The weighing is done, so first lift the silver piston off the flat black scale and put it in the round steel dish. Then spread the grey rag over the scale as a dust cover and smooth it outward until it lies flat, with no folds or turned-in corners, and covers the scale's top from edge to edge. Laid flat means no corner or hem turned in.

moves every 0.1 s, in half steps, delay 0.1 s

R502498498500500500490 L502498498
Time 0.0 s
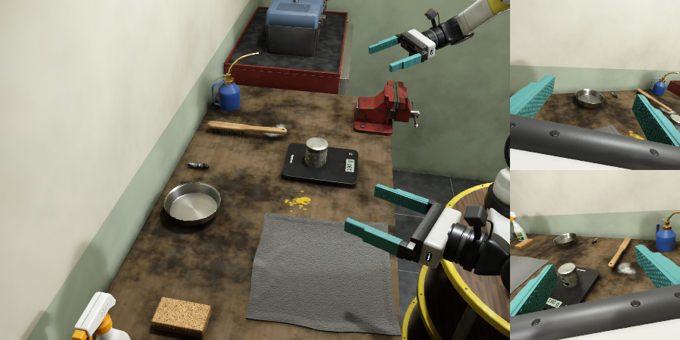C538 R595643570407521469467496594110e672574523 L549635400420507559560506580110e655561378

R495506487500502498500
R484516471500506492500
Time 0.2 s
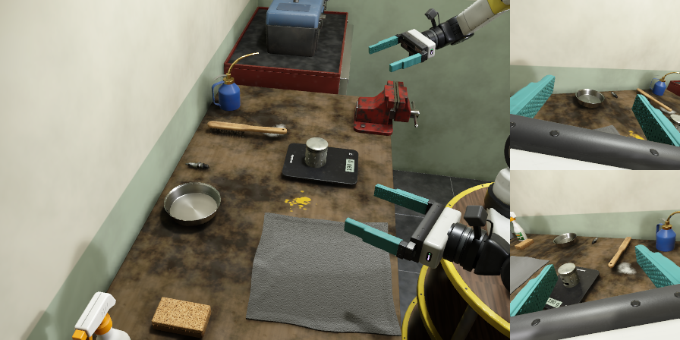C538 R594643569407522469468496595110e672574523 L549635400420507559560506580110e655561378

R470528453501510487500
R460538437503512483500
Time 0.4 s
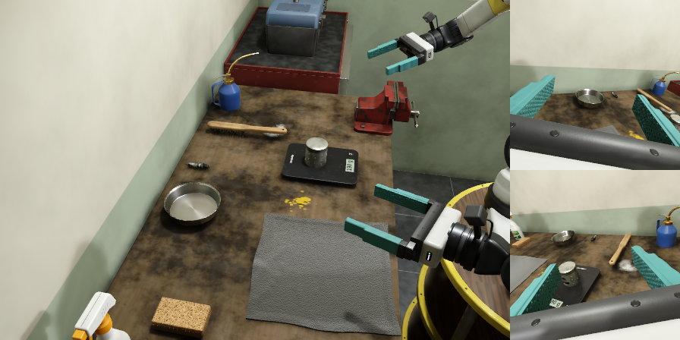C538 R592645565407525472470497595100e672572521 L549635400420507559560506580110e655561378

R454544428502514479500
R454546426502514479500
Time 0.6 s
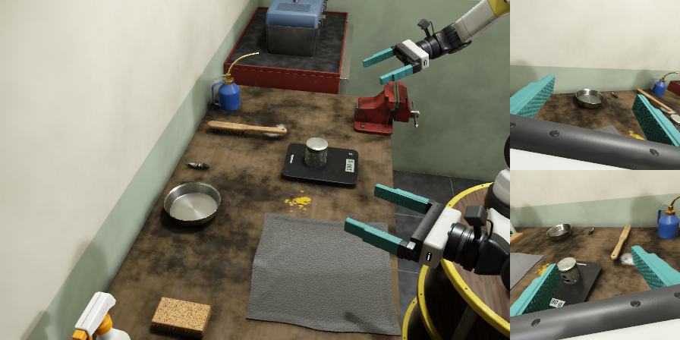C538 R586650558408531477475498597100e671570515 L549635400420507559560506580110e655561378

R456546428502514479500
R456546428502514479500
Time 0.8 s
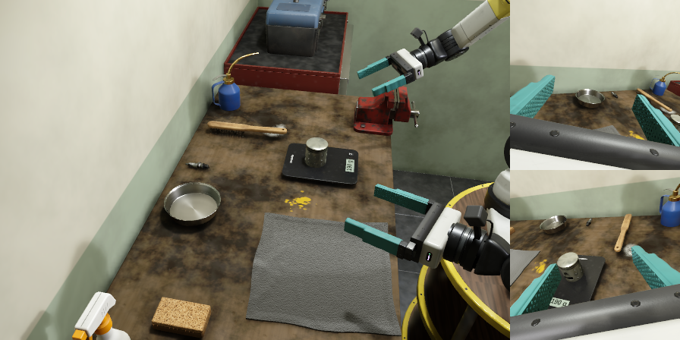C538 R581656550409538482480500598100e671567509 L549635399420507559560506580110e655561378

R456544428502516479500
R454544428502516479500
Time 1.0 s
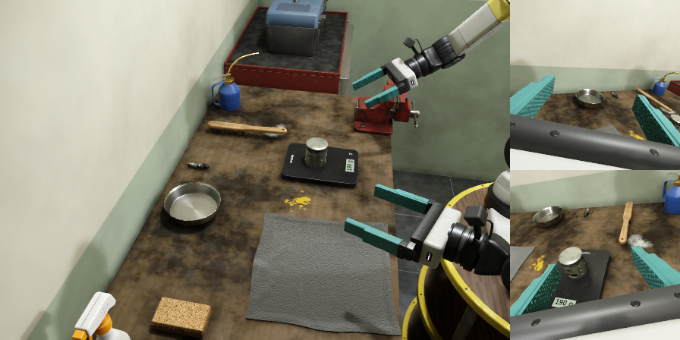C538 R576661542412546487486501599100e671565504 L549635399420507559560506580110e655561378

R456546428502514479500
R456546430504514481500
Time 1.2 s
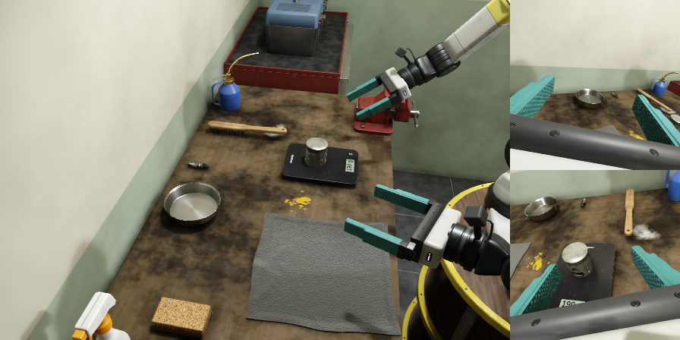C538 R570666534415552493492501600100e670564500 L549635399420507559560506580110e655561378

R462538438503512483500
R473530451501510485500
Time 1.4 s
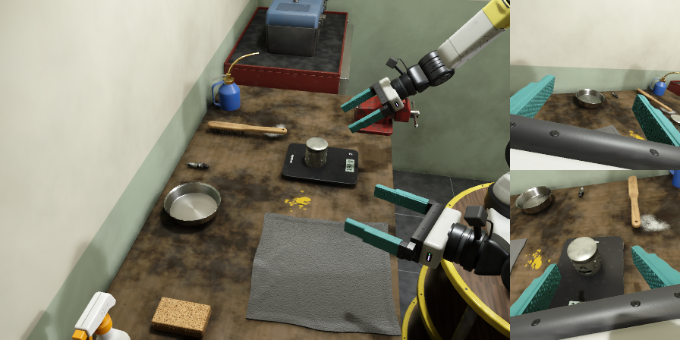C538 R565671526419559498497500600100e669563499 L549635399420507559560506580110e655561378

R485518468500506490500
R495508487
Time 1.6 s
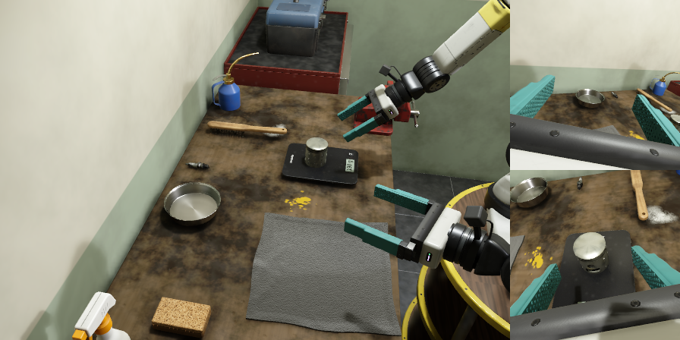C538 R562674521422563500500500600100e667564498 L549635399420507559560506580110e655561378

hold
hold
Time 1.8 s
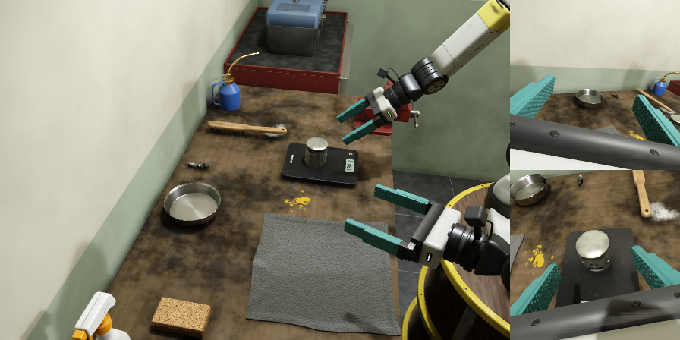C538 R562675521423563501501500600100e666564498 L549635399420507559560506580110e655561378

hold
hold
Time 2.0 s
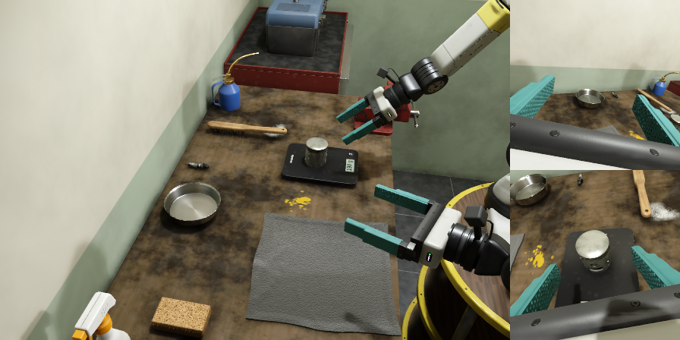C538 R562675521423563500501500600100e666564499 L549635399420507559560506580110e655561378

hold
R504496499
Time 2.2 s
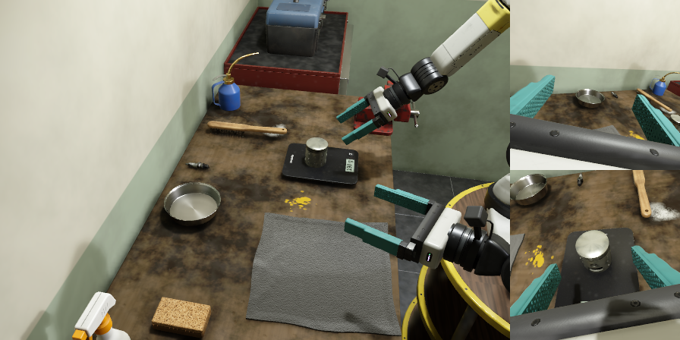C538 R562675521423563500501500600100e666564499 L549635399420507559560506580110e655561378

hold
hold
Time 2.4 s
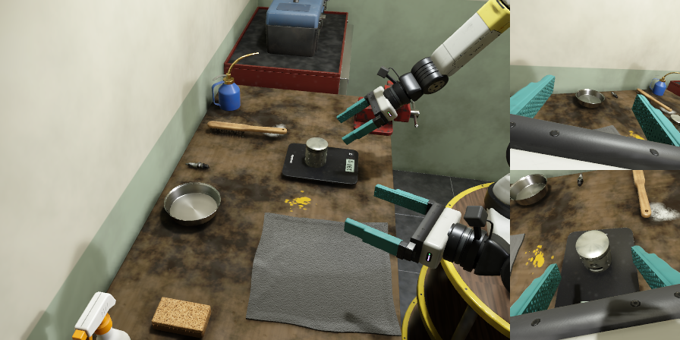C538 R562675521423563500501500600100e666564498 L549635399420507559560506580110e655561378

R500500500
R487508499
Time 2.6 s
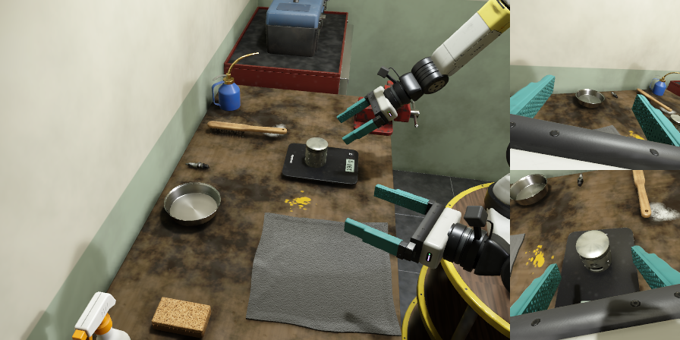C538 R562675521423563500501500600100e666564498 L549635399420507559560506580110e655561378

R475518497
R461526498 L502500500
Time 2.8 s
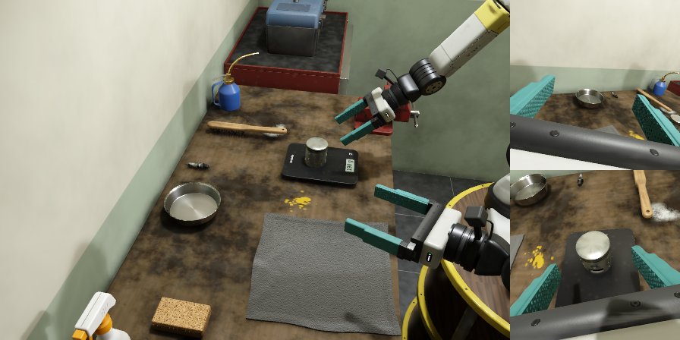C538 R560676520423563500501500600100e665564500 L549635399420507559560506580110e655561378

R453532498
R453538498
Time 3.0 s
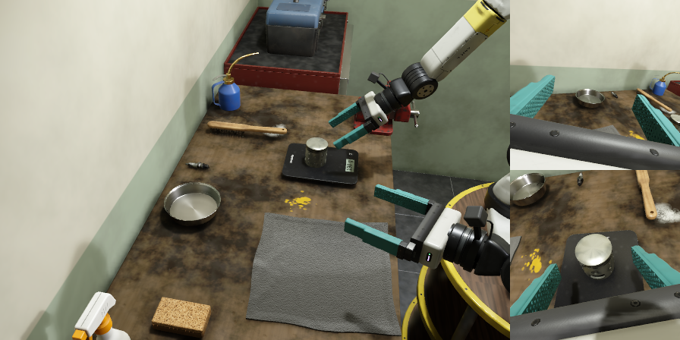C538 R555680520423563500500500600100e660566503 L549635399420507559560506580110e655561378

R455540499
R461536500
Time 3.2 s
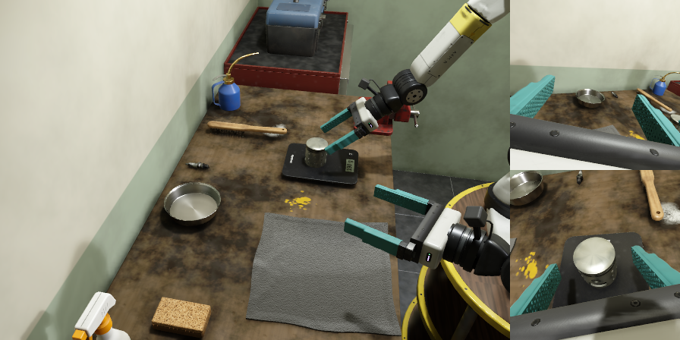C538 R549684520423563500500500600100e654569507 L549635399420507559560506580110e655561378

R467532501
R476524501
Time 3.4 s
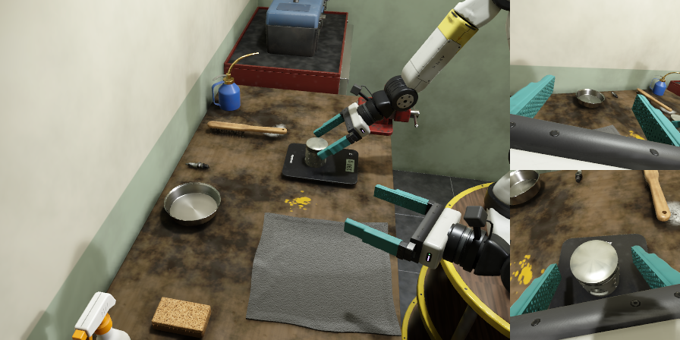C538 R545689520423563500500500600100e648572510 L549635399420507559560506580110e655561378

R484516499e477516515
R494506499
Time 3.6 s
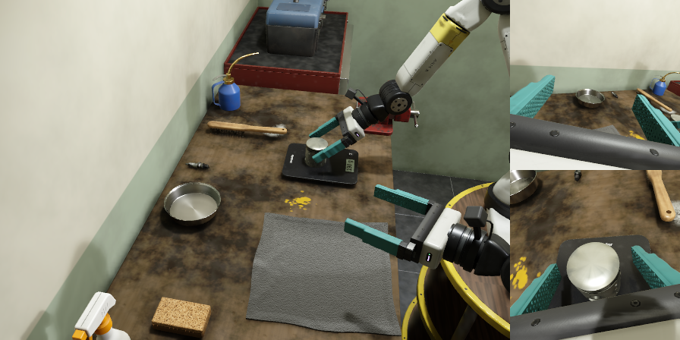C538 R542691520423563500500500600100e643574512 L549635399420507559560506580110e655561378

hold
hold
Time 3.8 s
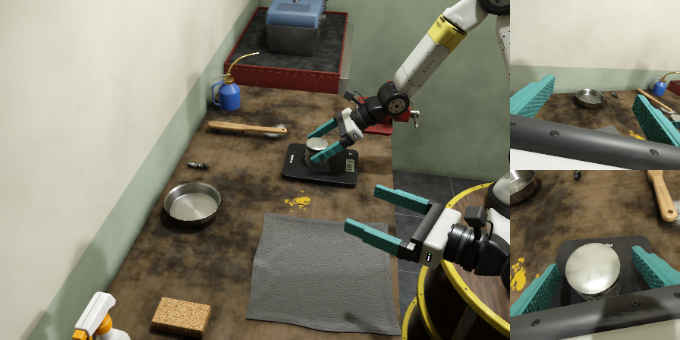C538 R542692520423563500501500600100e642575513 L549635399420507559560506580110e655561378

hold
R502498500500500500460
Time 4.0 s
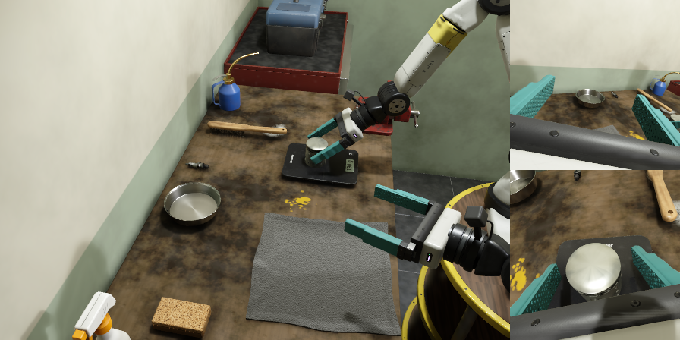C538 R542692520423563500501500600100e642575513 L549635399420507559560506580110e655561378

R502498500500500500460
R502498500500500500460
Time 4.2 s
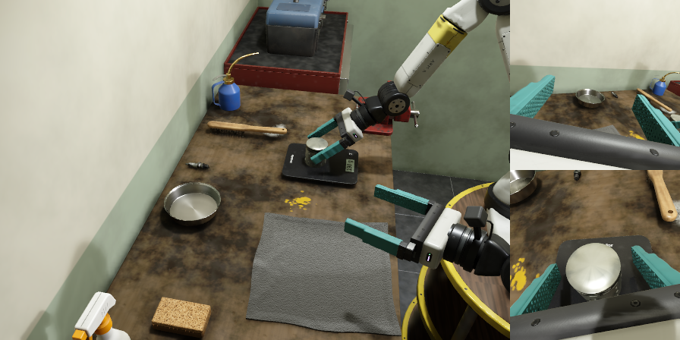C538 R542692520423563500501500600100e642575513 L549635399420507559560506580110e655561378

hold
R502498500500500500460
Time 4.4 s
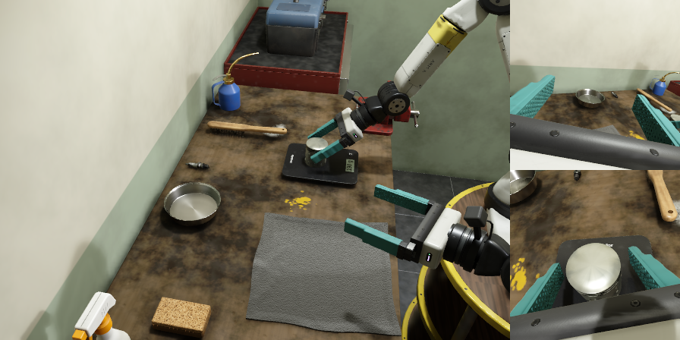C538 R542692520423563500501500600081e642575513 L549635399420507559560506580110e655561378

hold
hold
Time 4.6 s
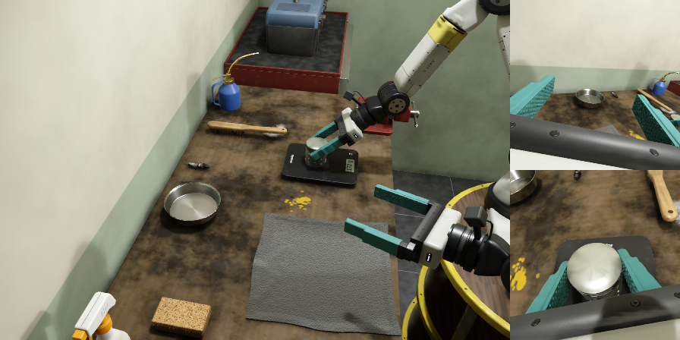C538 R542692520423564500501500600063e642575513 L549635399420507559560506580110e655561378

hold
hold
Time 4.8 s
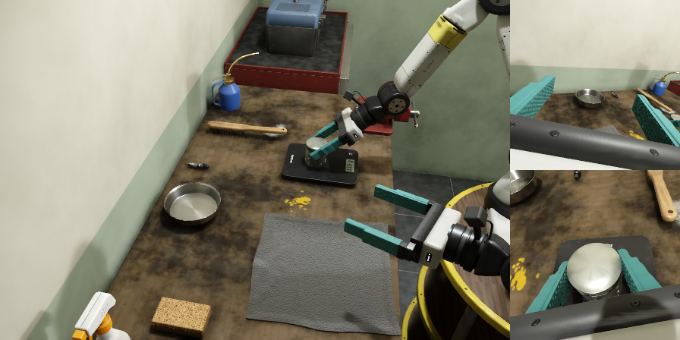C538 R542692520423564500501500600063e642575513 L549635399420507559560506580110e655561378

hold
R494476493
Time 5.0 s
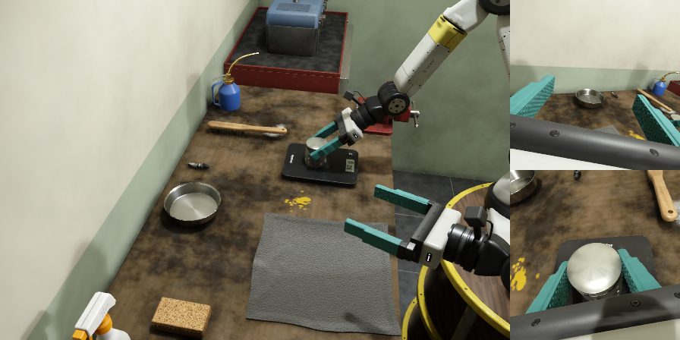C538 R542692520423564500501500600063e642575513 L549635399420507559560506580110e655561378

R485450485
R465434471500498502500
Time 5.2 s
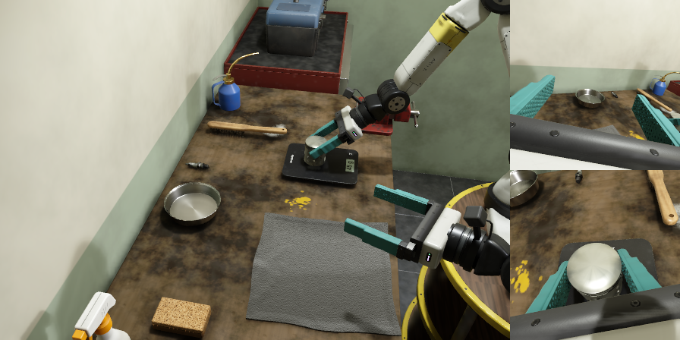C538 R541688519423564500501500600063e643574512 L549635399420507559560506580110e655561378

R446432456500496502500
R433450445500494500500
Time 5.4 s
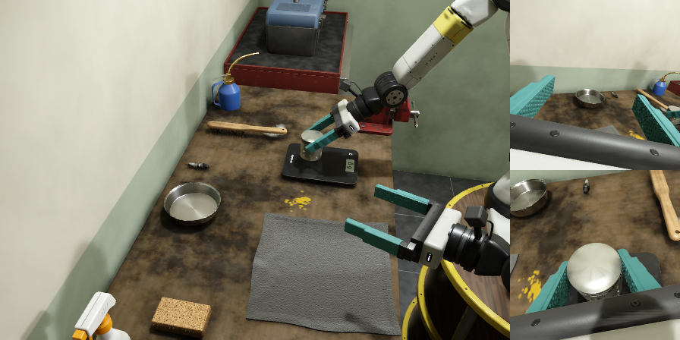C538 R536681515422563500499500600063e646572509 L549635399420507559560506580110e655561378

R423470437500494500500e454504465
R418484434500494502500e435510455
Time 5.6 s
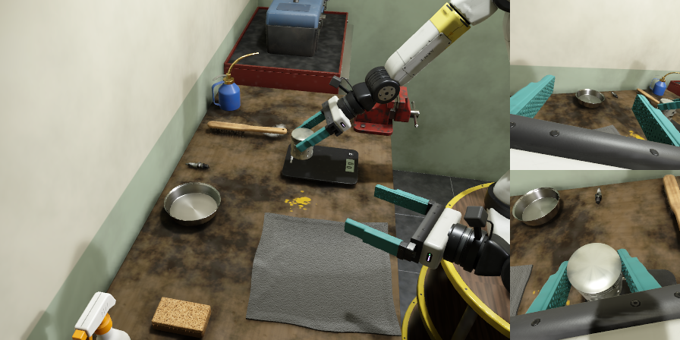C538 R527677509423563498497500600063e644571506 L549635399420507559560506580110e655561378

R418490432500492502500e434516457
R421492435500492502500
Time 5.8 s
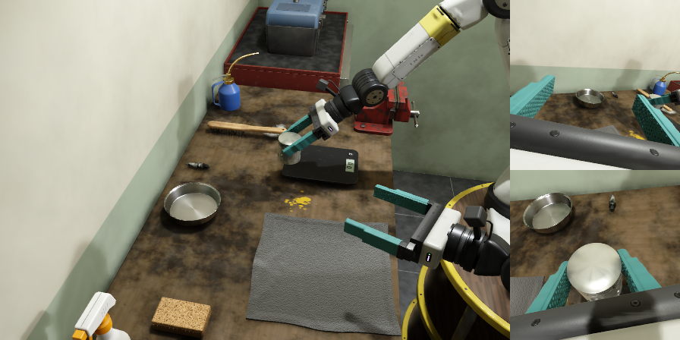C538 R518675501423563496494500600063e637572501 L548635399420507559560506580110e655561378

R421494435500492500500
R418494434500494500500
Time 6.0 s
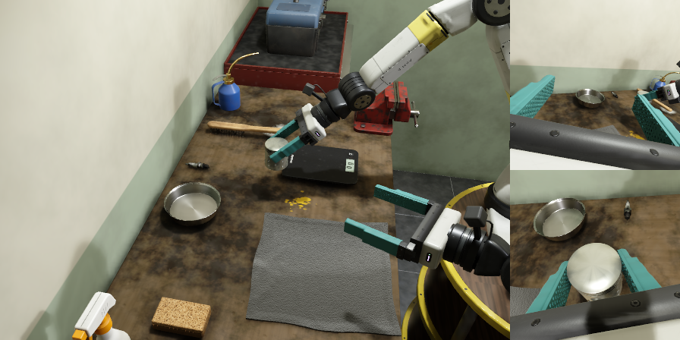C538 R509675494423563493491500600063e631574498 L549635399420507559560506580110e655561378

R421494437500494502500
R435494446500494502500
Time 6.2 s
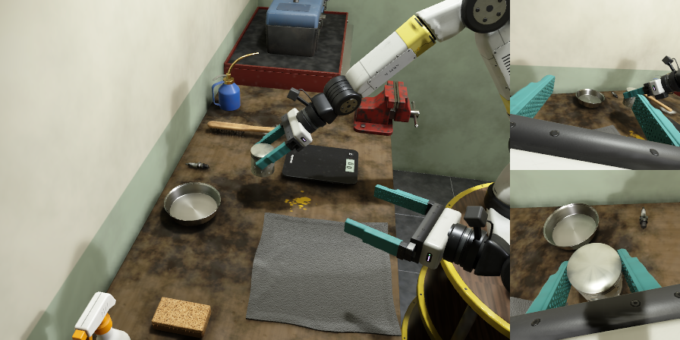C538 R499675486423564491489500599063e624578496 L549635399420507559560506580110e655561378

R455494461500496502500
R477494478
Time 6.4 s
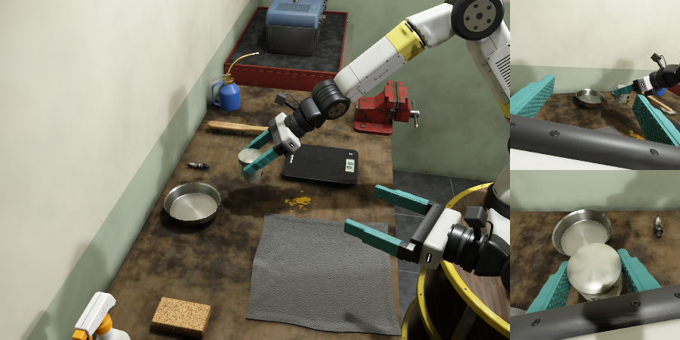C538 R492675481423564490487500599063e618581494 L548635399420507559560506580110e655561378

hold
hold
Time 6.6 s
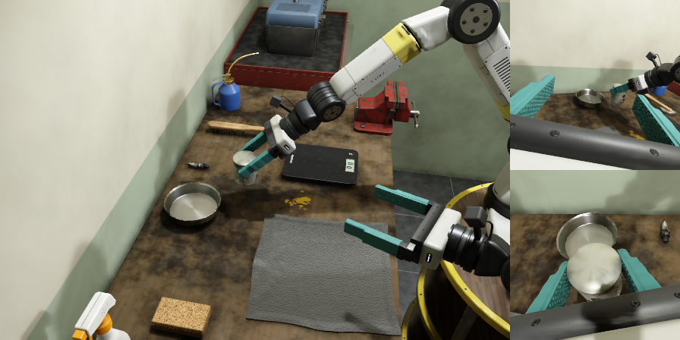C538 R490674479423563490486499599063e616582492 L549635399420507559560506580110e655561378

hold
hold
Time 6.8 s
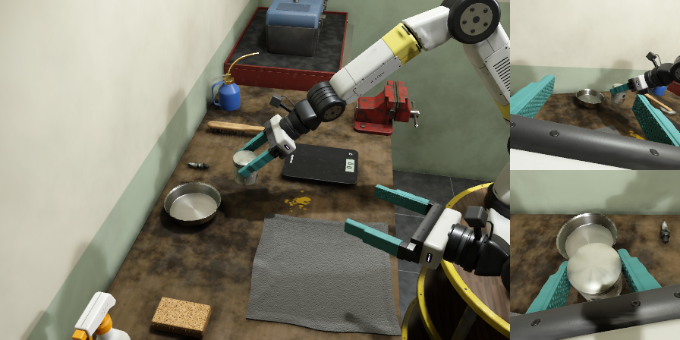C538 R490674479423563490486500599063e616582492 L549635399420507559560506580110e655561378

hold
R483500496
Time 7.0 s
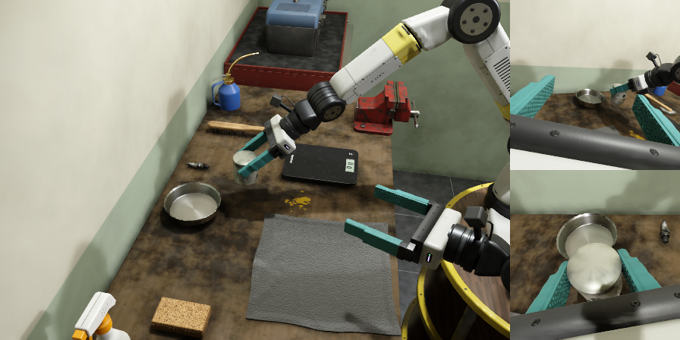C538 R490674479423563490486500599063e616582492 L549635399420507559560506580110e655561378

R459502488500498500500
R437506481
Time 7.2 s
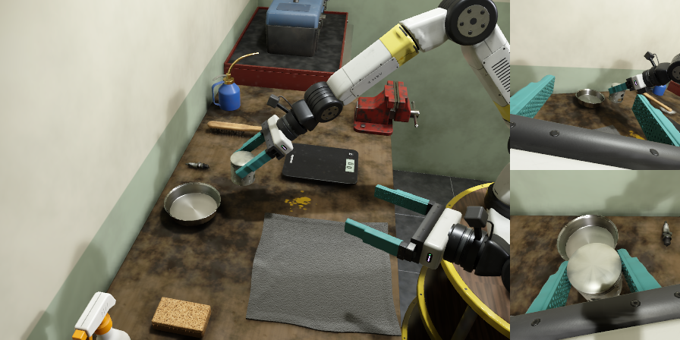C538 R487674478423563489486500599063e615583492 L549635399420507559560506580110e655561378

R422506480
R415504475
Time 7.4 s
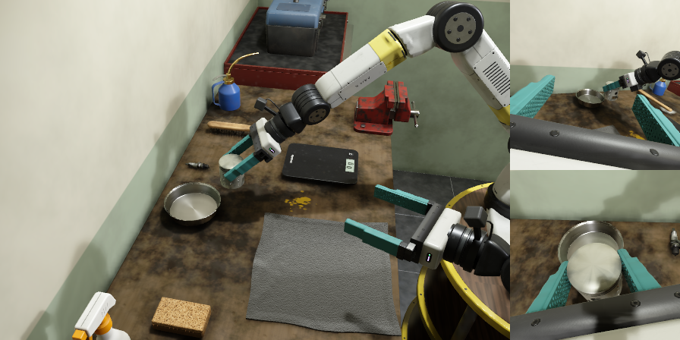C538 R479676476424564489485500599063e610588494 L549635399420507559560506580110e655561378

R415506475
R419516476
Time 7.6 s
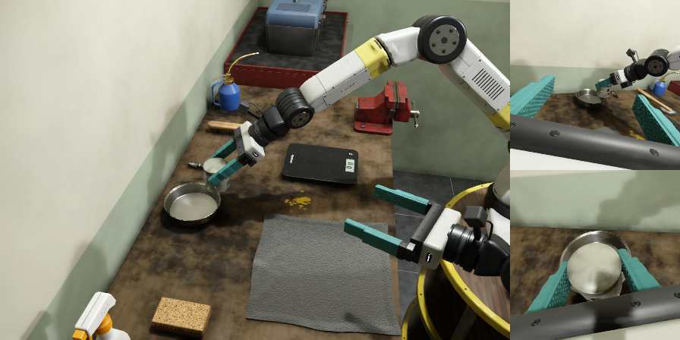C538 R469676473424564489485500599063e603595494 L548635399420507559560506580110e655561378

R426526479498500502500
R448542485
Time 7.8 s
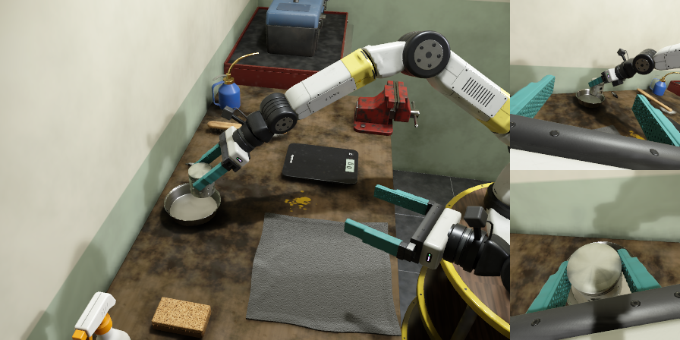C538 R460679470424564489486500599063e596604493 L549635399420507559560506580110e655561378

R472554492
R489548496
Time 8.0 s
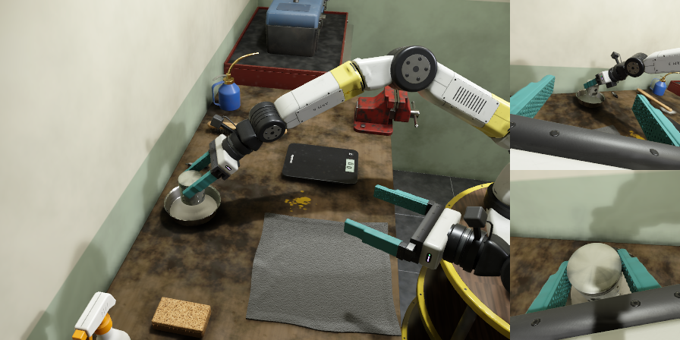C538 R455685469424563489486500599063e591612492 L548635399420507559560506580110e655561378

R500538498
R502524500500500500500
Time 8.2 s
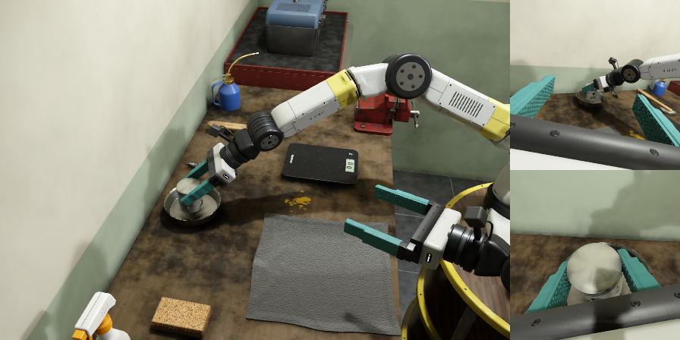C538 R454690469423563489486500599063e588616491 L549635399420507559560506580110e655561378

R504516499
R502506502
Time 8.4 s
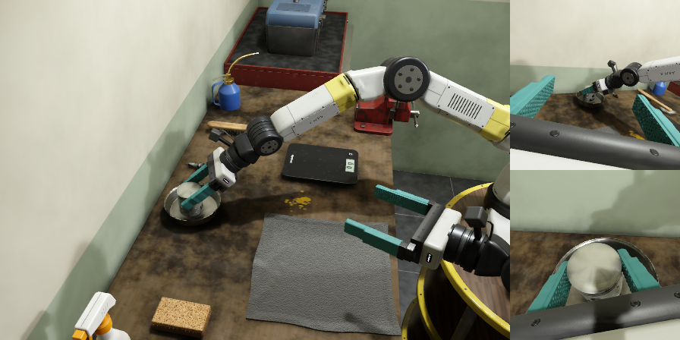C538 R453693469423563489486500599063e588618490 L549635399420507559560506580110e655561378

hold
hold
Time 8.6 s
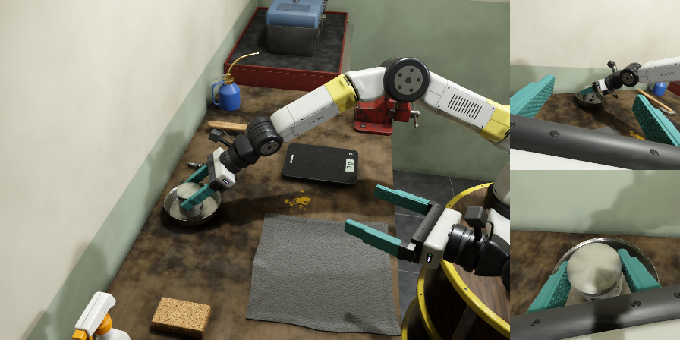C538 R453693469423563489486500599063e587618490 L549635399420507559560506580110e655561378

R502498502
hold
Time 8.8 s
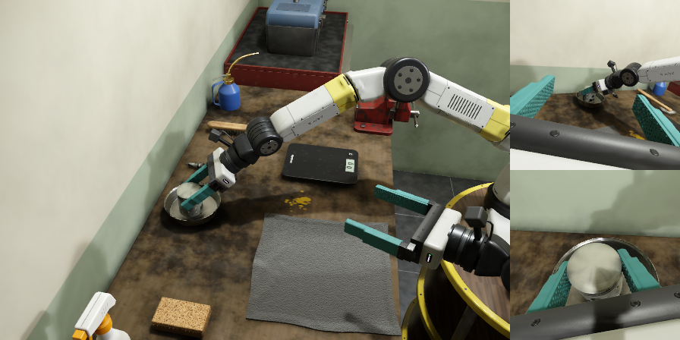C538 R453693469423563489486500599063e587618490 L549635399420507559560506580110e655561378

hold
hold
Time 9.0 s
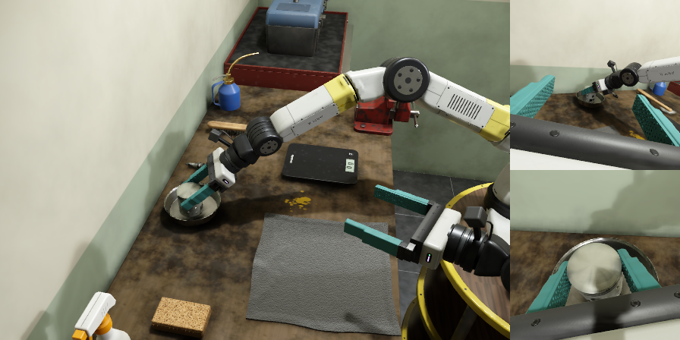C538 R453693469423563489486500599063e587618490 L548635399420507559560506580110e655561378

hold
hold
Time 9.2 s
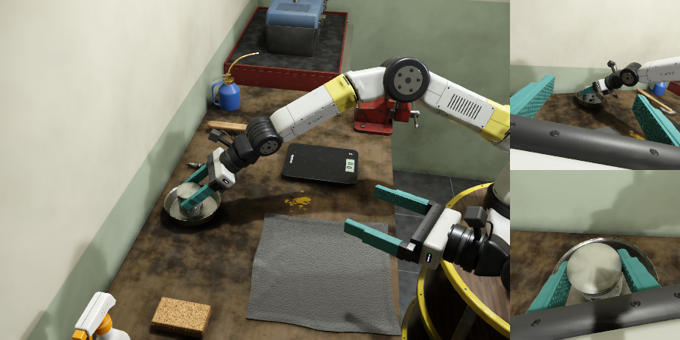C538 R453693469423563489486500599063e587618490 L549635399420507559560506580110e655561378

hold
hold
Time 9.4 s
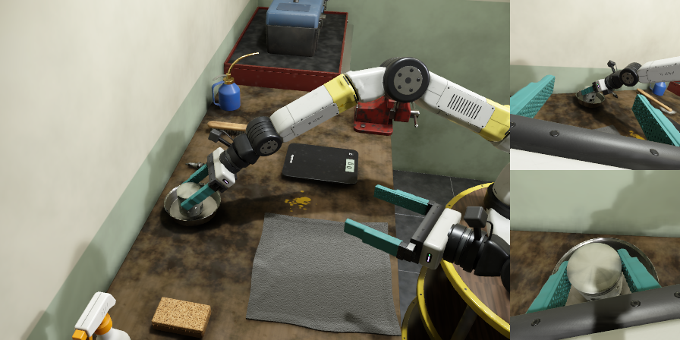C538 R453693469423563489486500599063e587618490 L549635399420507559560506580110e655561378

R502498502500500500521
hold
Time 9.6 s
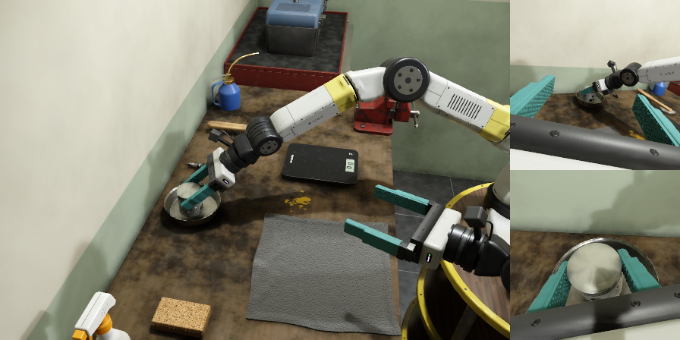C538 R453693469423563489486500599063e587618490 L549635399420507559560506580110e655561378

hold
hold
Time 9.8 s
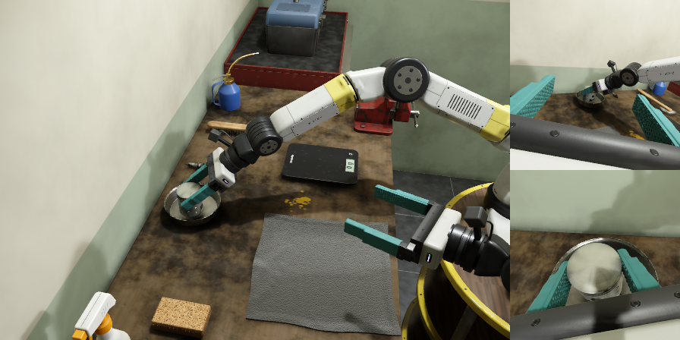C538 R453693469423563489486500599069e587618490 L549635399420507559560506580110e655561378

R504498499
hold
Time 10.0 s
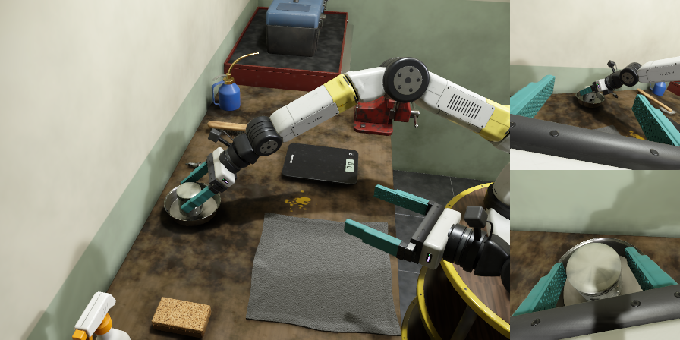C538 R453693469423563489486500599084e587618490 L549635399420507559560506580110e655561378

hold
hold
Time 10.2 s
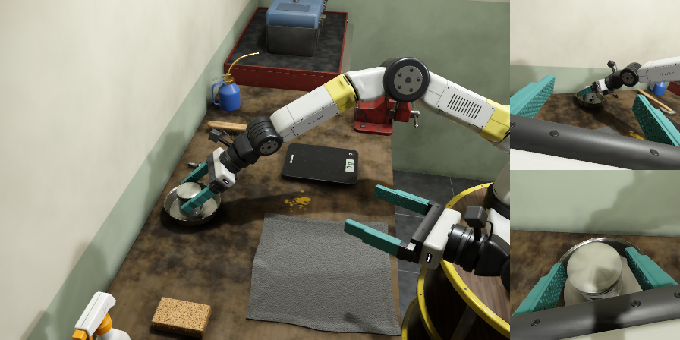C538 R453693469423563489486500599084e587618490 L549635399420507559560506580110e655561378

R515484503
R529468504
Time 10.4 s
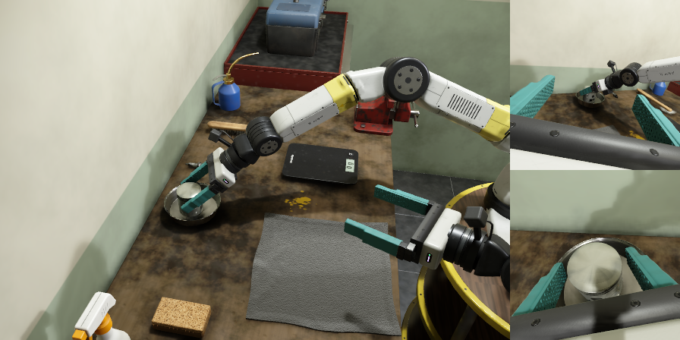C538 R454693469424563489486500599084e587618490 L548635399420507559560506580110e655561378

R544452505 L504498501
R554444503
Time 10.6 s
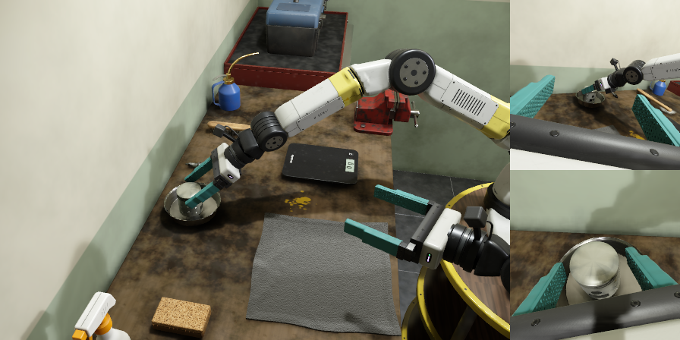C538 R457688469423563489486500599084e590614491 L549635399420507559560506580110e655561378

R567452500
R576470494500498500500
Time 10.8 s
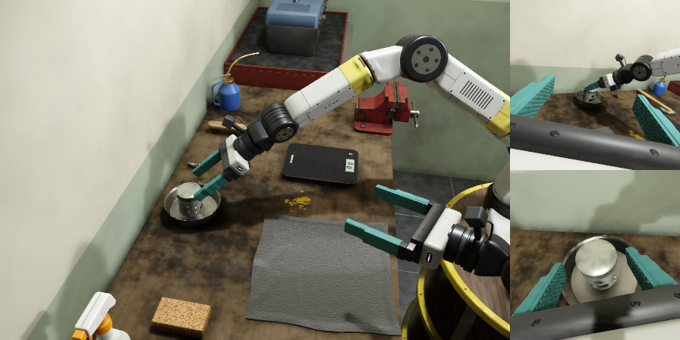C538 R464682470423563489486500599084e595605491 L549635399420507559560506580110e655561378

R581490489
R583506484500496498500
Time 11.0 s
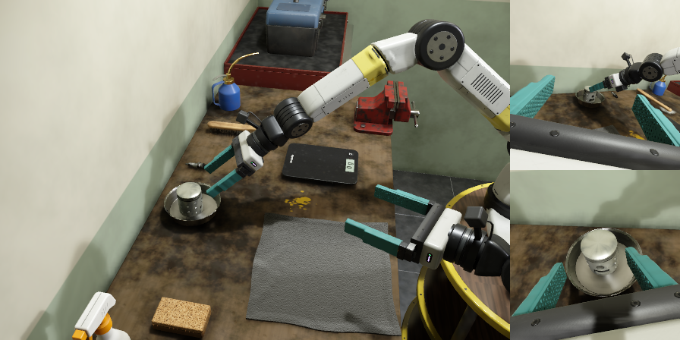C538 R472680469423563488485500599084e601597490 L549635399420507559560506580110e655561378

R584514482
R585516484500498500500
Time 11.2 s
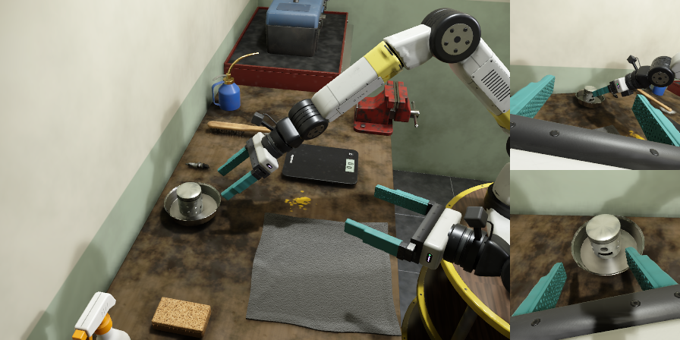C538 R482681467424563487484500599084e606590486 L549635399420507559560506580110e655561378

R584514482500496500500e536464458
R583516484e535470470
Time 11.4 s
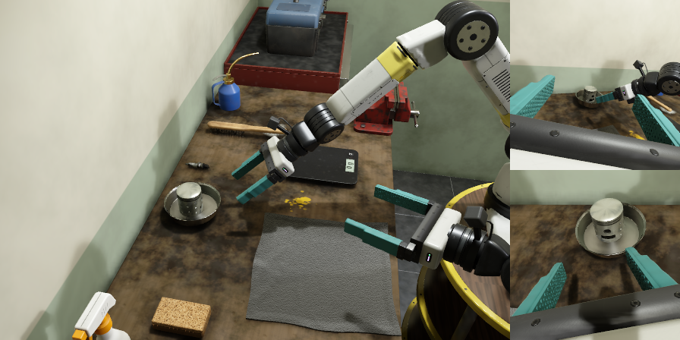C538 R491682465423563486483500598084e610585479 L549635399420507559560506580110e655561378

R583516484
R582514483502496500500
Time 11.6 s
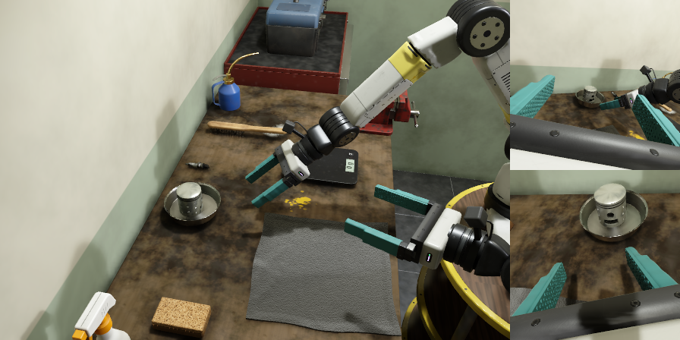C538 R500684464424563486482501598084e615581476 L549635399420507559560506580110e655561378

R582514482e531478465
R581514485500498498500e530480467
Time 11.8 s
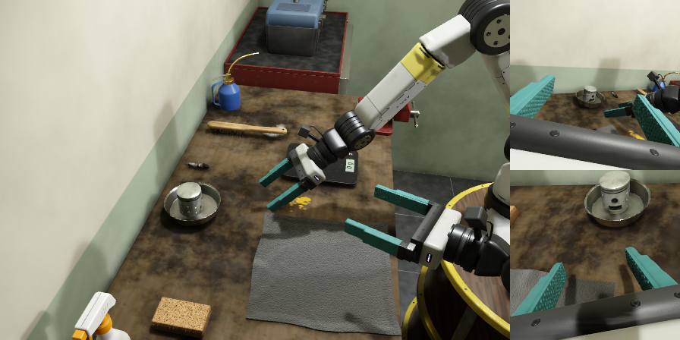C538 R509686462424563485480500598084e619578472 L549635399420507559560506580110e655561378

R568510485
R555510488500498500500
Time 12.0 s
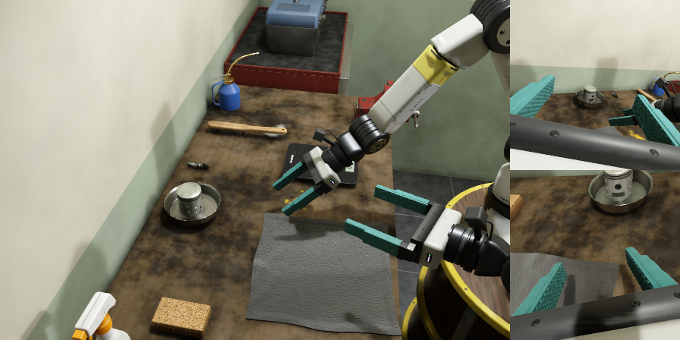C538 R518687460424563484480500598084e623575468 L549635399420507559560506580110e655561378

R541506491
R528504496500498500500
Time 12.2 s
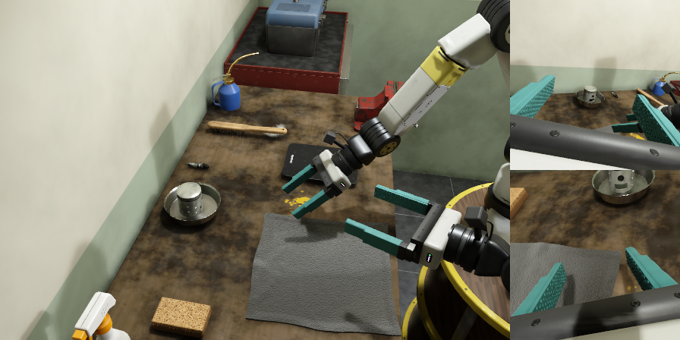C538 R523689459424563484479500598084e625574466 L549635399420507559560506580110e655561378

R516502499
hold
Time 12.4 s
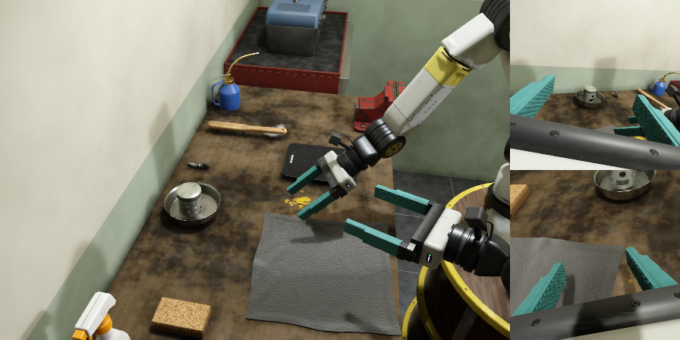C538 R525689458424563483478500598084e626573465 L549635399420507559560506580110e655561378

hold
hold
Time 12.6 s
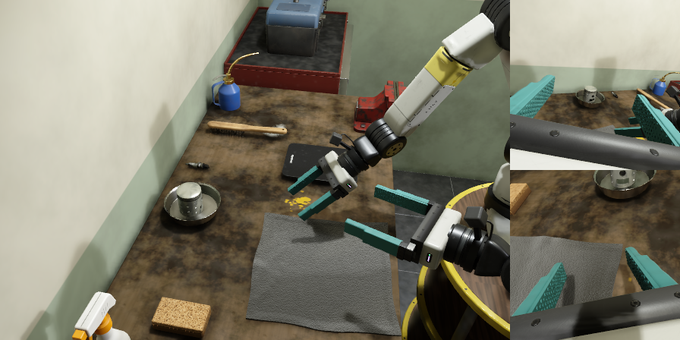C538 R526689458424563483478500598084e626573465 L549635399420507559560506580110e655561378

hold
hold
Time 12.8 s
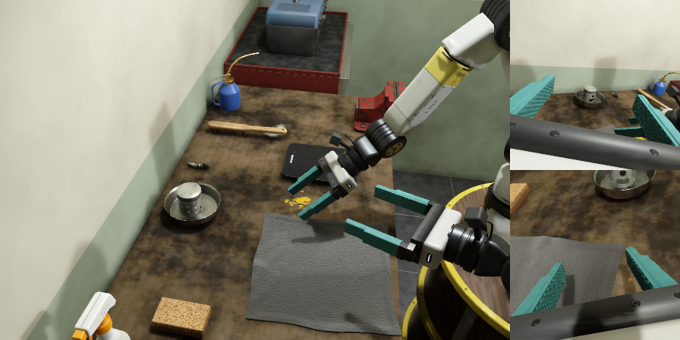C538 R526689458424563483478500598084e626573466 L549635399420507559560506580110e655561378

L503498503498500500500
L503498505498502498500
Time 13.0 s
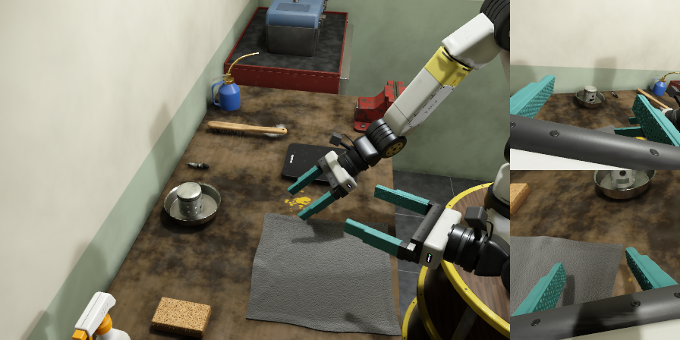C538 R526689458424563483478500598084e626573466 L549635399420507559560506580110e655561378

L503498505495502497500
L503498505
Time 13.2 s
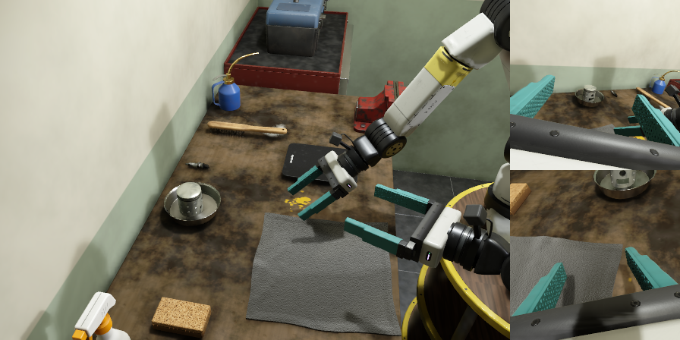C538 R526689458424563483478500598084e626573466 L549635400420509560560506579110e656561378

L505496505493502497500
L505496505493502495500e522500495
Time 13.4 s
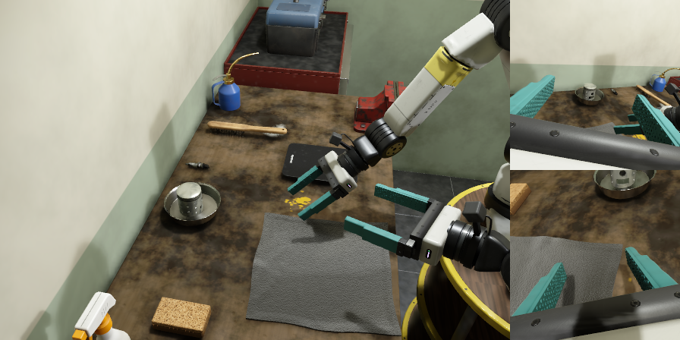C538 R526689458424563483478500598084e626573466 L549635400421510560561507579110e657561378

L503496505493500497500e523502491
L503496505491500498500e523502493
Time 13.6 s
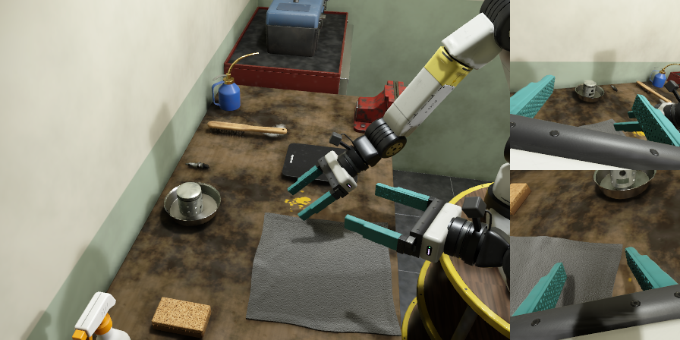C538 R526689458424563483478500598084e626573466 L549635401421513560561508578110e660561378

L504494501491500496500e527502492
L504494501491500496500e528504488
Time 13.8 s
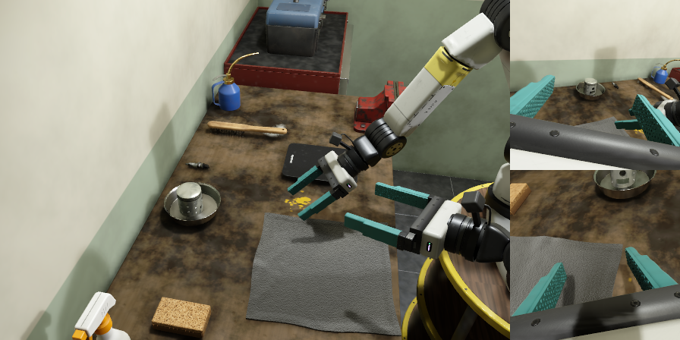C538 R526689458424563483478500598084e626573466 L549634401421516560562511578110e663561377

L504492499491500496500e527504484
L503492495491498496500e529506482
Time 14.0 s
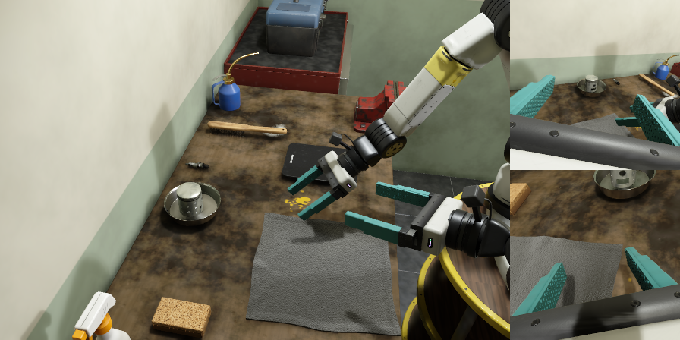C538 R526689458424563483478500598084e626573466 L549634401422520559562512578110e666562376

L502492491493498495500e530508475
L500492490493496497500e528512469
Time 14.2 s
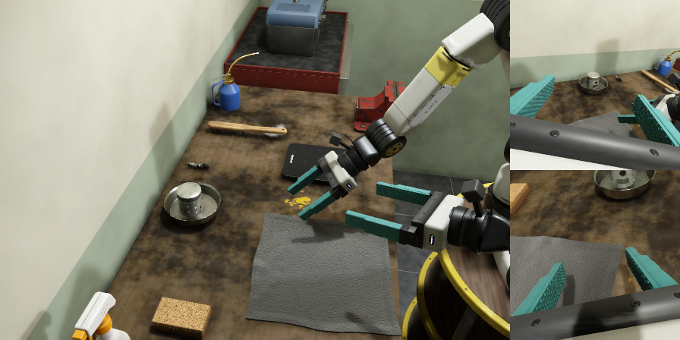C538 R526689458424563483478500598084e626573466 L549633400422523558561513578110e670563374

L499492486493496497500e527514466
L498492482493496497500e524516460
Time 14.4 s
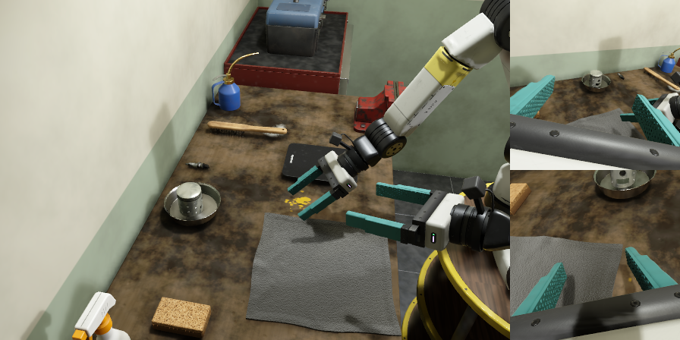C538 R526689458424563483478500598084e626573466 L549632399421525556560515578110e673564371

L493494479495494497500e521518455
L491498477497492495500e516522450
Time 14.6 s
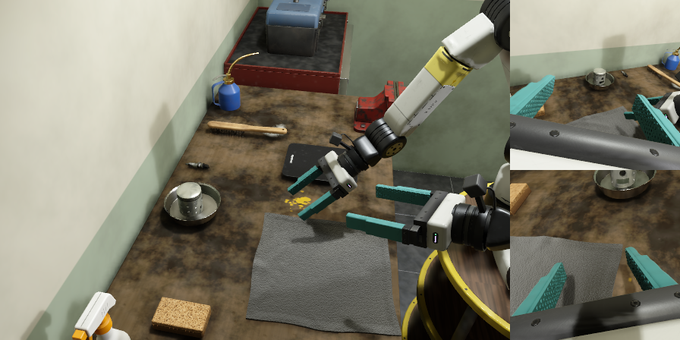C538 R526689458424563483478500598084e626573466 L548632397421527554559516579110e676566366

L491500475499492494500e511524447
L488504474499492494500e504526444
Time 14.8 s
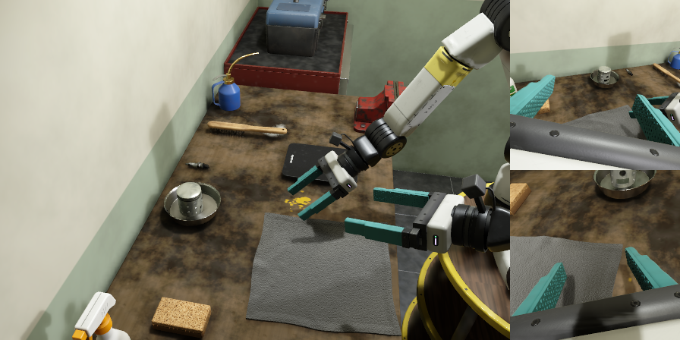C538 R526689458424563483478500598084e626573466 L547632394420529552557515581110e679568360

L484510473499492494500e495530440
L480514474501490494500e489532437
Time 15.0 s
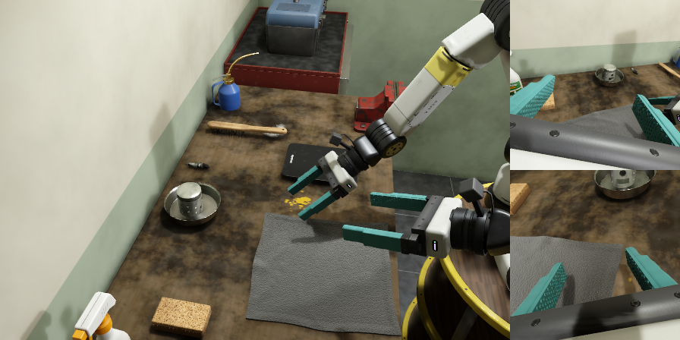C538 R526689458424563483478500598084e626573466 L545633391419531549555514582110e679571354

L478520474502490491500e481534439
L477528476502492491500e473534438
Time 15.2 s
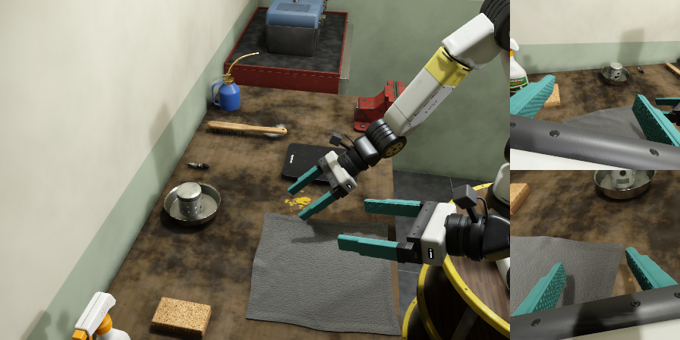C538 R526689458424563483478500598084e626573466 L542635388418533547553512584110e678575347

L473534479502492491500e465536440
L470540484502490489500e457538444
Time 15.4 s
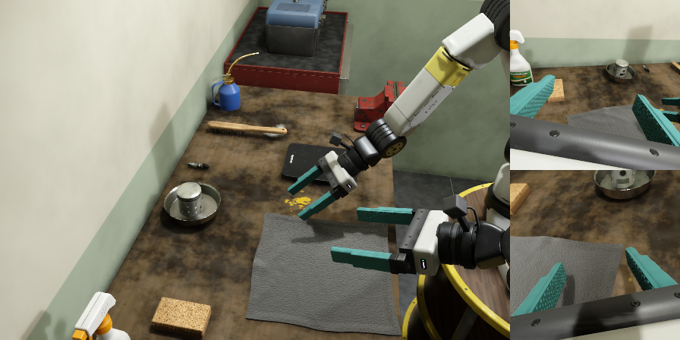C538 R526689458424563483478500598084e626573466 L539638385418535545550509586110e676579340

L469544488501490487500e452538447
L470550492499492488500
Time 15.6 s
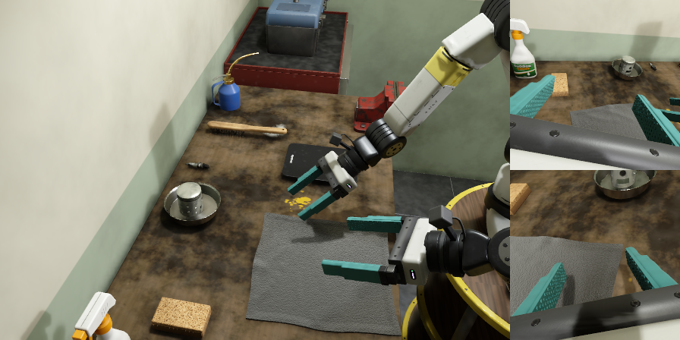C538 R526689458424563483478500598084e626573466 L535643383418539542548506588110e671583333

L469554496499492488500
L470558502501492487500
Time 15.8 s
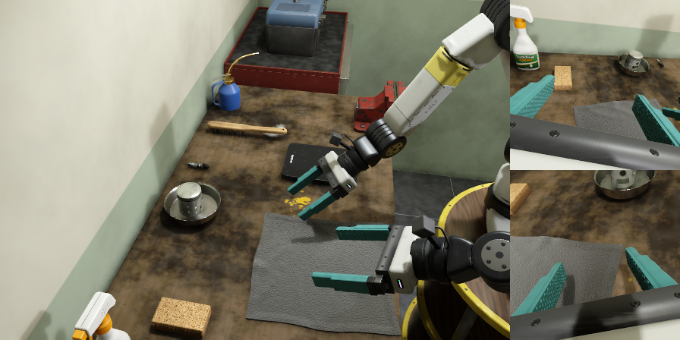C538 R526689458424563483478500598084e626573466 L531649382419542540545504589110e666588327

L473560506499494488500
L475562507497494486500e435526483
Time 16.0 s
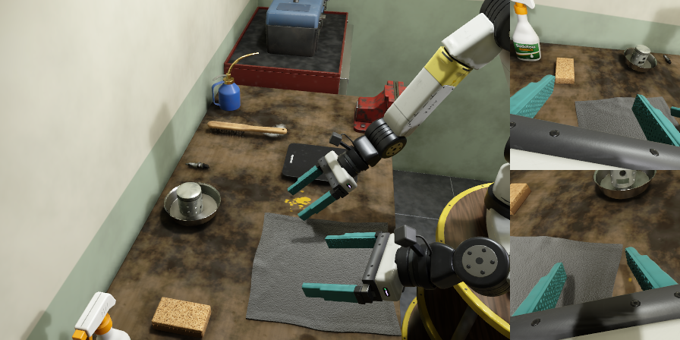C538 R525689458424563483478500598084e626573466 L527656382420546538543501590110e659593322

L476562513497494486500e432522490
L479560517497496488500e434528489
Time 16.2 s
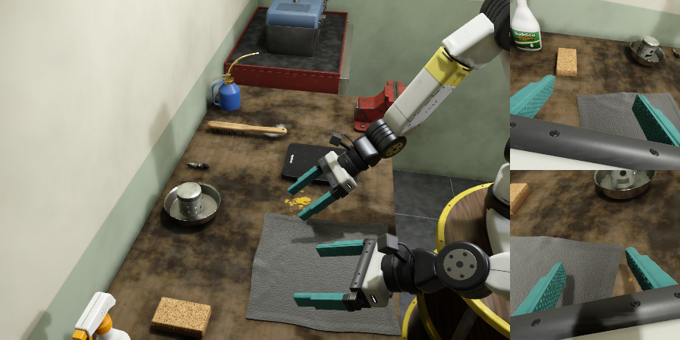C538 R526689458424563483478500598084e626573466 L524664383422551536541500591110e652597320

L481558516496496489500e437528493
L483554518496496491500e440524496
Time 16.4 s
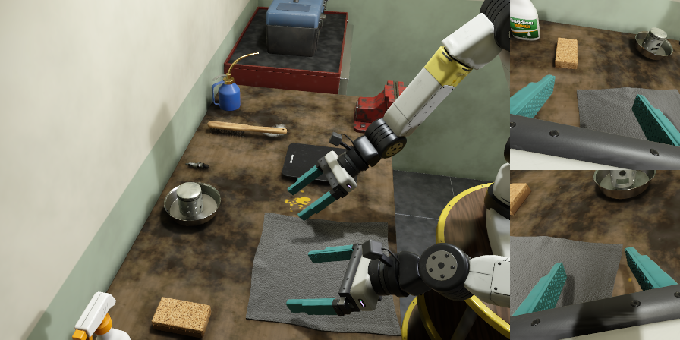C538 R525689458424563483478500598084e626573466 L522671385423554534540499592110e645600318

L488550519496496491500e445522500
L490546519496498491500e449520503
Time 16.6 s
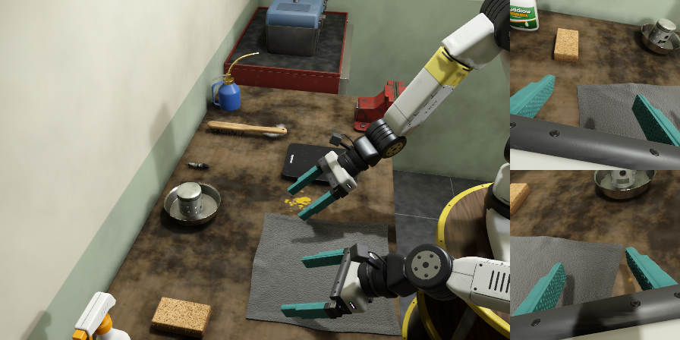C538 R525689458424563483478500598084e627573466 L519677387425558532539498592110e638603317

L492542518496498493500e454518504
L495534515495498495500e460516504
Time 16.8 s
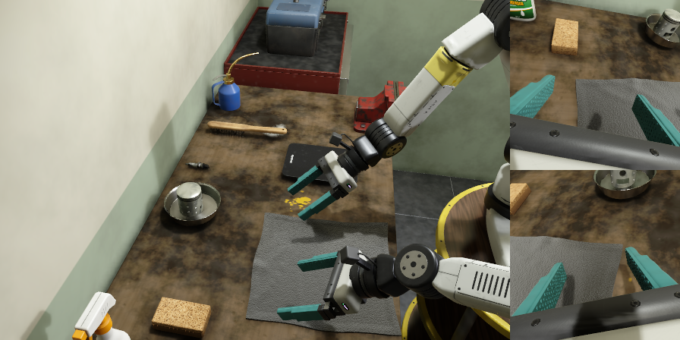C538 R526689458424563483478500598084e627573466 L518682389427561531538498593110e633606317

L497528513495498495500
L498522511
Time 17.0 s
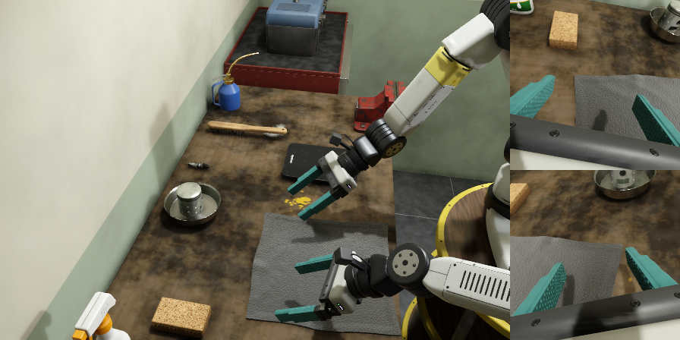C538 R525689458424563483478500598084e627573466 L517686390428563529537499593110e629608318

L500516508498500498500
L501510506
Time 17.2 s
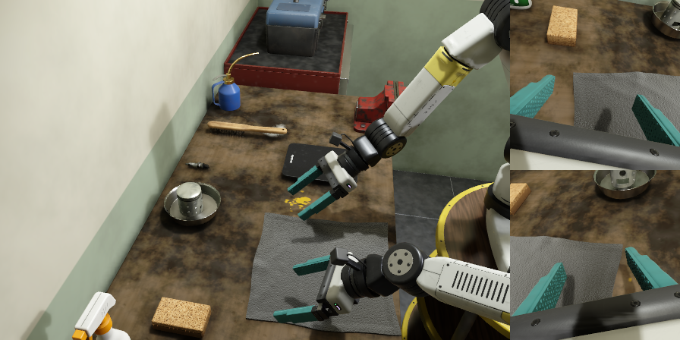C538 R525689458424563483478500598084e627573466 L517689391428564529537500593110e626609318

L501502506500500498500
hold
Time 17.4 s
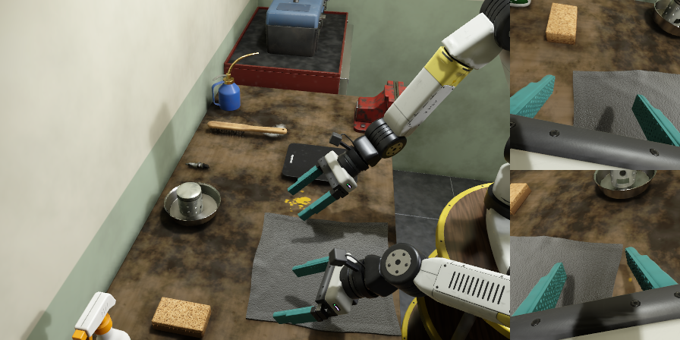C538 R526689458424563483478500598084e627573466 L517690392429564528537500593110e625610318

hold
hold
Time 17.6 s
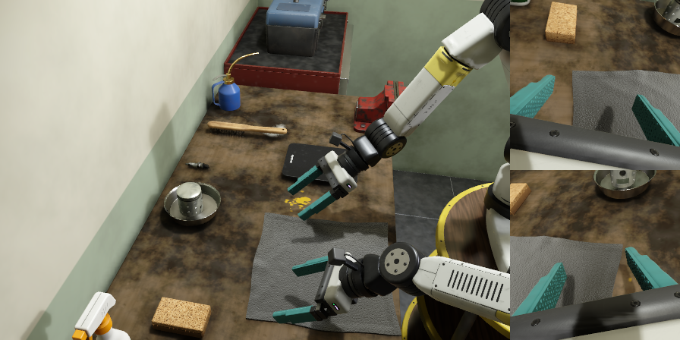C538 R526689458424563483478500598084e627573466 L517690392429565528537500593110e624610318

hold
hold
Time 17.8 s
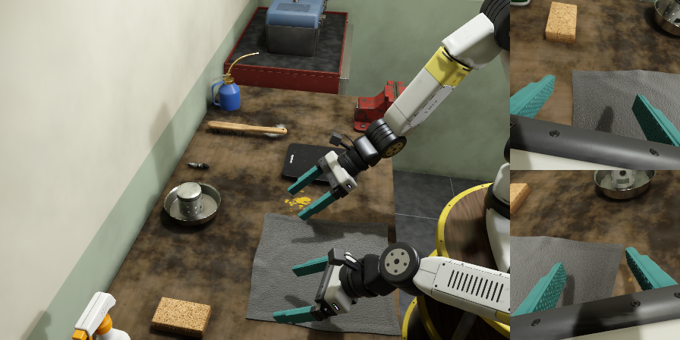C538 R526689458424563483478500598084e627573466 L517690392429565528537500593110e625610318

L504496501
hold
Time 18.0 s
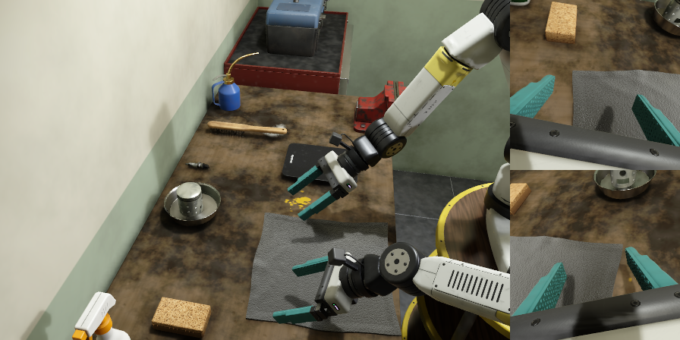C538 R525689458424563483478500598084e627573466 L517689392429565528537500593110e625610318

hold
R500500500500500500472e494504489 L501498504500500500460
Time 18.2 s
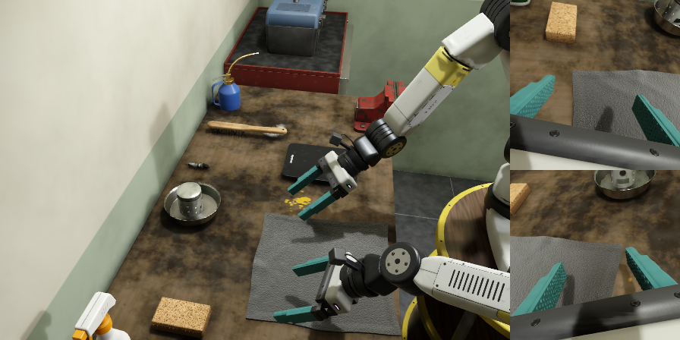C538 R526689458424563483478500598084e627573466 L517689392429565528537500593110e625609318

R487508499500502500500e482514473 L490506508500500500460
R472518496500506500500e468524458 L474518514500500500460
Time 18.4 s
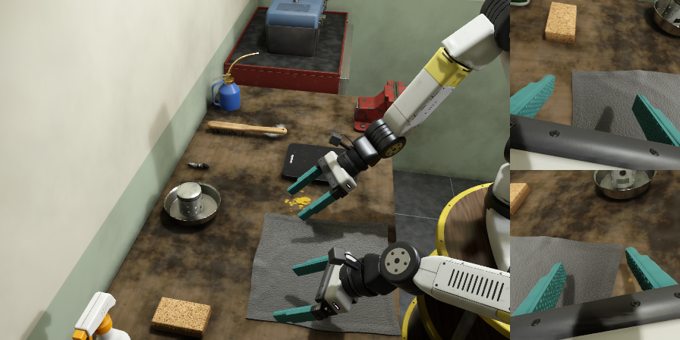C538 R525689458424563483479500598084e626573465 L516689392429565528537500593110e625609318

R458528493500510500500e458536439 L458526521500502502500
R451534492500510500500e454546428 L450530523500502502465
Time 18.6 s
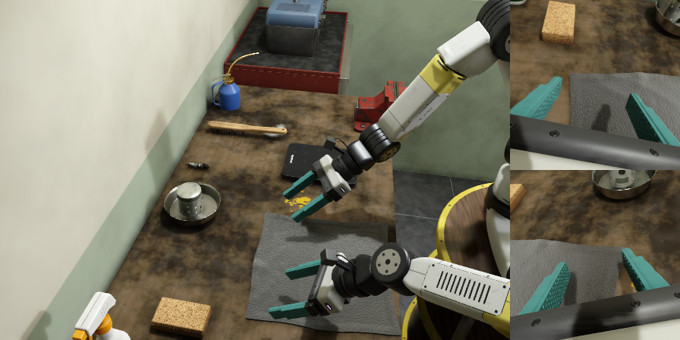C538 R521692457424563485481500598063e623575460 L512692394429565529537500593080e621612319

R454536494500510500500e456550430 L455534520
R464536495500508502500e460550439 L465534518
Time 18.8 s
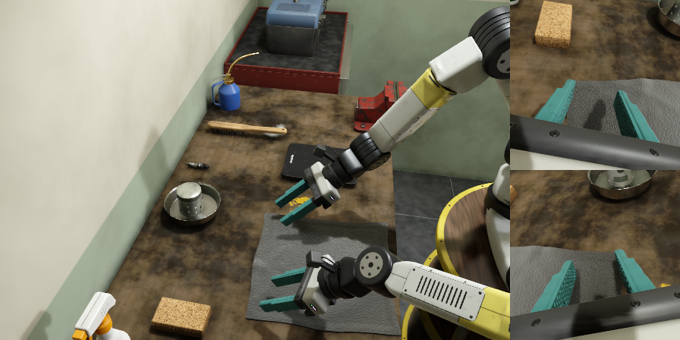C538 R515696456424564488485500599056e618580453 L506696396429564529538499593056e614617319

R477532497500504502500e470544453 L478532513
R487526499e475534470 L488528509
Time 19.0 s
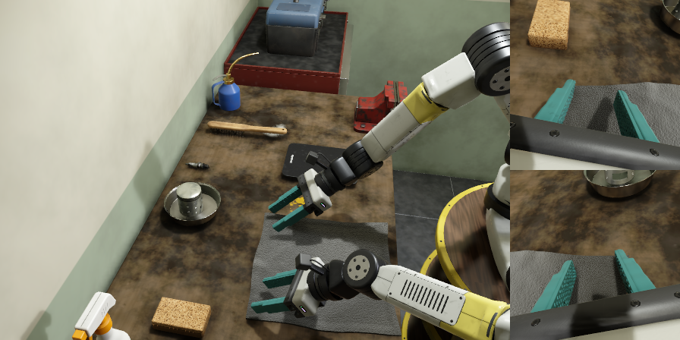C538 R511701455423563490487500599056e614586446 L503700398429564530538499593056e609622320

R494518501 L495518505
R498512502 L498510502
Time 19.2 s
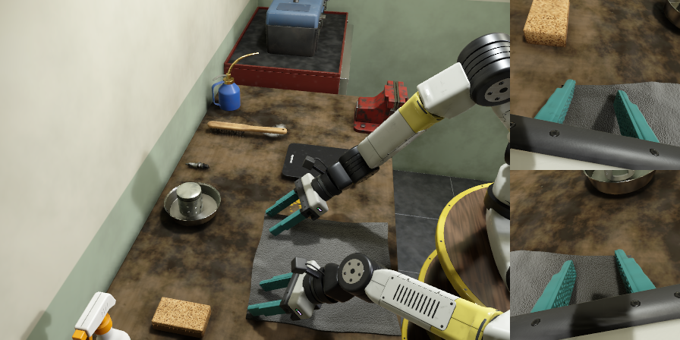C538 R510703455423563490488500599056e612589443 L501703398429564529538499593056e607626320

hold
R502506502 L502504502
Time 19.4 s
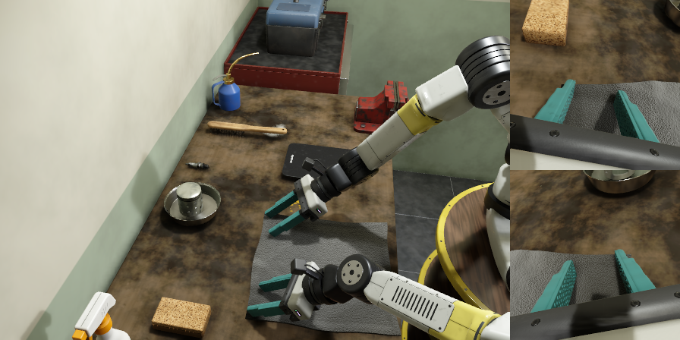C538 R509704455423563490488500599056e611590442 L501704398429564529538500593056e606627320

hold
hold
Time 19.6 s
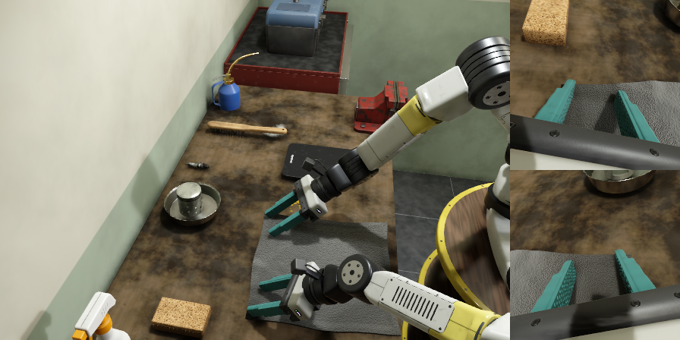C538 R509704455423563490488500599056e611590442 L501704399429564529538500593056e606628320

R502504500500500498490 L500504502500502500490
R502504500500500498490 L501504504500502500490
R502506498500500500490 L503504503500500498490
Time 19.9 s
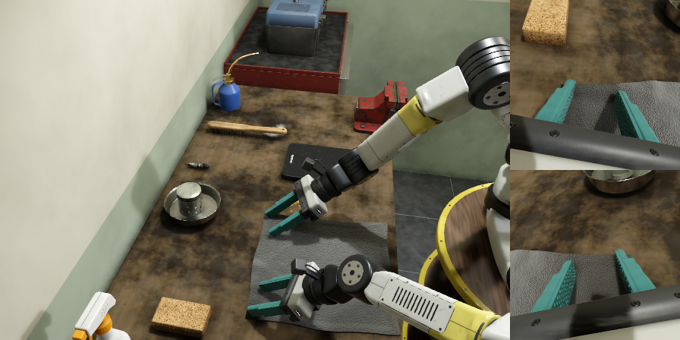C538 R509704455423563491488500599056e611590442 L501704399429564530538500592056e606628320

L503504505
R503504497500500498490
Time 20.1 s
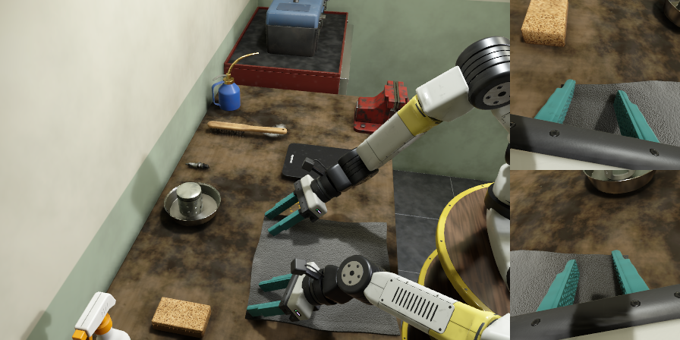C538 R509704455423563491488500599047e611591441 L501704399429564530538500592056e606628320

R503504497500500498490 L503502503500500500490
R503506497500500498490 L503502503500500500490
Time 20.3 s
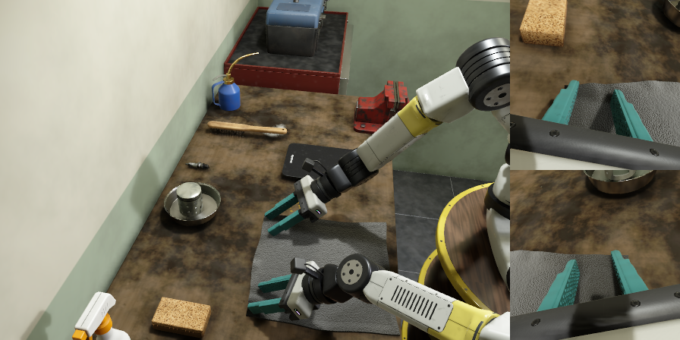C538 R509704455423563491488500599047e611591441 L501704399429564530538500592046e606628320

L502504502500500498490
R505504503500500498490 L502504502500500498490
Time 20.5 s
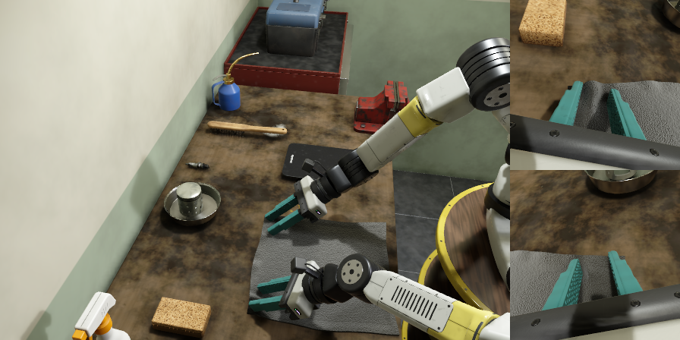C538 R509704454423563491488500599037e611591441 L501704399429563530539500592037e606628320

R503504503500500500490 L502502502498498500490
R503506503500500500490 L502502500500498500490
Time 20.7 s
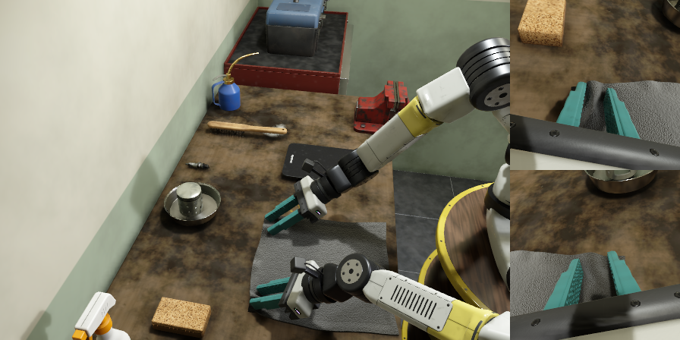C538 R509704454423563491488500599037e611591441 L501704400429564530539500592027e606628320

R505506503500500498490 L502504500500500498491
R505504503500500498490 L502504500500500498491
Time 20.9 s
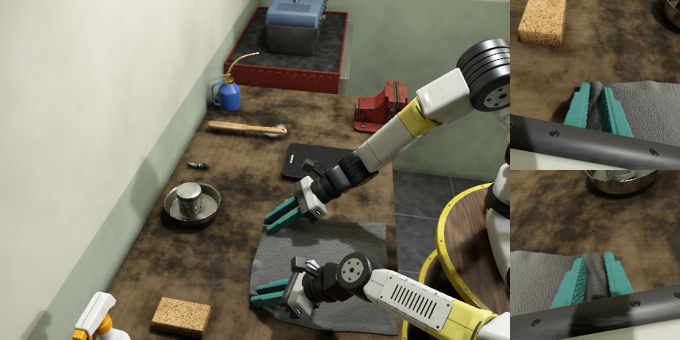C538 R509704454422562491488500599028e611591441 L501704400429563530538500592017e606628320

R505506503502500498490
hold
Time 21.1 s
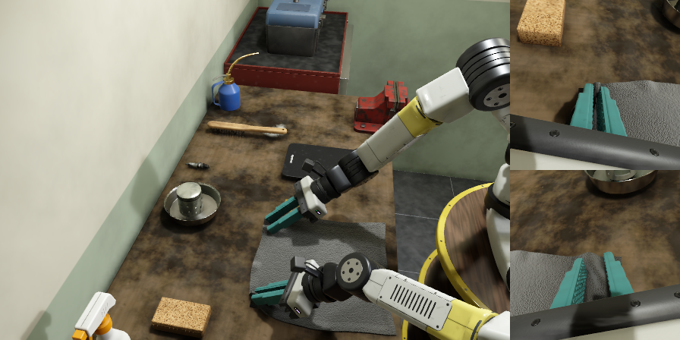C538 R509704454422562490488501599027e611591441 L501704400429564530539500592008e606628320

R505504503500500498491
R505504503500500498491
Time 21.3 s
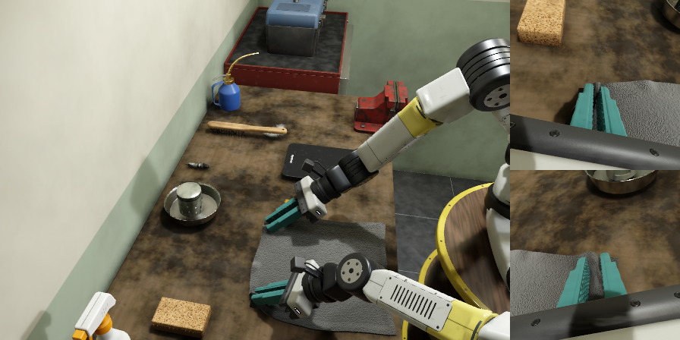C538 R509704454423563491488500599018e611591441 L501704400429564530538499592008e606628320

R505506505502500498495
R505506505502500498495
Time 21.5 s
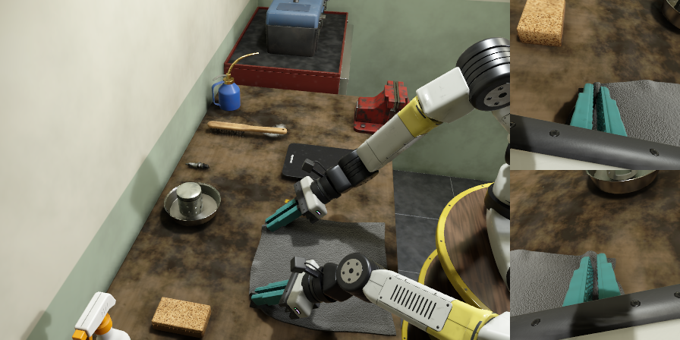C538 R509704454423563490488501599009e611591441 L501704400429564530539499592008e606628320

hold
L503502495
R508492507 L507490496
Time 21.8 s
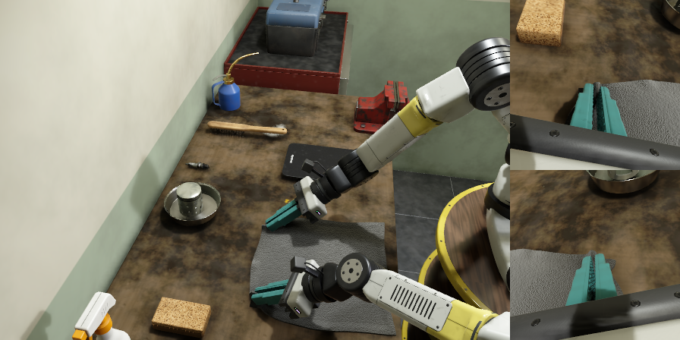C538 R509704454423563490487500599005e611591441 L501704400429564530539499592008e606628320

R513472503 L512470497
R519448502e537464509 L518446498
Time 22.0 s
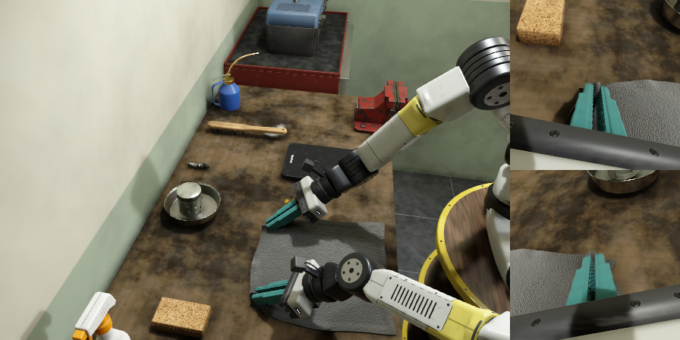C538 R509703454423563490487501599005e612590441 L502703400429564530539499592008e606627320

R527428502e551454510 L526428498498500498500
R534416505502502498490e565442527 L535416501498500498495
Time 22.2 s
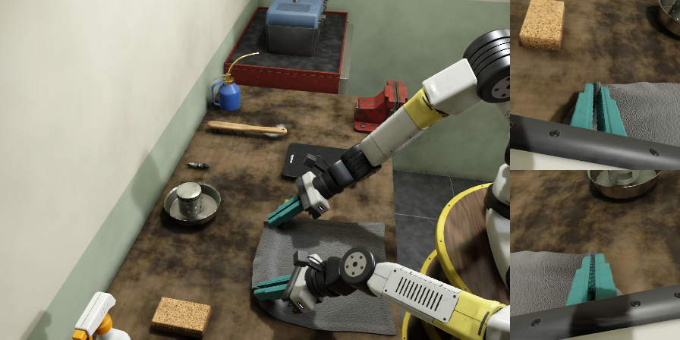C538 R511698453423563490487500599005e616586442 L503698400429564530538499592008e608622321

R543410509501502496500e574434550 L544410505498498500500
R550408512501502494500 L551408508
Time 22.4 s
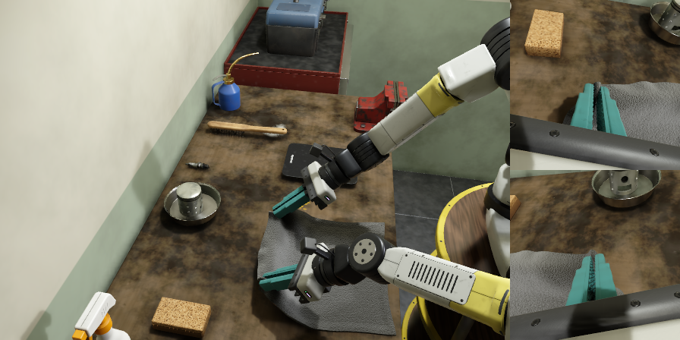C538 R514689453423564491488500599005e623580445 L507689400430565530539499592008e613611323

R554410515501502494500 L555408511
R557412517501502494500 L558410512
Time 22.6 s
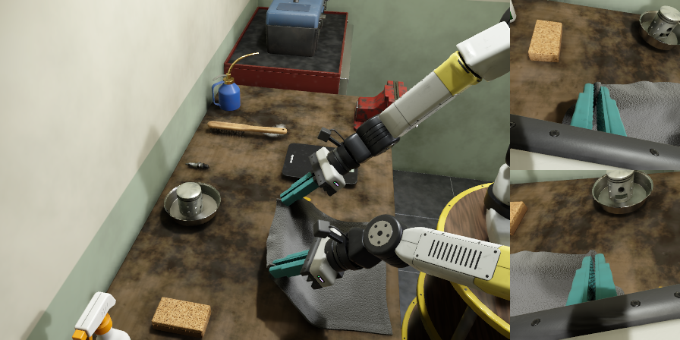C538 R519679454425565491488500599005e632572452 L512679401429564529538500593008e620601326

R557414519501502494500 L559414510
R559414518503502493500 L559414510500498500500
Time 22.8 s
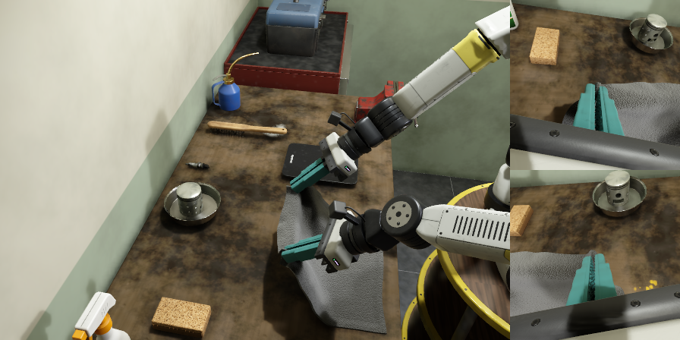C538 R525670455426567491489501599004e642566461 L518669403429564529538500593005e629591332

R559412518503502493500 L559414510e582458521
R560412522501502494500 L560416512e569494489
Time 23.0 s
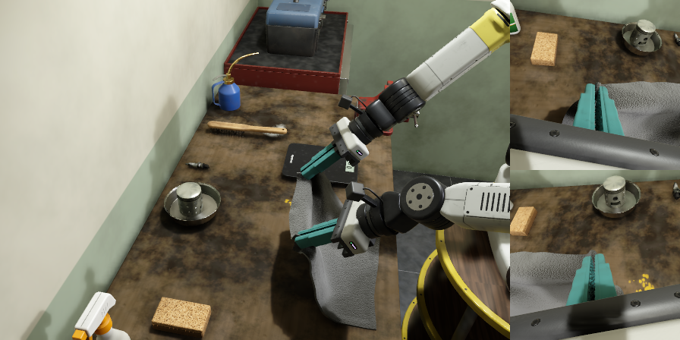C538 R531661456428569492490501599004e651563472 L524660404429564529537499593005e639582337

R560416524501502494500 L563418515e558512473
R564420529503502493500 L564420521498498502500e548514475
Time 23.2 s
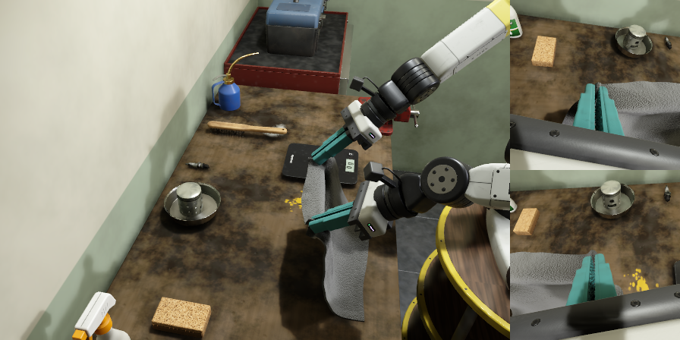C538 R537651458429570492490501600004e661561481 L531651406429564529537499593005e647581336

R565424537503502493500 L565426529
R565432547503502493500 L568432539
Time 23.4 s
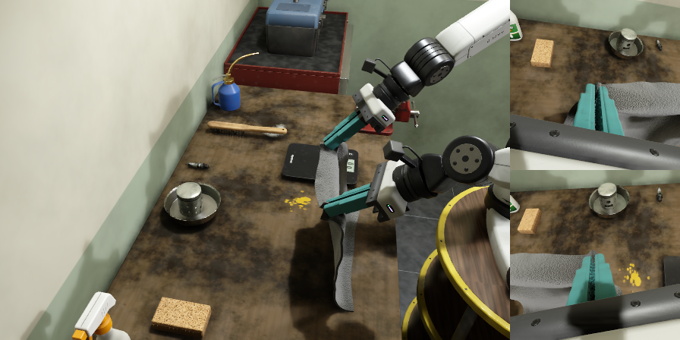C538 R543642461431572493491501600004e670561486 L537642408428564529537500593005e653583333

R565440558503502493500 L570440549500498500500
R566450568e570518551 L570452559
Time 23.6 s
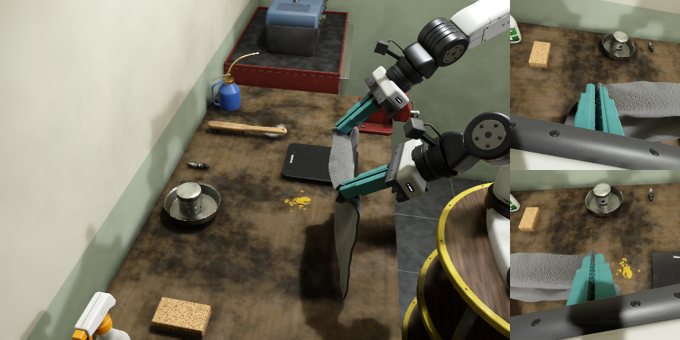C538 R550635465432573494491501600004e679561491 L545634413428563529537500593005e657583332

R565458574501500496500e569524563 L569462565498496502500
R564470580e562532573 L566472572498496502500
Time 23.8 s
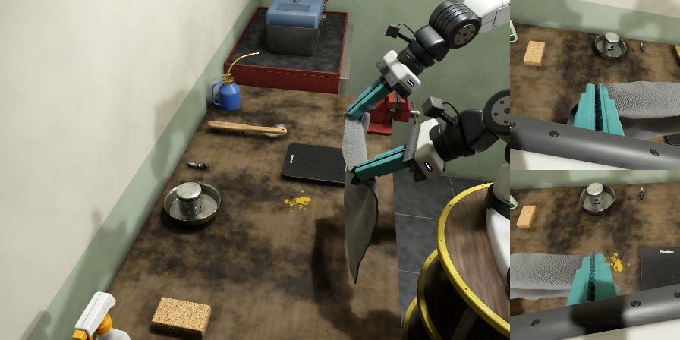C538 R557629472433574494492501600004e687563496 L552629419428563529536499593005e659582333

R561480585e559542584 L565480576500496502500
R558488588502500498500e553550585 L564490580
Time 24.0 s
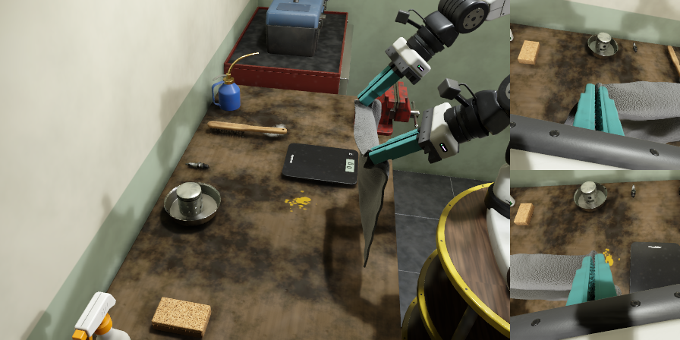C538 R563626480434575493491501600004e694567504 L559625427426562527535500594005e660579337

R556494590e551548569 L560496581498496500500
R555496593502500498500 L559498584
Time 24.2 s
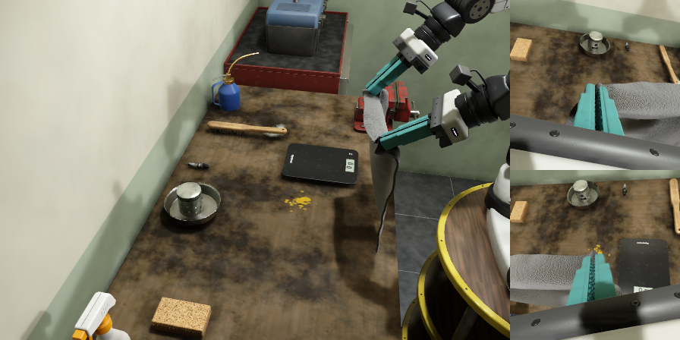C538 R569624489434575493491501600004e700572514 L566624436426561527534500594005e660576342

R555496593 L560498581500496502500
R556496590504498499500 L560498581e487468564
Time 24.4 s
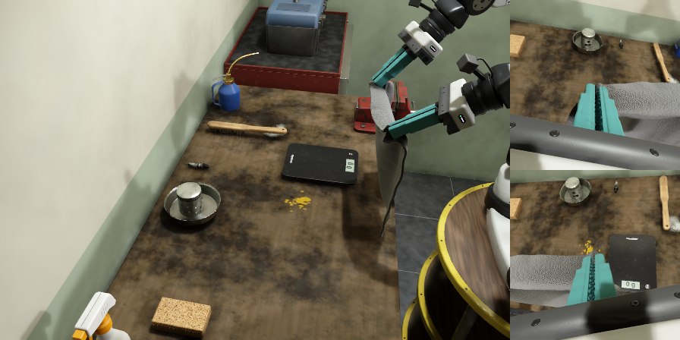C538 R575624499435575493490501600004e706577520 L572624446425561526533500594005e659572349

R556496590 L560498581500498502500e484470571
R551498585502500498500 L557500576498496502500e489472572
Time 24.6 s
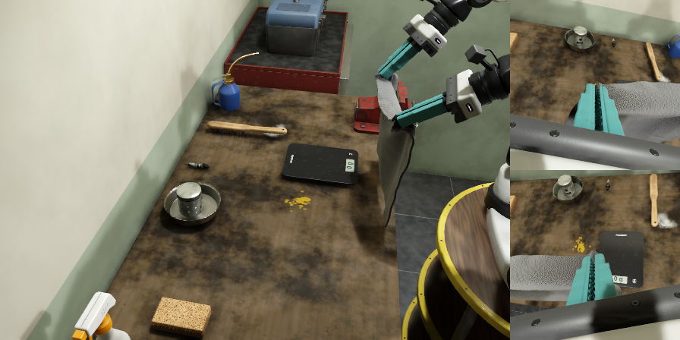C538 R581624508435576492489501599004e712583525 L578623455424560526532500595005e658568355

R547498578 L551500569
R541496569 L543500558500498500500
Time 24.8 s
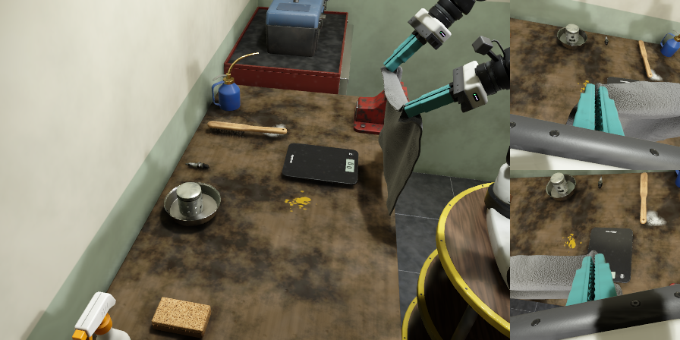C538 R586624517435576492489501599004e716588528 L585623464423559525531500595005e657565363

R537496560 L539500549500498500500
R533496548504500499500 L533500540
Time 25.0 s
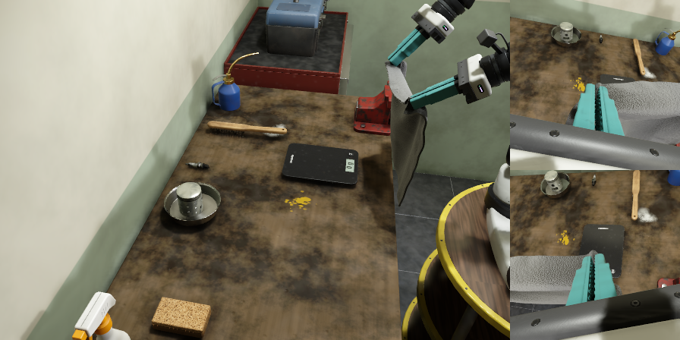C538 R590624525436576492489501599004e720592530 L589623472423559525530500595005e657563370

R527498541 L527500533498496502500
R522498534502500500500 L521500524
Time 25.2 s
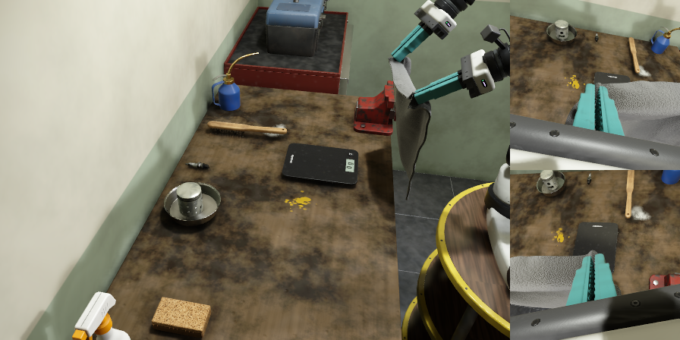C538 R594623530436576492488501599004e722594531 L593623477423559525530500595005e656562375

R518498525 L517500515500498500500
R511498514 L511500506
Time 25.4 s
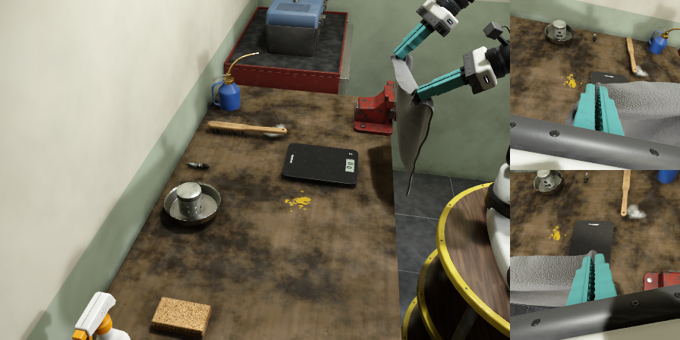C538 R596623534436576492488501599004e723596532 L595623480422558524529500596005e656561379

hold
hold
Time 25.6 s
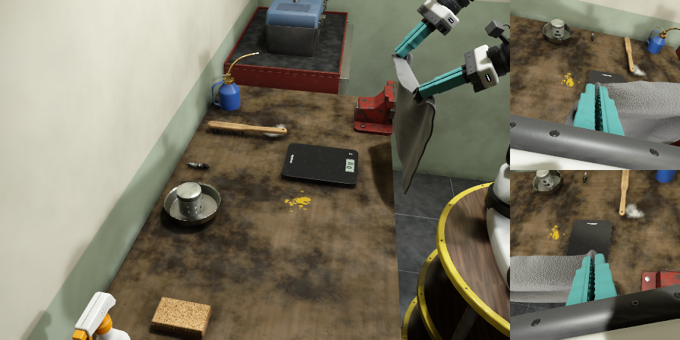C538 R597623535436576491488501599004e724597533 L596623482422558524529499596005e656561380

hold
R505498503502500500500
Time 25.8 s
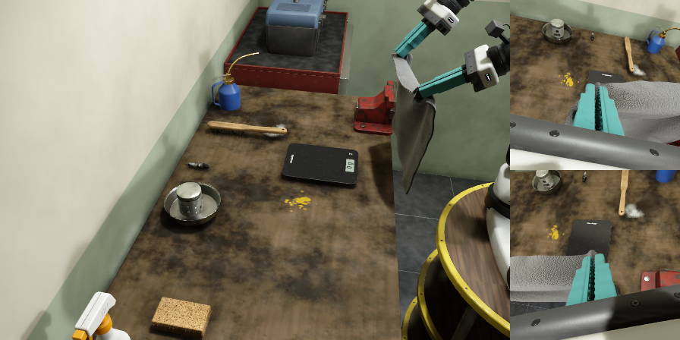C538 R597623535436576492488501599004e724597533 L596623482422558524529499596005e657561381

hold
hold
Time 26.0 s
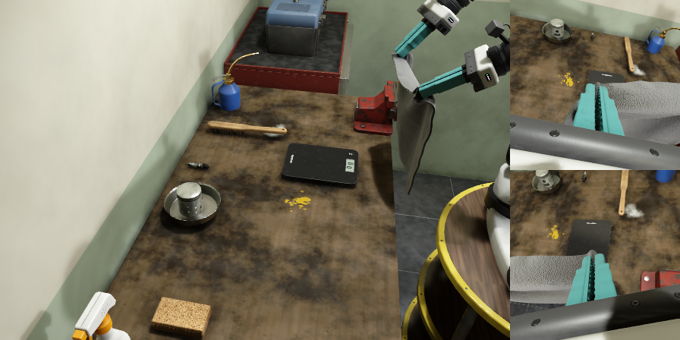C538 R597623535436577491488501599004e724597533 L596623482422558524529499596005e657561381

hold
hold
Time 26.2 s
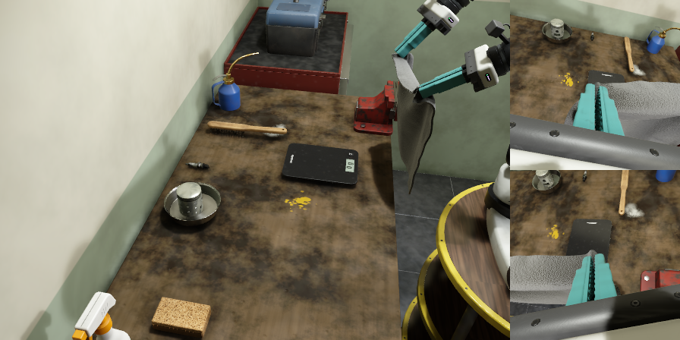C538 R597623535436577491488501599004e724597533 L596623482422558524529499596005e657561381

hold
hold
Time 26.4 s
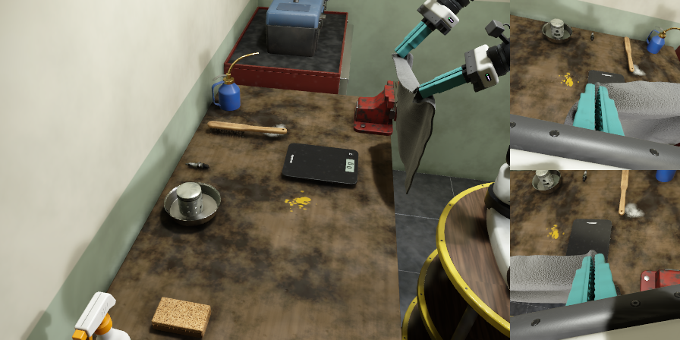C538 R597623535436577491488501599004e724597533 L596623482422558524529499596005e657561381

hold
hold
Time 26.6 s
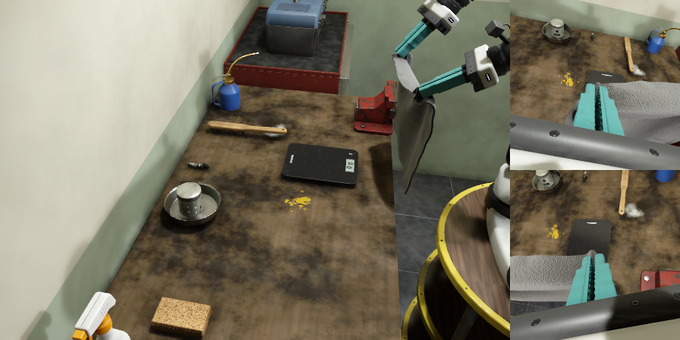C538 R597623535436577491488501599004e724597533 L596623482422558524529499596005e657561381

hold
hold
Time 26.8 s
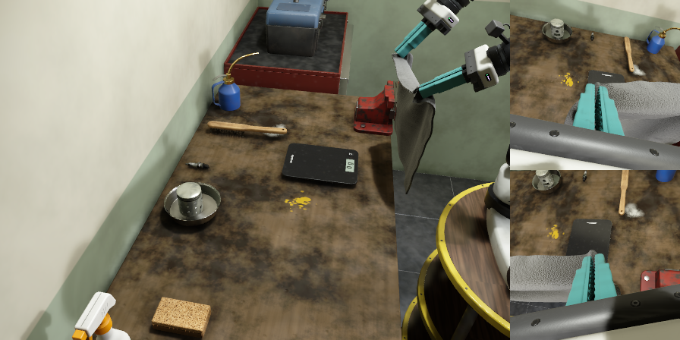C538 R597623535436577491488501599004e724597533 L596623482422558524529499596005e657561381

hold
hold
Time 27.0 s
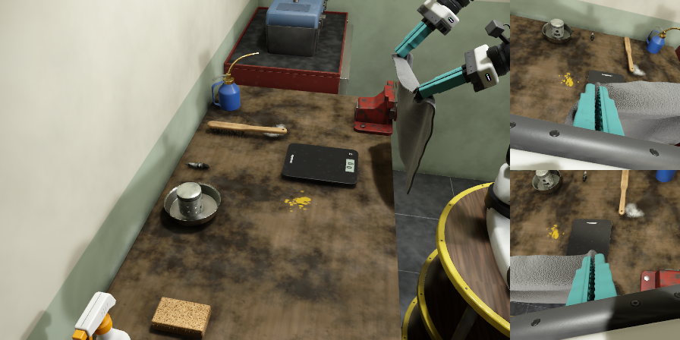C538 R597623535436577491488501599004e724597533 L596623482422558524529499596005e657561381

hold
hold
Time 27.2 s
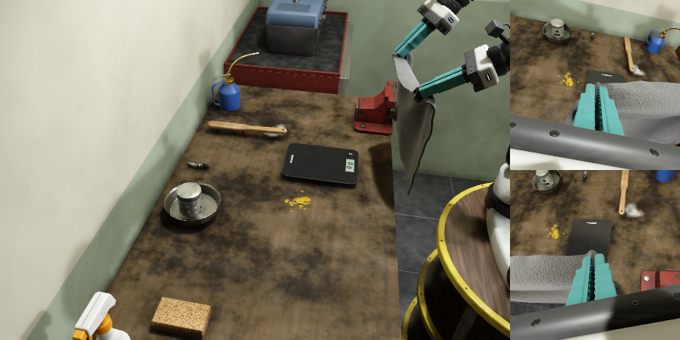C538 R597623535436577491488501599004e724597533 L596623482422558524529499596005e657561381

hold
hold
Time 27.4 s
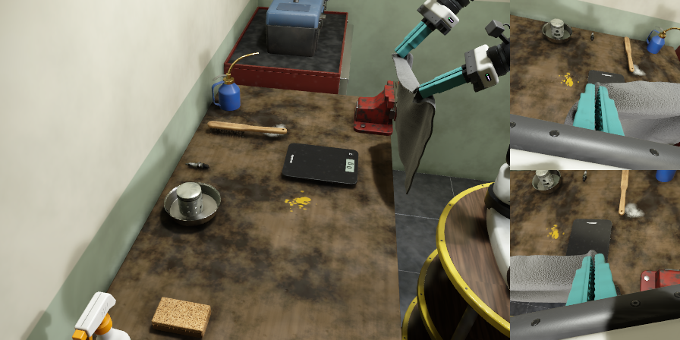C538 R597623535436577491488501599004e724597533 L596623482422558524529499596005e657561381

hold
R500500502 L498504492
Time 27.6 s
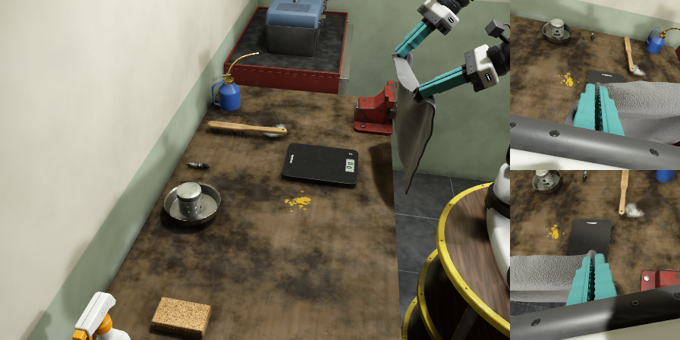C538 R597623535436577491488501599004e724597533 L596623482422558524529499596005e657561381

R495520503 L492524493
R484544503502500502500 L482546494498498498500
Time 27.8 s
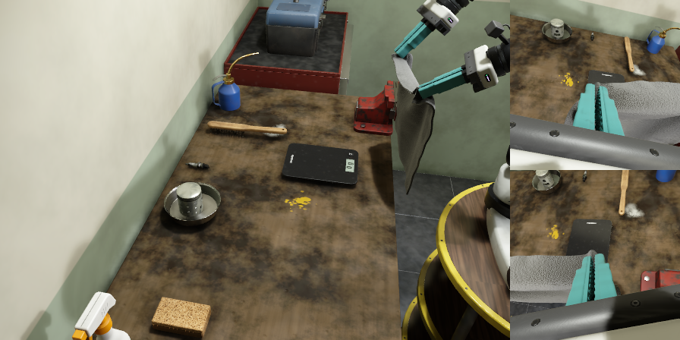C538 R596624535436577491488501599004e723597533 L596624482422558524529499596005e656561381

R466562503501498504500 L462564496
R450572505501498504500 L446576495497498497500
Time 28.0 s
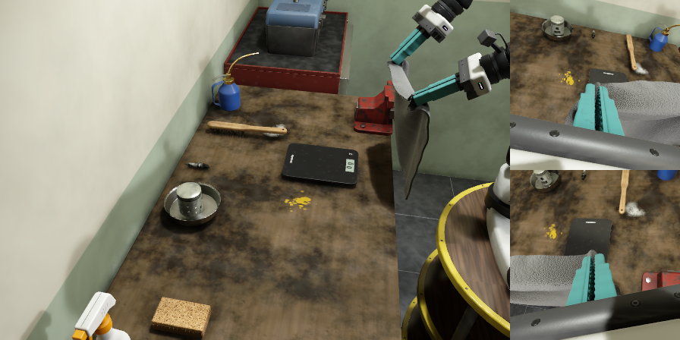C538 R593630536436576491488501599004e723597534 L593629482423559524529499596005e656561383

R436570506501498506500 L434576496
R429564503502498508500 L425570495
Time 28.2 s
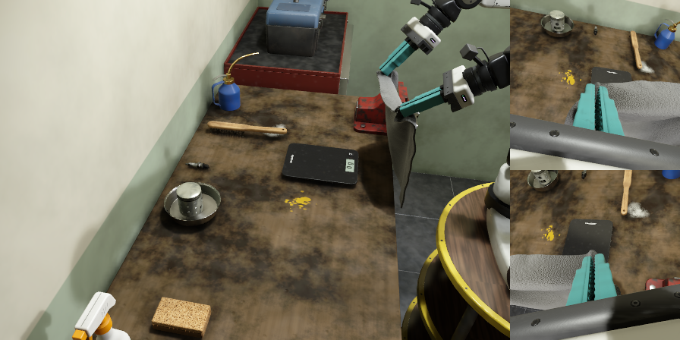C538 R587639536435575490486502599004e719598536 L586638483423560523529500596005e655560387

R425562504502498508500 L421566494500500498500
R425562504501496506500 L421566494
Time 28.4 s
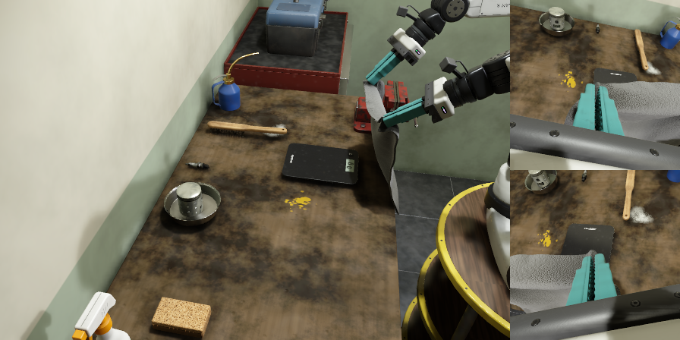C538 R578646536433574489485502599004e713597540 L578645483424560523529500596005e654560393

R425562504501496506500 L423566496497498497500
R425562504502498508500 L423566496
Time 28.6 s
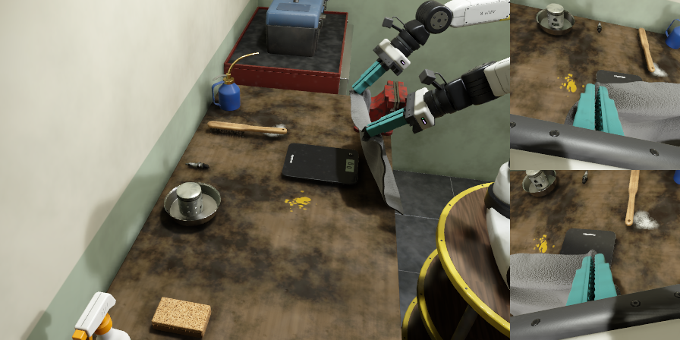C538 R570653536432572487483502599004e706597543 L569652483424561524529499596005e651560399

R423562504502498508500 L422566496e465514577
R423560504502498508500 L422566496500500498500
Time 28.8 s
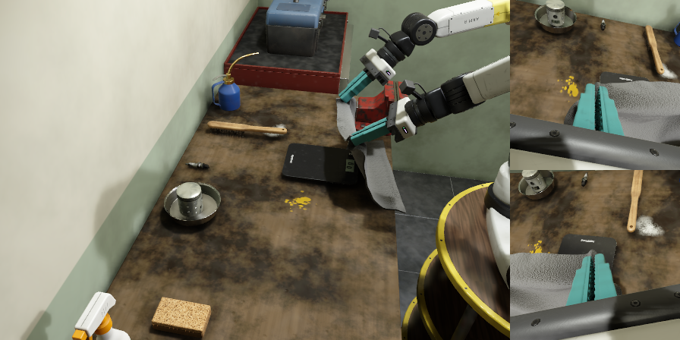C538 R561660537431571486482502598004e697598547 L560659484425562523529500596005e647561407

R426562506501498506500 L422566496
R425562504501498506500 L421566494
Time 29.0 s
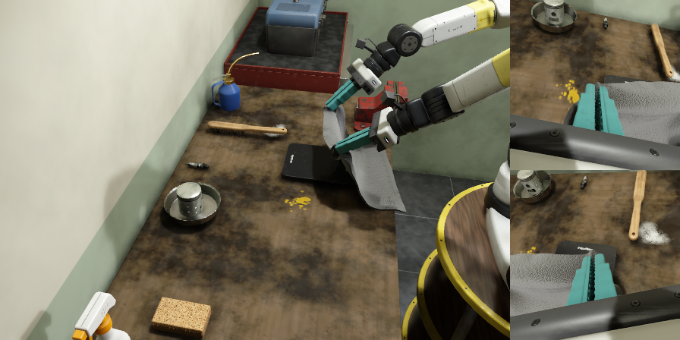C538 R552667537429569486481501598004e688599550 L551667484425562523529500596005e643563416

R423562504502498508500 L422566496498498498500
R425560504502498508500 L422564496
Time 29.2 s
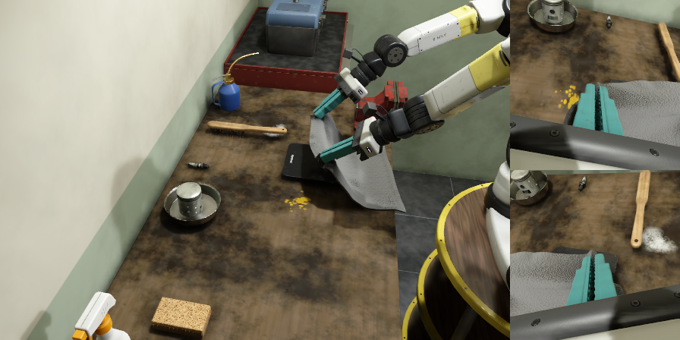C538 R543674537428567485480501598004e679602553 L542674485425563523529500596005e636566423

R429556503501496506500e422540519 L425560495500500498500
R433552504501496506500 L431554494
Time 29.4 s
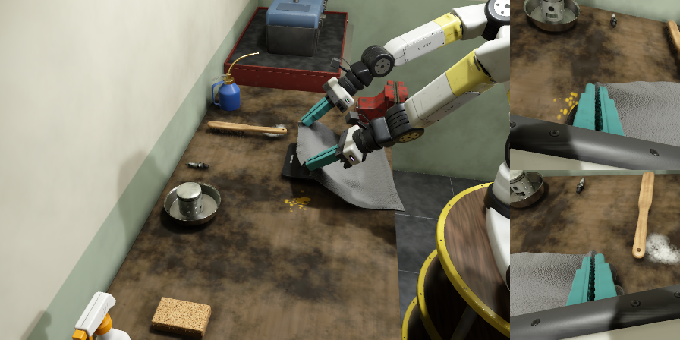C538 R535681538426566484479501598004e670606556 L534681485426563522529500596004e629570429

R442544504 L440546494
R451536502501500504500 L448538495500498502500
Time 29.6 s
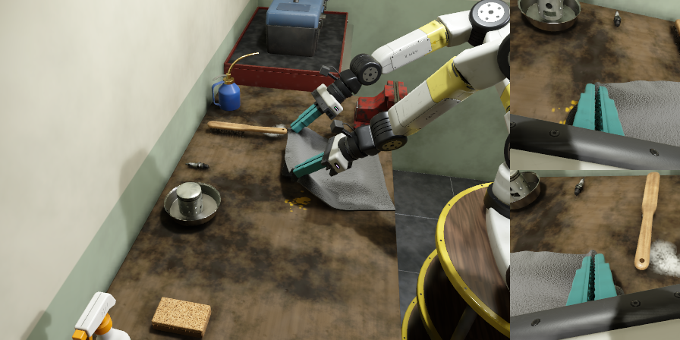C538 R528687538425564482478501597004e663611558 L526686485426564523529500596005e622575432

R462526502 L462526494
R474516503500502502500 L472518494
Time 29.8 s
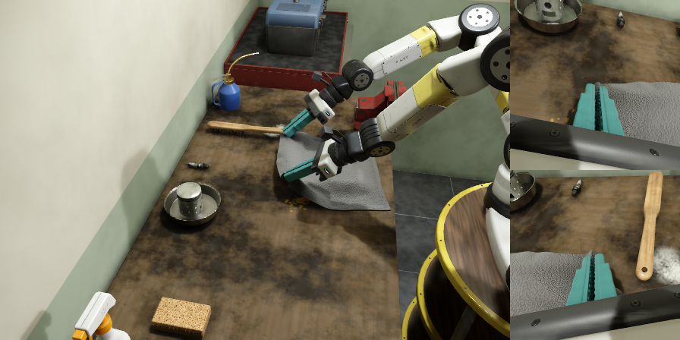C538 R522691538425563482477501597004e657615559 L521690486426563523529500596004e616578433

R488508503 L486510493
hold
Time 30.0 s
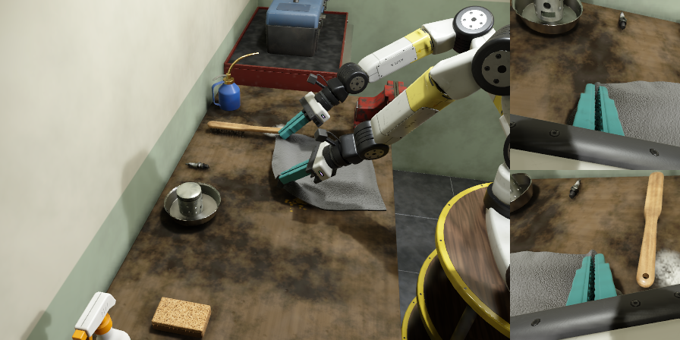C538 R520692538424563482478501598004e654617559 L518691486426563523529500596004e613580434

hold
hold
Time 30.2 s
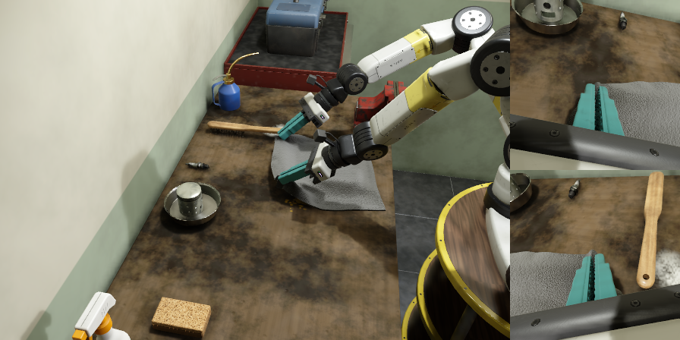C538 R520692538424563483478501598004e653617559 L518691486426563523529499596005e613581434

hold
R502498498500500500500 L502498498500500500500
hold
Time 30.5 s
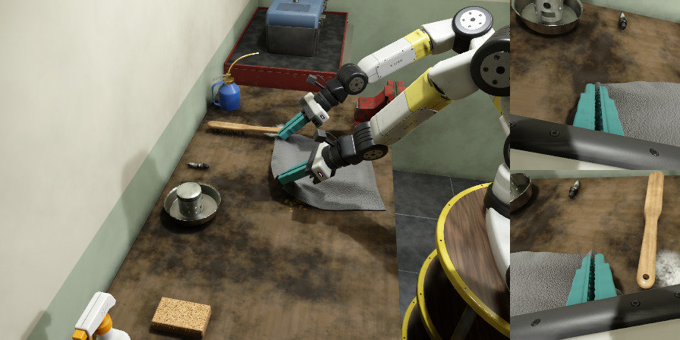C538 R520692538424563483478501598004e653617559 L518691486426563523529499596004e613581434

hold
hold
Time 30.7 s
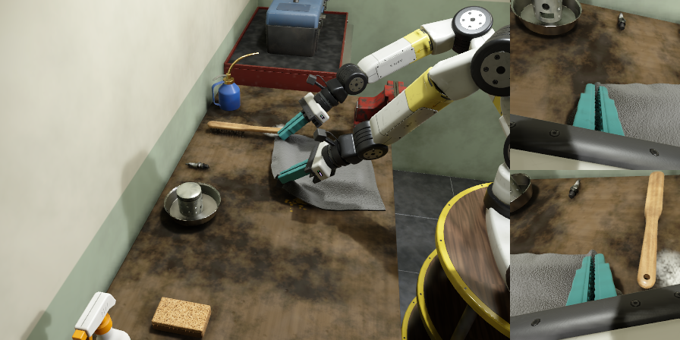C538 R519692538424563482478501598004e653617559 L518691486426563524530499596004e613580434

R502498498 L502498498500500500500
hold
hold
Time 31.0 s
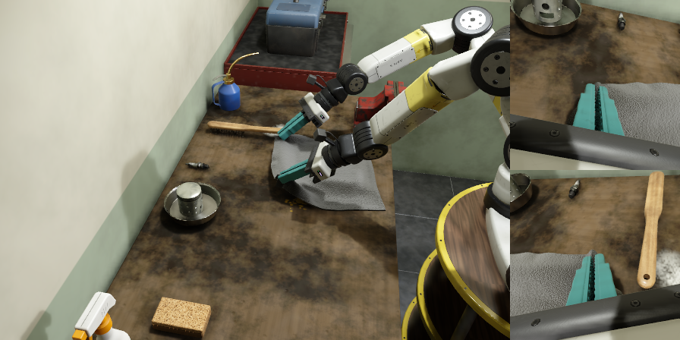C538 R519692538424563482478501598004e653617559 L518691486426562524530499595004e613580434

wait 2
R502498498500500500536 L501500496500500500536
hold
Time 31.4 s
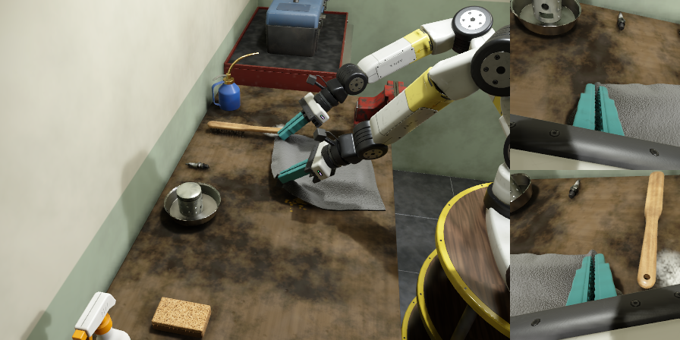C538 R519692538424563482478501598004e653616559 L518691486426563524530499595004e613580434

hold
hold
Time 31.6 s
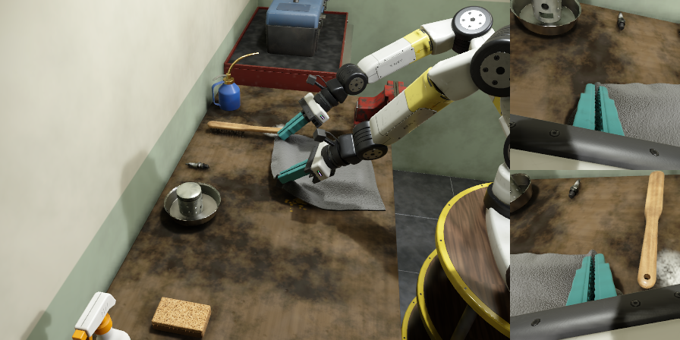C538 R519692538424563482479501598015e653617559 L518691486426563524530499595015e612580433

L504498499
hold
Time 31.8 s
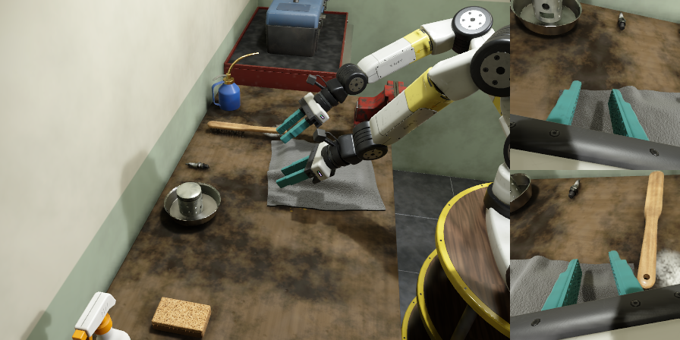C538 R519692538424563482478501598040e653617559 L518691486426563524530499595040e612580433

hold
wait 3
R501496496502500502500 L501498494498498500500
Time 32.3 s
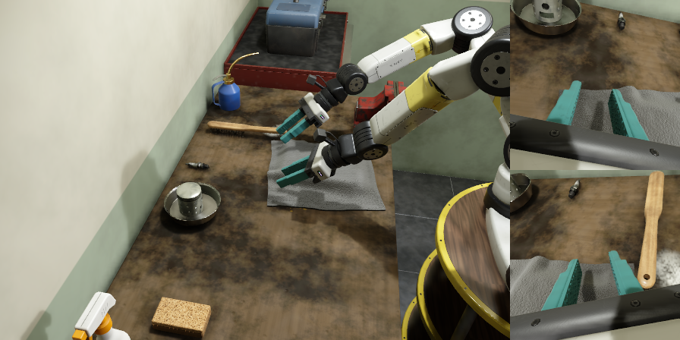C538 R519692538424563482478501598040e653617559 L518691486426563524530499595040e612580434

hold
hold
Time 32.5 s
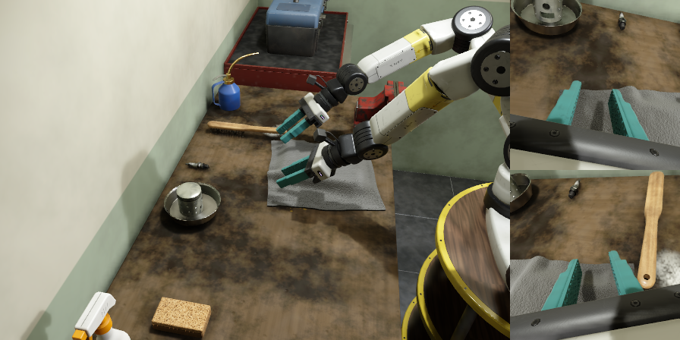C538 R519692538424563483478501598040e653616558 L518691486426563523529500596040e613580434

hold
R513486493500500500474 L513488501500500500473
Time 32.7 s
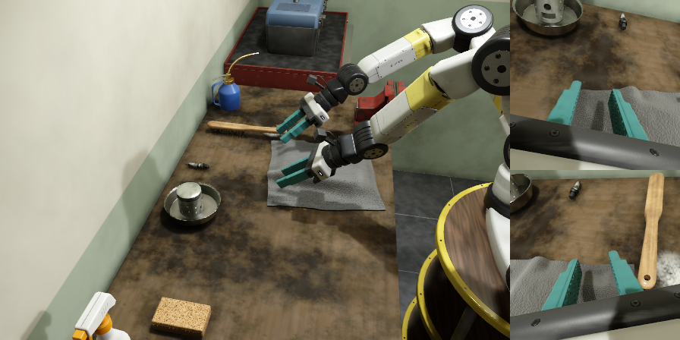C538 R519692538424563483478500598040e652615558 L518691486425563522529500596040e613580434

R525474491500498500500 L522478510
R530480487502488498500 L533482538502512502500
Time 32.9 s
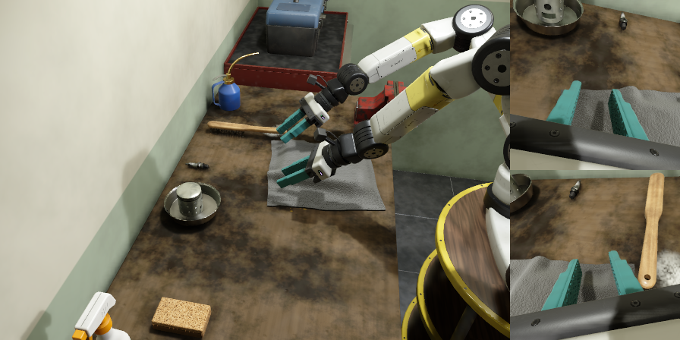C538 R520692538424563483478500598040e653614558 L518691486425563522529500596040e614580434

R530494486502478498500 L535496566503524503500
R527508484500472498500 L533508579501530504500
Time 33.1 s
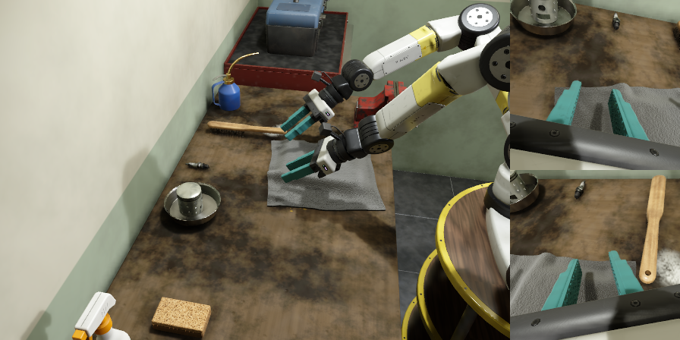C538 R524689536425563481475500597040e657617560 L522688490426562525533500595040e616579434

R525516484500470498500 L532516581503530503500
R521520483500472498500 L526522574503528503500
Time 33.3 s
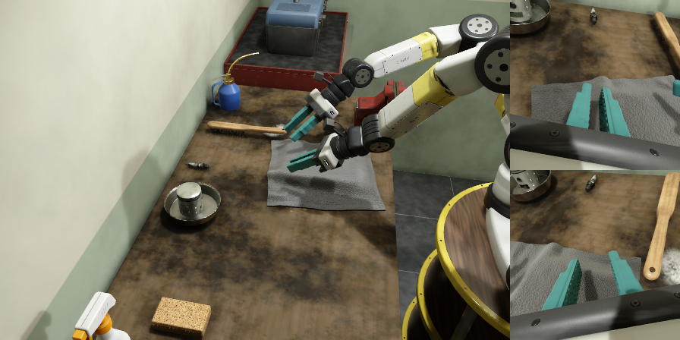C538 R527690535428564473465500594040e661627564 L526689499429561534543501590013e614580434

R515524485500476498500 L520528563502526502500
R505528487500486500500 L509532543502516502500
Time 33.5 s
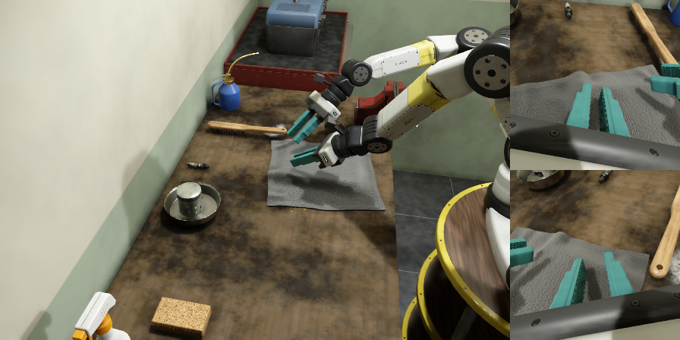C538 R529692534432565465455500589017e662636567 L529692508432560541552501585013e610583435

R498530490 L499532523
R498524492 L496526509500502500500
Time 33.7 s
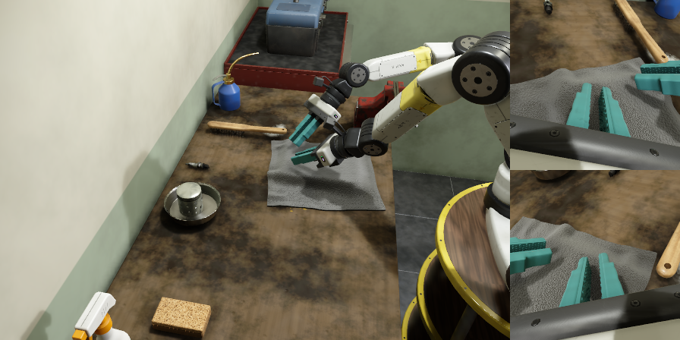C538 R529695532434565461449501586014e661641568 L530696513434560546558500582013e606586436

R497514495 L497518503e476520501
R499506494 L500508498
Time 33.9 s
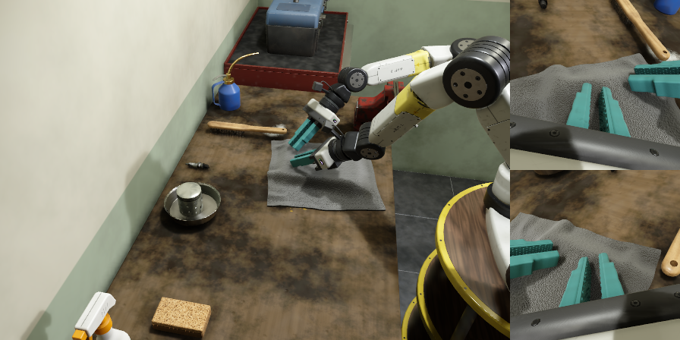C538 R529698532434565461449500586014e661643568 L529699515435560546558500581013e604589438

hold
hold
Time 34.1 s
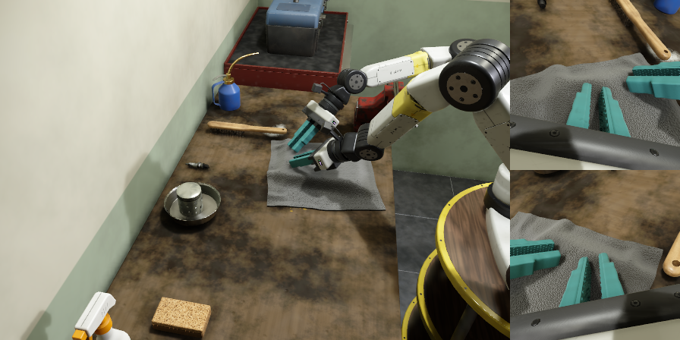C538 R529699531434564461449500586014e660644568 L529699515435559547558500581013e602589437

R502500510
R503500524
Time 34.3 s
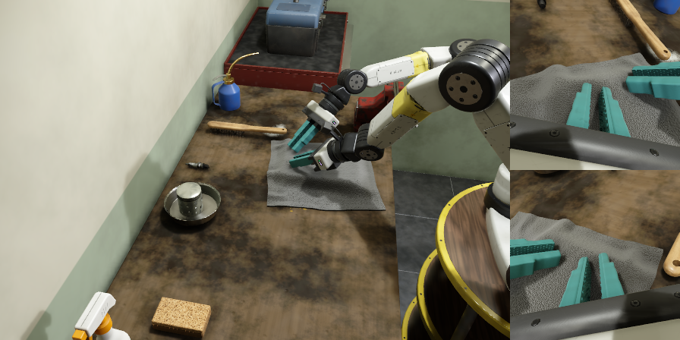C538 R529699531434564461449500586014e660643568 L529699515434559547558500581013e602589437

R504500538e500514502
R504500546502500500500
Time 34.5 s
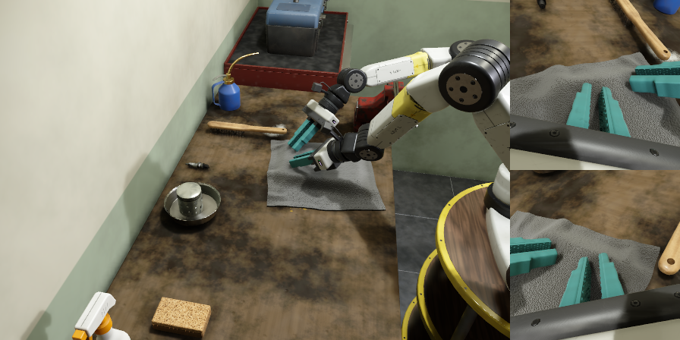C538 R529699534434564461449501586014e661645569 L529699515435559547559500581013e602589437

R503504532
R501506512e494498499
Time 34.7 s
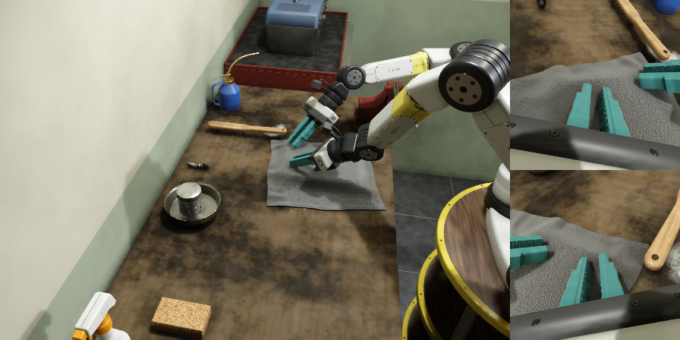C538 R529699539435565461449501586014e661646569 L529699515435559547559500581013e602590437

R501506504e493492497 L501502496
Re496498499 L501500494
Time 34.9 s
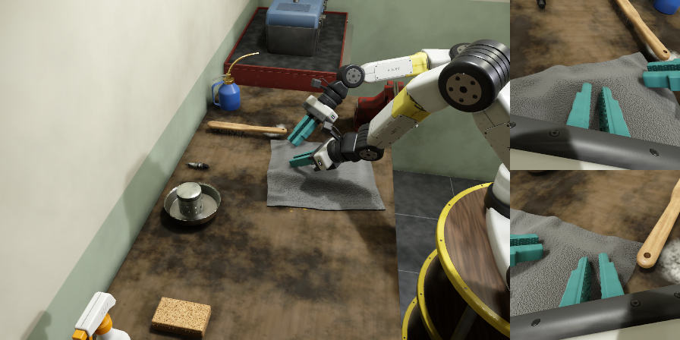C538 R529699540435564460449501586014e661646569 L529699515435559547559500581013e602590437

L501500484
L500500469
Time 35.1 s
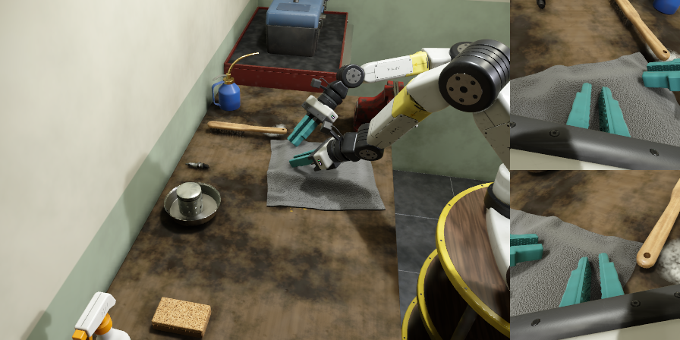C538 R529699540434564460449501586014e661646569 L529699515435559547559500581013e602589437

R503506503 L499500459
L498500453
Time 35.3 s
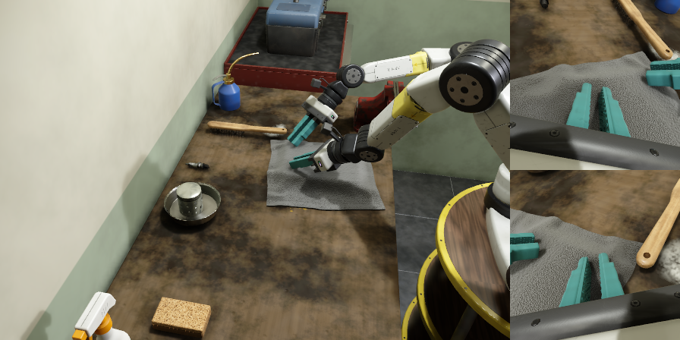C538 R529699540434564460449501586014e661646569 L529699513435559547559500581013e602589435

L499500449
L499502447
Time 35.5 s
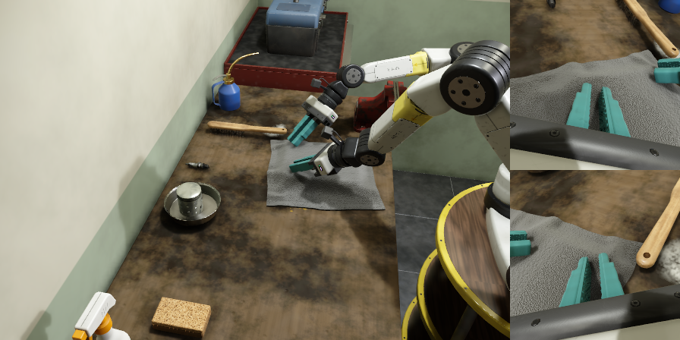C538 R529699540434564460449500586014e661646569 L528699508435559547559500581013e600588431

L499510447
L499516445e472508457
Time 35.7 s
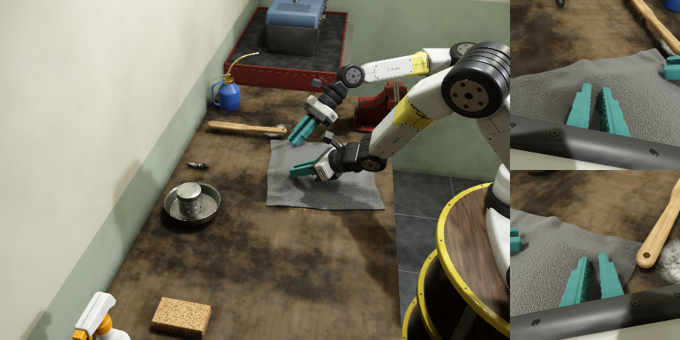C538 R529699540434564460449500586014e661646569 L528699503435560547559500581014e599587427

L500524443
L499532437
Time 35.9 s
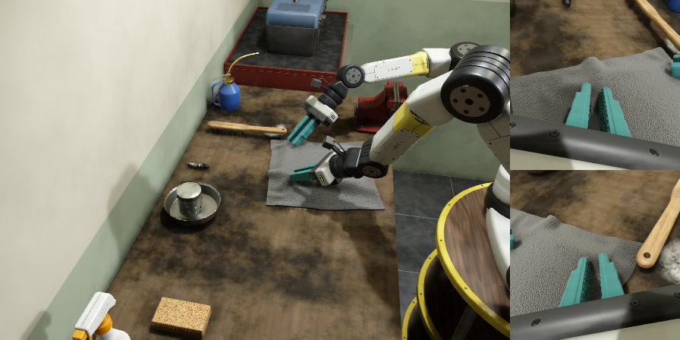C538 R529699540434564460449501586015e661646569 L528700498434558548559500581015e597587422

R503506503 L497512449
L499502449e487500456
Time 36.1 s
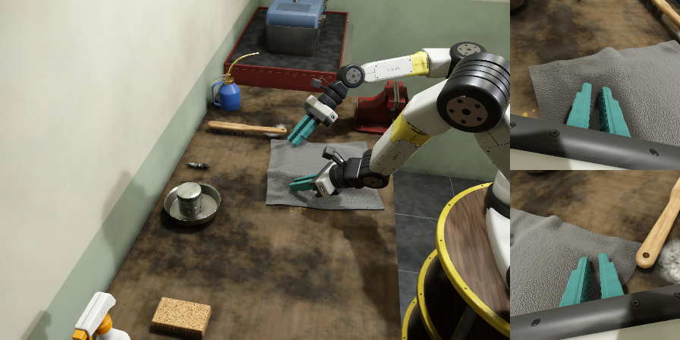C538 R529699540434564460449500586014e661646569 L527704491435559547558500581013e594588418

L499502445e485502448
R502506502 L499500447
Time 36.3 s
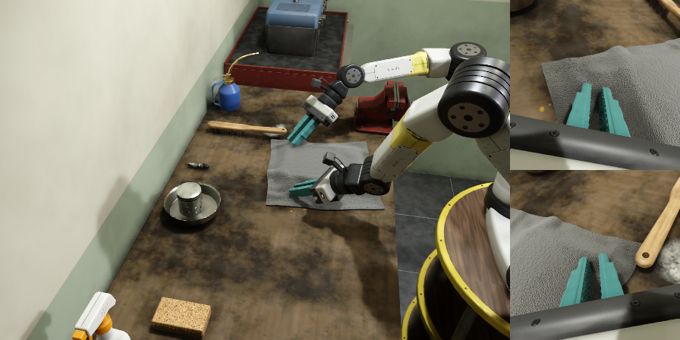C538 R529699540434564460449500586014e661646569 L527704486435559547559500581014e593588413

L498500451
L498500460
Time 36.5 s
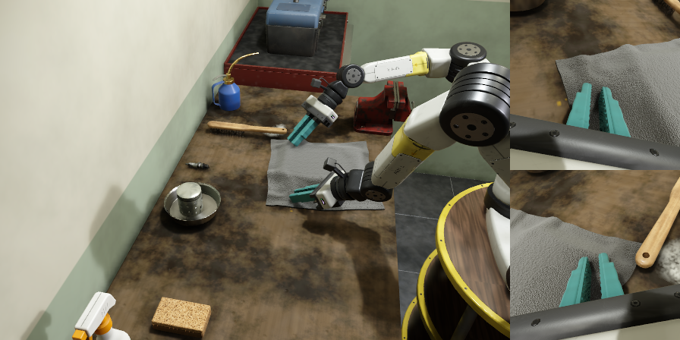C538 R529699540434564460449500586014e661646569 L527704481435559547559500581013e592588407

L499500476
hold
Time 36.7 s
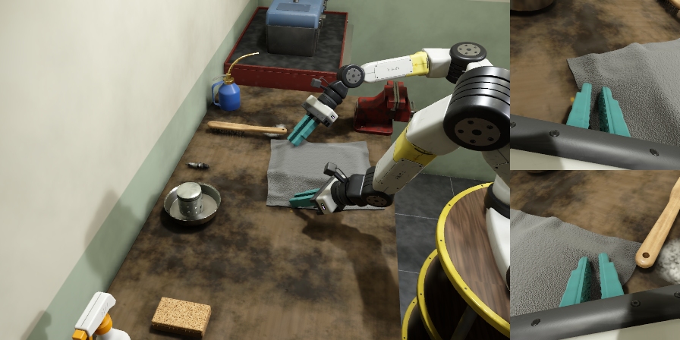C538 R529699540434564460449500586014e661646569 L527704477435559547559500581013e592588404

hold
hold
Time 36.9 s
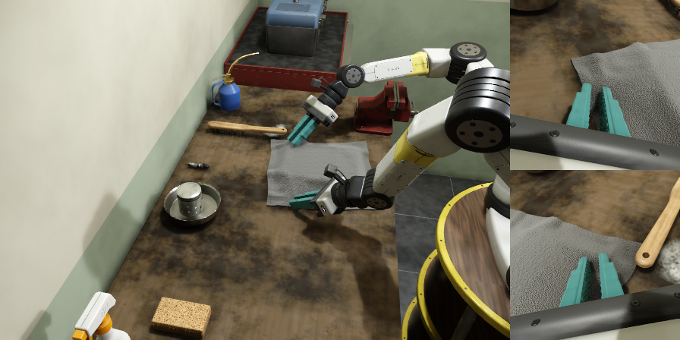C538 R529699540434564460449500586014e661646569 L527704476435559547559500581014e592587403

R507486503502500498540 L505480497500500500540
R513464501502500498540 L511456496500498500540
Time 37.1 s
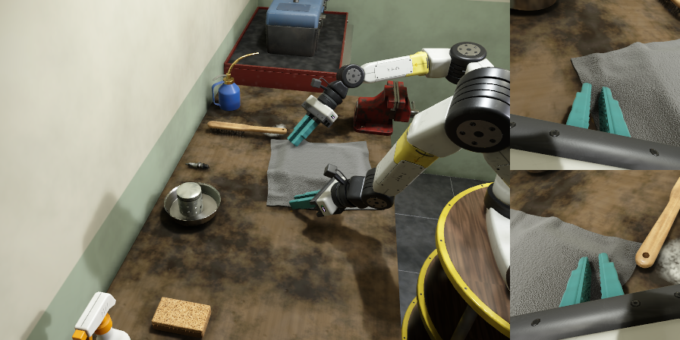C538 R529699540434564460449500586014e661646569 L527704476435559547559500581014e592587403

R521436502502502500540 L522430497500498500540
R531418504500504500540e531446493 L534414497500496498540
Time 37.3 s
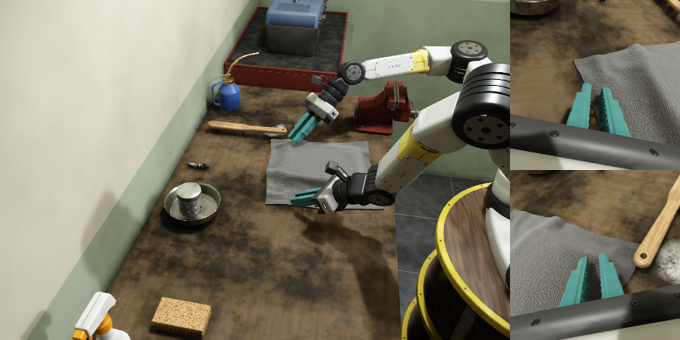C538 R530696541435565461449501586016e662644569 L528699475435559547558500581013e595584402

R543416509500508500540 L543412493497492497540
R550420512500510500535 L548416494497490497540
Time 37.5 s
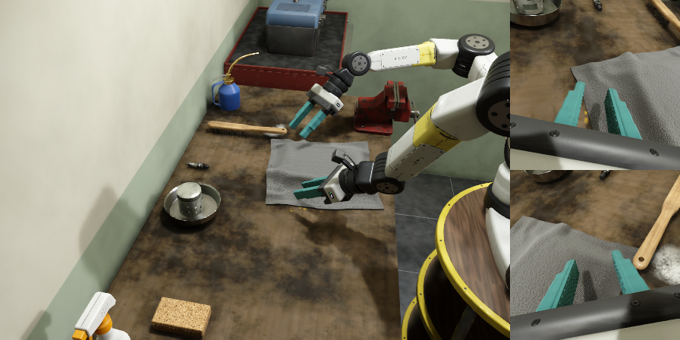C538 R533688541434565462450501587056e666638568 L531690475434560546557500582041e604577401

R552424513500510500500 L550416493497490497536
R550428512500510502500 L550420493497490497500
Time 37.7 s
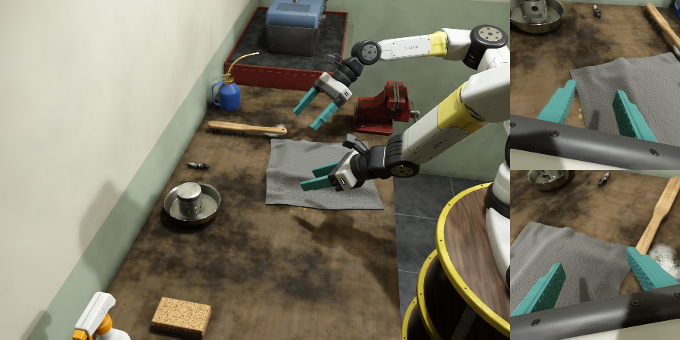C538 R539679543433565465454500589091e673631567 L536681475433561543554500584057e616570401

R545436511500508502500 L546430494499492496500
R541446510500506500500 L538440494500492498500
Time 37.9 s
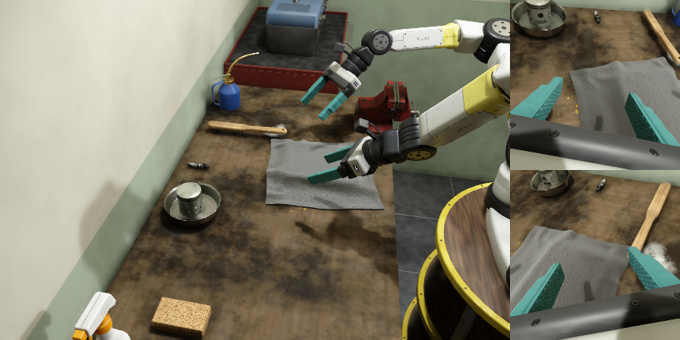C538 R544671545431565467457500590091e679626565 L542672474433563539551500586090e627565400

R530458506500506500500 L527454494498494498500
R521470504e518480490 L522470497498496498500
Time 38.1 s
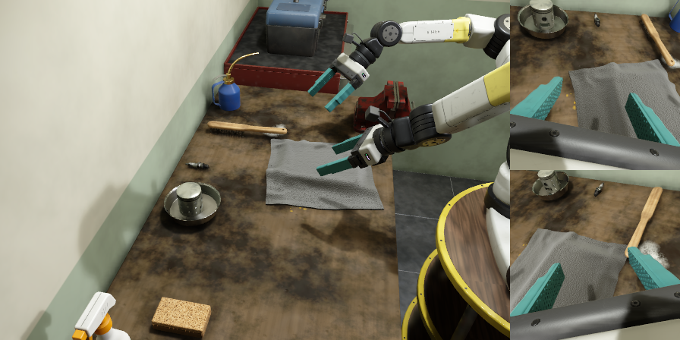C538 R549665546430565469460500592091e684623564 L546665474432563538548500588090e635563399

R510484500 L512484497
R504494499
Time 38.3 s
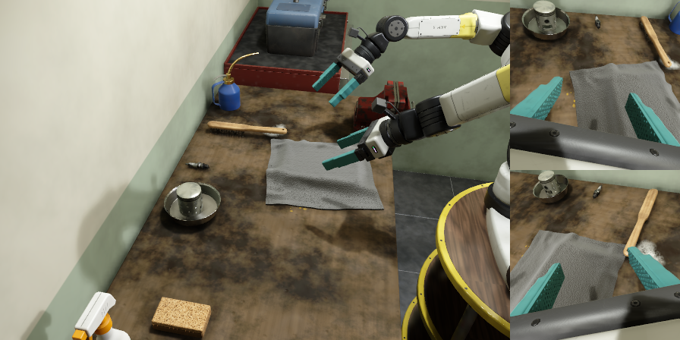C538 R551661547430565470461500592091e687621563 L549661474432564536547500588090e639562397

hold
hold
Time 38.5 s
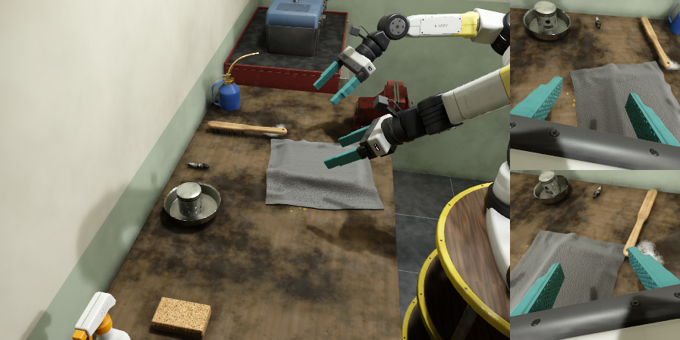C538 R551661547430564470461500592091e687620562 L549661474432564536547501588090e640562397

hold
hold
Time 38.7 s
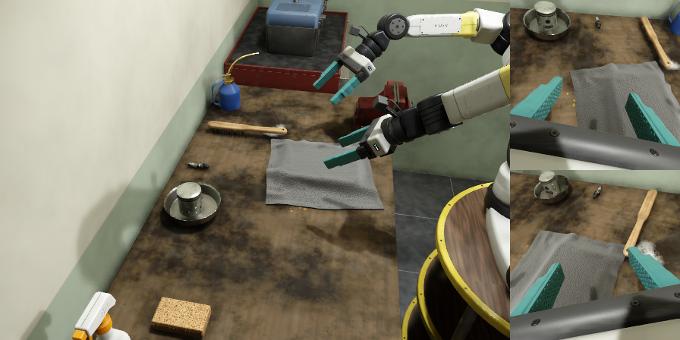C538 R551661547430564470461500592091e687620562 L549661474432564536547501588090e640562397

hold
hold
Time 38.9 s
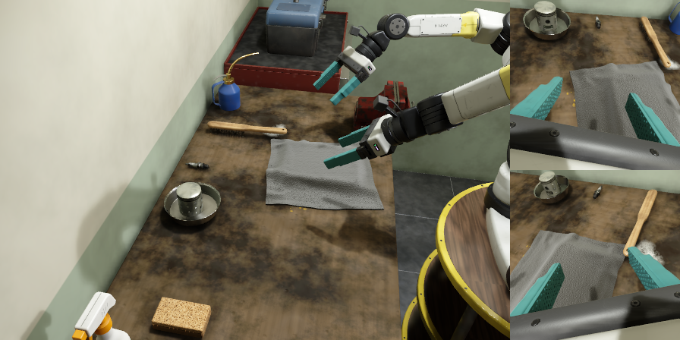C538 R551661547430564470461500592091e687620562 L549661474432564536547501588090e640562397

hold
R502498498
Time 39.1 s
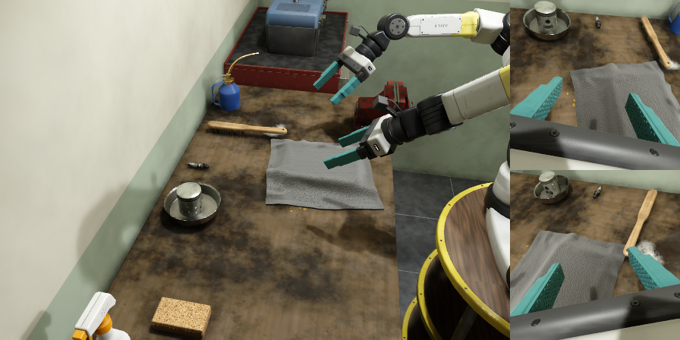C538 R551661547430564470461500592091e687620562 L549661474432564536547501588090e640562397

hold
hold
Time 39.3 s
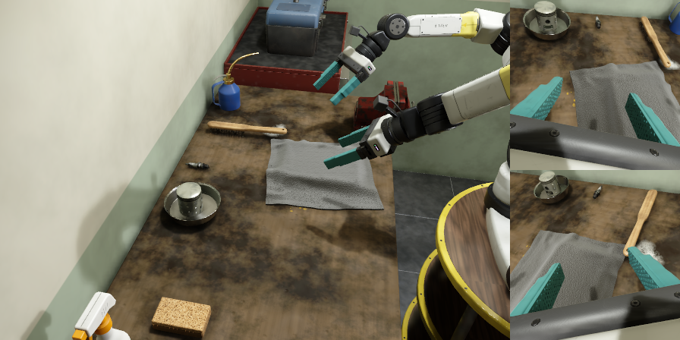C538 R551661547430564470461500592091e687620562 L549661474432564536547501588090e640562397

done
